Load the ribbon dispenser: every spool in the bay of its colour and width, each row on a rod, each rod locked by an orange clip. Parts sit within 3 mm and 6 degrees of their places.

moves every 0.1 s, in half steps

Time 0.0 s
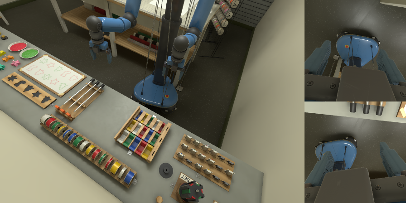C555 R434659437500600500403500523094e471625503 L545659412500600500403500523094e580626480

hold
R488496503498494501500 L511494502494500502500
R471490507496482505500 L529484505484500505500
R454484510494472506500 L554472510477500508500
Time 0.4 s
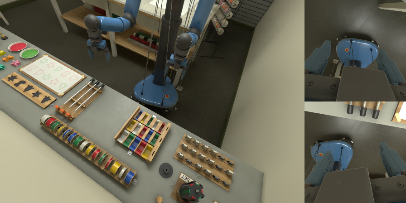C555 R429658437498600498401498514094e471625503 L550657413497600492403499523094e582628483

R443480515496466505500 L576462518476500506500
R440478517498464504500 L587456520474500505500
R439480516500462504500 L590456521473500503500
R438480514500462504500 L590456521476500504500
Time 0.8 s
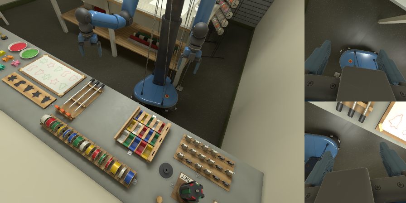C555 R416654441496600496401495485094e465623503 L569647417493596472403500523094e591632497

R438480514499462506500 L587456520476500504500
R439480516500462504500 L586456518476498504500
R437480517500464504500 L587456520479498504500
R437480517499464503500 L576460518482500505500
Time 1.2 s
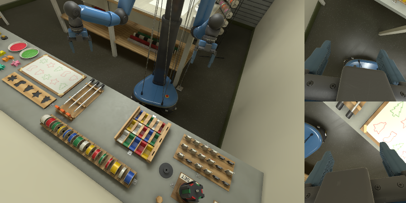C555 R402649444494600494410493458094e458619502 L588637421489589456403500523094e596634509

R439480516499462503500 L555470512485500503500
R439480513500462504500 L530484507491500501500
R438480514500462504500 L511494502
R438480514499464503500
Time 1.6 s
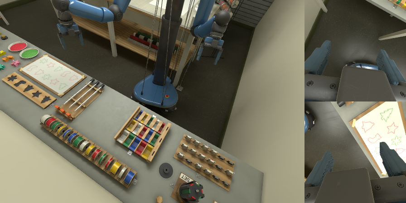C555 R388645448494600492426491434094e449615501 L594634423488587451403500523094e596634513

R438480514499464503500
R439480516498462504500
R442478516498462504500
R445480514499466503500 L501500502
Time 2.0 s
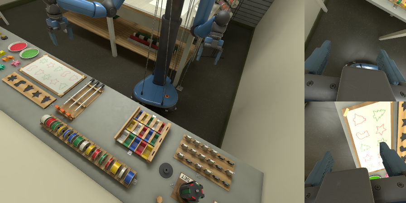C555 R374641451495599490448489415094e440609501 L594634423488587451403500523094e596634513

R454484510499472503500
R471490507499482503500
hold
hold
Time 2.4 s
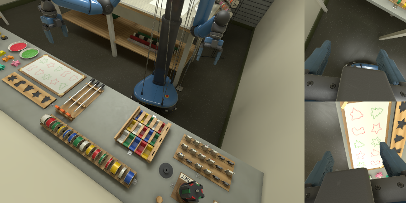C555 R369639452495599489458488410094e436605501 L594634423488587452403500523094e596634513

hold
hold
hold
hold
B502501500
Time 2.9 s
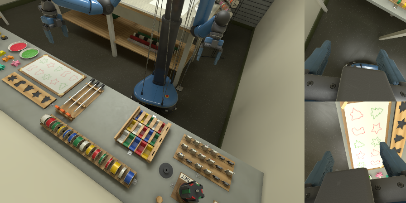C555 R369639452495599489457488410094e436605501 L594634423488587452403500523094e596634513

B505502499
B508503499
R501500497 B511504499
B515506499
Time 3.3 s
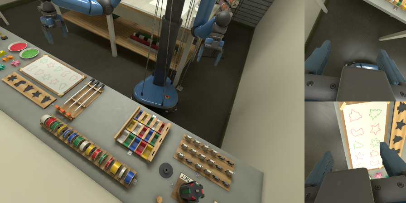C555 R369639450495599489457488410094e436605498 L594634419488587451403500523094e597634509

B518507498
B520507497
B523508497
B525510497
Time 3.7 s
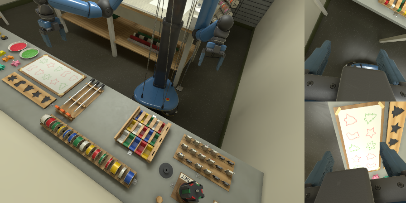C555 R370639441495599489456488411094e437605489 L594634409488587452403500524094e598634500

B528511497
B529511497
B532512497
B533512496
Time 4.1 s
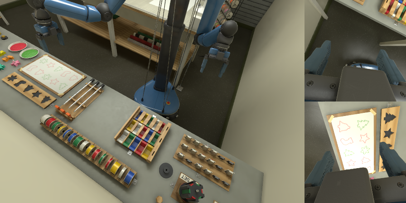C555 R371639429494599489456488411094e438605476 L595634395487587452403500525094e599634485

B535513496
B536513496
B537514496
B537514496
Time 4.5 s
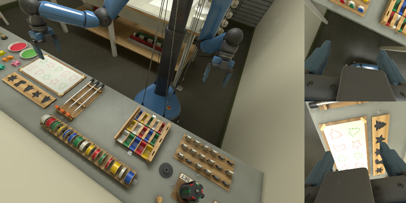C555 R371639415494599489454488412094e439605461 L595634377487587452404500526094e600634468

B537514496
B538514495
B538514495
B537514496
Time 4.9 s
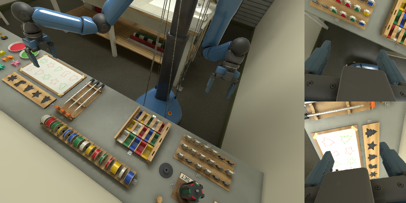C555 R372639399494599489453488412094e441605445 L595634359486587452404500528094e601634449

B536514496
B536514496
B535513496
B532512496
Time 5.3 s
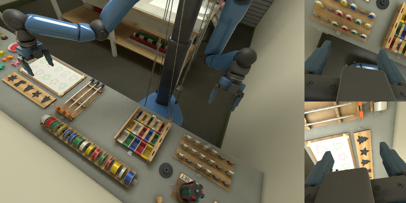C555 R372639384494599490452488413094e441605429 L595634341485587452404500529094e602634431

B530512496
B529511497
B527510497
B525509497
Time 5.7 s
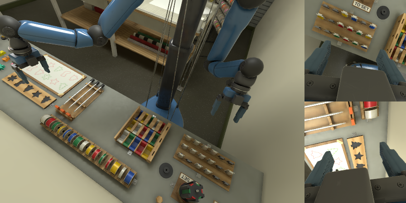C555 R372639372494599490451488414094e442605416 L595634327485587453405500530094e603634417

B522508498
B519507498
B516506498
B513505498
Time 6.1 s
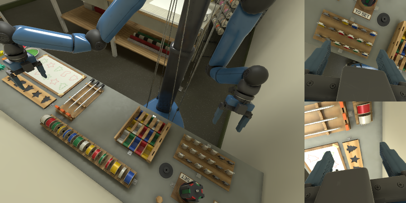C555 R372639364494599490451488414094e442605408 L594635317485587453405500531094e603634407

B510504499
B507503499
hold
hold
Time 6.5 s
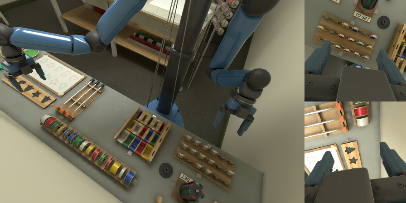C555 R372639361494599490450488414094e442605405 L594635314484587453405500531094e603634404

hold
hold
hold
hold
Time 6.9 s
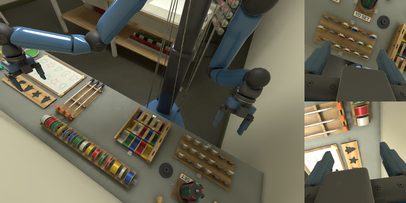C555 R372639362494599489450488414094e442605405 L594634314485587453405500531094e603634404

hold
R500502500 L500502500
R500510500e500510500 L500510500e500510500
R501522502e500524500 L501522502e499524498
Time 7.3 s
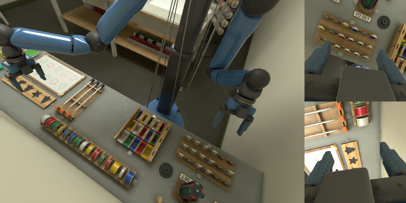C555 R372640361494599490450488414094e442606405 L594636314484587453405500531094e603635404

R501534502e500536500 L501534502e500536500
R500544500e500542500 L500544500e500540504
R499550498e501544502 L499550498e500542507
R500548500e501542502 L499548498e500542504
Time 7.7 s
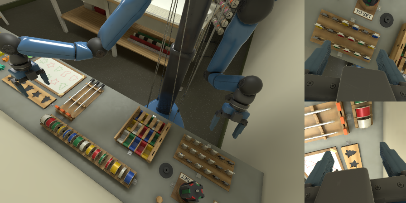C555 R372650362494599490450488414094e443615405 L594645314484587453405500531094e603643405

R500542500e500542500 L500542500e501540502
R500538500e500540500 L501540502e500540500
R501538502e500540500 L501538502e500540500
R501536502e500540500 L500536500e501540497
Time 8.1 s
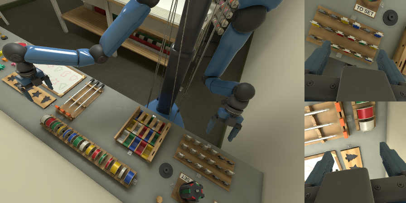C555 R372659362494599490450488414094e443624405 L594655314484587453405500531094e603652405

R500536500e500540500 L500536500e501540497
R499540498e500540500 L500540500e500540500
R500538500e500540500 L500538500e500540500
R501536502e500540500 L500538500e499540498
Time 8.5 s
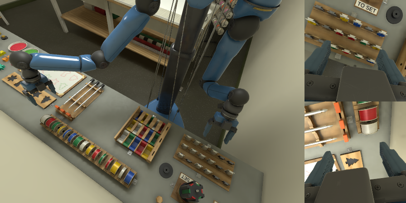C555 R372668362494599490450488414094e443633405 L594663314485587453405500531094e603661405

R500540500e500540500 L501540502e500540500
R500540500e500540500 L501540502e500540500
R500532500e499538498 L500532500e500540493
R500520500e497532499 L500520500e500534488
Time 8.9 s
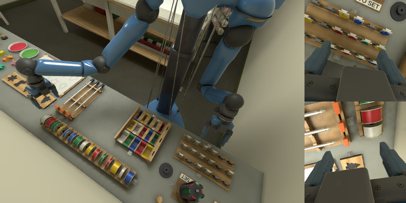C555 R372676362494599490450488414094e443641405 L594672314485587453405500531094e603670405

hold
hold
hold
hold
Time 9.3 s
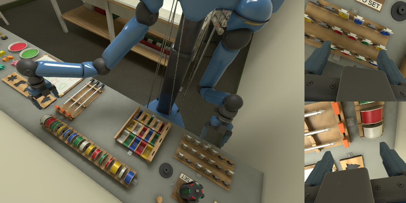C555 R372677362494599490450488414094e442643405 L594673314484587453405500531094e603672404

L500502500
R499506498500500500489
R496524491498500501500
R491542479495500503477
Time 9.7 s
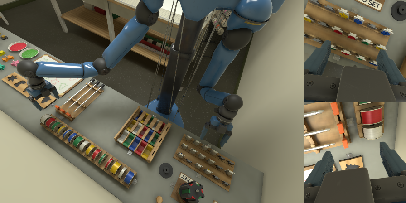C555 R372679361494599489450487414090e443643405 L594673314484587453405500531094e603672404

R480556458493500504500
R468560440495500503500
R468544442497500502500
R474524452
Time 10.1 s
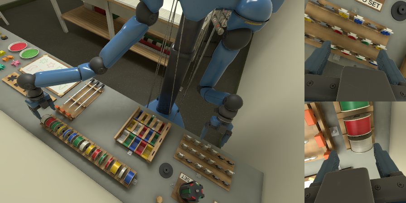C555 R366691350492599486451484415071e439637400 L594673314485587453405500531094e603672404

R485508474
hold
hold
hold
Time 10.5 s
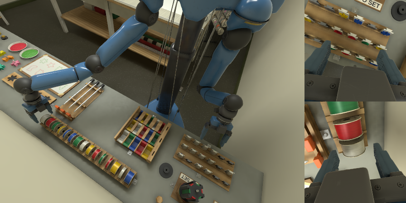C555 R364692347491599485451483415071e437633398 L594673314484587453405500531094e603672404

hold
R500520500
R500538500
R500542500
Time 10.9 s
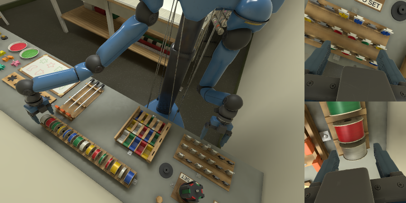C555 R364697347491599485451483415071e437633398 L594673314484587453405500531094e603672404

R498536501500498500483
R500522500
R500508500
hold
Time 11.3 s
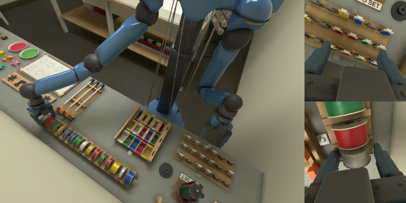C555 R364702347492599485452483414071e436631397 L594673314485587453405500531094e603672404

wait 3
R500500500500500500495
hold
hold
R500474500
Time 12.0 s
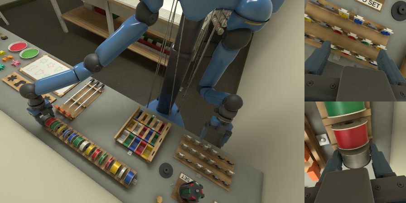C555 R364702347492599485452483414057e436631397 L594673314485587453405500531094e603672404

R502450503
R516438521
R531436537
R556448542
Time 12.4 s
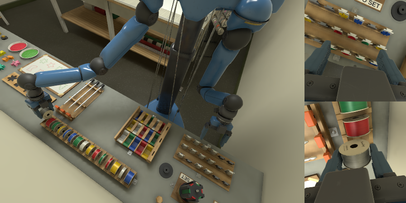C555 R369688352491598485452482414057e441639401 L594673314485587453405500531094e603672404

R583464539499500498500
R599482517497500499500
R605494489
R606500472498500501500
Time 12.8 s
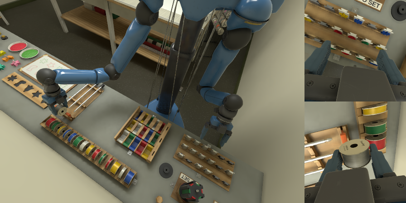C555 R390684353490598483451481415057e455654406 L594673314485587453405500531094e603672404

R606502469
R606502469497500499500
R606500469496500500500
R605500470
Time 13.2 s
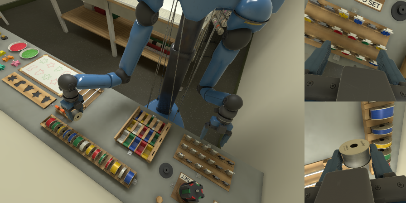C555 R414684346489598481451478415057e470662408 L594673314485587453405500531094e603672404

R605502470497500499500
R606502469497500499500
R606500469498498501500
R605500470497498502500
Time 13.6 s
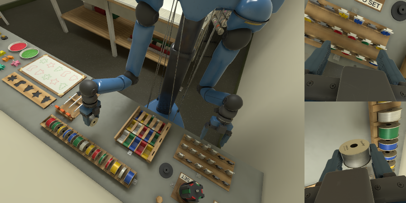C555 R437684340488597479452476415057e482666410 L594673314485587453405500531094e603672404

R603500471496500500500
R604500469
R604500469497500499500
R603502471
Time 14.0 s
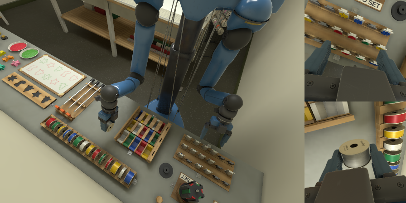C555 R460685333487596477452474416057e491668411 L594673314485587453405500531094e603672404

R601506473
R585506476
R560508483
R534506490
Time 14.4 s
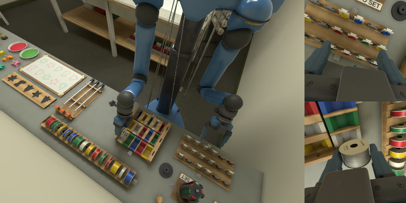C555 R477686328487596477452474416057e496668411 L594673314484587453405500531094e603672404

hold
hold
hold
hold
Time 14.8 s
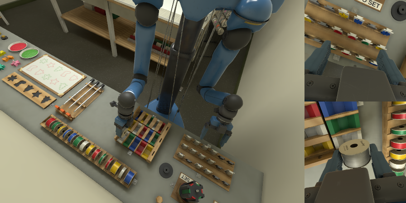C555 R477686328487596477452474416057e496668411 L594673314485587453405500531094e603672404

R500520500506500498500
R500542500509500496500
R500556500508500495500
R500560500508500495500
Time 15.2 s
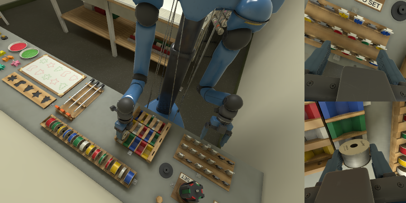C555 R477696328490598483451481415057e496668411 L594673314484587453405500531094e603672404

R500546500507500496500
R500526500502500499511
R501512502
R501504502
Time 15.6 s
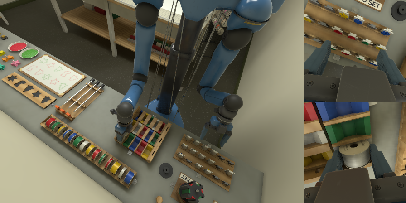C555 R477702328491598485451483415057e496669412 L594673314484587453405500531094e603672404

hold
hold
hold
hold
hold
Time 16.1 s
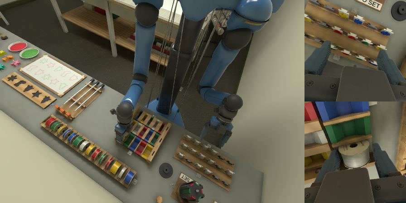C555 R477702328491598485451483415068e496669412 L594673314485587453405500531094e603672404

R500474500
R496450500
R471440507498500501500
R442442514497500502500
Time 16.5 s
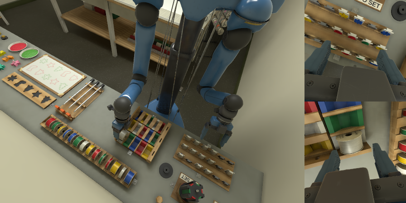C555 R473691329491598484451481415068e495668409 L594673314484587453405500531094e603672404

R418464520
R399488525502500499500
R393500526
R392500525502500499500
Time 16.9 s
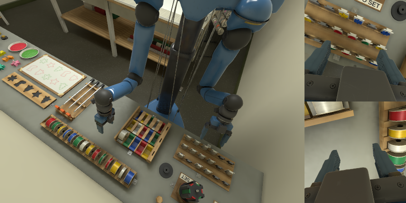C555 R451688334492598484451482415068e488667408 L594673314484587453405500531094e603672404

R393500526504500500500
R395500525
R395500525503500501500
R393500526502500499503
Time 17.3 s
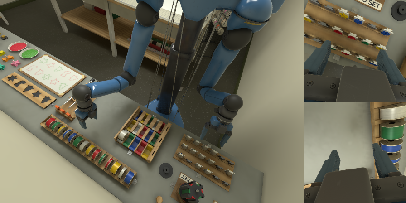C555 R427688340493599487451485414068e478664406 L594673314484587453405500531094e603672404

R393500526502500499500
R393500526503500501500
R393498526
R395498525503500501500
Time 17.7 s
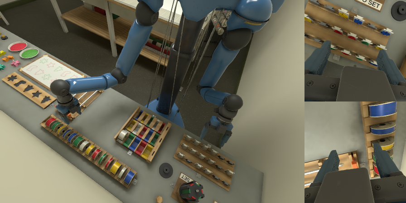C555 R403689346494599488451486414071e465658404 L594673314484587453405500531094e603672404

R395500525
R394502521
R399508499502502499500
R409512473
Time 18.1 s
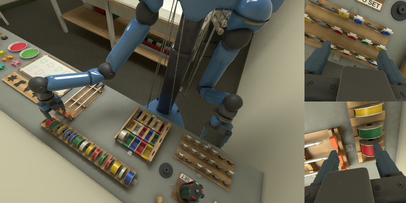C555 R380690348495599490451489414071e450647401 L594673314484587453405500531094e603672404

R435514459
R463514457
R487506473
R500500488
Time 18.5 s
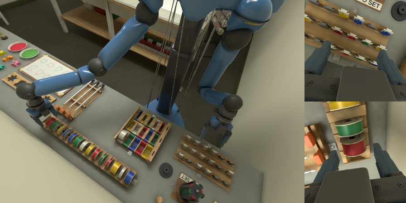C555 R373693341495599490451489414071e441635394 L594673314485587453405500531094e603672404

hold
hold
R502520499
R502540499
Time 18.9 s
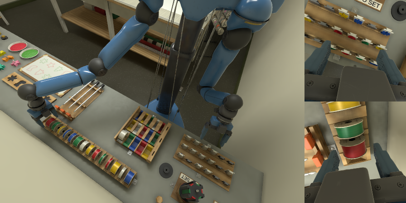C555 R373696341494599490451488414071e441635394 L594673314484587453405500531094e603672404

R500546500
R500538500499500503483
R500522500
R500508500500500500500
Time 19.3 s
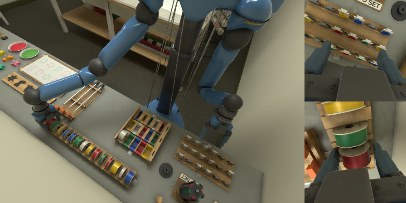C555 R373703341494599490451488414071e441635394 L594673314485587453405500531094e603672404

R500500500
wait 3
R500500500500500500495
hold
hold
R500476500
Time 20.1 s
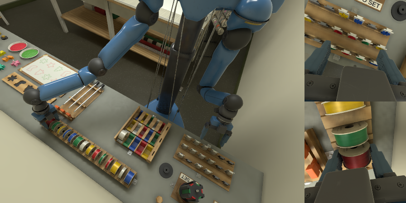C555 R373703341494599490451488414057e441635394 L594673314484587453405500531094e603672404

R502450503
R516436518
R536434537
R560446545
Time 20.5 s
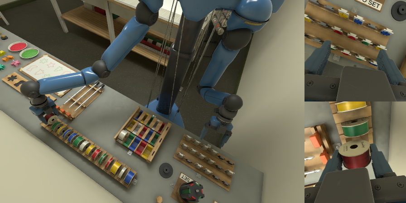C555 R377690345493599489451487414057e445642397 L594673314485587453405500531094e603672404

R582464538500500500500
R596484512497498499500
R602494484497498499500
R602500470
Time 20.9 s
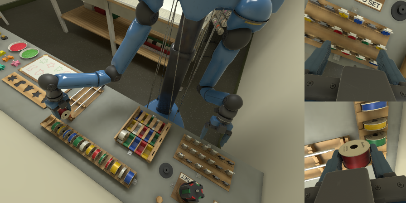C555 R397685348493599487451485414057e459654403 L594673314485587453405500531094e603672404

R604502466498500501500
R603502467
R603500467497500499500
R603500467496500500500
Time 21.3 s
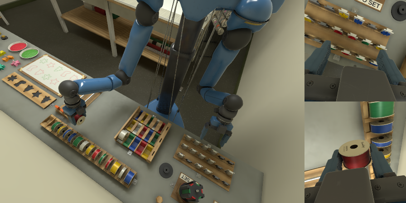C555 R419685340491599486451484414057e472661403 L594673314485587453405500531094e603672404

R601500468
R600500466497500499500
R600500466497500499500
R601500468498500501500
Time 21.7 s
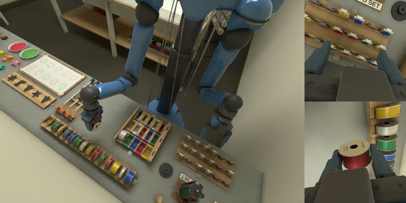C555 R442685333491598484451481415057e482664404 L594673314485587453405500531094e603672404

R601500468497500502500
R601500468
R600500466497500499500
R600498466
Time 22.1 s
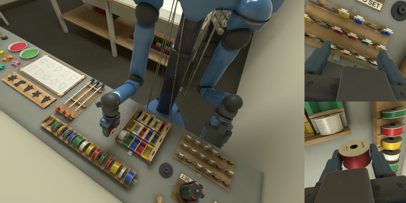C555 R464685326489598482451479415057e491665403 L594673314485587453405500531094e603672404

R601498468
R601500468497498499500
R600500466
R599502469500500500500
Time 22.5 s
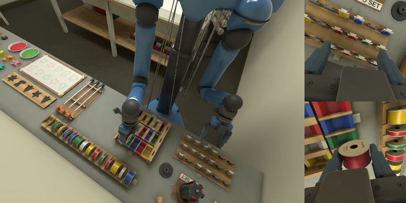C555 R487685318489598481452478415057e498664400 L594673314485587453405500531094e603672404

R595504470502500499500
R576506474503500498500
R553508482504500495500
R526504493
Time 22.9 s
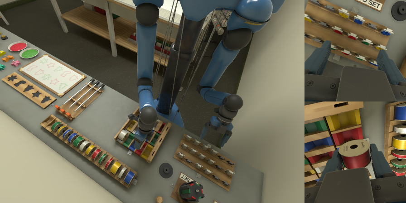C555 R504686312490598483451481415057e504662395 L594673314484587453405500531094e603672404

hold
hold
R498500501
R500504500
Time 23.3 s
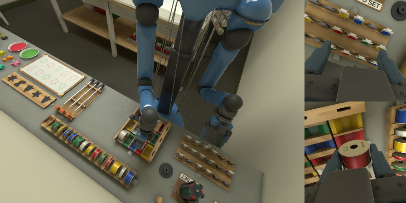C555 R505687312491598483451481415057e504662395 L594673314485587453405500531094e603672404

R500522500504500500500
R500542500506500498500
R500556500507500496500
R500560500508500495500
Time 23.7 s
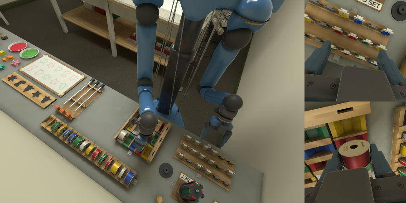C555 R505695312492599487451485414057e504662395 L594673314484587453405500531094e603672404

R500548500
R500528500500500500511
R501512502500500500500
R501504502
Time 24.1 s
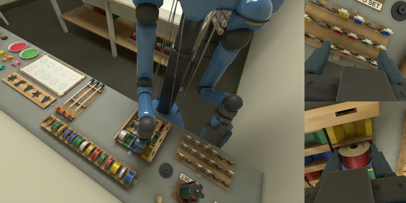C555 R505703312494599490451488414057e503662396 L594673314485587453405500531094e603672404

hold
hold
hold
hold
hold
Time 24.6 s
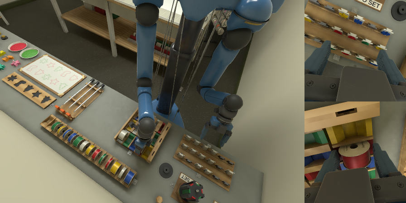C555 R505703312494599490451488414068e503663396 L594673314484587453405500531094e603672404

R500474500
R496450500498500501500
R477436505
R452436514498500501500
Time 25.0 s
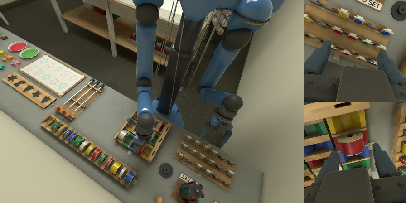C555 R501692313493599489451487414068e503662395 L594673314484587453405500531094e603672404

R426460522498500501500
R406488528498500501500
R396500531498500501500
R395500530
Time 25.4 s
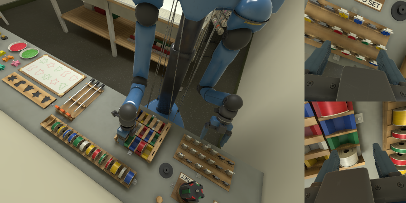C555 R480688319493599487451485414068e496664398 L594673314484587453405500531094e603672404

R397500529
R398500530
R398500530
R398500530
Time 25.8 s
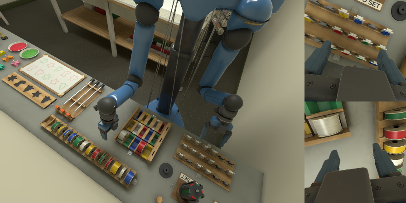C555 R458689326493599487451485414068e488664401 L594673314484587453405500531094e603672404

R396500531
R396500531503500501500
R398500530
R400500529502500499503
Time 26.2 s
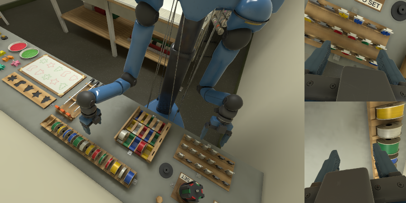C555 R435689333494599488451487414068e479662402 L594673314484587453405500531094e603672404

R398498530
R396498531
R396500531501500502500
R398500530
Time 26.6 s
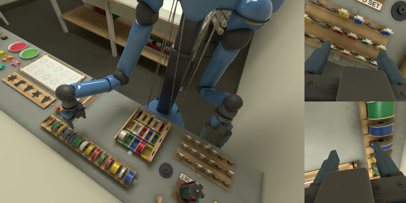C555 R412689340494599489451487414071e468658401 L594673314484587453405500531094e603672404

R399500527
R399500525
R401506502
R411514477
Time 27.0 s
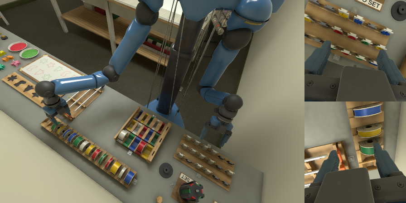C555 R389690343494599489451487414071e455650399 L594673314484587453405500531094e603672404

R437516462
R466512458501502502500
R487506473
R498500489500500500500
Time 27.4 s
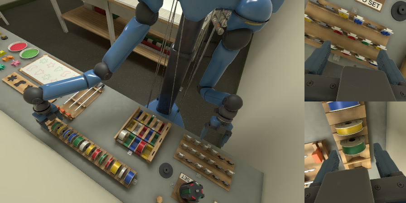C555 R382693336494599490451488414071e447640393 L594673314485587453405500531094e603672404

hold
hold
R501520502
R500542500
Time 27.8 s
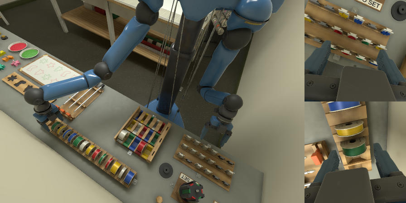C555 R382696336494599490451488414071e447640393 L594673314484587453405500531094e603672404

R500546500
R500538500499500503483
R500522500
R503508501500500500500
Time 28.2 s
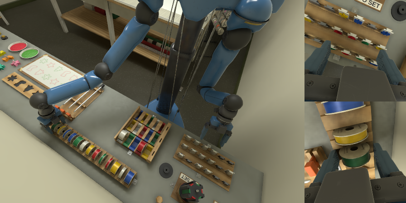C555 R382702336493599490451488414071e448641393 L594673314485587453405500531094e603672404

hold
hold
R500500500500500500495
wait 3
R500476500
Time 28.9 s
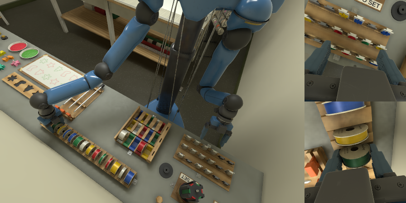C555 R382703336494599490451488414057e448641393 L594673314484587453405500531094e603672404

R502452503
R514438517
R530434535
R554446546498500501500
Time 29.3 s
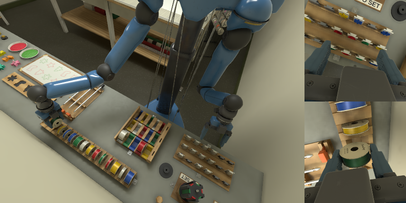C555 R386690340493599489451487414057e451645396 L594673314485587453405500531094e603672404

R575464547
R590482525497500499500
R599492502496500500500
R602498489497500502500
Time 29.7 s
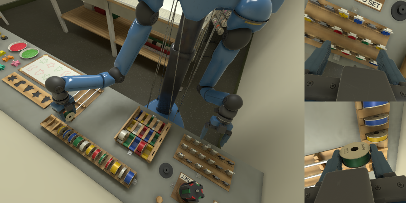C555 R404685345492599486451484414057e464657403 L594673314485587453405500531094e603672404

R603500483497500502500
R603502483496500500500
R603502483494500502500
R602500484494498502500
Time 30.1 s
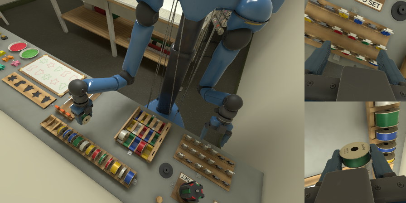C555 R427685342489598483451480415057e477664407 L594673314485587453405500531094e603672404

R601500483496498500500
R601500483496500500500
R602500484497500502500
R602500484497500502500
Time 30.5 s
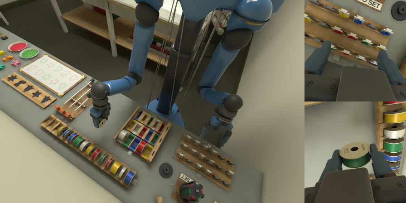C555 R450685338488597480452476416057e488668412 L594673314485587453405500531094e603672404

R601500483
R601500483497500499500
R602500484496500500500
R602500484
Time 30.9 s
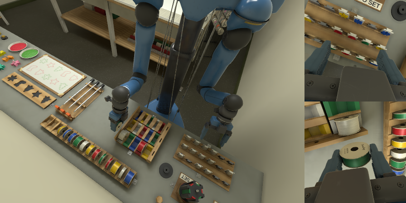C555 R472685334486596477452473416057e496669414 L594673314485587453405500531094e603672404

R602500484497498499500
R602500484498498501500
R602500484497500502500
R601500483
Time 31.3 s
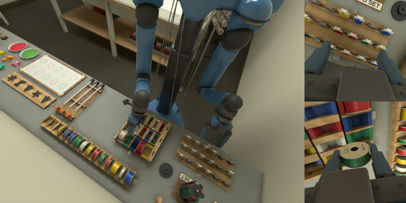C555 R495685330485596475453471417057e502669414 L594673314485587453405500531094e603672404

R601500483497500499500
R599502484
R596506486
R576506489
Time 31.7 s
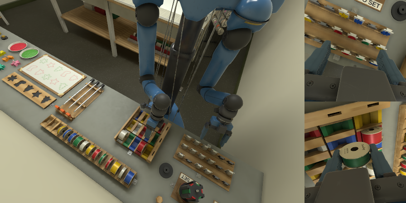C555 R517686327484595474453470417057e508668410 L594673314485587453405500531094e603672404

R552506492
R526504495
R506502498502500499500
R500500500
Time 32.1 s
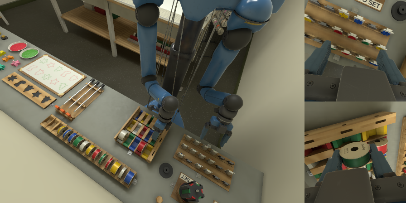C555 R524687325485596475453471417057e511667408 L594673314484587453405500531094e603672404

hold
R500502500
R500520500507500496500
R500542500515500490500
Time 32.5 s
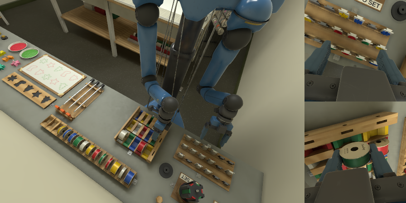C555 R525689325486596477452473416057e510667407 L594673314484587453405500531094e603672404

R500558500518500488500
R500562500518500488500
R500546500512500492500
R500526500503500498511
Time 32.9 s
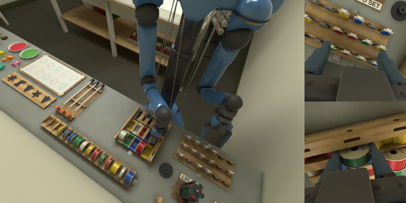C555 R524701325494599489451488414057e509666405 L594673314485587453405500531094e603672404

R501512502
R501504502
hold
hold
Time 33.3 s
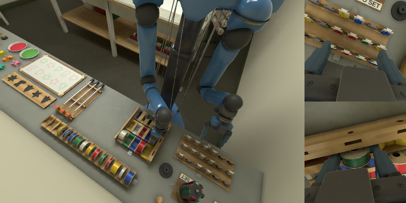C555 R525703325494599489451488414068e509666406 L594673314484587453405500531094e603672404

hold
R500500500
hold
hold
R500478500497500502500
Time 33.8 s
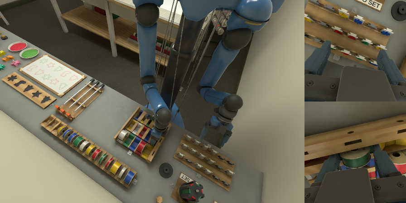C555 R525702325494599489451487414068e509666406 L594673314484587453405500531094e603672404

R494452499493500504500
R477436498490500507500
R453434502487500509500
R426458507
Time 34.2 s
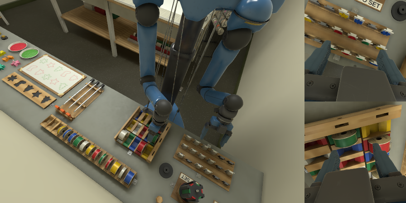C555 R517689325489597481452478415068e508667406 L594673314484587453405500531094e603672404

R405486511
R396500512500500500500
R396502512
R397500514
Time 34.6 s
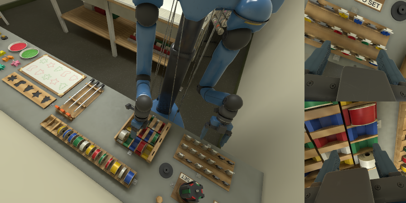C555 R494688328489598481452478415068e502668410 L594673314484587453405500531094e603672404

R397498514502500499500
R397500514
R396500512
R396500512503500501500
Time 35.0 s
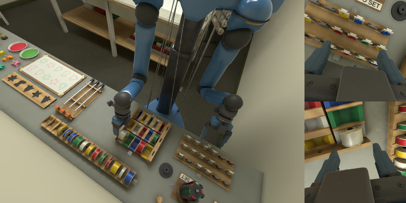C555 R471688332490598482452479415068e495668411 L594673314484587453405500531094e603672404

R397500514
R397500514503500501500
R399500513504500500503
R399500513
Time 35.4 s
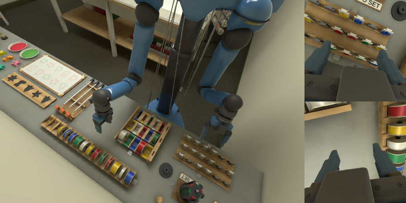C555 R449689335491598484452482414070e487667408 L594673314484587453405500531094e603672404

R397500514502502499500
R397498514503502498500
R397498514
R397500514503500501500
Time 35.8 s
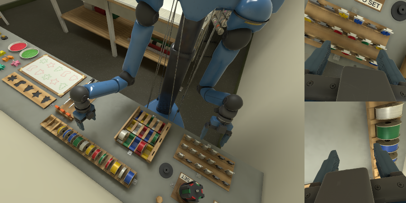C555 R425689338493599486451484414071e476663404 L594673314484587453405500531094e603672404

R399500513503500501500
R398500511503500501500
R397500507504500500500
R405506485
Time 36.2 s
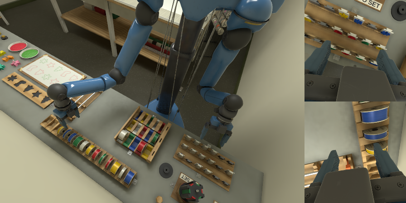C555 R403689340494599489451488414071e463655400 L594673314484587453405500531094e603672404

R417514463
R443516456500500500500
R468512459
R491506475
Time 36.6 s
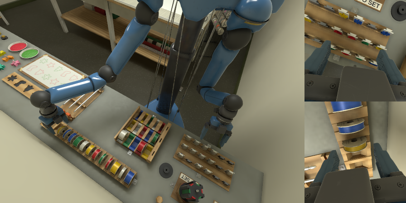C555 R391692331495599490451488414071e453644392 L594673314485587453405500531094e603672404

hold
R502498499
hold
R499504498
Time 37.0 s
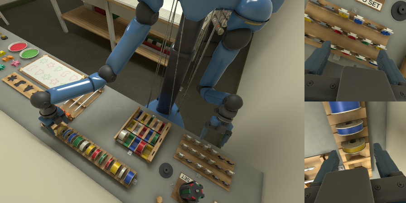C555 R392692331494599489451488414071e453644392 L594673314484587453405500531094e603672404

R499522498
R502538499
R501544502
R501538502500500500483
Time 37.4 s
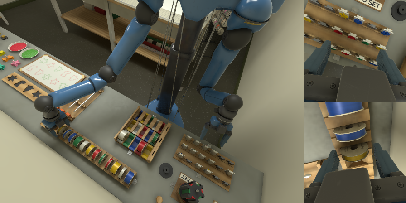C555 R392701331494599489451488414071e453644392 L594673314484587453405500531094e603672404

R500522500
R500508500
hold
hold
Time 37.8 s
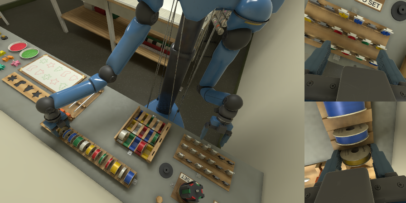C555 R392703331494599489451488414058e453644392 L594673314484587453405500531094e603672404

hold
R500500500500500500495
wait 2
R500476500
R502454503
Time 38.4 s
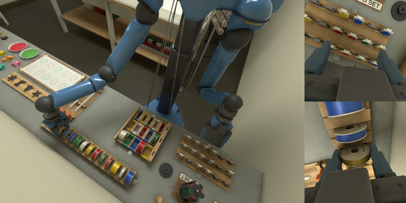C555 R391699331494599489451488414057e453644392 L594673314485587453405500531094e603672404

R514438517498500501500
R527434535
R548448552498500501500
R567466559498500501500
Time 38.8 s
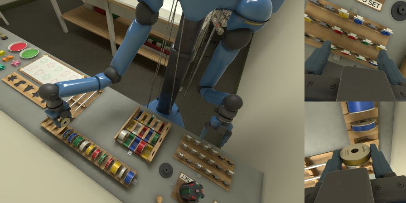C555 R399687339492599487451485414057e458651397 L594673314485587453405500531094e603672404

R584480548497500502500
R594490532494500502500
R600498521494500502500
R602502518495500503500
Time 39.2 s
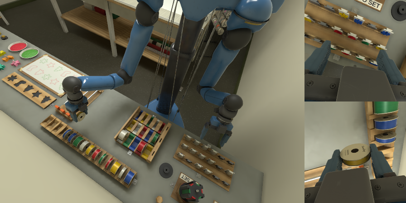C555 R420685346490598483451480415057e472663407 L594673314485587453405500531094e603672404

R601502516493500504500
R601502516492500503500
R601502516494500502500
R601502516494500502500
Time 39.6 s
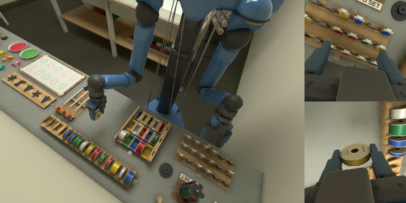C555 R442685349487597478452474416057e487669418 L594673314485587453405500531094e603672404

R601500516
R601500516496498500500
R601502516494498502500
R601502516495500503500
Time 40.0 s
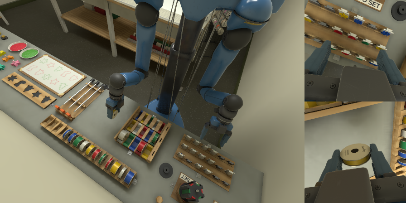C555 R465685353485595474453470417057e497672429 L594673314485587453405500531094e603672404

R601500516497500502500
R601500516496500500500
R600502514496500500500
R600502514496500500500
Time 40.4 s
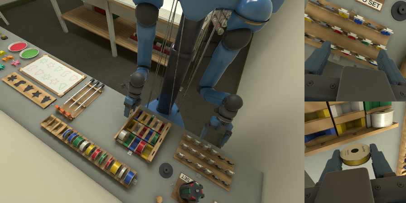C555 R487685356482594471453466418057e501672440 L594673314485587453405500531094e603672404

R600504514
R595506515498498501500
R577508512500498500500
R553510509
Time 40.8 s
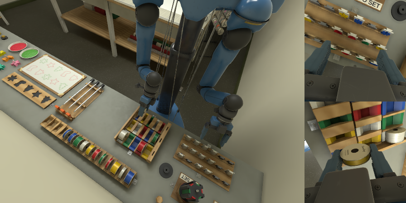C555 R505686359482594470454465418057e499672444 L594673314485587453405500531094e603672404

R528506503502500496500
hold
R499500498500500500500
hold
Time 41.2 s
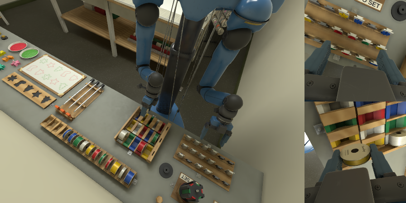C555 R507687359483594470454466418057e499672443 L594673314485587453405500531094e603672404

hold
R501522502508500495500
R501544502518500491500
R502558499521500489500
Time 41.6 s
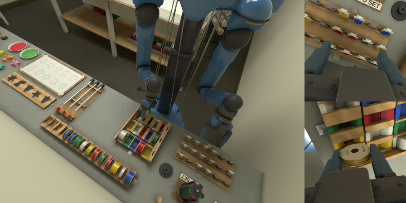C555 R508693359487597478452475416057e500672442 L594673314484587453405500531094e603672404

R500560500523500488500
R500546500517500489500
R500528500510500493511
R501514502
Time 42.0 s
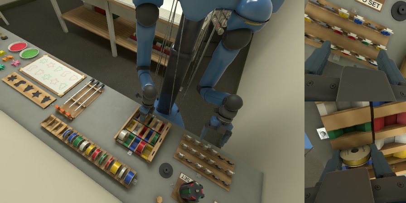C555 R508702359494599490451488414057e500672440 L594673314485587453405500531094e603672404

hold
hold
hold
hold
hold
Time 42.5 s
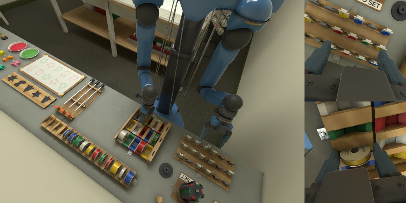C555 R508703360494599490451488414068e500672440 L594673314484587453405500531094e603672404

hold
R499476498495500503500
R495452496487500506500
R477436491480500510500
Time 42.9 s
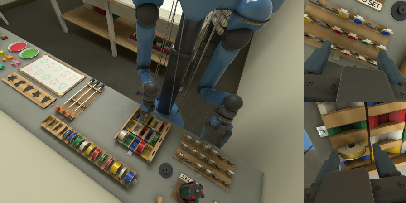C555 R507696359491598483452481415068e500672440 L594673314484587453405500531094e603672404

R452434485480500513500
R428458480488500508500
R407486477
R399500477502500499500
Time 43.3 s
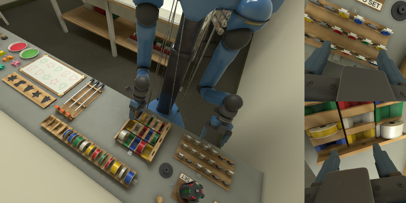C555 R489688355487596476453472416068e501672438 L594673314484587453405500531094e603672404

R399502477503500498500
R399500477504500500500
R399500477504500500500
R399500477
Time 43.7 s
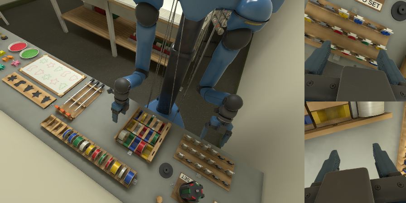C555 R467688350488597479452476415068e498672428 L594673314484587453405500531094e603672404

R397500476502502499500
R397500476503502498500
R399500477504500500500
R399502477504500500500
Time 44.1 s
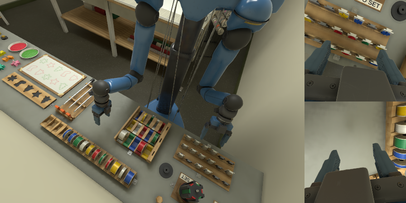C555 R444688345490598481452479415068e489669417 L594673314484587453405500531094e603672404

R399500477504500500503
R399500477504500500500
R399500477503500498500
R400500474505500497500
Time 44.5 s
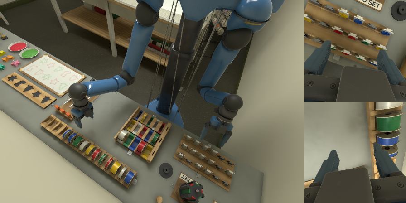C555 R422689340492598485451483414071e476663406 L594673314484587453405500531094e603672404

R402502470506500498500
R411508458506500498500
R426514445503500498500
R449514447502500499500
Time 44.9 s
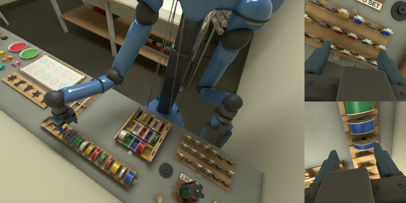C555 R403691330494599489451487414071e461652395 L594673314485587453405500531094e603672404

R470512457
R488508474501500502500
R499502491
hold
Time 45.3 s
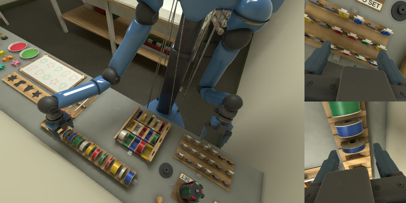C555 R401692326494599490451488414071e458646390 L594673314484587453405500531094e603672404

hold
R500520500
R500540500
R500546500
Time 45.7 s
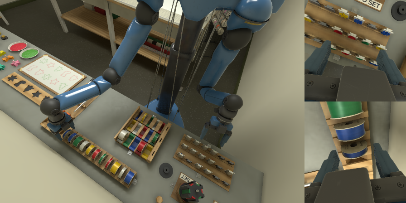C555 R401698326494599490451488414071e458647391 L594673314484587453405500531094e603672404

R500540500500502500483
R500524500
hold
hold
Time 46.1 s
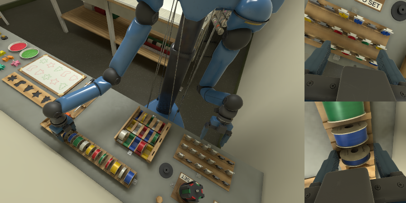C555 R401702326493599490450488414065e458647391 L594673314484587453405500531094e603672404

hold
R500500500
R500500500499500498495
hold
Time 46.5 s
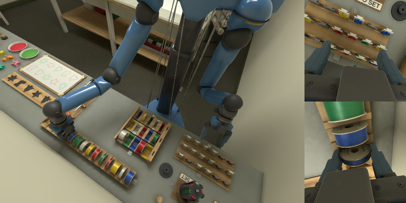C555 R401702326494599489450488414057e458647391 L594673314484587453405500531094e603672404

hold
R500476500
R502450503
R516436521498500501500
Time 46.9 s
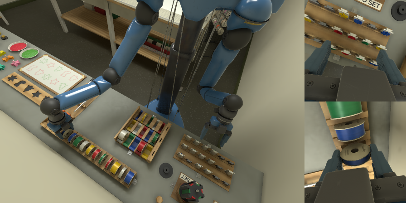C555 R401695326494599489450487414057e458647391 L594673314485587453405500531094e603672404

R533434543
R554448558497498502500
R572466563495498503500
R588482555493500504500
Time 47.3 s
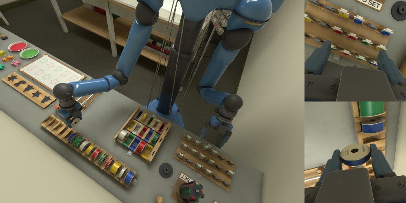C555 R414685339491598485451482414057e467657400 L594673314485587453405500531094e603672404

R598492541492500503500
R604500535494500502500
R604502533495500503500
R603502531495500503500
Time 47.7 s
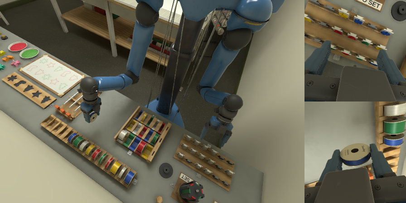C555 R437685346488597480452476416057e482667413 L594673314485587453405500531094e603672404

R603502531492500503500
R604500533492500503500
R606500531494500502500
R605502530496500500500
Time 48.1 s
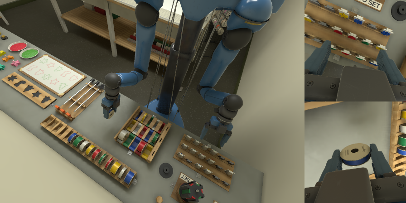C555 R460685353485596475452471417057e496672427 L594673314485587453405500531094e603672404

R603502531497500502500
R604502533
R604502533497498499500
R603504531496498500500
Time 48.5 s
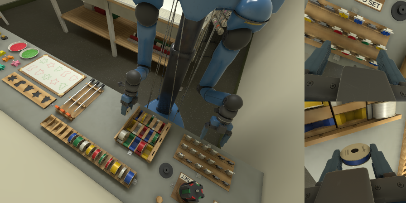C555 R482685360484595472453468418057e502672441 L594673314485587453405500531094e603672404

R599506529
R580508524
R557510518
R530506509
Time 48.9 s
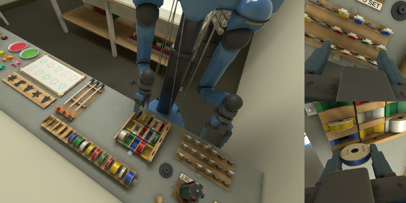C555 R498687365483594471454467418057e499672450 L594673314484587453405500531094e603672404

R510502501
hold
R500500500
R500502500502500499500
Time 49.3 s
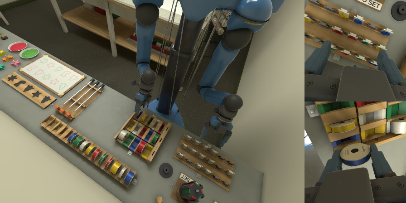C555 R498687365484595472453468418057e499672450 L594673314484587453405500531094e603672404

R500520500507500496500
R500542500515500493500
R500558500520500490500
R500560500521500489500
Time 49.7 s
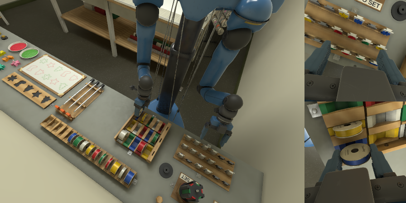C555 R498697365490598483452480415057e500672448 L594673314484587453405500531094e603672404

R501546502515500490500
R501528502508500495511
R501512502503500498500
R500504500502500499500
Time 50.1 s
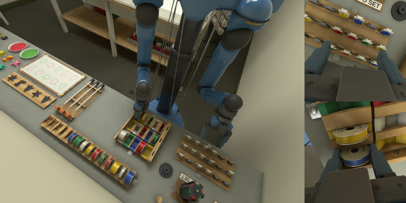C555 R499702365494599489451488414057e501672446 L594673314484587453405500531094e603672404

hold
hold
hold
hold
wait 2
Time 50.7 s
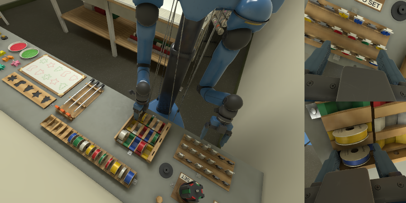C555 R499702365494599489451488414068e501672446 L594673314484587453405500531094e603672404

R500478500495500503500
R496454498490500507500
R478436488484500508500
R460432478480500510500
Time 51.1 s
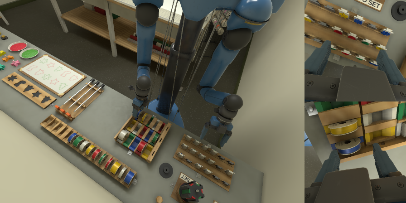C555 R495692363489597480452477415068e501672445 L594673314484587453405500531094e603672404

R434458471
R414486463
R405500459
R405502459503500501500
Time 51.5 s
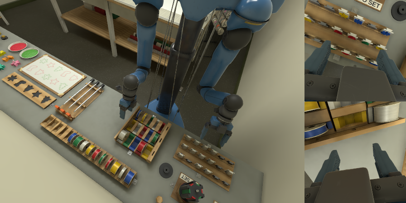C555 R477688355488597478452475416068e501672436 L594673314484587453405500531094e603672404

R406500461
R405500464502500499500
R405500464502502499500
R406500461503502498503
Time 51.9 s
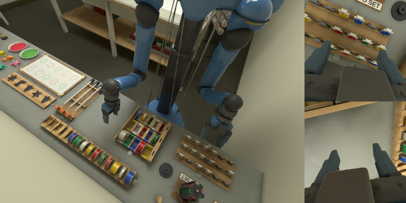C555 R455688347489597480451477416068e494671423 L594673314484587453405500531094e603672404

R406502461504500500500
R406502461504500500500
R407500463503500498500
R407498463503500498500
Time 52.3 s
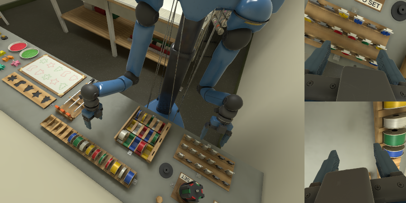C555 R434689338491598483451481415071e482666409 L594673314484587453405500531094e603672404

R407500460506500498500
R411504458508500497500
R420510447505500497500
R432514439503500498500
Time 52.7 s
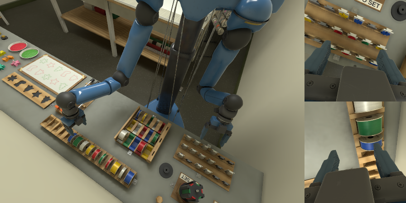C555 R415690328494599488451486414071e469656397 L594673314484587453405500531094e603672404

R452514445504500500500
R472512456
R489508476
hold
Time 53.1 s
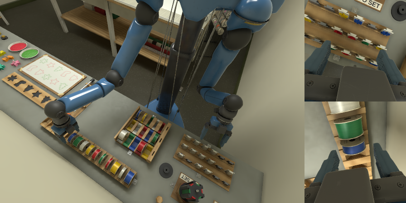C555 R410692321494599490451488414071e462648388 L594673314485587453405500531094e603672404

hold
hold
R499520498
R501542497
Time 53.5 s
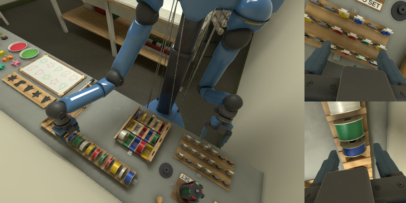C555 R410696320494599489451488414071e462648389 L594673314484587453405500531094e603672404

R502546499
R500538500500500500483
R500522500
R500508500
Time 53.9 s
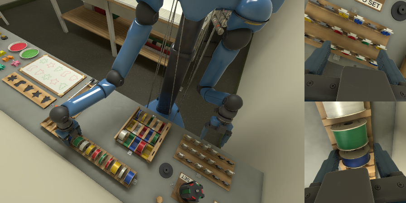C555 R410703320494599490451488414071e463649389 L594673314485587453405500531094e603672404

hold
R501500502
hold
R500500500500500500495
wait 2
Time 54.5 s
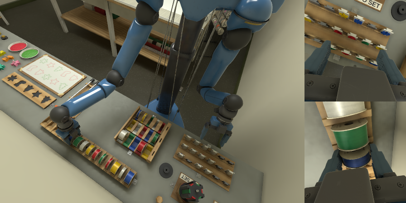C555 R410703320494599490451488414057e463649389 L594673314484587453405500531094e603672404

R500478500
R502454503
R513438516
R526434533
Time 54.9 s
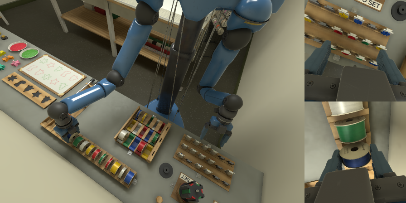C555 R411694322494599489451487414057e464650390 L594673314485587453405500531094e603672404

R548446548498500501500
R568464554
R587480539496500500500
R596490519496500500500
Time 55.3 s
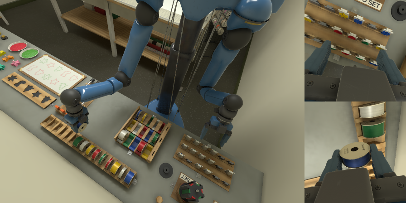C555 R425685331492599487451484414057e473659399 L594673314485587453405500531094e603672404

R601498506497500502500
R602502499495500503500
R602502499492500503500
R602500499494500502500
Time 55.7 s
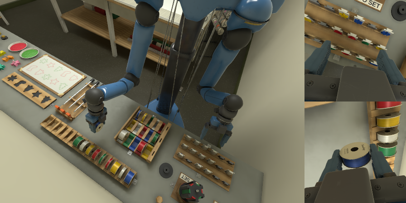C555 R447685332489598482451479415057e485665405 L594673314485587453405500531094e603672404

R602500499494500502500
R602500499494500502500
R600500500495500503500
R600500500495500503500
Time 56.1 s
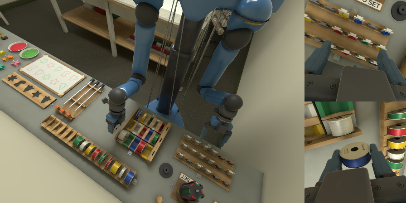C555 R470685331487597478452474416057e494668411 L594673314485587453405500531094e603672404

R599500498
R599500498496498500500
R599500498494498502500
R600500500494500502500
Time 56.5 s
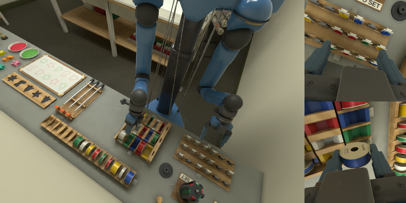C555 R492685331485595474453470417057e501670415 L594673314485587453405500531094e603672404

R600502500
R594506499498500501500
R574506497500500500500
R551508498
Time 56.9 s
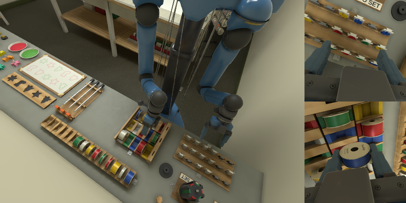C555 R512686331484595473453468418057e506669415 L594673314485587453405500531094e603672404

R526506500
hold
hold
hold
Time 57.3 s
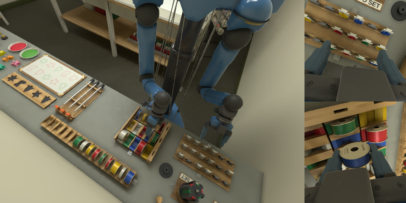C555 R515687331484595473453469418057e507669414 L594673314485587453405500531094e603672404

hold
hold
R500520500508500495500
R500544500518500491500
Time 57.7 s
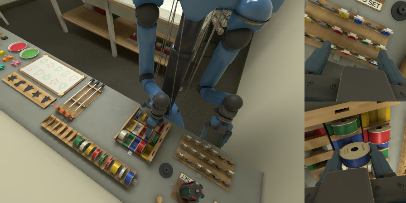C555 R515690331487597477452474416057e507669414 L594673314484587453405500531094e603672404

R500558500521500489500
R500560500520500487500
R501546502513500491500
R501528502505500497511
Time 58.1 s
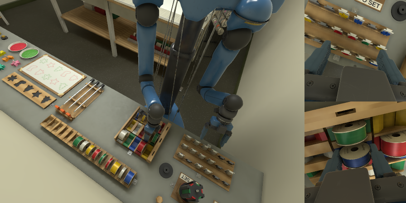C555 R515702331494599490451488414057e506668411 L594673314485587453405500531094e603672404

R500512500
R500504500
hold
hold
hold
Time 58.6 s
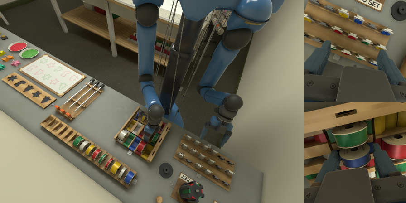C555 R516703330494599490451488414068e505669412 L594673314484587453405500531094e603672404

hold
hold
R500478500497500502500
R494452499492500505500
R478436495485500507500
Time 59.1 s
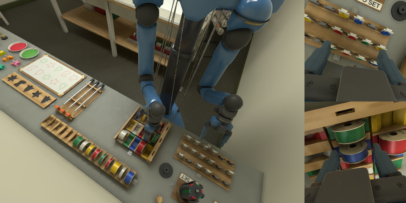C555 R515698330492599486451484414068e506669411 L594673314484587453405500531094e603672404

R458434494484500508500
R429458493
R406486494
R397498495503500501500
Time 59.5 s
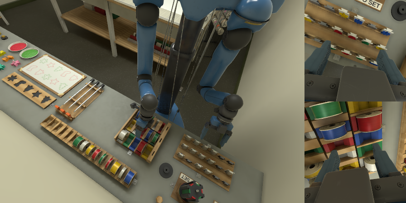C555 R500688329489597479452477416068e502669411 L594673314484587453405500531094e603672404

R397500495
R399500494503500498500
R400500496503500498500
R398500497504500500500
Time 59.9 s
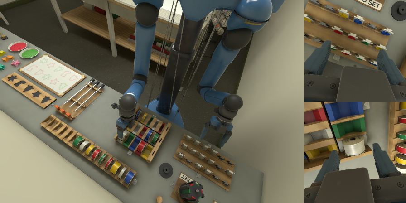C555 R477688328490598482451480415068e496668408 L594673314484587453405500531094e603672404

R398500497504500500503
R399500494503500498500
R399500494
R399500494503500501500
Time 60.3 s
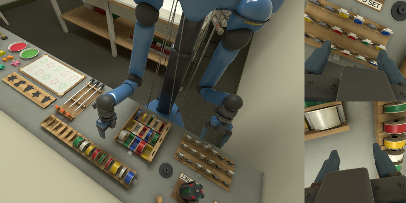C555 R455689327492599485451483414068e487665403 L594673314484587453405500531094e603672404

R400500496504500500500
R399500494
R400500489503502498500
R409508470
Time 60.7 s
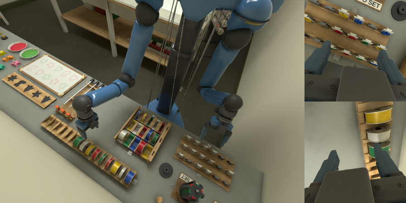C555 R432689326494599488451486414071e475659396 L594673314484587453405500531094e603672404

R423514455503500501500
R448514453
R469512460501500502500
R488506477
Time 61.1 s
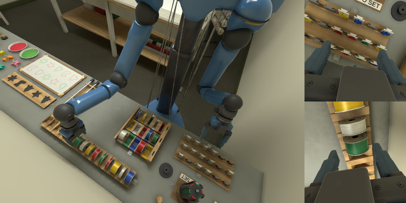C555 R419692316494599490451488414071e467649387 L594673314485587453405500531094e603672404

hold
hold
hold
R502522499
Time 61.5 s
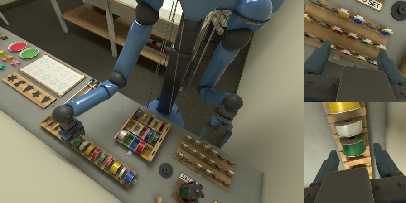C555 R419692315494599490451488414071e467649387 L594673314484587453405500531094e603672404

R502542499
R502544499
R500538500500500500483
R500524500
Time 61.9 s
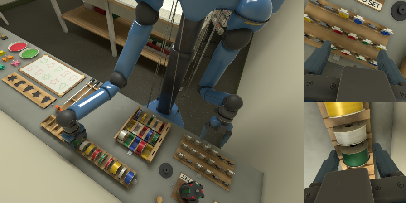C555 R419701315494599490451488414071e467650387 L594673314485587453405500531094e603672404

hold
R500500500
hold
hold
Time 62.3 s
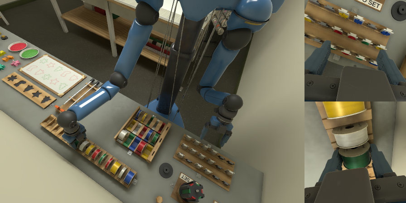C555 R419703315494599490451488414058e467650387 L594673314484587453405500531094e603672404

R500498500499500498495
hold
R500498500500500500500
hold
R500500500
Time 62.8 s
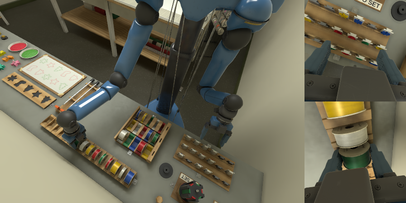C555 R419702315494599489451488414057e467650387 L594673314485587453405500531094e603672404

R500496500
R500474500
R503452505
R517438522
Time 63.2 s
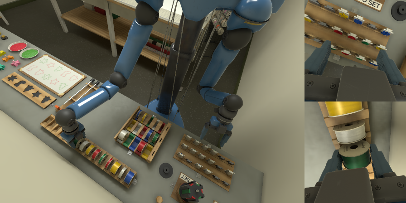C555 R419697315494599489451488414057e467650387 L594673314485587453405500531094e603672404

R534434542
R560446552500500500500
R582466549498500501500
R598484530497500502500
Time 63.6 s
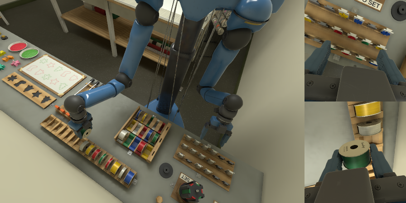C555 R431686325493599488451486414057e475658395 L594673314485587453405500531094e603672404

R607494507495500503500
R608500494495500503500
R609502492492500503500
R609502492492500503500
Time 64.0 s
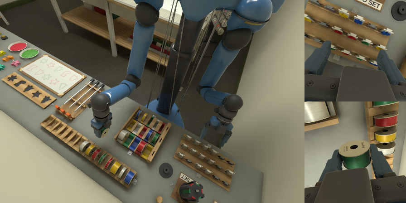C555 R455685325490598483451480415057e487664401 L594673314485587453405500531094e603672404

R607500493492498503500
R607502493494498502500
R602506491497500502500
R581508493
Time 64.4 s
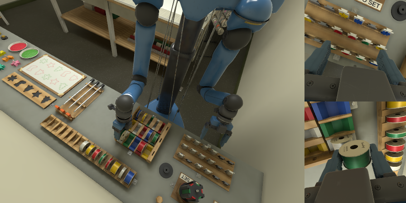C555 R479686323487597479452475416057e496666405 L594673314485587453405500531094e603672404

R559508495
R529506498501500497500
R507502500
hold
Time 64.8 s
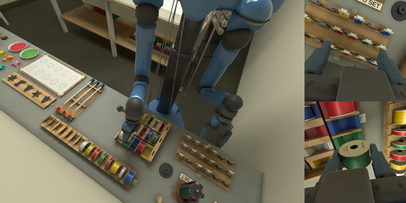C555 R487687322488597479452476416057e499667406 L594673314484587453405500531094e603672404

hold
R500520500505500497500
R500544500511500495500
R500558500515500493500
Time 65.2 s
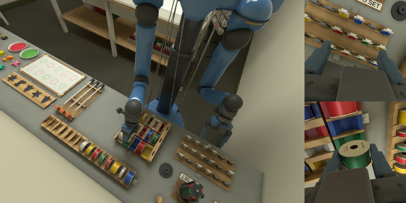C555 R487692322490598483451480415057e498667405 L594673314484587453405500531094e603672404

R500560500513500491500
R500546500
R501528502502500499511
R501512502
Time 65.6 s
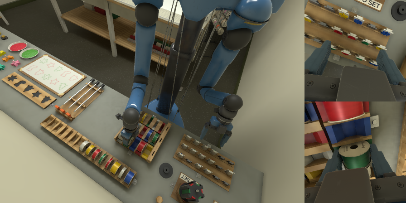C555 R487702322494599490451488414057e498666405 L594673314485587453405500531094e603672404

hold
R500500500
hold
hold
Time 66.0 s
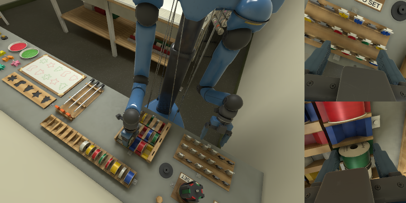C555 R487703323494599490451488414068e498667405 L594673314484587453405500531094e603672404

hold
hold
hold
R500478500498500501500
R497456499497500502500
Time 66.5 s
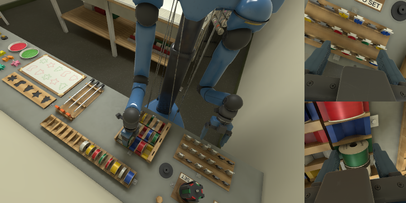C555 R487699322493599489451487414068e498666405 L594673314484587453405500531094e603672404

R484438498495500503500
R465432497494500502500
R436456496
R410486497
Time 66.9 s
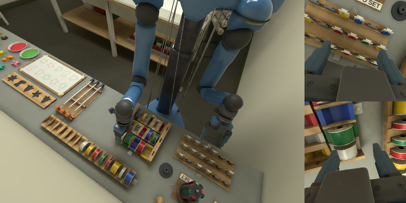C555 R476688322492599485451483414068e495665402 L594673314484587453405500531094e603672404

R401498498
R401500498503500501503
R402500496503500501500
R402500496502500499500
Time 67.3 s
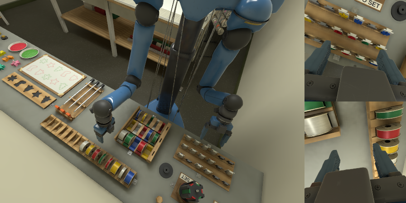C555 R454689321493599487451485414068e486662398 L594673314484587453405500531094e603672404

R404500495502500499500
R405504490503500501500
R414510470503500501500
R427514454
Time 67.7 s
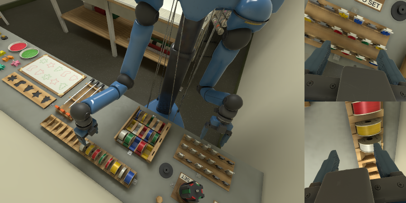C555 R434690317494599489451488414071e476656391 L594673314484587453405500531094e603672404

R451514453500500500500
R472512461500500500500
R489506479
R498500494
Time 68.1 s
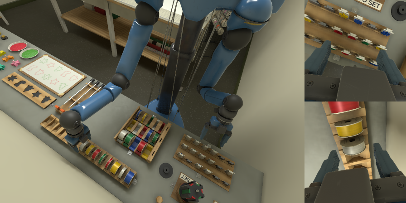C555 R428693310494599489451488414071e470649384 L594673314485587453405500531094e603672404

hold
hold
R500520500
R500540500
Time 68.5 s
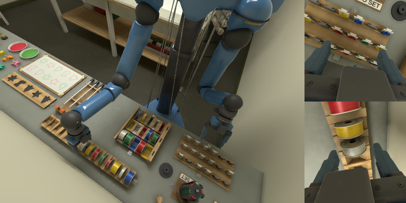C555 R428696310494599489451488414071e471649385 L594673314484587453405500531094e603672404

R500546500
R500538500500500500483
R500522500
R500508500
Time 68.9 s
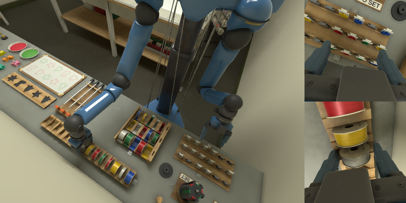C555 R428702310494599489451488414071e471650385 L594673314485587453405500531094e603672404

hold
hold
hold
R500498500500500500495
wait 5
R501498502
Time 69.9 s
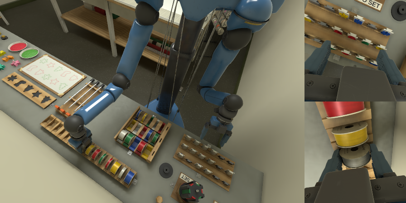C555 R428702310494599489451488414057e471650385 L594673314485587453405500531094e603672404

hold
hold
R500500500
R500496500
R500476500
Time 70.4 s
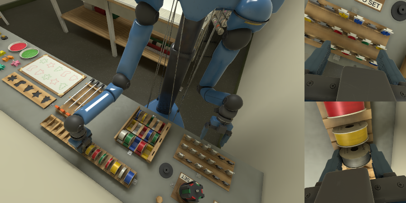C555 R428702310494599489451488414057e471650385 L594673314485587453405500531094e603672404

R502456503
R512440518
R527434538498500501500
R548446555
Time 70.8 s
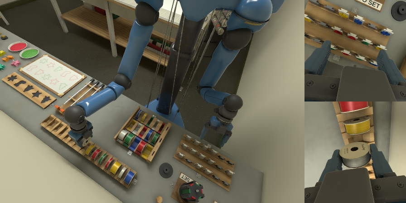C555 R432688315493599488451486414057e473653388 L594673314485587453405500531094e603672404

R565466563497500502500
R579482556495500503500
R589492545495500503500
R595498536493500504500
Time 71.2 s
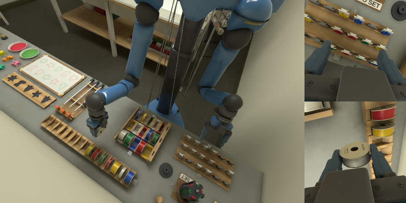C555 R450685327490598484451481415057e483662400 L594673314485587453405500531094e603672404

R599500531492500503500
R599502531492500503500
R597502532492500505500
R596500531492500505500
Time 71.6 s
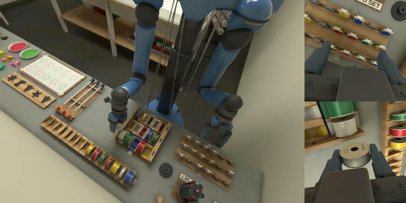C555 R472685334486596477452473416057e494669412 L594673314485587453405500531094e603672404

R597500528492500503500
R597504528494498502500
R592506528497498502500
R572508523498500501500
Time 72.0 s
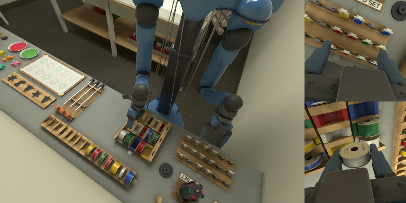C555 R492685340484595473453468417057e501671423 L594673314485587453405500531094e603672404

R550510515
R526506507501500497500
R507502503
hold
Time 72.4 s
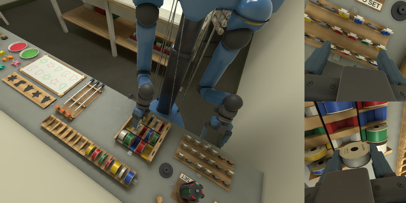C555 R497687341485595473453469417057e502672425 L594673314485587453405500531094e603672404

hold
R500520500508500497500
R500544500515500493500
R500558500518500488500
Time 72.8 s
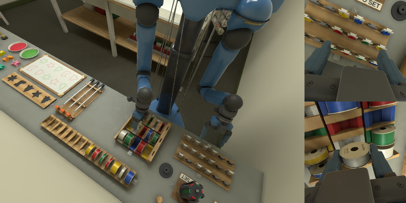C555 R497693341488597480452477415057e501672424 L594673314484587453405500531094e603672404

R500562500520500487500
R500548500515500493500
R500528500507500496511
R501512502
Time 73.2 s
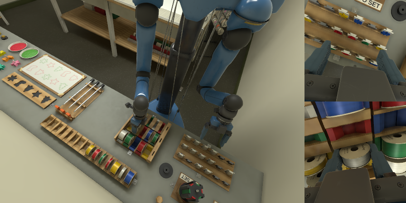C555 R497702341494599489451488414057e501671422 L594673314485587453405500531094e603672404

R501504502500500500500
hold
hold
hold
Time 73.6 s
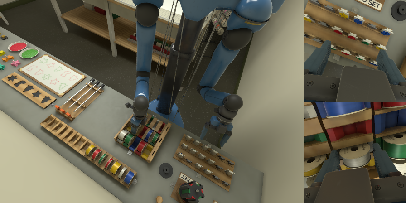C555 R497703341494599489451488414068e501671423 L594673314484587453405500531094e603672404

hold
hold
hold
R500474500497500502500
R495450496492500505500
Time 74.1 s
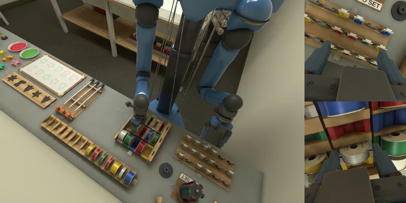C555 R497699341493599487451485414068e501671423 L594673314485587453405500531094e603672404

R477436486487500509500
R455434474484500508500
R428458463489500505500
R410488456498500501500
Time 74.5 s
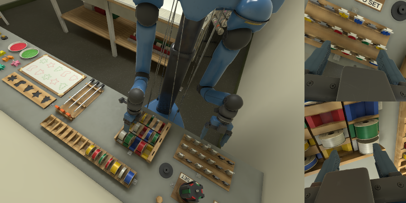C555 R485688335488597479452476416068e499670418 L594673314484587453405500531094e603672404

R403500453504500500500
R401502454506500498503
R402500456505500497500
R405500457503500498500
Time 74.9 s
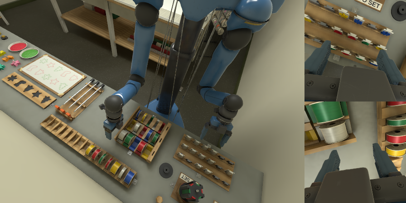C555 R463688325491598483451480415068e491666405 L594673314484587453405500531094e603672404

R406500454506500498500
R406502451508500497500
R414508441507500496500
R427514435505500497500
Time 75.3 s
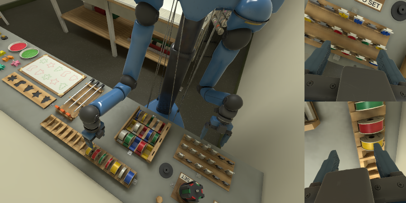C555 R443690313494599488451487414071e480657391 L594673314484587453405500531094e603672404

R449516443
R472514456502502499500
R489506476
hold
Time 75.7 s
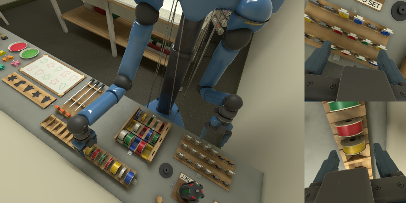C555 R437692305495599490450489414071e474649382 L594673314485587453405500531094e603672404

R502500499
hold
R500504500
R500520500
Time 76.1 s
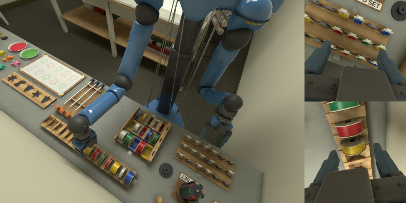C555 R437693305494599489450488414071e474649382 L594673314484587453405500531094e603672404

R500538500
R500544500
R501540502498498501483
R501524502
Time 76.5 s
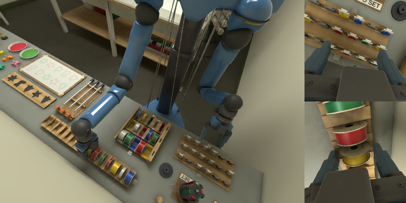C555 R437702305494599489451488414071e475650383 L594673314485587453405500531094e603672404

R500508500500500500500
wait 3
R500500500500500500495
hold
hold
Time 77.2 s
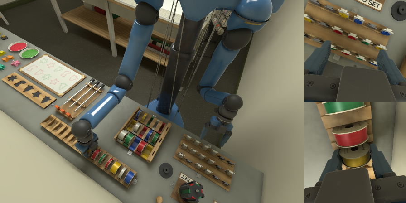C555 R437702305494599489451488414057e475650383 L594673314484587453405500531094e603672404

R500478500
R502454503
R513438520
R528434539498500501500
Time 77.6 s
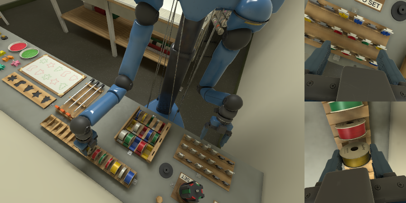C555 R438694306494599489451487414057e476651384 L594673314485587453405500531094e603672404

R542446558497500502500
R556464571497500502500
R569482570495500503500
R577492564493500504500
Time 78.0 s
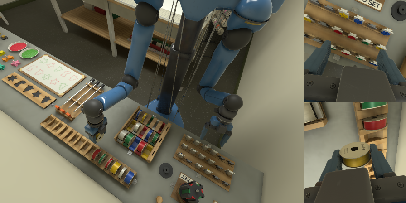C555 R450685320492598485451483414057e483661396 L594673314485587453405500531094e603672404

R582498561493500504500
R584500560492500505500
R584502560492500505500
R585502557491500504500
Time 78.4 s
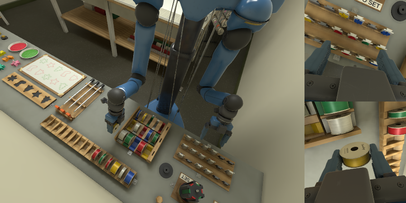C555 R468685333487597478452475416057e494669412 L594673314485587453405500531094e603672404

R584504556492500503500
R580506553495500503500
R563508542497500502500
R544510531
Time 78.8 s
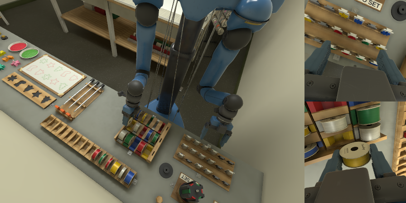C555 R485686344484595473453469417057e500672428 L594673314484587453405500531094e603672404

R523506516
hold
hold
hold
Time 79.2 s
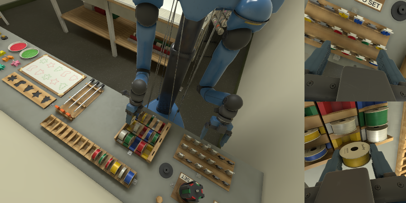C555 R488686346485595473453469417057e500672430 L594673314485587453405500531094e603672404

R500522500507500496500
R500544500513500491500
R500558500520500490500
R502560499520500490500
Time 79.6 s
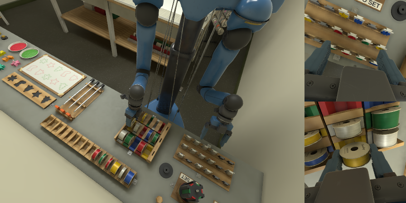C555 R488695346490598483452480415057e500672428 L594673314484587453405500531094e603672404

R502546499513500491500
R501528502507500496511
R499514503
hold
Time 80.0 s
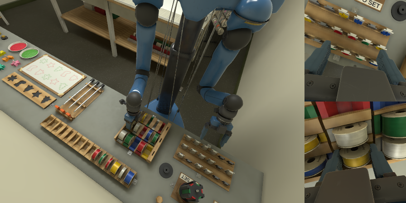C555 R488702346494599489451488414057e500672427 L594673314485587453405500531094e603672404

R500500500
hold
hold
hold
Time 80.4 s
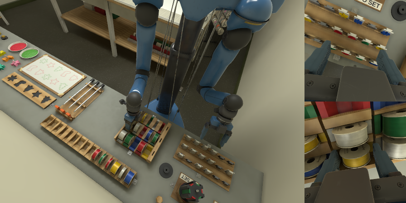C555 R488703346494599489451488414068e500672427 L594673314485587453405500531094e603672404

hold
hold
R500478500497500502500
R498456497492500505500
R487438484485500507500
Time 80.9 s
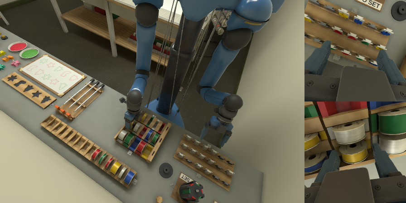C555 R488698346492599486451484414068e500672427 L594673314485587453405500531094e603672404

R473432470484500508500
R452454452490500507500
R438484438498500501500
R432500432503500498500
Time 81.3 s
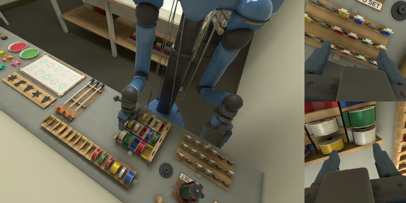C555 R478688336488597479452476416068e497670417 L594673314484587453405500531094e603672404

R431502430506500498503
R432500432504500500500
R434500431503500498500
R435502433507500496500
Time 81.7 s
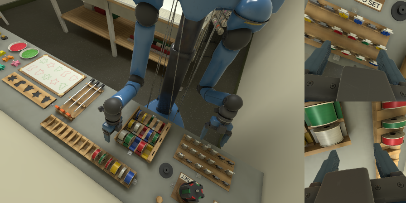C555 R463689321490598483452480415071e490664400 L594673314484587453405500531094e603672404

R436504430507500496500
R442510428507500496500
R447514429505500497500
R463514443
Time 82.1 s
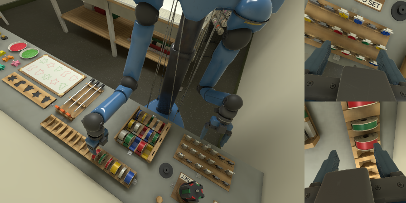C555 R450691305494599489451487414071e481653384 L594673314485587453405500531094e603672404

R477512460500500500500
R490506480
R498500494500500500500
hold
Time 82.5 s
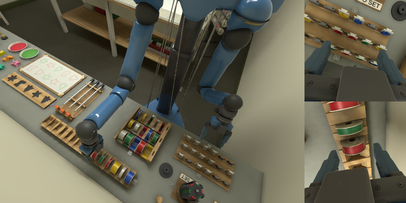C555 R446692300494599489451488414071e478648379 L594673314484587453405500531094e603672404

hold
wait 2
R500500500
R500502500
hold
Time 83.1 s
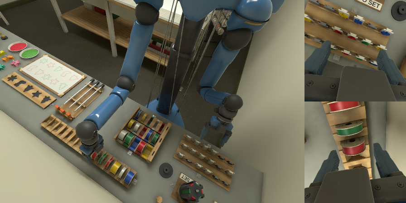C555 R446693299494599489451488414071e478648379 L594673314484587453405500531094e603672404

hold
hold
R500520500
R500540500
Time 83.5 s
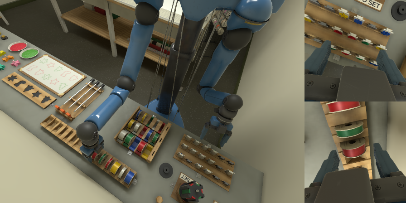C555 R446696299494599489451488414071e478648379 L594673314484587453405500531094e603672404

R499544503
R498538501500500500483
R500524500
hold
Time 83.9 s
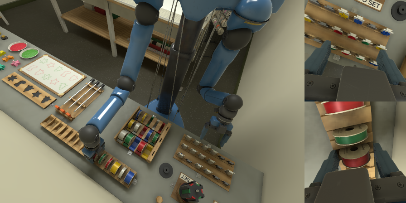C555 R446703299494599489451488414071e479649380 L594673314485587453405500531094e603672404

hold
hold
R500500500
R500500500500500500495
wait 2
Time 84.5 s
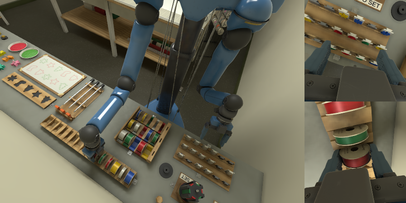C555 R446703300494599489451488414057e479649380 L594673314484587453405500531094e603672404

R500476500
R502450503
R515436524
R532434546
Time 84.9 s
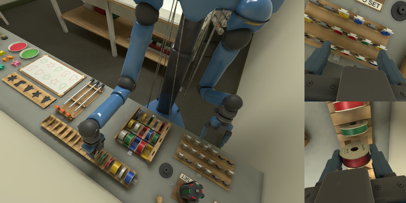C555 R449692303494599489451487414057e479650381 L594673314485587453405500531094e603672404

R552448562498502501500
R566466569497502502500
R582484564495500503500
R592494555493498504500
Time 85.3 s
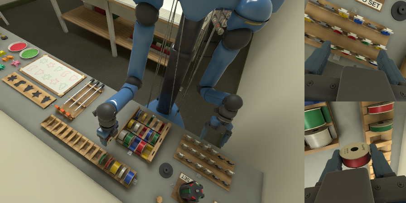C555 R464685317491598485451483415057e488660393 L594673314485587453405500531094e603672404

R595498548492500505500
R596500545490500507500
R599502546490500507500
R599502546489500505500
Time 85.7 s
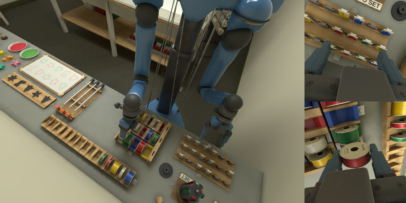C555 R486685327486596477452473416057e498667408 L594673314485587453405500531094e603672404

R596502545491500504500
R591506541492500503500
R574508533
R553510523
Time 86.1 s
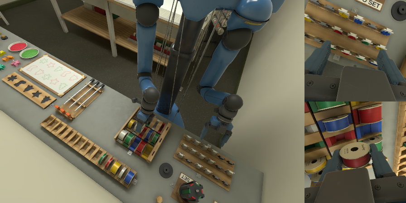C555 R504686335484595472453468418057e503671419 L594673314484587453405500531094e603672404

R526506511
R508502505502498499500
hold
hold
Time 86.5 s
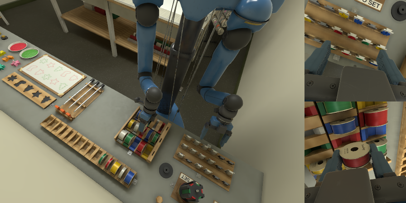C555 R506687336485595473453469417057e504671420 L594673314485587453405500531094e603672404

R502522499509500496500
R502546499518500491500
R502558499521500489500
R500560500520500487500
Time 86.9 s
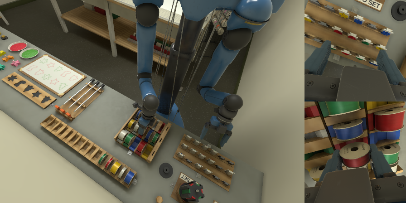C555 R506697336491599486452483414057e503670418 L594673314484587453405500531094e603672404

R500546500513500491500
R501528502503500498511
R501512502
R501504502500500500500
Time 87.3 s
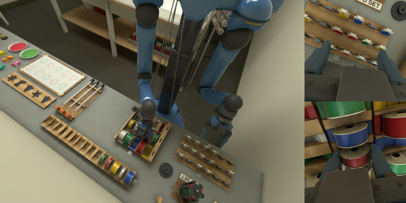C555 R506703336494599489451487414064e503670417 L594673314484587453405500531094e603672404

hold
hold
hold
hold
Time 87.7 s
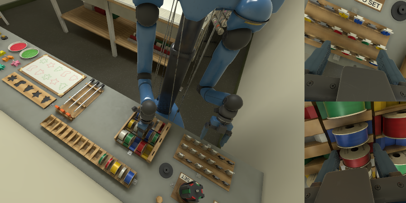C555 R506703336494599490451488414069e503670417 L594673314484587453405500531094e603672404

R499478498495500503500
R495454496492500505500
R482436488485500507500
R464432473484500508500
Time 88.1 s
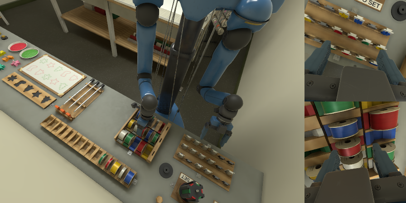C555 R504692334490598481452479415069e503670416 L594673314484587453405500531094e603672404

R441456457490500507500
R425486446
R415500443503500498500
R415502443505502497503
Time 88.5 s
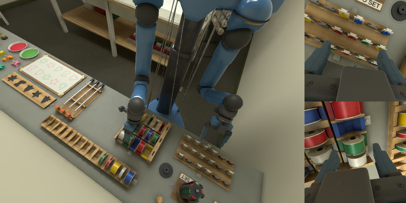C555 R487688322489597480452478415069e499667407 L594673314484587453405500531094e603672404

R416500444506502498500
R419500445506500498500
R420500442505500497500
R421502441505500497500
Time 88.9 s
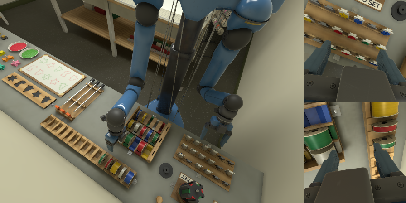C555 R469689309492599485451483415072e491660393 L594673314484587453405500531094e603672404

R427508435503500498500
R438514433503500498500
R456516443
R475512457500500500500
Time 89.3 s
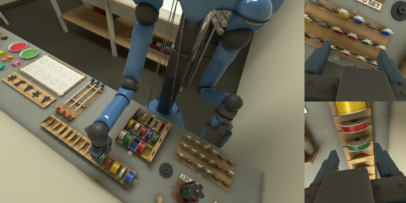C555 R456692296493599488451486414072e483650379 L594673314485587453405500531094e603672404

R490506478
R498500494
hold
hold
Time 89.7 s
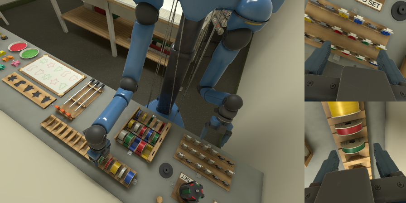C555 R455692294493599488451486414072e482647377 L594673314484587453405500531094e603672404

R500522500
R500542500
R500546500
R502538499500500500483
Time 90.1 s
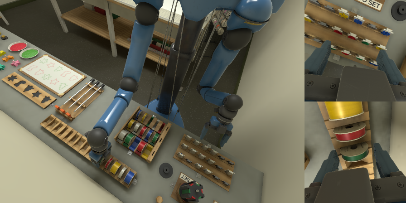C555 R455701294493599488451486414072e483648378 L594673314485587453405500531094e603672404

R502522499
R500506500
hold
hold
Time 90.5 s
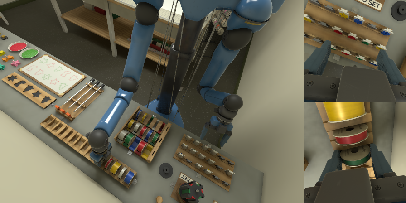C555 R455702294493599488451486414057e483648378 L594673314484587453405500531094e603672404

R500500500500500500495
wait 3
R500478500
R502456503
R511440517
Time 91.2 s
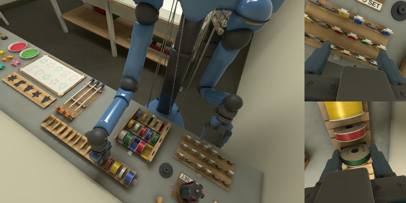C555 R456698294493599488451486414057e483648378 L594673314485587453405500531094e603672404

R524434537
R540446558
R551464572498500501500
R561480575497500502500
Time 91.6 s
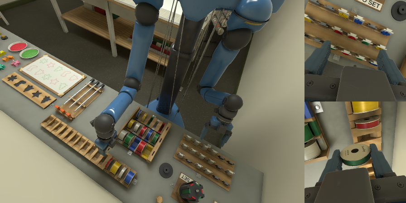C555 R463686306492599486451484414057e487656386 L594673314484587453405500531094e603672404

R568490573495500503500
R572496568493500504500
R574500566492500505500
R575502568492500505500
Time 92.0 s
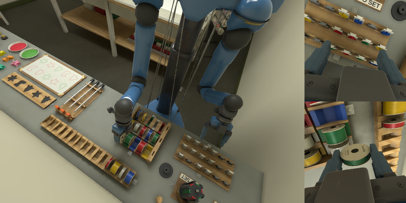C555 R479685321489597481452478415057e496665402 L594673314485587453405500531094e603672404

R574502566492500505500
R574502566492500505500
R574502566491500504500
R573500565491500504500
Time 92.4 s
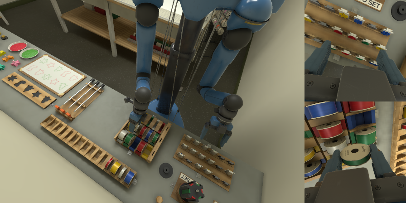C555 R495685336485595473453469417057e502671419 L594673314485587453405500531094e603672404

R573500565492500505500
R573504565493500504500
R570508560495500503500
R555508548
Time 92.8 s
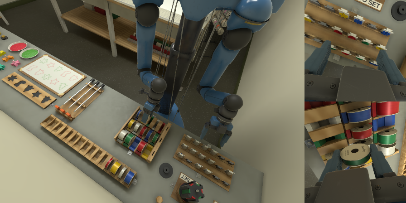C555 R511685350481593468454463420057e502672434 L594673314485587453405500531094e603672404

R539508534
R520506516
hold
R500502500
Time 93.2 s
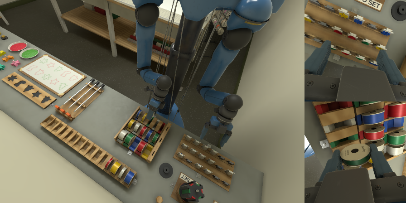C555 R517686354481593468454463419057e501672437 L594673314484587453405500531094e603672404

hold
R501502502
R501520502508498495500
R502542499517498489500
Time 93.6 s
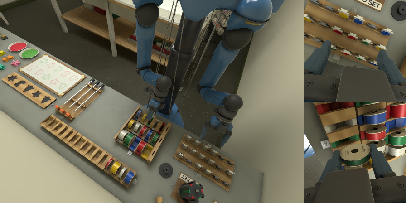C555 R517689354483594470454466418057e501672437 L594673314484587453405500531094e603672404

R501556497522500486500
R502560499525502486500
R500546500518500491500
R500528500510500493511
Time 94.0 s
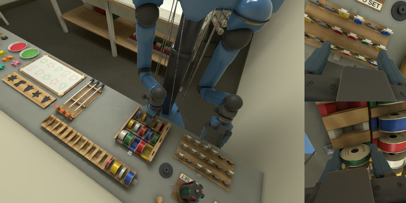C555 R517701354491599486451484414057e502672434 L594673314485587453405500531094e603672404

R501514502
hold
hold
hold
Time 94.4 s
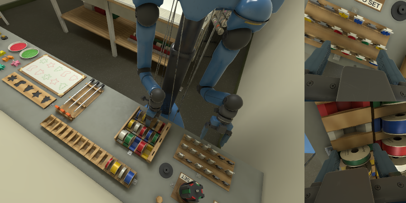C555 R517702354493599488451486414068e502672434 L594673314484587453405500531094e603672404

R500500500
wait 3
R499476498495500503500
R496450493488500508500
R482436476480500510500
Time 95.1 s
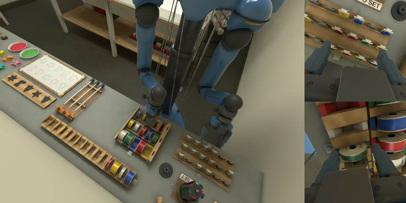C555 R517697353490598483451481415068e502672433 L594673314485587453405500531094e603672404

R465436456479500511500
R447460437488500508500
R436488423498500501500
R431500419503500498500
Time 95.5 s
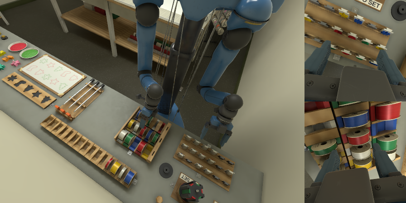C555 R506688341486596474453471417068e503671424 L594673314484587453405500531094e603672404

R431502419508500497500
R431500419508500497500
R431500419507500496503
R432500420507500496500
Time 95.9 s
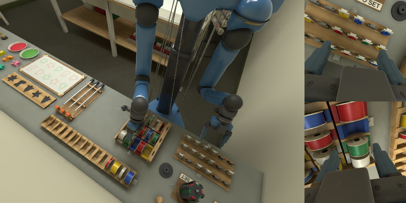C555 R490688322488597480452477415068e500667406 L594673314484587453405500531094e603672404

R432500420507500496500
R432502418507500496500
R435504418507500496500
R438508419507500496500
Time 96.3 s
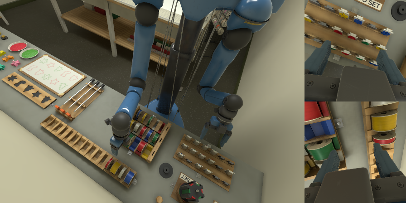C555 R475689305492599486451484414071e492657387 L594673314485587453405500531094e603672404

R443514420505500497500
R457516433503500498500
R471514452
R488508474500500500500
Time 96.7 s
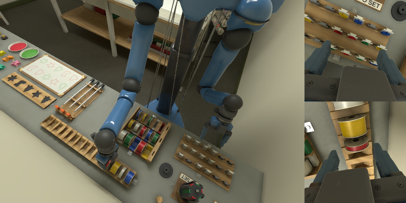C555 R465692290494599490451488414071e486645373 L594673314485587453405500531094e603672404

hold
hold
hold
hold
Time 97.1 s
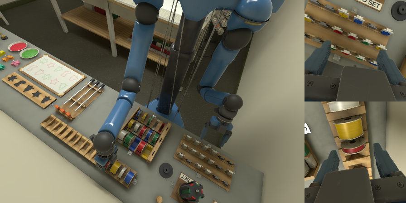C555 R465692289494599489451488414071e486644373 L594673314484587453405500531094e603672404

hold
R500520500
R500540500
R501546502
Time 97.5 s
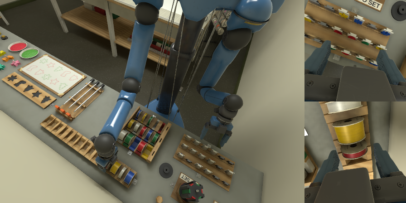C555 R465698289494599490451488414071e486644373 L594673314484587453405500531094e603672404

R500538500500500500483
R500524500
hold
R500500500
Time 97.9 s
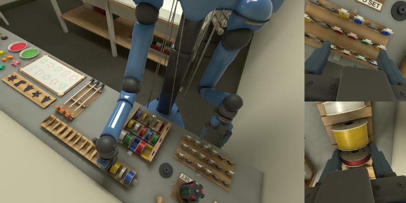C555 R465702289494599490451488414058e486644373 L594673314484587453405500531094e603672404

hold
R500502500500500500495
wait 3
R500478500
R502454503
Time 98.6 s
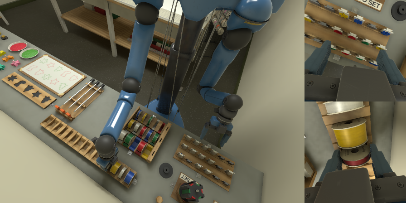C555 R465699289494599489451488414057e486645373 L594673314485587453405500531094e603672404

R513438520
R526434540
R544448560498500501500
R558466572
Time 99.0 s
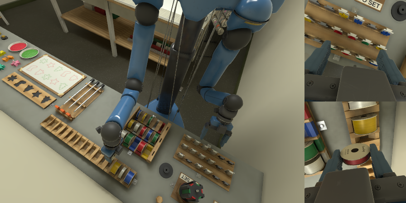C555 R472687299493599488451486414057e489651379 L594673314485587453405500531094e603672404

R571482573497500502500
R578490566493500504500
R582498561492500505500
R586500559492500505500
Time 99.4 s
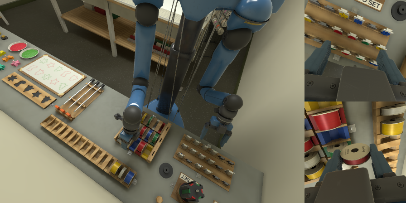C555 R489685313490598482452479415057e498661394 L594673314485587453405500531094e603672404

R586502559492500505500
R585502557489500505500
R585500557489500505500
R585500557492500505500
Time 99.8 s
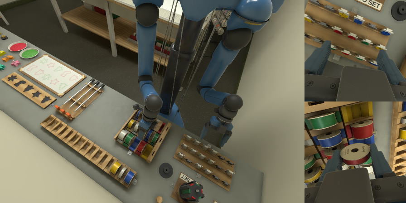C555 R508685326485595474453470417057e505668408 L594673314485587453405500531094e603672404

R584500556492500505500
R584502556489500505500
R582504557491500504500
R578506554493500504500
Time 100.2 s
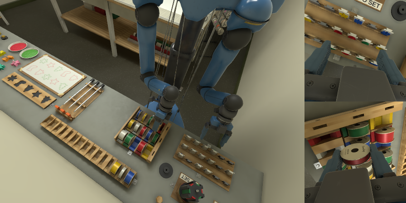C555 R527685338481592467454462420057e508670420 L594673314485587453405500531094e603672404

R563508542495500503500
R545508528496500500500
R523504514
R505502504500500500500
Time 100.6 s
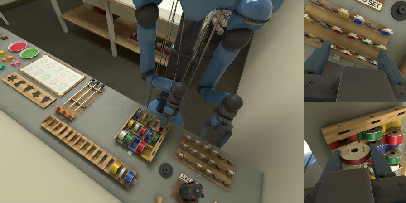C555 R535687344480591464455459421057e509671424 L594673314484587453405500531094e603672404

hold
hold
R500512500507500496500
R502526499515500493500
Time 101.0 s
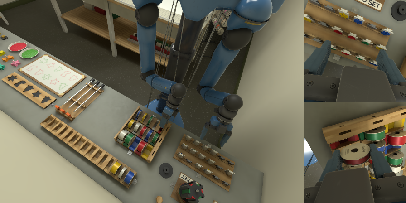C555 R535689344482593468454463419057e509671424 L594673314484587453405500531094e603672404

R502540499520500490500
R502546499522500486500
R500544500522500486500
R501538502520500490500
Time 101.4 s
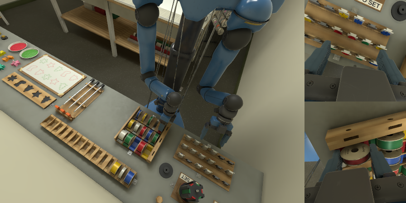C555 R535699344491598484451481415057e509671421 L594673314485587453405500531094e603672404

R501528502515500493500
R500518500508500495511
R500510500
hold
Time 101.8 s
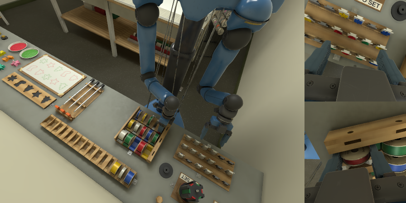C555 R535702344494599489451487414061e509670419 L594673314484587453405500531094e603672404

hold
hold
R500500500
hold
hold
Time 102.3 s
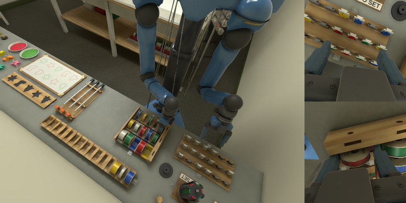C555 R535702344494599489451487414068e509670419 L594673314484587453405500531094e603672404

hold
R499474498493500504500
R495448492485500510500
R476436475479498511500
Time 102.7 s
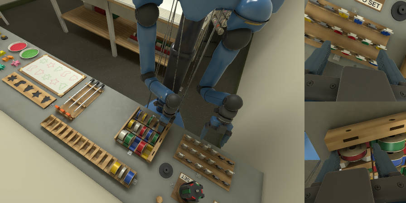C555 R535697343490598483451481415068e509670419 L594673314485587453405500531094e603672404

R457438459479498511500
R436462441
R422488431500502500500
R417500427505502497500
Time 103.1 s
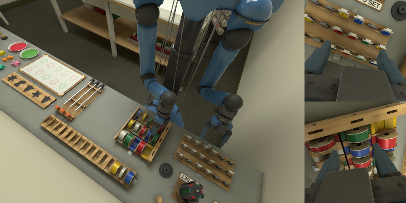C555 R522688331486596475452471417068e508669413 L594673314484587453405500531094e603672404

R417502427508500497503
R418500429508500497500
R419498431507500496500
R421500430507500496500
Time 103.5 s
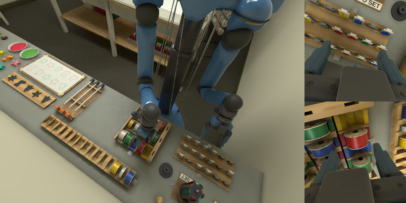C555 R503689315489598481452478415071e504664399 L594673314484587453405500531094e603672404

R421500430507500496500
R420500428507500496500
R422502427507500496500
R427508424505500497500
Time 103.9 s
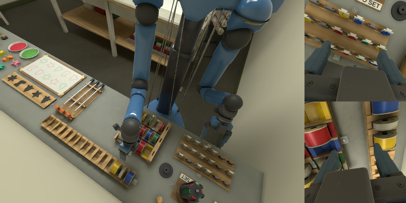C555 R485689299493599487451485414071e496654383 L594673314484587453405500531094e603672404

R436514423503500498500
R453514435
R470512450500500500500
R488508474
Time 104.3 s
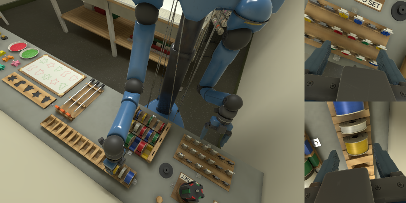C555 R474692285494599490451488414071e490641370 L594673314485587453405500531094e603672404

hold
R503500501
hold
R500502500
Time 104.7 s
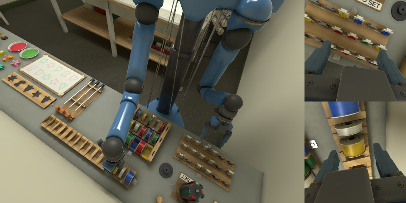C555 R474693284494599489451488414071e490641369 L594673314484587453405500531094e603672404

R500520500
R501538502
R501544502
R500538500500500500483
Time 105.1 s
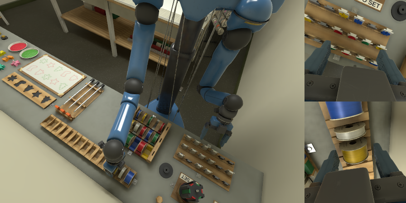C555 R474699284494599489451488414071e490641369 L594673314484587453405500531094e603672404

R500524500
hold
hold
hold
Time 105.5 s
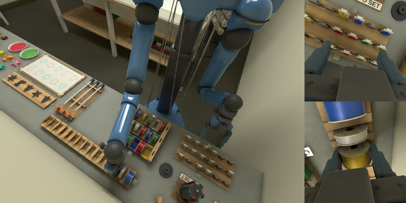C555 R474703284494599489451488414058e490641369 L594673314484587453405500531094e603672404

hold
R500500500
R500500500500500500495
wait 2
R500474500
R503450505
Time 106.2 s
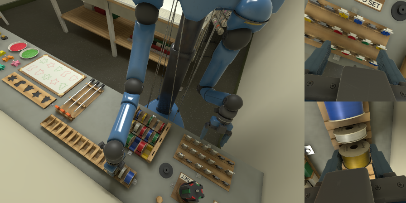C555 R474699284494599489451487414057e490641369 L594673314485587453405500531094e603672404

R515436524
R531436544
R552448559
R571466566
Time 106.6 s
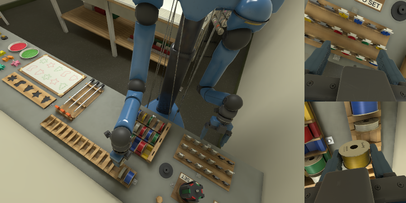C555 R483687294494599489451487414057e493648376 L594673314485587453405500531094e603672404

R587482558501500502500
R596494545
R602502536500500500500
R599506531
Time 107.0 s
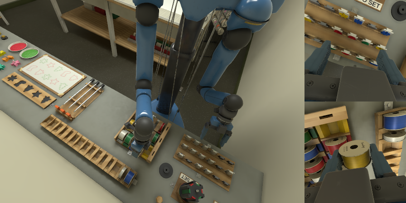C555 R504685304493599488451486414057e503655384 L594673314485587453405500531094e603672404

R580508527502500499500
R555508519
R528506510
R508502502
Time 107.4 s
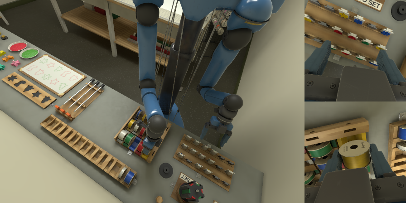C555 R514687307493599489451487414057e508657387 L594673314484587453405500531094e603672404

hold
hold
hold
hold
R500520500
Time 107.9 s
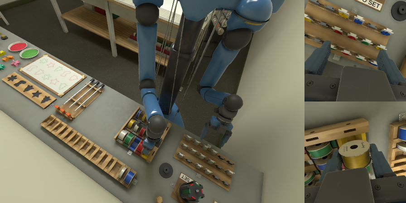C555 R514687307493599489451487414057e508657387 L594673314484587453405500531094e603672404

R500544500
R501558502502500499500
R501560502
R500548500
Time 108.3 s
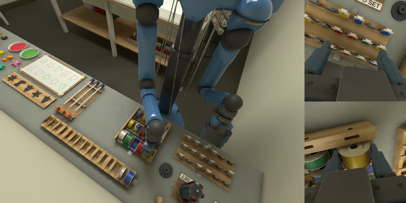C555 R514699307494599490451488414057e507659390 L594673314485587453405500531094e603672404

R500528500498500501511
R500512500
R500504500
hold
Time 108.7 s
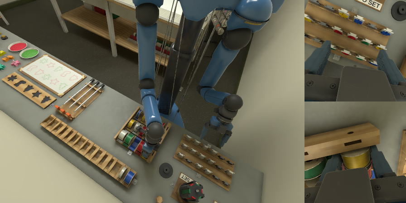C555 R514703307493599489451487414057e507659391 L594673314484587453405500531094e603672404

hold
hold
hold
hold
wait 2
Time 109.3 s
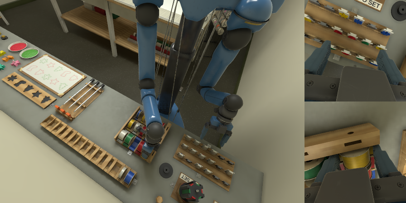C555 R514703307493599489451487414068e507659391 L594673314484587453405500531094e603672404

R501478502
R497456499
R485438488
R469432477
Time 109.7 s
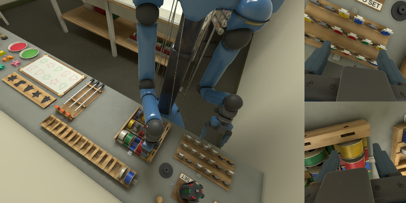C555 R512692305493599489451487414068e507658389 L594673314484587453405500531094e603672404

R444454462
R426486448502500499503
R419500441
R419504438
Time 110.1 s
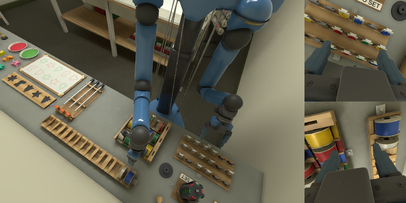C555 R496689294494599490451489414068e501651378 L594673314484587453405500531094e603672404

R429510434
R439514432
R456512443
R473510458
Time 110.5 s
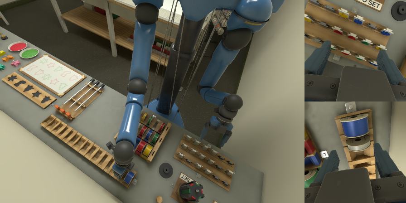C555 R484692281494599491451489414071e495639367 L594673314485587453405500531094e603672404

R488506477
R498502494
hold
hold
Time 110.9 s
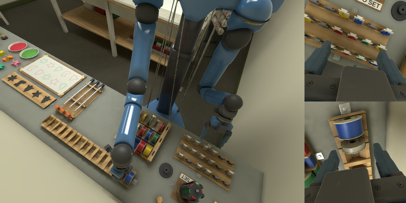C555 R483692279494599490451488414071e494635364 L594673314484587453405500531094e603672404

hold
hold
R500520500
R500540500
R500544500
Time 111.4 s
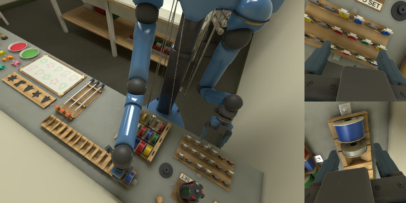C555 R483697279494599490451488414071e494635364 L594673314484587453405500531094e603672404

R500538500497500499483
R500524500
hold
hold
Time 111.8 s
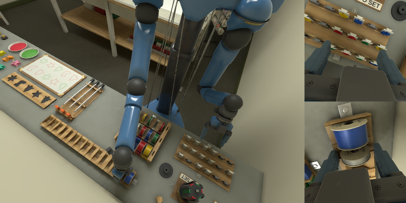C555 R483702279494599489451488414071e494635364 L594673314484587453405500531094e603672404

hold
hold
R500500500
R500500500500500500495
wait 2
R500476500
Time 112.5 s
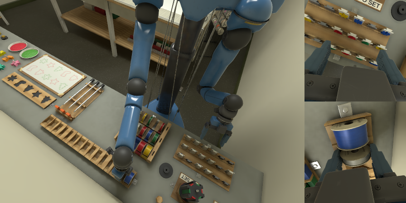C555 R483703279494599489451488414057e494636364 L594673314484587453405500531094e603672404

R502450503
R515436524
R529436548
R540450569
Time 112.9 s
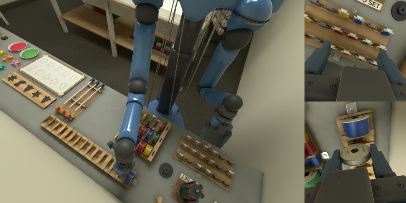C555 R486690284494599488451487414057e496642370 L594673314485587453405500531094e603672404

R548466586499500503500
R553482592494500506500
R554494591492500505500
R555500593490500507500
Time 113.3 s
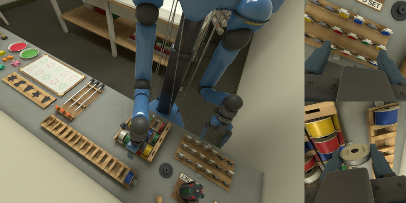C555 R497685303491598484451481415057e502657386 L594673314484587453405500531094e603672404

R557502592490500507500
R556502590489500505500
R556502590487500506500
R556502590488500508500
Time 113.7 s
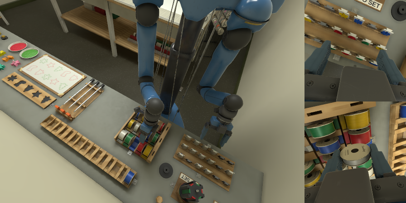C555 R510685323486596474453471417057e506667407 L594673314484587453405500531094e603672404

R556502590490500507500
R555504588490500507500
R553506585492500505500
R543508570495500503500
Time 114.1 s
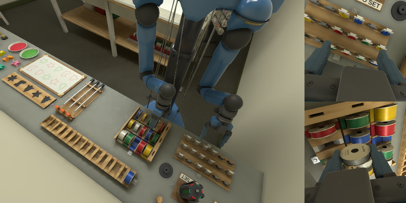C555 R522685342481592467454462420057e506671425 L594673314484587453405500531094e603672404

R530510550
R516508525
R504504507
hold
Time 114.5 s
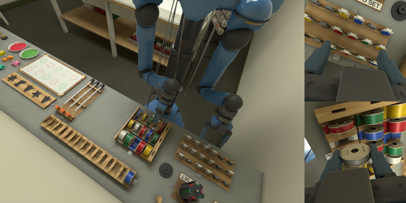C555 R526687349481592466454461420057e505672430 L594673314484587453405500531094e603672404

R500500500
R501502502
R501520502508500495500
R500542500518500488500
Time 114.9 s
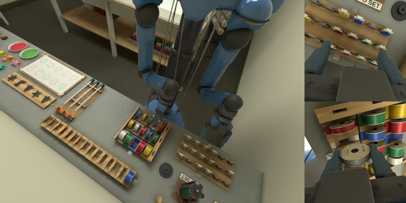C555 R526689349482593469454464419057e504672430 L594673314484587453405500531094e603672404

R502556499525500486500
R502560499526500485500
R500546500520500487500
R500528500513500491511
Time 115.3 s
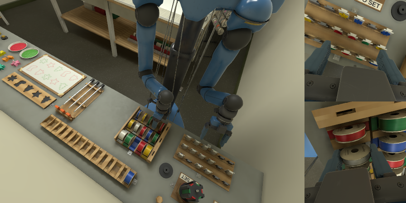C555 R526701349492599486451484414057e505672427 L594673314485587453405500531094e603672404

R501514502507500496500
R501506502
hold
hold
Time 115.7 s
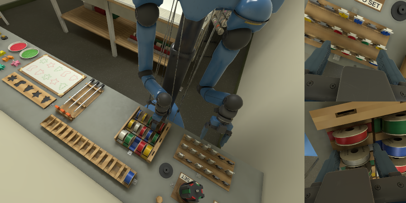C555 R526703349494599489451488414068e505672426 L594673314484587453405500531094e603672404

hold
hold
R499476498492500505500
R496452493485500510500
R488436474479500511500
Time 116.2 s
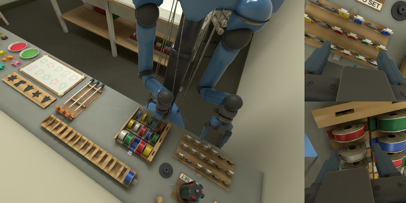C555 R526697348491598484452481415068e505672426 L594673314485587453405500531094e603672404

R479434449477500512500
R469458427487500509500
R460486409
R458498401502500499500
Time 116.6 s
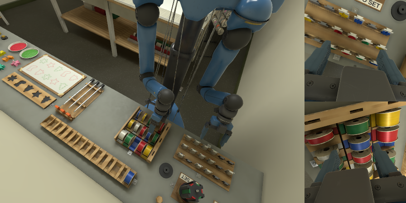C555 R519688333485595474453470417068e507670416 L594673314484587453405500531094e603672404

R458500401505500497500
R460500405507500496500
R460498405507500496503
R460498405505500497500
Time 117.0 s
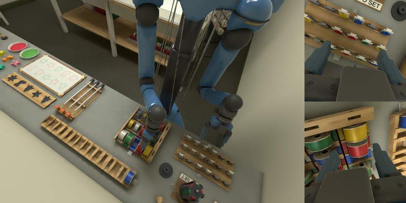C555 R510688312488597479452475416068e507663397 L594673314485587453405500531094e603672404

R459500403505500497500
R460500405505500497500
R460502405505500497500
R459508407505500497500
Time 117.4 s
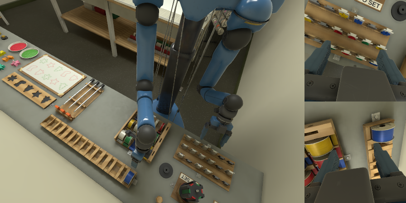C555 R500689290490598483452480415071e503650378 L594673314485587453405500531094e603672404

R458512413
R464514430501500497500
R475514450
R488508474
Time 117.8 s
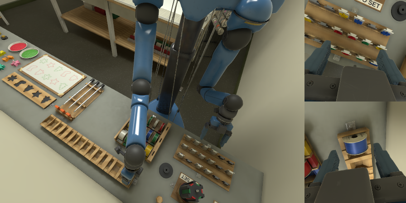C555 R492692274492599485451483414071e499634363 L594673314485587453405500531094e603672404

R496502493
hold
R501500502
hold
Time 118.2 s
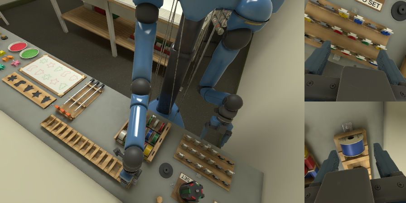C555 R492692274492598485451483414071e499633363 L594673314484587453405500531094e603672404

hold
R500520500
R500540500
R501544502
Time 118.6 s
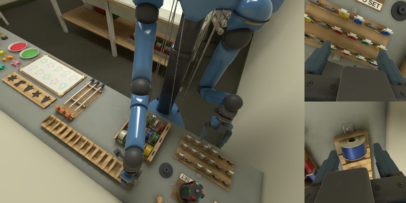C555 R492697274492598485451483414071e499633362 L594673314484587453405500531094e603672404

R500538500500500500483
R500524500
R500508500
hold
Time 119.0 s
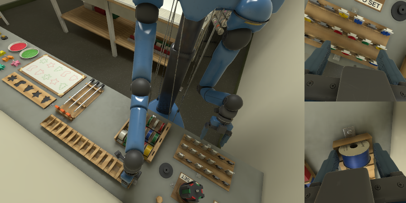C555 R492702273492598485451483414071e499632361 L594673314485587453405500531094e603672404

hold
hold
R501500502500500500495
hold
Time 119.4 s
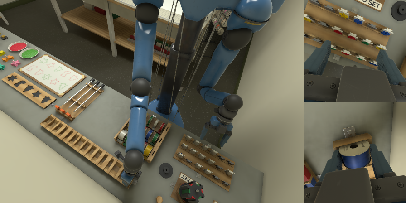C555 R492702274491598485451483415057e499632362 L594673314484587453405500531094e603672404

hold
hold
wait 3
R499476503
R502452506
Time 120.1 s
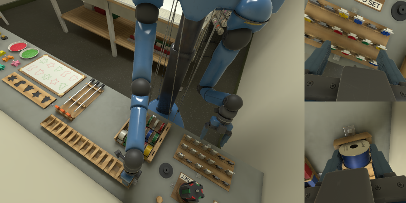C555 R492699274492598485451482414057e499633362 L594673314485587453405500531094e603672404

R510436520
R521434544
R526448569
R524466589
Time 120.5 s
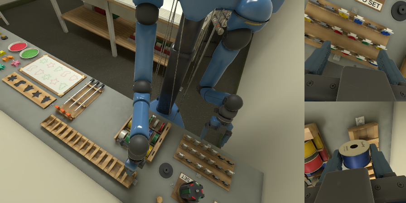C555 R497686285491598484451482415057e501644371 L594673314484587453405500531094e603672404

R515482600498500501500
R502492603
R494500601499500503500
R489506597498500504500
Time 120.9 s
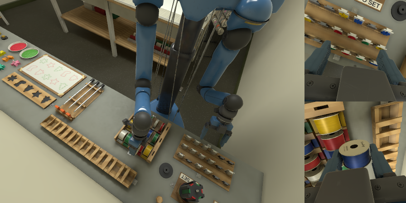C555 R497685308490598482452479415057e502658389 L594673314484587453405500531094e603672404

R491510578497500502500
R493510555498502501500
R497506528
hold
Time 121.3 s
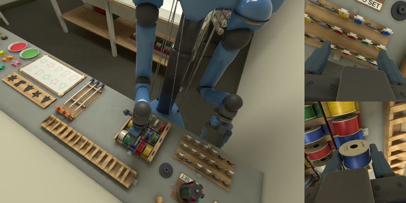C555 R496686318489597481451478416057e501665400 L594673314484587453405500531094e603672404

hold
hold
hold
R498520501
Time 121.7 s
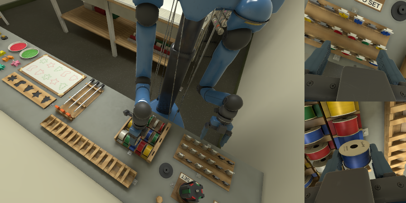C555 R496687317489597481451478416057e501665400 L594673314484587453405500531094e603672404

R498544501503500498500
R501558502505500497500
R502560499505500497500
R500546500
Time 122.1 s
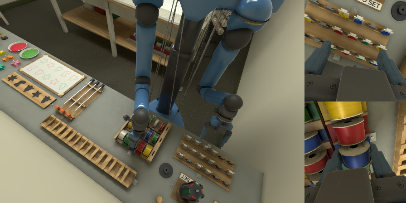C555 R496699317491598484451482415057e501666403 L594673314485587453405500531094e603672404

R500528500502498499511
R501514502
R501504502500500500500
hold
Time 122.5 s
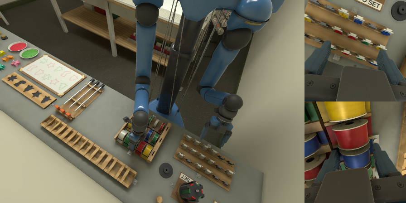C555 R496702318491598485451483414068e501666403 L594673314484587453405500531094e603672404

hold
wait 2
R500494500 L500494500
R500482500e500482500 L500482500e500482500
R500466500e500464500 L500466500e499464503
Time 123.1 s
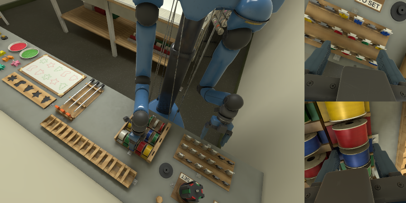C555 R496700318491598485451483414068e501665403 L594671314484587453405500531094e603671403

R500456500e500456500 L501454502e500456500
R500452500e499458498 L501452502e500458496
R500456500e500460500 L500456500e499460498
R500468500e499462503 L500470500e500462507
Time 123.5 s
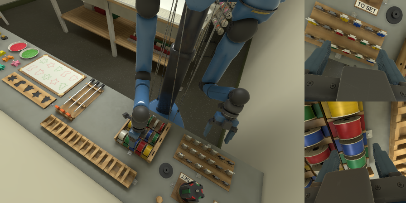C555 R496690317491598485451482414068e501655403 L594661314484587453405500531094e603662403

Re499478503 L500486500e500478507
hold
hold
hold
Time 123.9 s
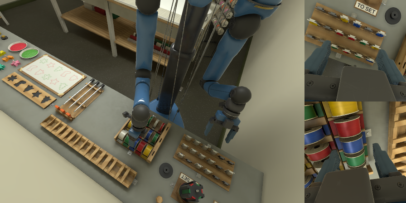C555 R496689317491598485451483414068e501652403 L594659314485587453405500531094e603659404

hold
R485498521500510500497
R470500546501520497495
R457502566500528496500
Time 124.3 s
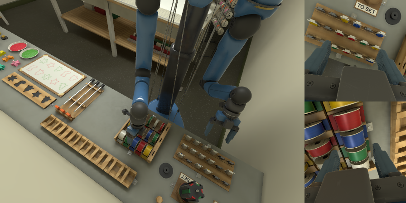C555 R493689322491599486445483418068e500654407 L594659314484587453405500531094e603659404

R447504580502534496500
R442504587502536496500
R442504587502538496494
R444504586502538496500 L500500500
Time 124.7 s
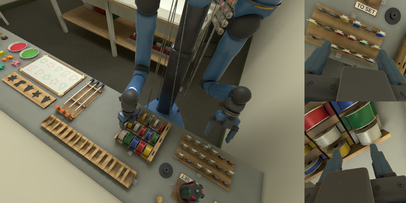C555 R481690341491599489424486436057e498657422 L594659314484587453405500531094e603659404

R444504584502538496497
R443504585502538496500
R444506586502536496496
R444506586502536496500
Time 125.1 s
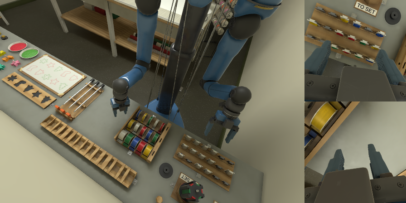C555 R468691360492599492409490460050e500659435 L594659314484587453405500531094e603659404

R444504586502538496497
R443504585503538498500
R443504585503538498497
R443504585502538496500
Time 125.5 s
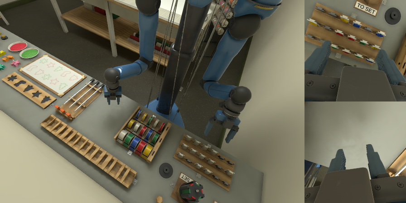C555 R456692379494600495401493488044e505658443 L594659314484587453405500531094e603659404

R443504585502536496497
R444506586502536496500
R443506585502538496497
R443504585503538498500
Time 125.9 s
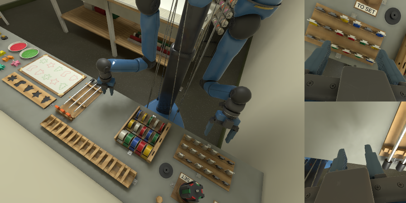C555 R444693398497600497402497517038e509658443 L594659314484587453405500531094e603659404

R441504586503538498497
R441506586502536496500
R445510581502534496500
R459522558503526498500
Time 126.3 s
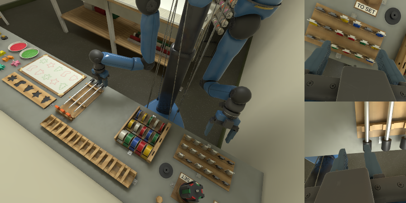C555 R432694417499600499410500544035e506659439 L594659314484587453405500531094e603659404

R474532533502514499500
R488524515503506501500
hold
hold
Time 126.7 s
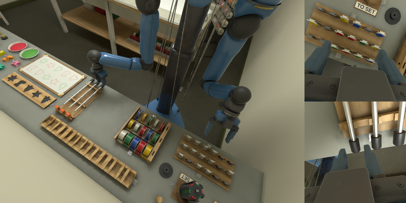C555 R429699421500600500413500550035e505659438 L594659314484587453405500531094e603659404

R500498500500500500500
R500502500
R499518498
R499534498
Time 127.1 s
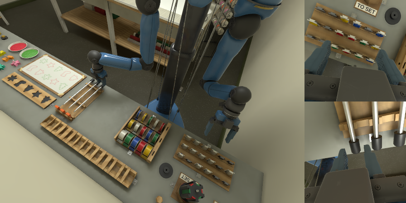C555 R429701421500600500413500550035e505659438 L594659314484587453405500531094e603659404

R500538500
R500536500500500500478
R500522500
R500508500
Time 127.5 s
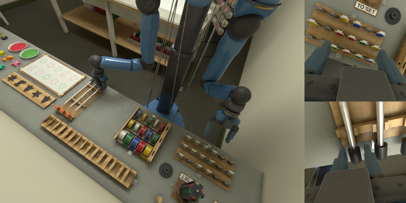C555 R428708421500600500413500550035e506659438 L594659314484587453405500531094e603659404

hold
hold
hold
hold
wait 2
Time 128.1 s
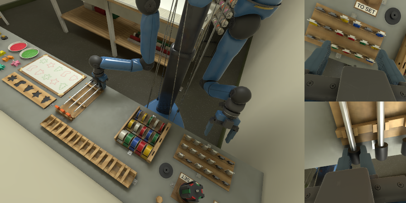C555 R428708421500600500413500550021e506659438 L594659314485587453405500531094e603659404

R500476500500500500490
R500454500500498500500
R500450496498488501500
R500458493499476498500
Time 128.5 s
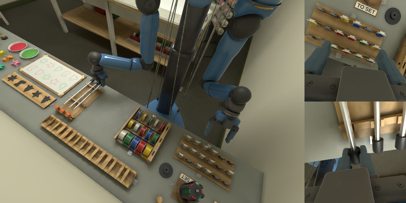C555 R429700421500600500411500546021e505659438 L594659314485587453405500531094e603659404

R500476488499470498500
R499492487500466500500
R501500487500462500500
R501502487498462501500
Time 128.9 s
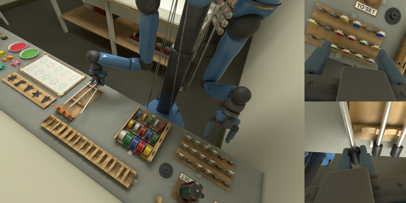C555 R429697418500600500402500522021e503659438 L594659314485587453405500531094e603659404

R500500486498464501500
R501500487500464500500
R501500487500462500500
R500500486500462500500
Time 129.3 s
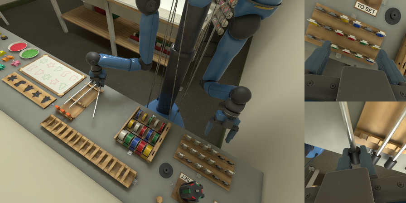C555 R429698415500600500400500493021e503659438 L594659314484587453405500531094e603659404

R500500486500464500500
R501502487500464500500
R500500488498462501500
R499500487497462499500
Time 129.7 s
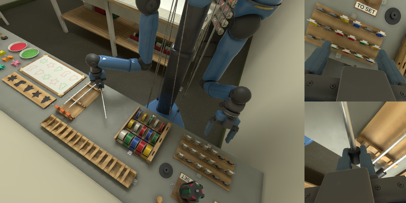C555 R429698412500600500407500464021e502659438 L594659314485587453405500531094e603659404

R500500486500464500500
R500500486500464500500
R500500486500462500500
R501500487500462500500
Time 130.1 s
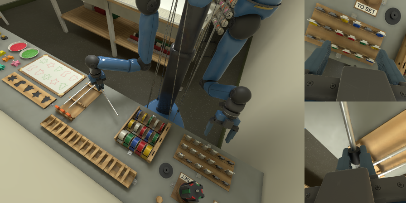C555 R429698409500600500421500439021e501659437 L594659314485587453405500531094e603659404

R501500487500464500500
R501502487499464498500
R503506486499464498500
R508512483498466501500
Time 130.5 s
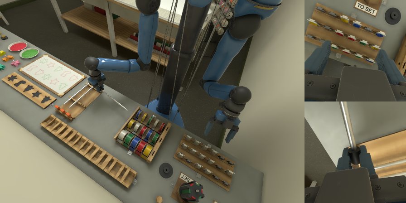C555 R429699406501600500441501419021e500659437 L594659314484587453405500531094e603659404

R515526483498478501500
R522534486500490500500
R516522492
hold
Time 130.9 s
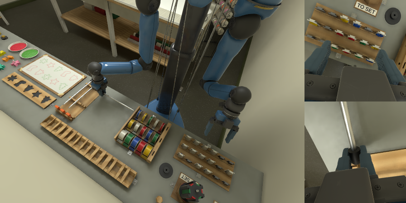C555 R432705403500600500450500413021e503659438 L594659314484587453405500531094e603659404

R500500500
hold
hold
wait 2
R499498498
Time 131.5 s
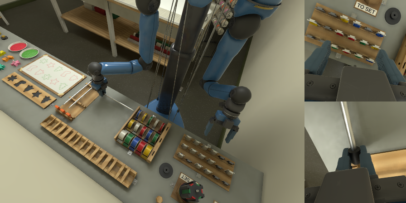C555 R432705403500600500450500413021e503659438 L594659314485587453405500531094e603659404

hold
R500500500
hold
hold
R513500494
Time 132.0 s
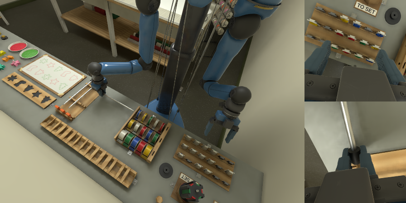C555 R432705402500600500450500413021e503659438 L594659314485587453405500531094e603659404

R526500488
R526498488
R524494489501502502500
R529496486
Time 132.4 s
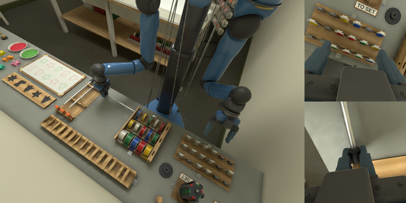C555 R438705400499600501450500414021e506659440 L594659314485587453405500531094e603659404

R541500478
R559500466
R574500457499500498500
R581500452
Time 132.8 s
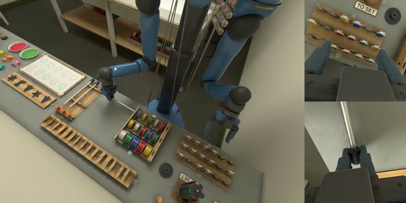C555 R450705393499600501449500414021e509658445 L594659314485587453405500531094e603659404

R584502450498498497500
R584500450
R586500452
R582500454
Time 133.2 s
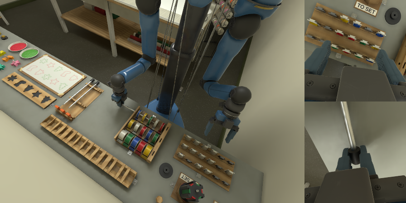C555 R469705382499600501450500413021e508657450 L594659314485587453405500531094e603659404

R576500456
R560498464
R543498475
R533500481
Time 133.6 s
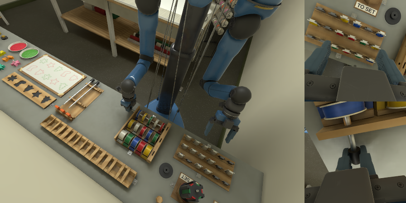C555 R482705374500600500450500413021e505658450 L594659314485587453405500531094e603659404

R528500484
R526498485
R524498485
R515500490
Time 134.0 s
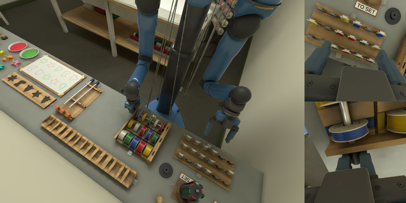C555 R488705371500600500450500413021e503658448 L594659314485587453405500531094e603659404

R507500496500500500513
hold
R503500501499500498500
hold
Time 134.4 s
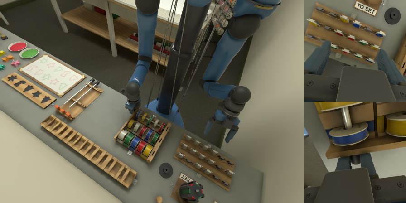C555 R488705371500600500450500413029e503658448 L594659314485587453405500531094e603659404

hold
hold
hold
hold
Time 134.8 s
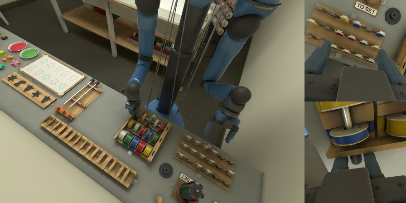C555 R488705371500600500450500413034e503658448 L594659314485587453405500531094e603659404

hold
R500476500
R497454502500502500500
R479448511500512500500
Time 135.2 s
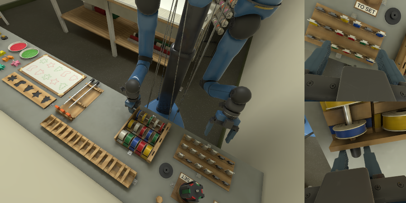C555 R488698371500600500449500414034e503658447 L594659314484587453405500531094e603659404

R458456523500524500500
R444474531500532500500
R439492535500536500500
R437500536501538502500
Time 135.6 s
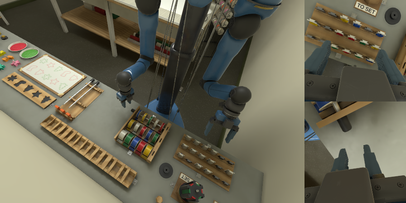C555 R475694378501600499429500430034e505658448 L594659314484587453405500531094e603659404

R437500536501536502500
R438500537501536502500
R440502539501536502500
R441502541500536500500
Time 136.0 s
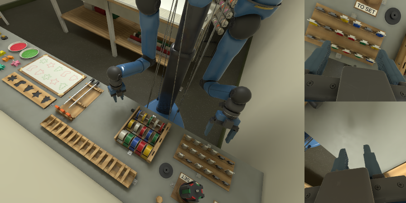C555 R462694386500600500412500452034e508658448 L594659314484587453405500531094e603659404

R441500541500536500500
R441500541501536502500
R440500544501538502500
R441500545501538502500
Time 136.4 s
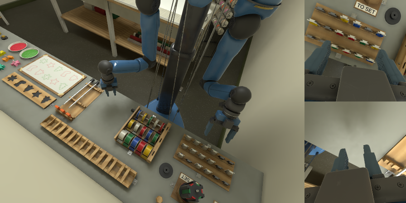C555 R449694396501600499402500479034e509658444 L594659314484587453405500531094e603659404

R444500546501536502500
R445500548501536502500
R444500550501536502500
R445500552501536502500
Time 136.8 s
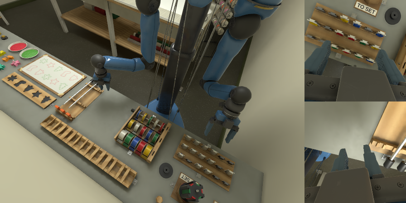C555 R437694407500600499400500506034e507659440 L594659314484587453405500531094e603659404

R447500551501536502500
R448500553501536502500
R449500554500536500500
R450502556500536500500
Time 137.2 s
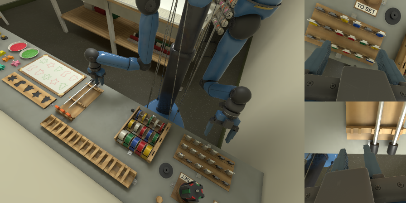C555 R425694419500600499406500534034e501659437 L594659314484587453405500531094e603659404

R451506553502534499500
R464520540502526499500
R477530524500516500500
R490520511
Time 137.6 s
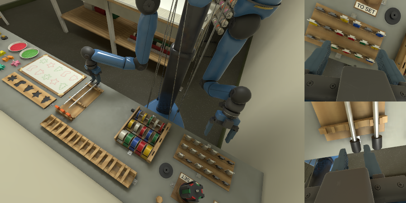C555 R418699427501600499413501550034e495659437 L594659314485587453405500531094e603659404

hold
R502500499501500502500
hold
R500502500
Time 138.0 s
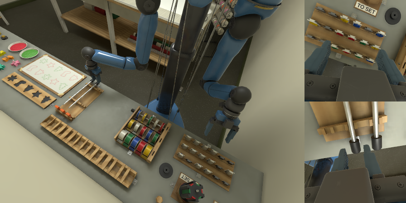C555 R418699427500600499413500550034e496659437 L594659314484587453405500531094e603659404

R500518500
R500534500
R500538500
R500534500500500500480
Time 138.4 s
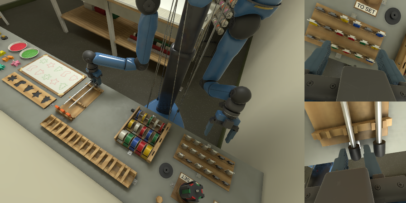C555 R418706427500600500413500550034e497659437 L594659314484587453405500531094e603659404

R503520501
R501508502
R500502500
hold
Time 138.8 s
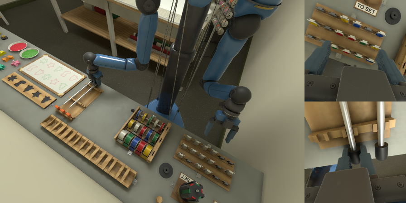C555 R418708427500600500413500550021e497659437 L594659314484587453405500531094e603659404

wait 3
R500498500500500500490
hold
hold
R500500500
R500488500
R500466500
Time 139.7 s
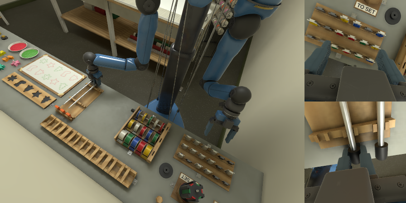C555 R418707427500600500413500550021e497659437 L594659314485587453405500531094e603659404

R501454494500494500500
R500452486500484500500
R499464477500474500500
R499484469500466500500
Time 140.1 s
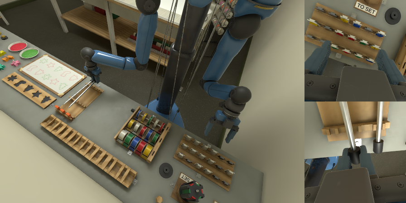C555 R418698424500600500408500539021e495659436 L594659314485587453405500531094e603659404

R500498467500462500500
R500502467500462500500
R500502467499464498500
R500500467499464498500
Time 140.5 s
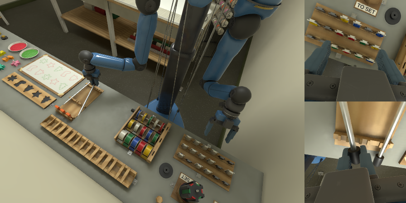C555 R418698416500600500401500511021e493658435 L594659314485587453405500531094e603659404

R500500467498462501500
R502500466498462501500
R502500466498464501500
R500500467500464500500
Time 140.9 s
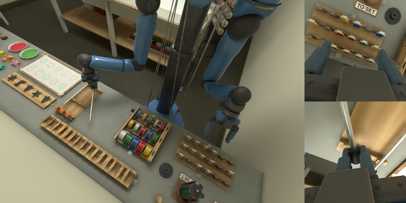C555 R418698409500600500402500482021e492658434 L594659314485587453405500531094e603659404

R500500467500462500500
R500500467497462499500
R500500467497464499500
R500500467500464500500
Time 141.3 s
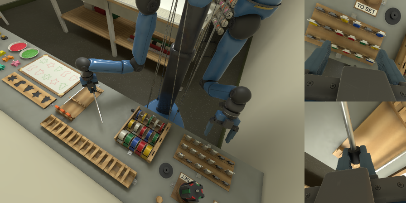C555 R418698401500600500411500455021e490658432 L594659314485587453405500531094e603659404

R500500467500462500500
R500500467498462501500
R500500467498464501500
R500500467500464500500
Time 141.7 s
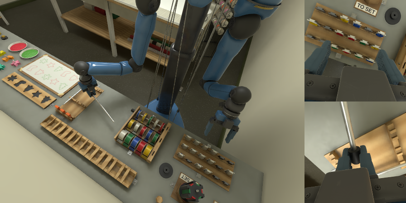C555 R418698394500600500428500431021e487657430 L594659314485587453405500531094e603659404

R502502466499462498500
R505508463499464498500
R511520469500472500500
R521532477500484500500
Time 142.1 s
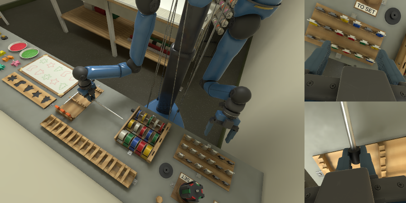C555 R419701386500600500448500415021e486657428 L594659314485587453405500531094e603659404

R520530487
R508514495
hold
R500498500
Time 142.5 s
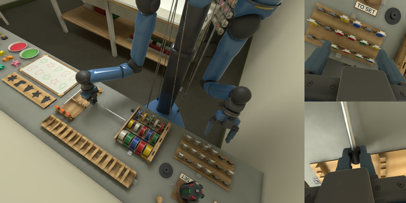C555 R422705384500600500450500413021e487657428 L594659314484587453405500531094e603659404

hold
R507498496
R518498491
R526498488
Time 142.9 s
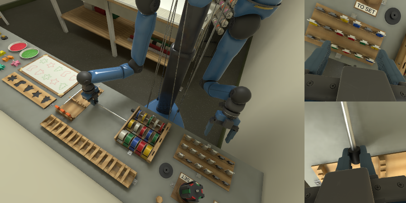C555 R424705383500600500450500413021e488657428 L594659314485587453405500531094e603659404

R524498489501502502500
R526498488
R534498483
R549498473
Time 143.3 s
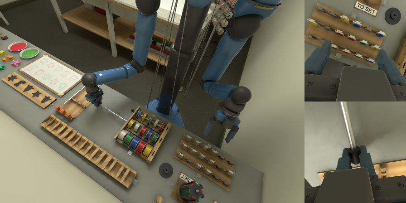C555 R431704379499600501449500414021e492658430 L594659314485587453405500531094e603659404

R568500461
R579500453
R583502451499498498500
R586502452498498497500
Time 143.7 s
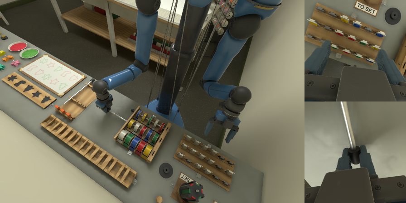C555 R449705369499600501450500413021e496658431 L594659314485587453405500531094e603659404

R586500452
R582500454
R581500455
R569498460
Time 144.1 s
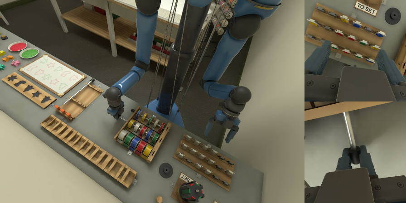C555 R467705359500600500450500413021e498659431 L594659314485587453405500531094e603659404

R551498472
R535500480
R530500483
R528498484
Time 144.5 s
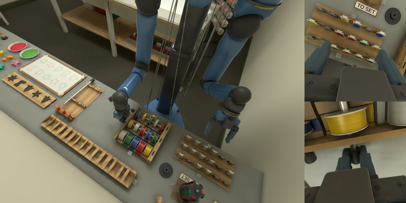C555 R475705354500600500450500413021e498658430 L594659314485587453405500531094e603659404

R526498485
R518498488
R512500492
R505500497500500500513
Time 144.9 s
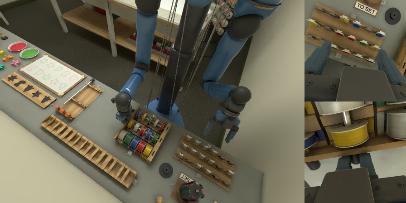C555 R478705352500600500450500413021e498658428 L594659314484587453405500531094e603659404

R502500499
hold
hold
hold
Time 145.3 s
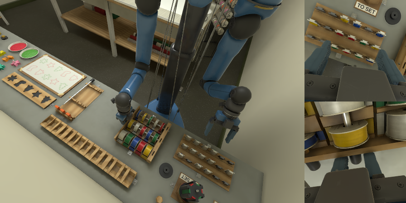C555 R478705352500600500450500413034e498658428 L594659314484587453405500531094e603659404

hold
hold
hold
hold
R501476502
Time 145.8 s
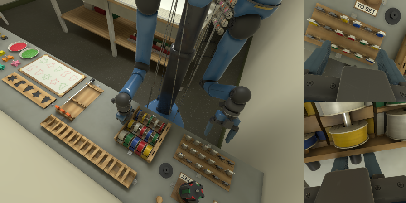C555 R478705352500600500450500413034e498658428 L594659314485587453405500531094e603659404

R496454505500502500500
R479448523498512501500
R462456544498524501500
R451476558500532500500
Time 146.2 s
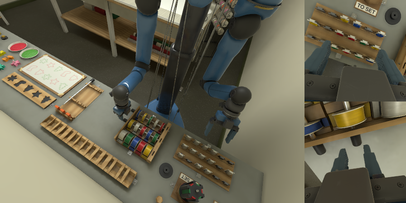C555 R474695357500600499442499418034e499658430 L594659314484587453405500531094e603659404

R445492562500536500500
R443500566500536500500
R444500565500536500500
R443500563500538500500
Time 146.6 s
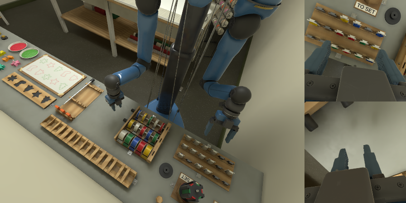C555 R461694371500600499422499437034e501659437 L594659314484587453405500531094e603659404

R441500564501536502500
R443500566501536502500
R443500566501536502500
R443500563501536502500
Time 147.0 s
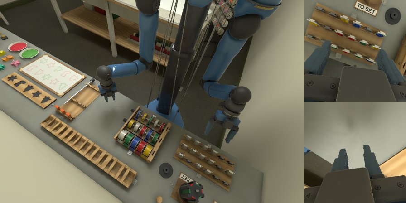C555 R449694386500600499408499462034e504659440 L594659314484587453405500531094e603659404

R443500563501536502500
R443502566503536501500
R441500564503538501500
R441500564501538502500
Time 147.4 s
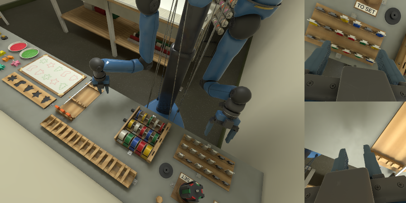C555 R436694400500600499401500489034e503659438 L594659314484587453405500531094e603659404

R441500564500536500500
R441500564500536500500
R441500564501536502500
R443500566503536501500
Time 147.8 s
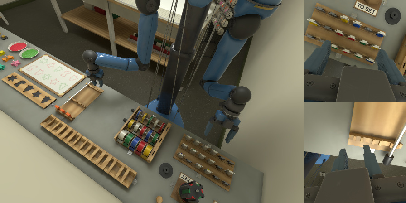C555 R424694415499600499401500517034e498659436 L594659314484587453405500531094e603659404

R443500566503536501500
R441502564502536499500
R445508562500534500500
R460520545500526500500
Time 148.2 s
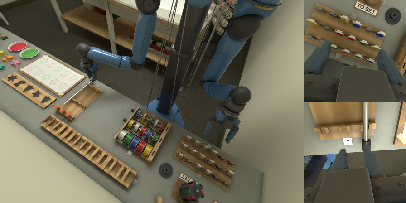C555 R411695429500600499410500543034e488658436 L594659314484587453405500531094e603659404

R477528527502516499500
R490520511
R499506503501502502500
R502500499
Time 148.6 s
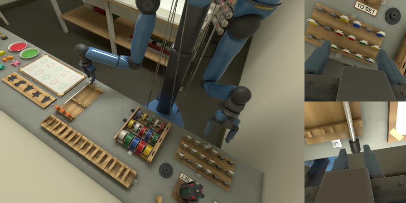C555 R408699433500600500413500550034e486658437 L594659314485587453405500531094e603659404

hold
R500504500
R500518500
R500532500
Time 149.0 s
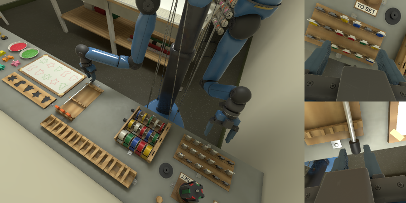C555 R408701433500600500413500550034e487658436 L594659314484587453405500531094e603659404

R500538500
R500534500500500500480
R500520500
R500506500
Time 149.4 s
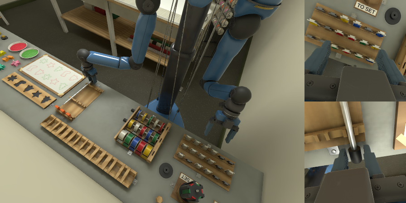C555 R408708433500600500413500550034e487658437 L594659314484587453405500531094e603659404

hold
R500500500
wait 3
R498500501500500500490
hold
R500500500
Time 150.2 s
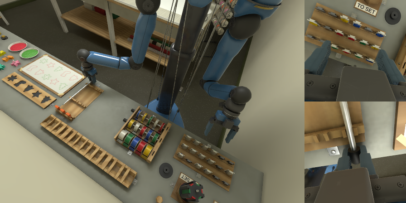C555 R408708433500600500413500550021e487658437 L594659314484587453405500531094e603659404

hold
R500488500
R500466500
R499452491500492500500
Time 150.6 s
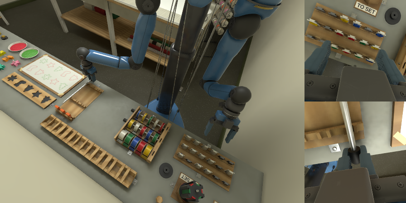C555 R408703432500600500413500549021e487658437 L594659314485587453405500531094e603659404

R501452476500482500500
R501466461500474500500
R499486451500468500500
R499498446498464501500
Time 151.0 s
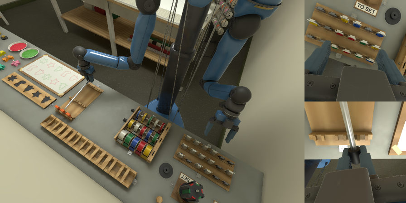C555 R408698423500600501404500529021e485657435 L594659314485587453405500531094e603659404

R499500446498462501500
R500500445500462500500
R501500447500462500500
R500500448497462499500
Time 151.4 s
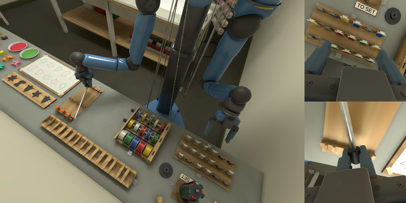C555 R408698411500600501400500500021e483657432 L594659314485587453405500531094e603659404

R499500446497462499500
R500500445500464500500
R501500447500464500500
R501502447500462500500
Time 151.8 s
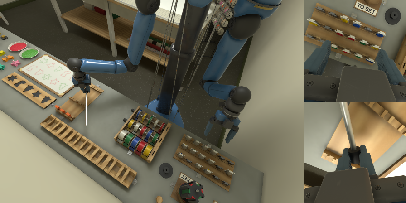C555 R408698399500600501404500471021e481656429 L594659314485587453405500531094e603659404

R499500446498462501500
R499500446497464499500
R499500446499464498500
R500500448500462500500
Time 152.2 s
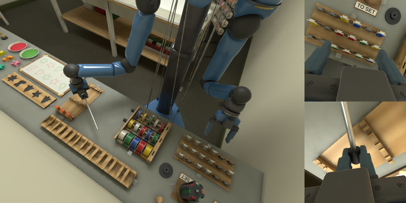C555 R408698387500600501417500445021e477655425 L594659314485587453405500531094e603659404

R501500447498462501500
R500498445498464501500
R500500445500462500500
R501502447500462500500
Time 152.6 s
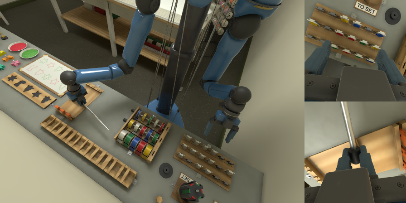C555 R408699375499600501436500423021e474653419 L594659314485587453405500531094e603659404

R506508446499464498500
R512518452499472498500
R519532466498486501500
R518530484498496501500
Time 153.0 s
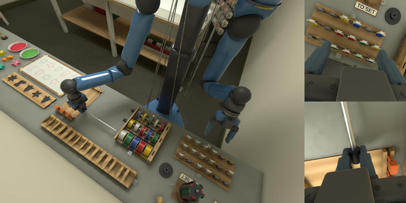C555 R411704366500600501450500413021e473652415 L594659314485587453405500531094e603659404

R511514495
hold
hold
hold
R511500495
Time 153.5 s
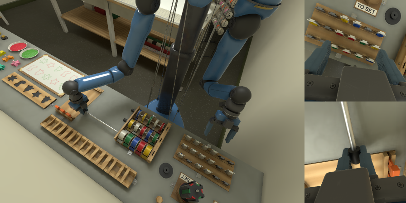C555 R411705366499600500450500413021e474652416 L594659314485587453405500531094e603659404

R523498488
R526496488
R525496491501502502500
R531498485
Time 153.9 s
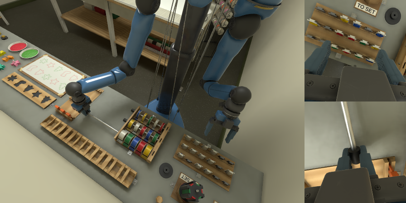C555 R416705363499600501450500414021e477653416 L594659314485587453405500531094e603659404

R540498477
R558500468
R574502457499500498500
R583500451
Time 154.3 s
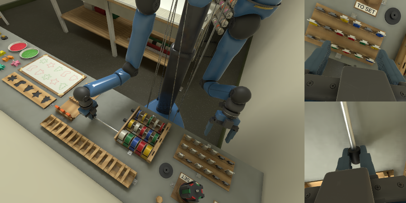C555 R429705356499600501450500414021e482654416 L594659314485587453405500531094e603659404

R586500452499498498500
R586500452
R583500451
R579500453
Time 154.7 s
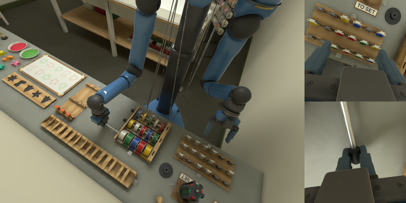C555 R447705345499600500450500413021e488655414 L594659314485587453405500531094e603659404

R575500458
R558498468
R542498477
R531498482
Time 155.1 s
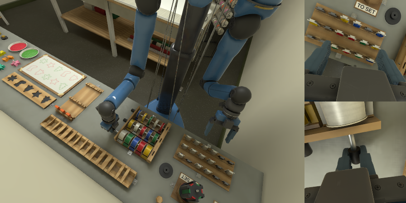C555 R461705337499600500450500413021e491654411 L594659314485587453405500531094e603659404

R528500484499500498500
R526500485
R525498486
R516498492
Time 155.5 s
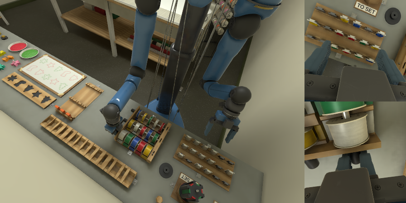C555 R467705334499600500450500413021e492654410 L594659314485587453405500531094e603659404

R508500497499500498513
hold
R502500499
hold
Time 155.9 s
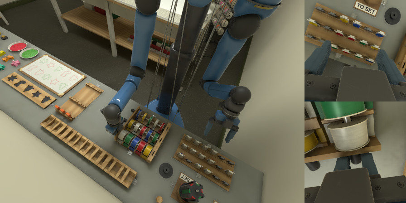C555 R467705334500600500450499413033e492654409 L594659314485587453405500531094e603659404

hold
R501500502
hold
hold
hold
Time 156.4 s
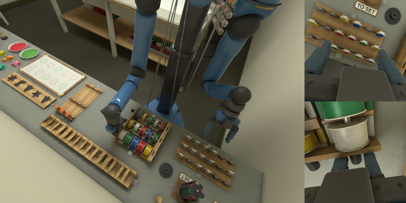C555 R467705334500600499450500413034e492654410 L594659314485587453405500531094e603659404

R500474500
R497450502
R480442506497512499500
R462446511494524499500
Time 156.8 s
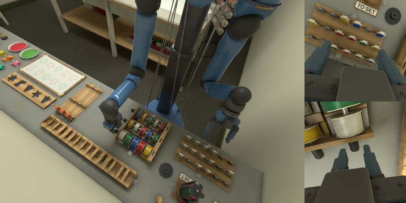C555 R465695335500600498445498417034e491654409 L594659314484587453405500531094e603659404

R448466515491530497500
R442486516491534497500
R440496517491536497500
R440496517489536498500
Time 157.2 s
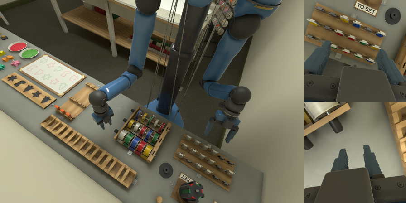C555 R451692338501599490425494434034e488654412 L594659314484587453405500531094e603659404

R440496517489536498500
R440496517489536498500
R440494517489536498500
R440494517489536498503
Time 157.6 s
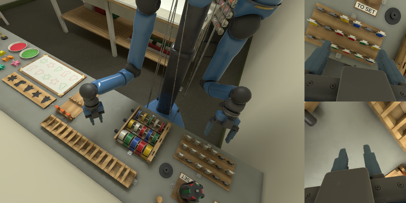C555 R438690342500598481410492458034e485654415 L594659314484587453405500531094e603659404

R438494519489536498500
R438496519489536498500
R438496519489536498500
R437494517489536498500
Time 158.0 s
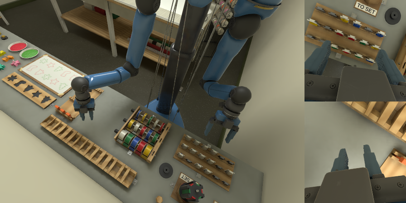C555 R424689346495596473401491486034e481654417 L594659314484587453405500531094e603659404

R440494517491534497500
R440494517491534497500
R438494519490536499500
R436494520490536499500
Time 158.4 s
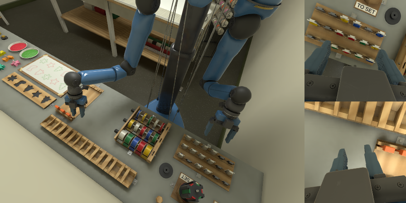C555 R410688350489594468401493513037e477653418 L594659314484587453405500531094e603659404

R436494520489536498500
R438496519489536498500
R438498519489536498500
R440504517489534498500
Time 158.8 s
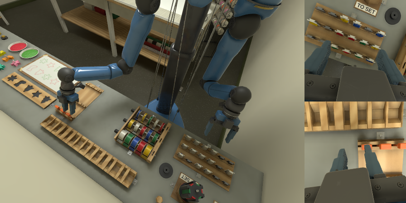C555 R396688354482591464409498540037e473652418 L594659314484587453405500531094e603659404

R457522514492526498500
R475534509496516500500
R491524504
hold
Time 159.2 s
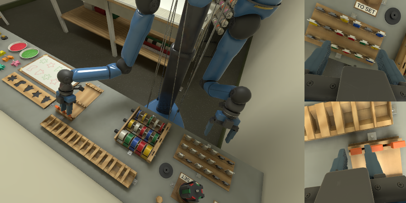C555 R391693356479590463413500549037e471652419 L594659314485587453405500531094e603659404

hold
hold
R500516500
R499530498
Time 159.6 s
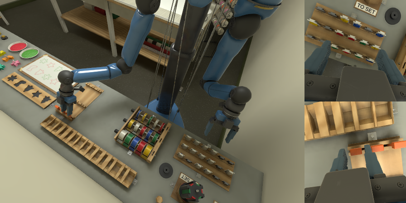C555 R392695356479590463413500549037e472652419 L594659314484587453405500531094e603659404

R500534500
R500528500500500500478
R500518500
R500506500
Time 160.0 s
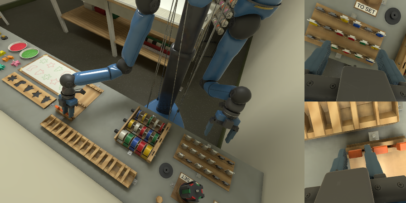C555 R391701356479591463413500549037e472652419 L594659314485587453405500531094e603659404

hold
hold
hold
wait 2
R501478502
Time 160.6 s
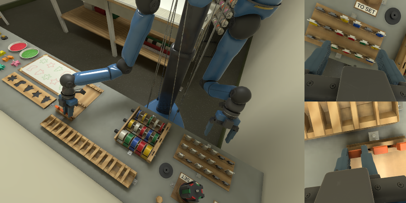C555 R391701356479591463413500549025e472652419 L594659314485587453405500531094e603659404

R503452501
R506428498500498500500
R517416496500494500500
R549428495502486499500
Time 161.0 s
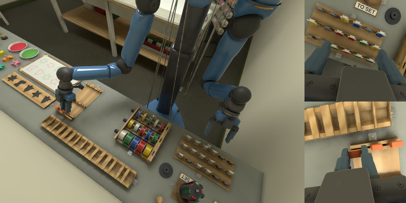C555 R393686356479590463412499548025e471652419 L594659314485587453405500531094e603659404

R582448490501476497500
R603474486499470498500
R612492485500466500500
R614500486500464500500
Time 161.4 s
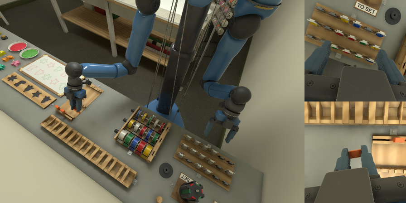C555 R414679353487591460404499528025e481655422 L594659314485587453405500531094e603659404

R616502487499466498500
R616502487499466498500
R616502487500464500500
R616500487502464499500
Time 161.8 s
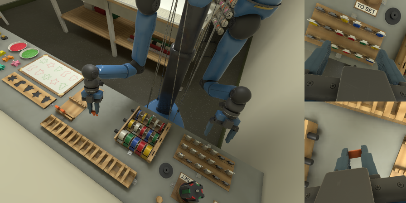C555 R439679350498591458400499503025e491658428 L594659314485587453405500531094e603659404

R616500487501466497500
R613502487499466498500
R614502488499466498500
R614500488499464498500
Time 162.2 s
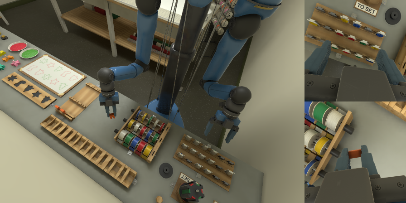C555 R464679347509591459403499477025e498659433 L594659314485587453405500531094e603659404

R614500488499464498500
R616500487501466497500
R614502488502466499500
R614502488500466500500
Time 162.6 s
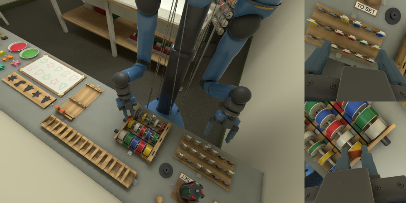C555 R489679345519591463412500453025e500659436 L594659314485587453405500531094e603659404

R614500488499466498500
R615500490499464498500
R615500490499464498500
R612500489501466497500
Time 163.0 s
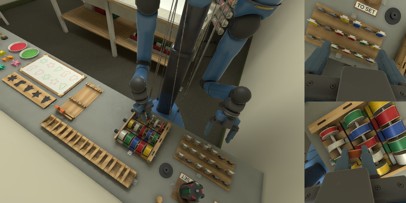C555 R514679342528591469427499431025e501659433 L594659314485587453405500531094e603659404

R612500489501466497500
R612506489499466498500
R603516490500468500500
R569530493500478500500
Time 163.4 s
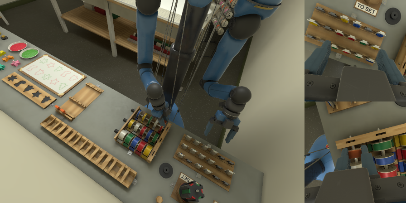C555 R538681340535591477447500415025e503658426 L594659314485587453405500531094e603659404

R536540496499490498500
R512528500
R501510502
hold
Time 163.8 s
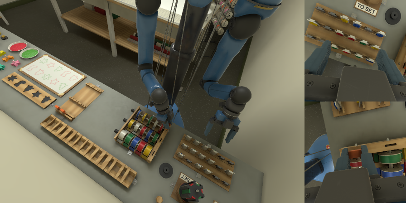C555 R542687340537591479450500413025e503658426 L594659314485587453405500531094e603659404

hold
R502506499
R503512498
R502514499
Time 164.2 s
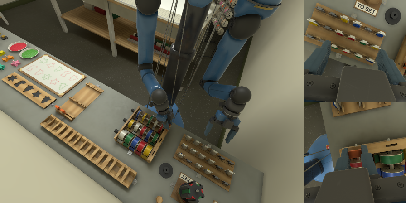C555 R543688340537591479450500413025e503658426 L594659314484587453405500531094e603659404

R500512500
R500506500
R500502500
hold
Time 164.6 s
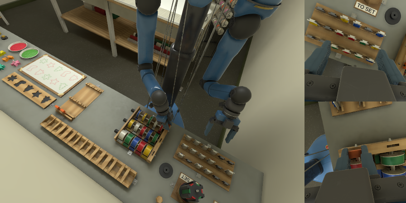C555 R543690340537591479450500413025e503658427 L594659314484587453405500531094e603659404

hold
R500510500
R500522500
R500528500
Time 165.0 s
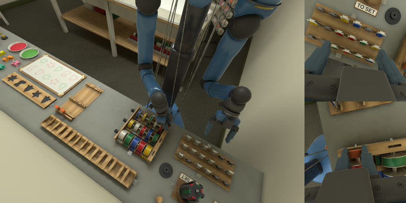C555 R543693340537591479450500413025e503658427 L594659314485587453405500531094e603659404

R498526501500500500512
hold
hold
hold
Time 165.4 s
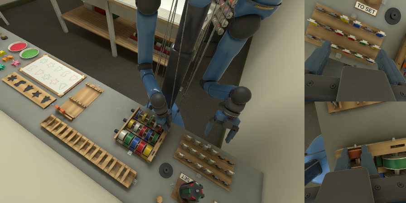C555 R543696340537591479450500413029e503658428 L594659314484587453405500531094e603659404

hold
hold
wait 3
R498476501
R489452502500502500500
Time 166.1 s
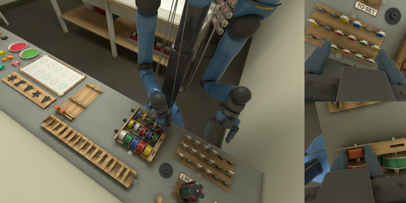C555 R542694340537591479450500413037e503658428 L594659314484587453405500531094e603659404

R456456505502512499500
R418470510502524499500
R399486513500530500500
R392496513500530500500
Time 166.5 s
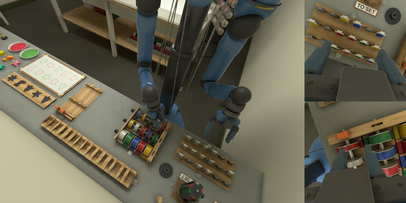C555 R527686341534590474438500422037e501659433 L594659314484587453405500531094e603659404

R389500512501530502500
R389502512501532502500
R389502512499532503500
R389502512499532503500
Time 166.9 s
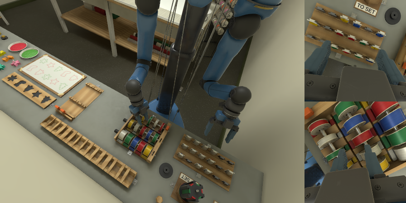C555 R503686345526591467421500439037e501659439 L594659314484587453405500531094e603659404

R389500512500532500500
R388500515500532500500
R387502513501532502500
R387502513501530502500
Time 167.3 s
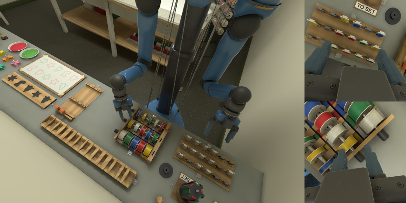C555 R478686348518590461409501459037e501659438 L594659314484587453405500531094e603659404

R387502513501530502500
R387502513501532502500
R387500513501532502500
R387500513499532503500
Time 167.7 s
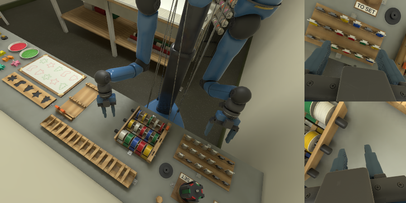C555 R453686351508591459402501482037e497659433 L594659314484587453405500531094e603659404

R387502516499532503500
R387502516501532502500
R386500514501532502500
R386500514500532500500
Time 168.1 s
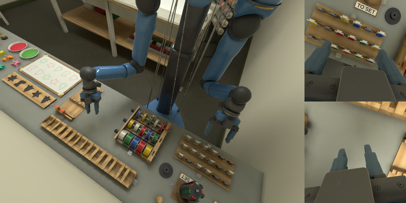C555 R429687355498591458400500506037e489657428 L594659314484587453405500531094e603659404

R388500515500532500500
R388500515501532502500
R389500517501532502500
R389500517501530502500
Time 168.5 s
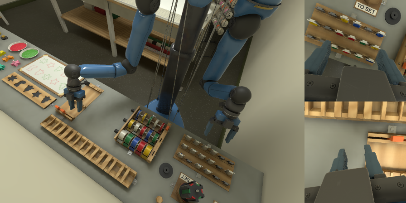C555 R404687358488591460404501530037e477654422 L594659314484587453405500531094e603659404

R389504517501530502500
R397510514498530501500
R428524511498520501500
R464534507501510502500
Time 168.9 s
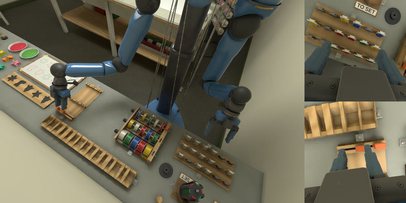C555 R383690362480591462412501548037e465649419 L594659314484587453405500531094e603659404

R489526502
hold
hold
hold
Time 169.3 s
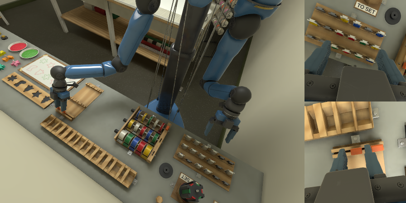C555 R381693362479591463413500549037e465649419 L594659314484587453405500531094e603659404

R500514500
R499530498
R500534500
R500528500500500500478
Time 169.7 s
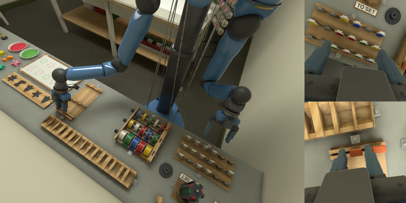C555 R381698362479591463413500549037e465649419 L594659314485587453405500531094e603659404

R500518500
hold
R500500500
hold
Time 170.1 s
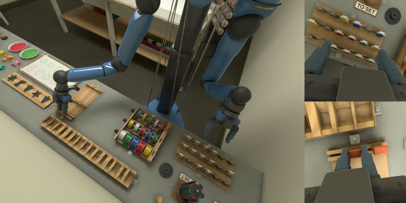C555 R381701362479591463413500549025e465649419 L594659314485587453405500531094e603659404

hold
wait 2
R501478502
R501454502
R504432500
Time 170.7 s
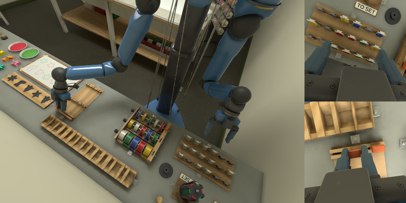C555 R382694362479591463413500549025e465649419 L594659314485587453405500531094e603659404

R514420496500496500500
R542428487500488500500
R572444479500478500500
R592470474500472500500
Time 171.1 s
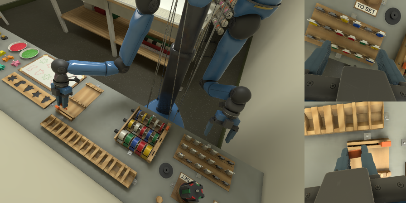C555 R393680358483590461408499539025e468651419 L594659314485587453405500531094e603659404

R602490470499470498500
R606500469501468497500
R605502470501468497500
R606502472499468498500
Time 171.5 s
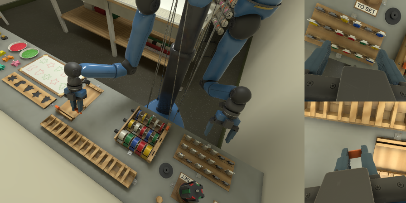C555 R416679352493591458401500516025e478654421 L594659314485587453405500531094e603659404

R607502471500468500500
R606500472500468500500
R606500472499468498500
R606500472499468498500
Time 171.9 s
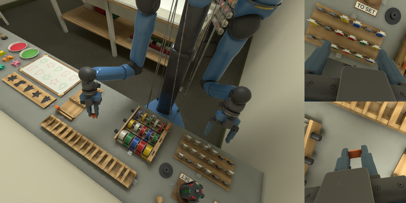C555 R440679345503591458400500492025e487657424 L594659314485587453405500531094e603659404

R605500470500468500500
R603500471500468500500
R604500473499468498500
R604500473501468497500
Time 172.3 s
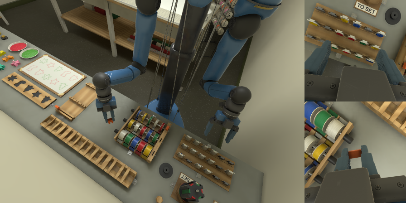C555 R463679339513591460405500468025e493658425 L594659314485587453405500531094e603659404

R604500473501468497500
R604498473499468498500
R604500473500470500500
R604500473500470500500
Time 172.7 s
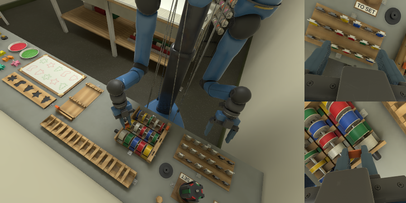C555 R486679333522591465416500446025e496658424 L594659314485587453405500531094e603659404

R604498473499468498500
R604498473499468498500
R604498473499468498500
R602500474499470498500
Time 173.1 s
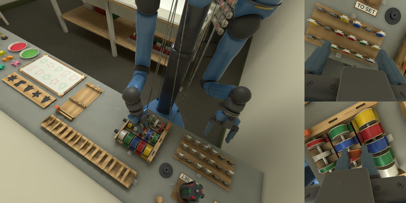C555 R509679327530591471431500427025e498657419 L594659314485587453405500531094e603659404

R602500474500470500500
R600506474500470500500
R592516476499472498500
R560530485499482498500
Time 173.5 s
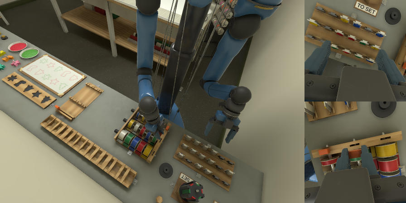C555 R530682322536591478448500414025e503655411 L594659314485587453405500531094e603659404

R526538493500492500500
R506524498
R500508500
hold
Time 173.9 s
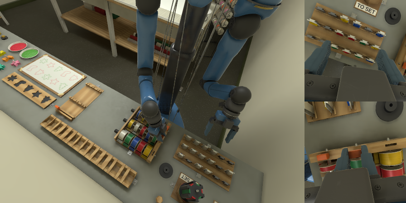C555 R532687321536591479450500413025e503655410 L594659314485587453405500531094e603659404

hold
R500504500
R500510500502498499500
R500514500
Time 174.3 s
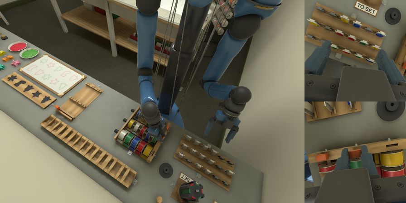C555 R532688321537591480451501413025e503655410 L594659314484587453405500531094e603659404

R500514500
R500508500
hold
hold
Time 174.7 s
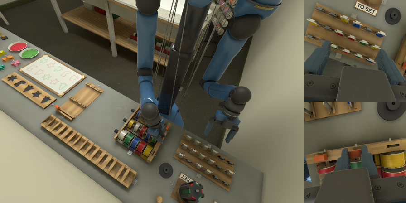C555 R532690321537591480451501413025e503655411 L594659314484587453405500531094e603659404

R500512500
R498524501
R499528503
R500524500498500501512
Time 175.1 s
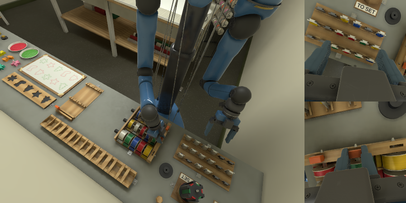C555 R532695321537591480451501413025e503655411 L594659314484587453405500531094e603659404

R500514500
hold
hold
hold
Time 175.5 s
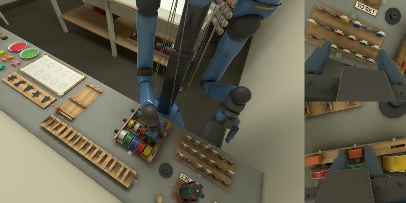C555 R532696321536591479451500413037e503655412 L594659314484587453405500531094e603659404

hold
hold
hold
R498476501499502498500
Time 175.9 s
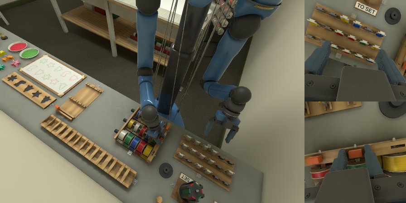C555 R532695321537591479451500413037e503655412 L594659314484587453405500531094e603659404

R492454503499504498500
R460456512500512500500
R425468520503520501500
R406482525502526499500
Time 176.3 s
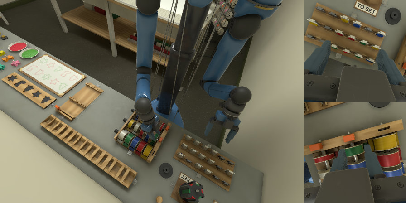C555 R521687324534591475441500419037e501656414 L594659314484587453405500531094e603659404

R399494527500528500500
R397500529500528500500
R399502527500530500500
R399502527501530502500
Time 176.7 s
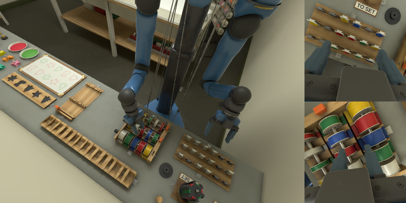C555 R498686331529590468425501434037e498658423 L594659314484587453405500531094e603659404

R396502527501528502500
R396500527501528502500
R397500529501530502500
R397502529500530500500
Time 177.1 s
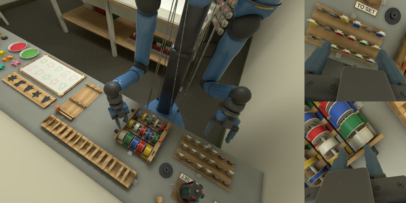C555 R475686337521591463412501452037e496658427 L594659314484587453405500531094e603659404

R397502529498530501500
R396500527499530503500
R396500527501528502500
R394500528501528502500
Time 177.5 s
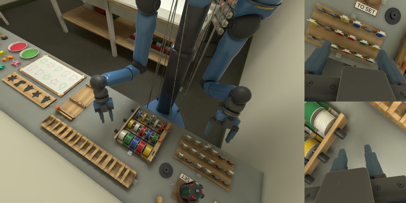C555 R452687343512590459404501473037e493658427 L594659314484587453405500531094e603659404

R395502530501530502500
R395500530500530500500
R397500529500528500500
R397500529501528502500
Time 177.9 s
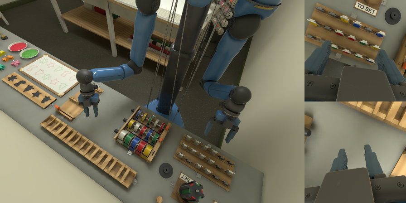C555 R429687350503590457400501495037e487657425 L594659314484587453405500531094e603659404

R395500530501530502500
R395498530501530502500
R398498530501530502500
R398500530500530500500
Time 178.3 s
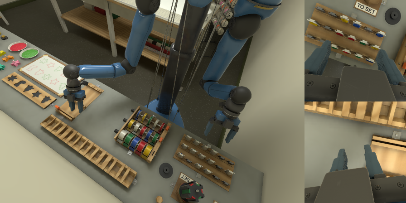C555 R406687357493591458402501518037e477654422 L594659314484587453405500531094e603659404

R398500530500528500500
R396500531501528502500
R396500531501530502500
R398504530501530502500
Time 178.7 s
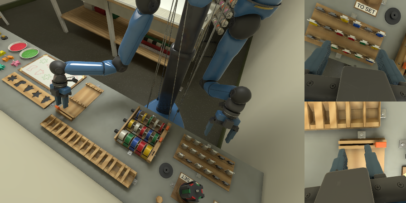C555 R383687364484591461408501539037e465650420 L594659314484587453405500531094e603659404

R409510528501526502500
R438524519498518501500
R470534510498510501500
R491524504
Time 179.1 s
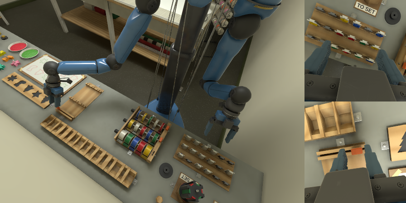C555 R371693368480591463413501550037e457646419 L594659314485587453405500531094e603659404

hold
hold
hold
R500516500
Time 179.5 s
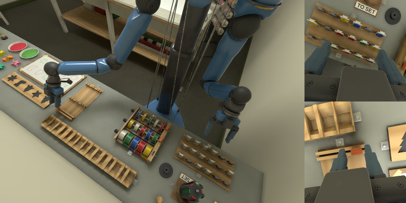C555 R371693368479590463413500550037e457646419 L594659314484587453405500531094e603659404

R500532500
R500534500
R500528500500500500478
R500516500
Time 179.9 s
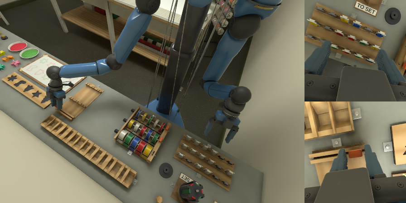C555 R371700368479591463413500550037e457646419 L594659314485587453405500531094e603659404

R503506501
hold
R500500500
hold
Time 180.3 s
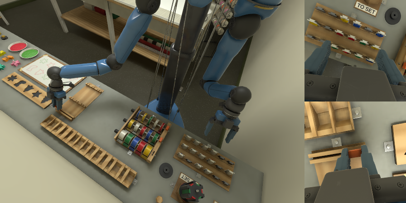C555 R371701368479590463413500550025e458646420 L594659314484587453405500531094e603659404

hold
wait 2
R500476500
R502452499
R506430498502498499500
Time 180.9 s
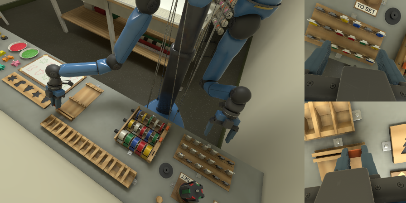C555 R371696367479590463413500550025e458646419 L594659314485587453405500531094e603659404

R517418494500494500500
R546426480500486500500
R575448466500478500500
R593472456500472500500
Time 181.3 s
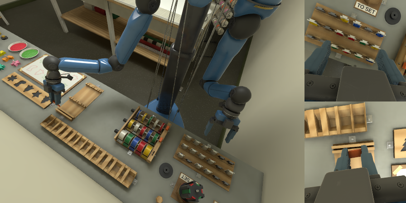C555 R381680363482590461409500541025e461648419 L594659314485587453405500531094e603659404

R604492454502468499500
R605500453501468497500
R605502453499468498500
R604502454499468498500
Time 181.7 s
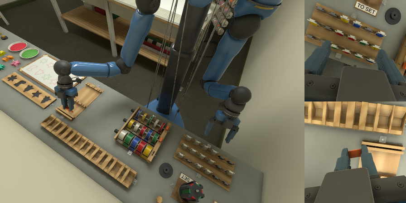C555 R404679353492591459402500518025e472652418 L594659314485587453405500531094e603659404

R605500456499468498500
R605500456500468500500
R604500454500468500500
R604500454499470498500
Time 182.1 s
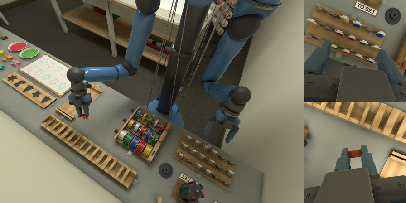C555 R427679343502591458400499494025e480654418 L594659314485587453405500531094e603659404

R603500457499470498500
R605500456500468500500
R605500456500468500500
R603498457499468498500
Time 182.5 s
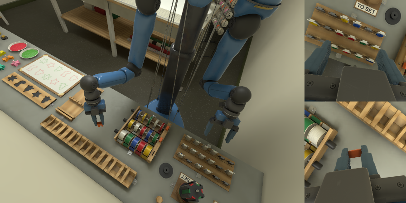C555 R450679333512591460404499470025e486655417 L594659314485587453405500531094e603659404

R602498455499470498500
R602500455499470498500
R602500458499468498500
R602498458500468500500
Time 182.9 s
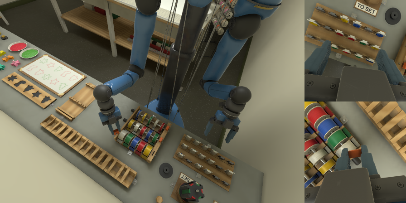C555 R473679323522591464414500448025e490655413 L594659314485587453405500531094e603659404

R602498458500470500500
R603500457499470498500
R603500457499468498500
R602498458500468500500
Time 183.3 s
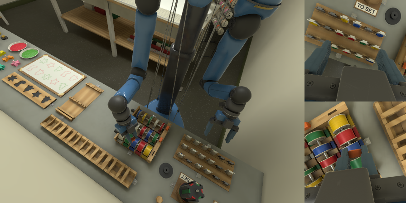C555 R496680313530591470429500429025e494653405 L594659314485587453405500531094e603659404

R600500459500470500500
R600506459499470498500
R592514462499472498500
R562528474500482500500
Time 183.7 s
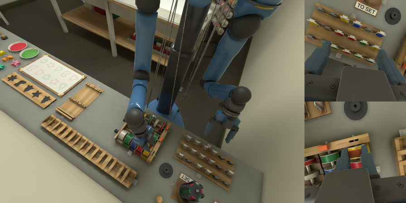C555 R518681304536591478447500415025e499648395 L594659314485587453405500531094e603659404

R528538489500492500500
R508526497
hold
hold
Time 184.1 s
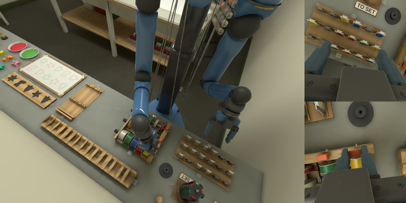C555 R522687303537591479450500413025e501648394 L594659314485587453405500531094e603659404

hold
R500506500
R500512500
R498514501
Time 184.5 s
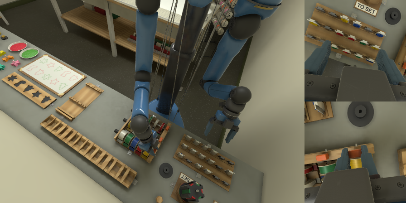C555 R522688303537591479450500413025e501648394 L594659314484587453405500531094e603659404

R498514501
R500508500
hold
hold
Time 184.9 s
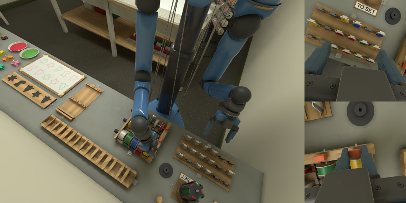C555 R521690303537591479450500413025e501648394 L594659314485587453405500531094e603659404

R500512500
R500524500
R500528500
R500524500500500500512
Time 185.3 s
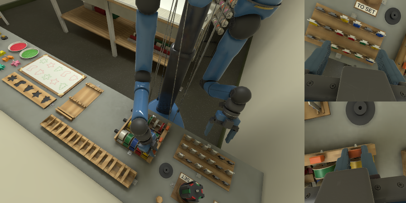C555 R521694303537591479450500413025e501648395 L594659314484587453405500531094e603659404

hold
R500502500
hold
hold
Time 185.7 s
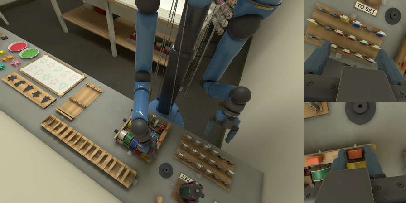C555 R522696303537591479450500413037e501648395 L594659314484587453405500531094e603659404

hold
hold
hold
hold
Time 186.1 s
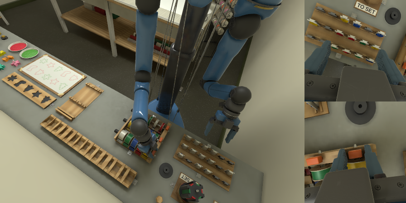C555 R521696303537591479450500413037e501648395 L594659314484587453405500531094e603659404

R500476500
R497450502500500500504
R482434512499500503500
R460432523500500507512
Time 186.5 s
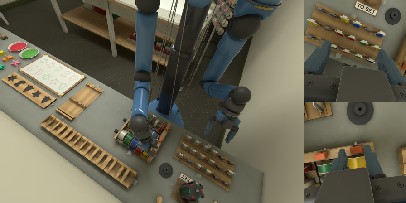C555 R520687304536591479450499413039e500648395 L594659314484587453405500531094e603659404

R434456538501500513500
R414488551504502517508
R404502557502502518500
R403504556502502518509
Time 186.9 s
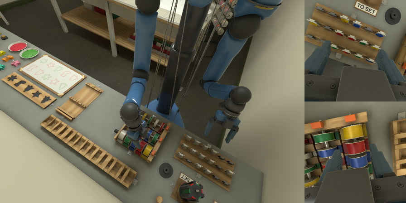C555 R503681314525595479450494414057e497651401 L594659314484587453405500531094e603659404

R403504556502502518500
R404502557503500519508
R405502556503502519500
R404504555502502518508
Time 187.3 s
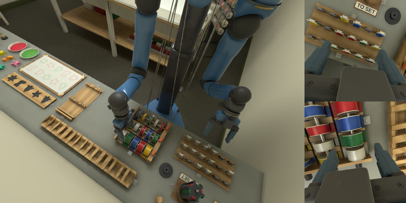C555 R482681326512597480450489414074e494654410 L594659314484587453405500531094e603659404

R403504556502502518500
R403502556501502521508
R405502556501502521500
R411502553502502518504
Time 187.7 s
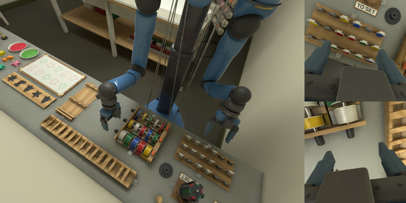C555 R460682339498598481450482415090e492656417 L594659314484587453405500531094e603659404

R427502542503500515500
R447500529502500511500
R472500516502500506500
hold
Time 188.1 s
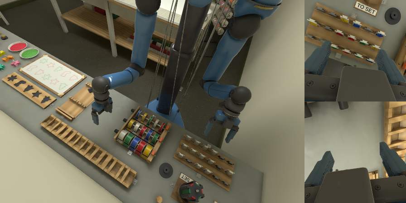C555 R449682346490598482452480415094e491656420 L594659314484587453405500531094e603659404

hold
hold
hold
hold
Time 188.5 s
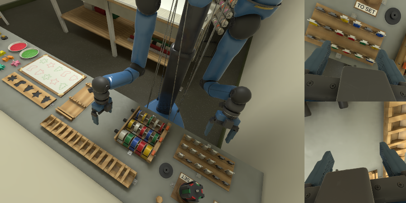C555 R449682346490598482452480415094e491656420 L594659314484587453405500531094e603659404

hold
hold
hold
hold
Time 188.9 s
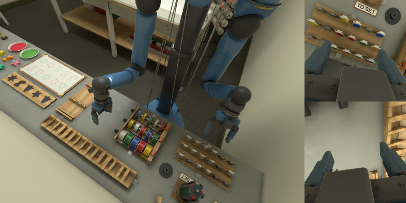C555 R449682346490598482452480415094e491656420 L594659314485587453405500531094e603659404

hold
hold
hold
hold
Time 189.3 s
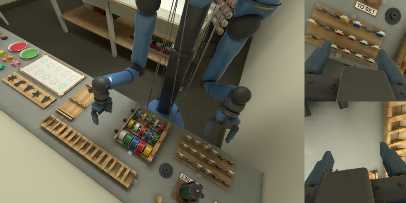C555 R449682346490598482452480415094e491656420 L594659314484587453405500531094e603659404

done
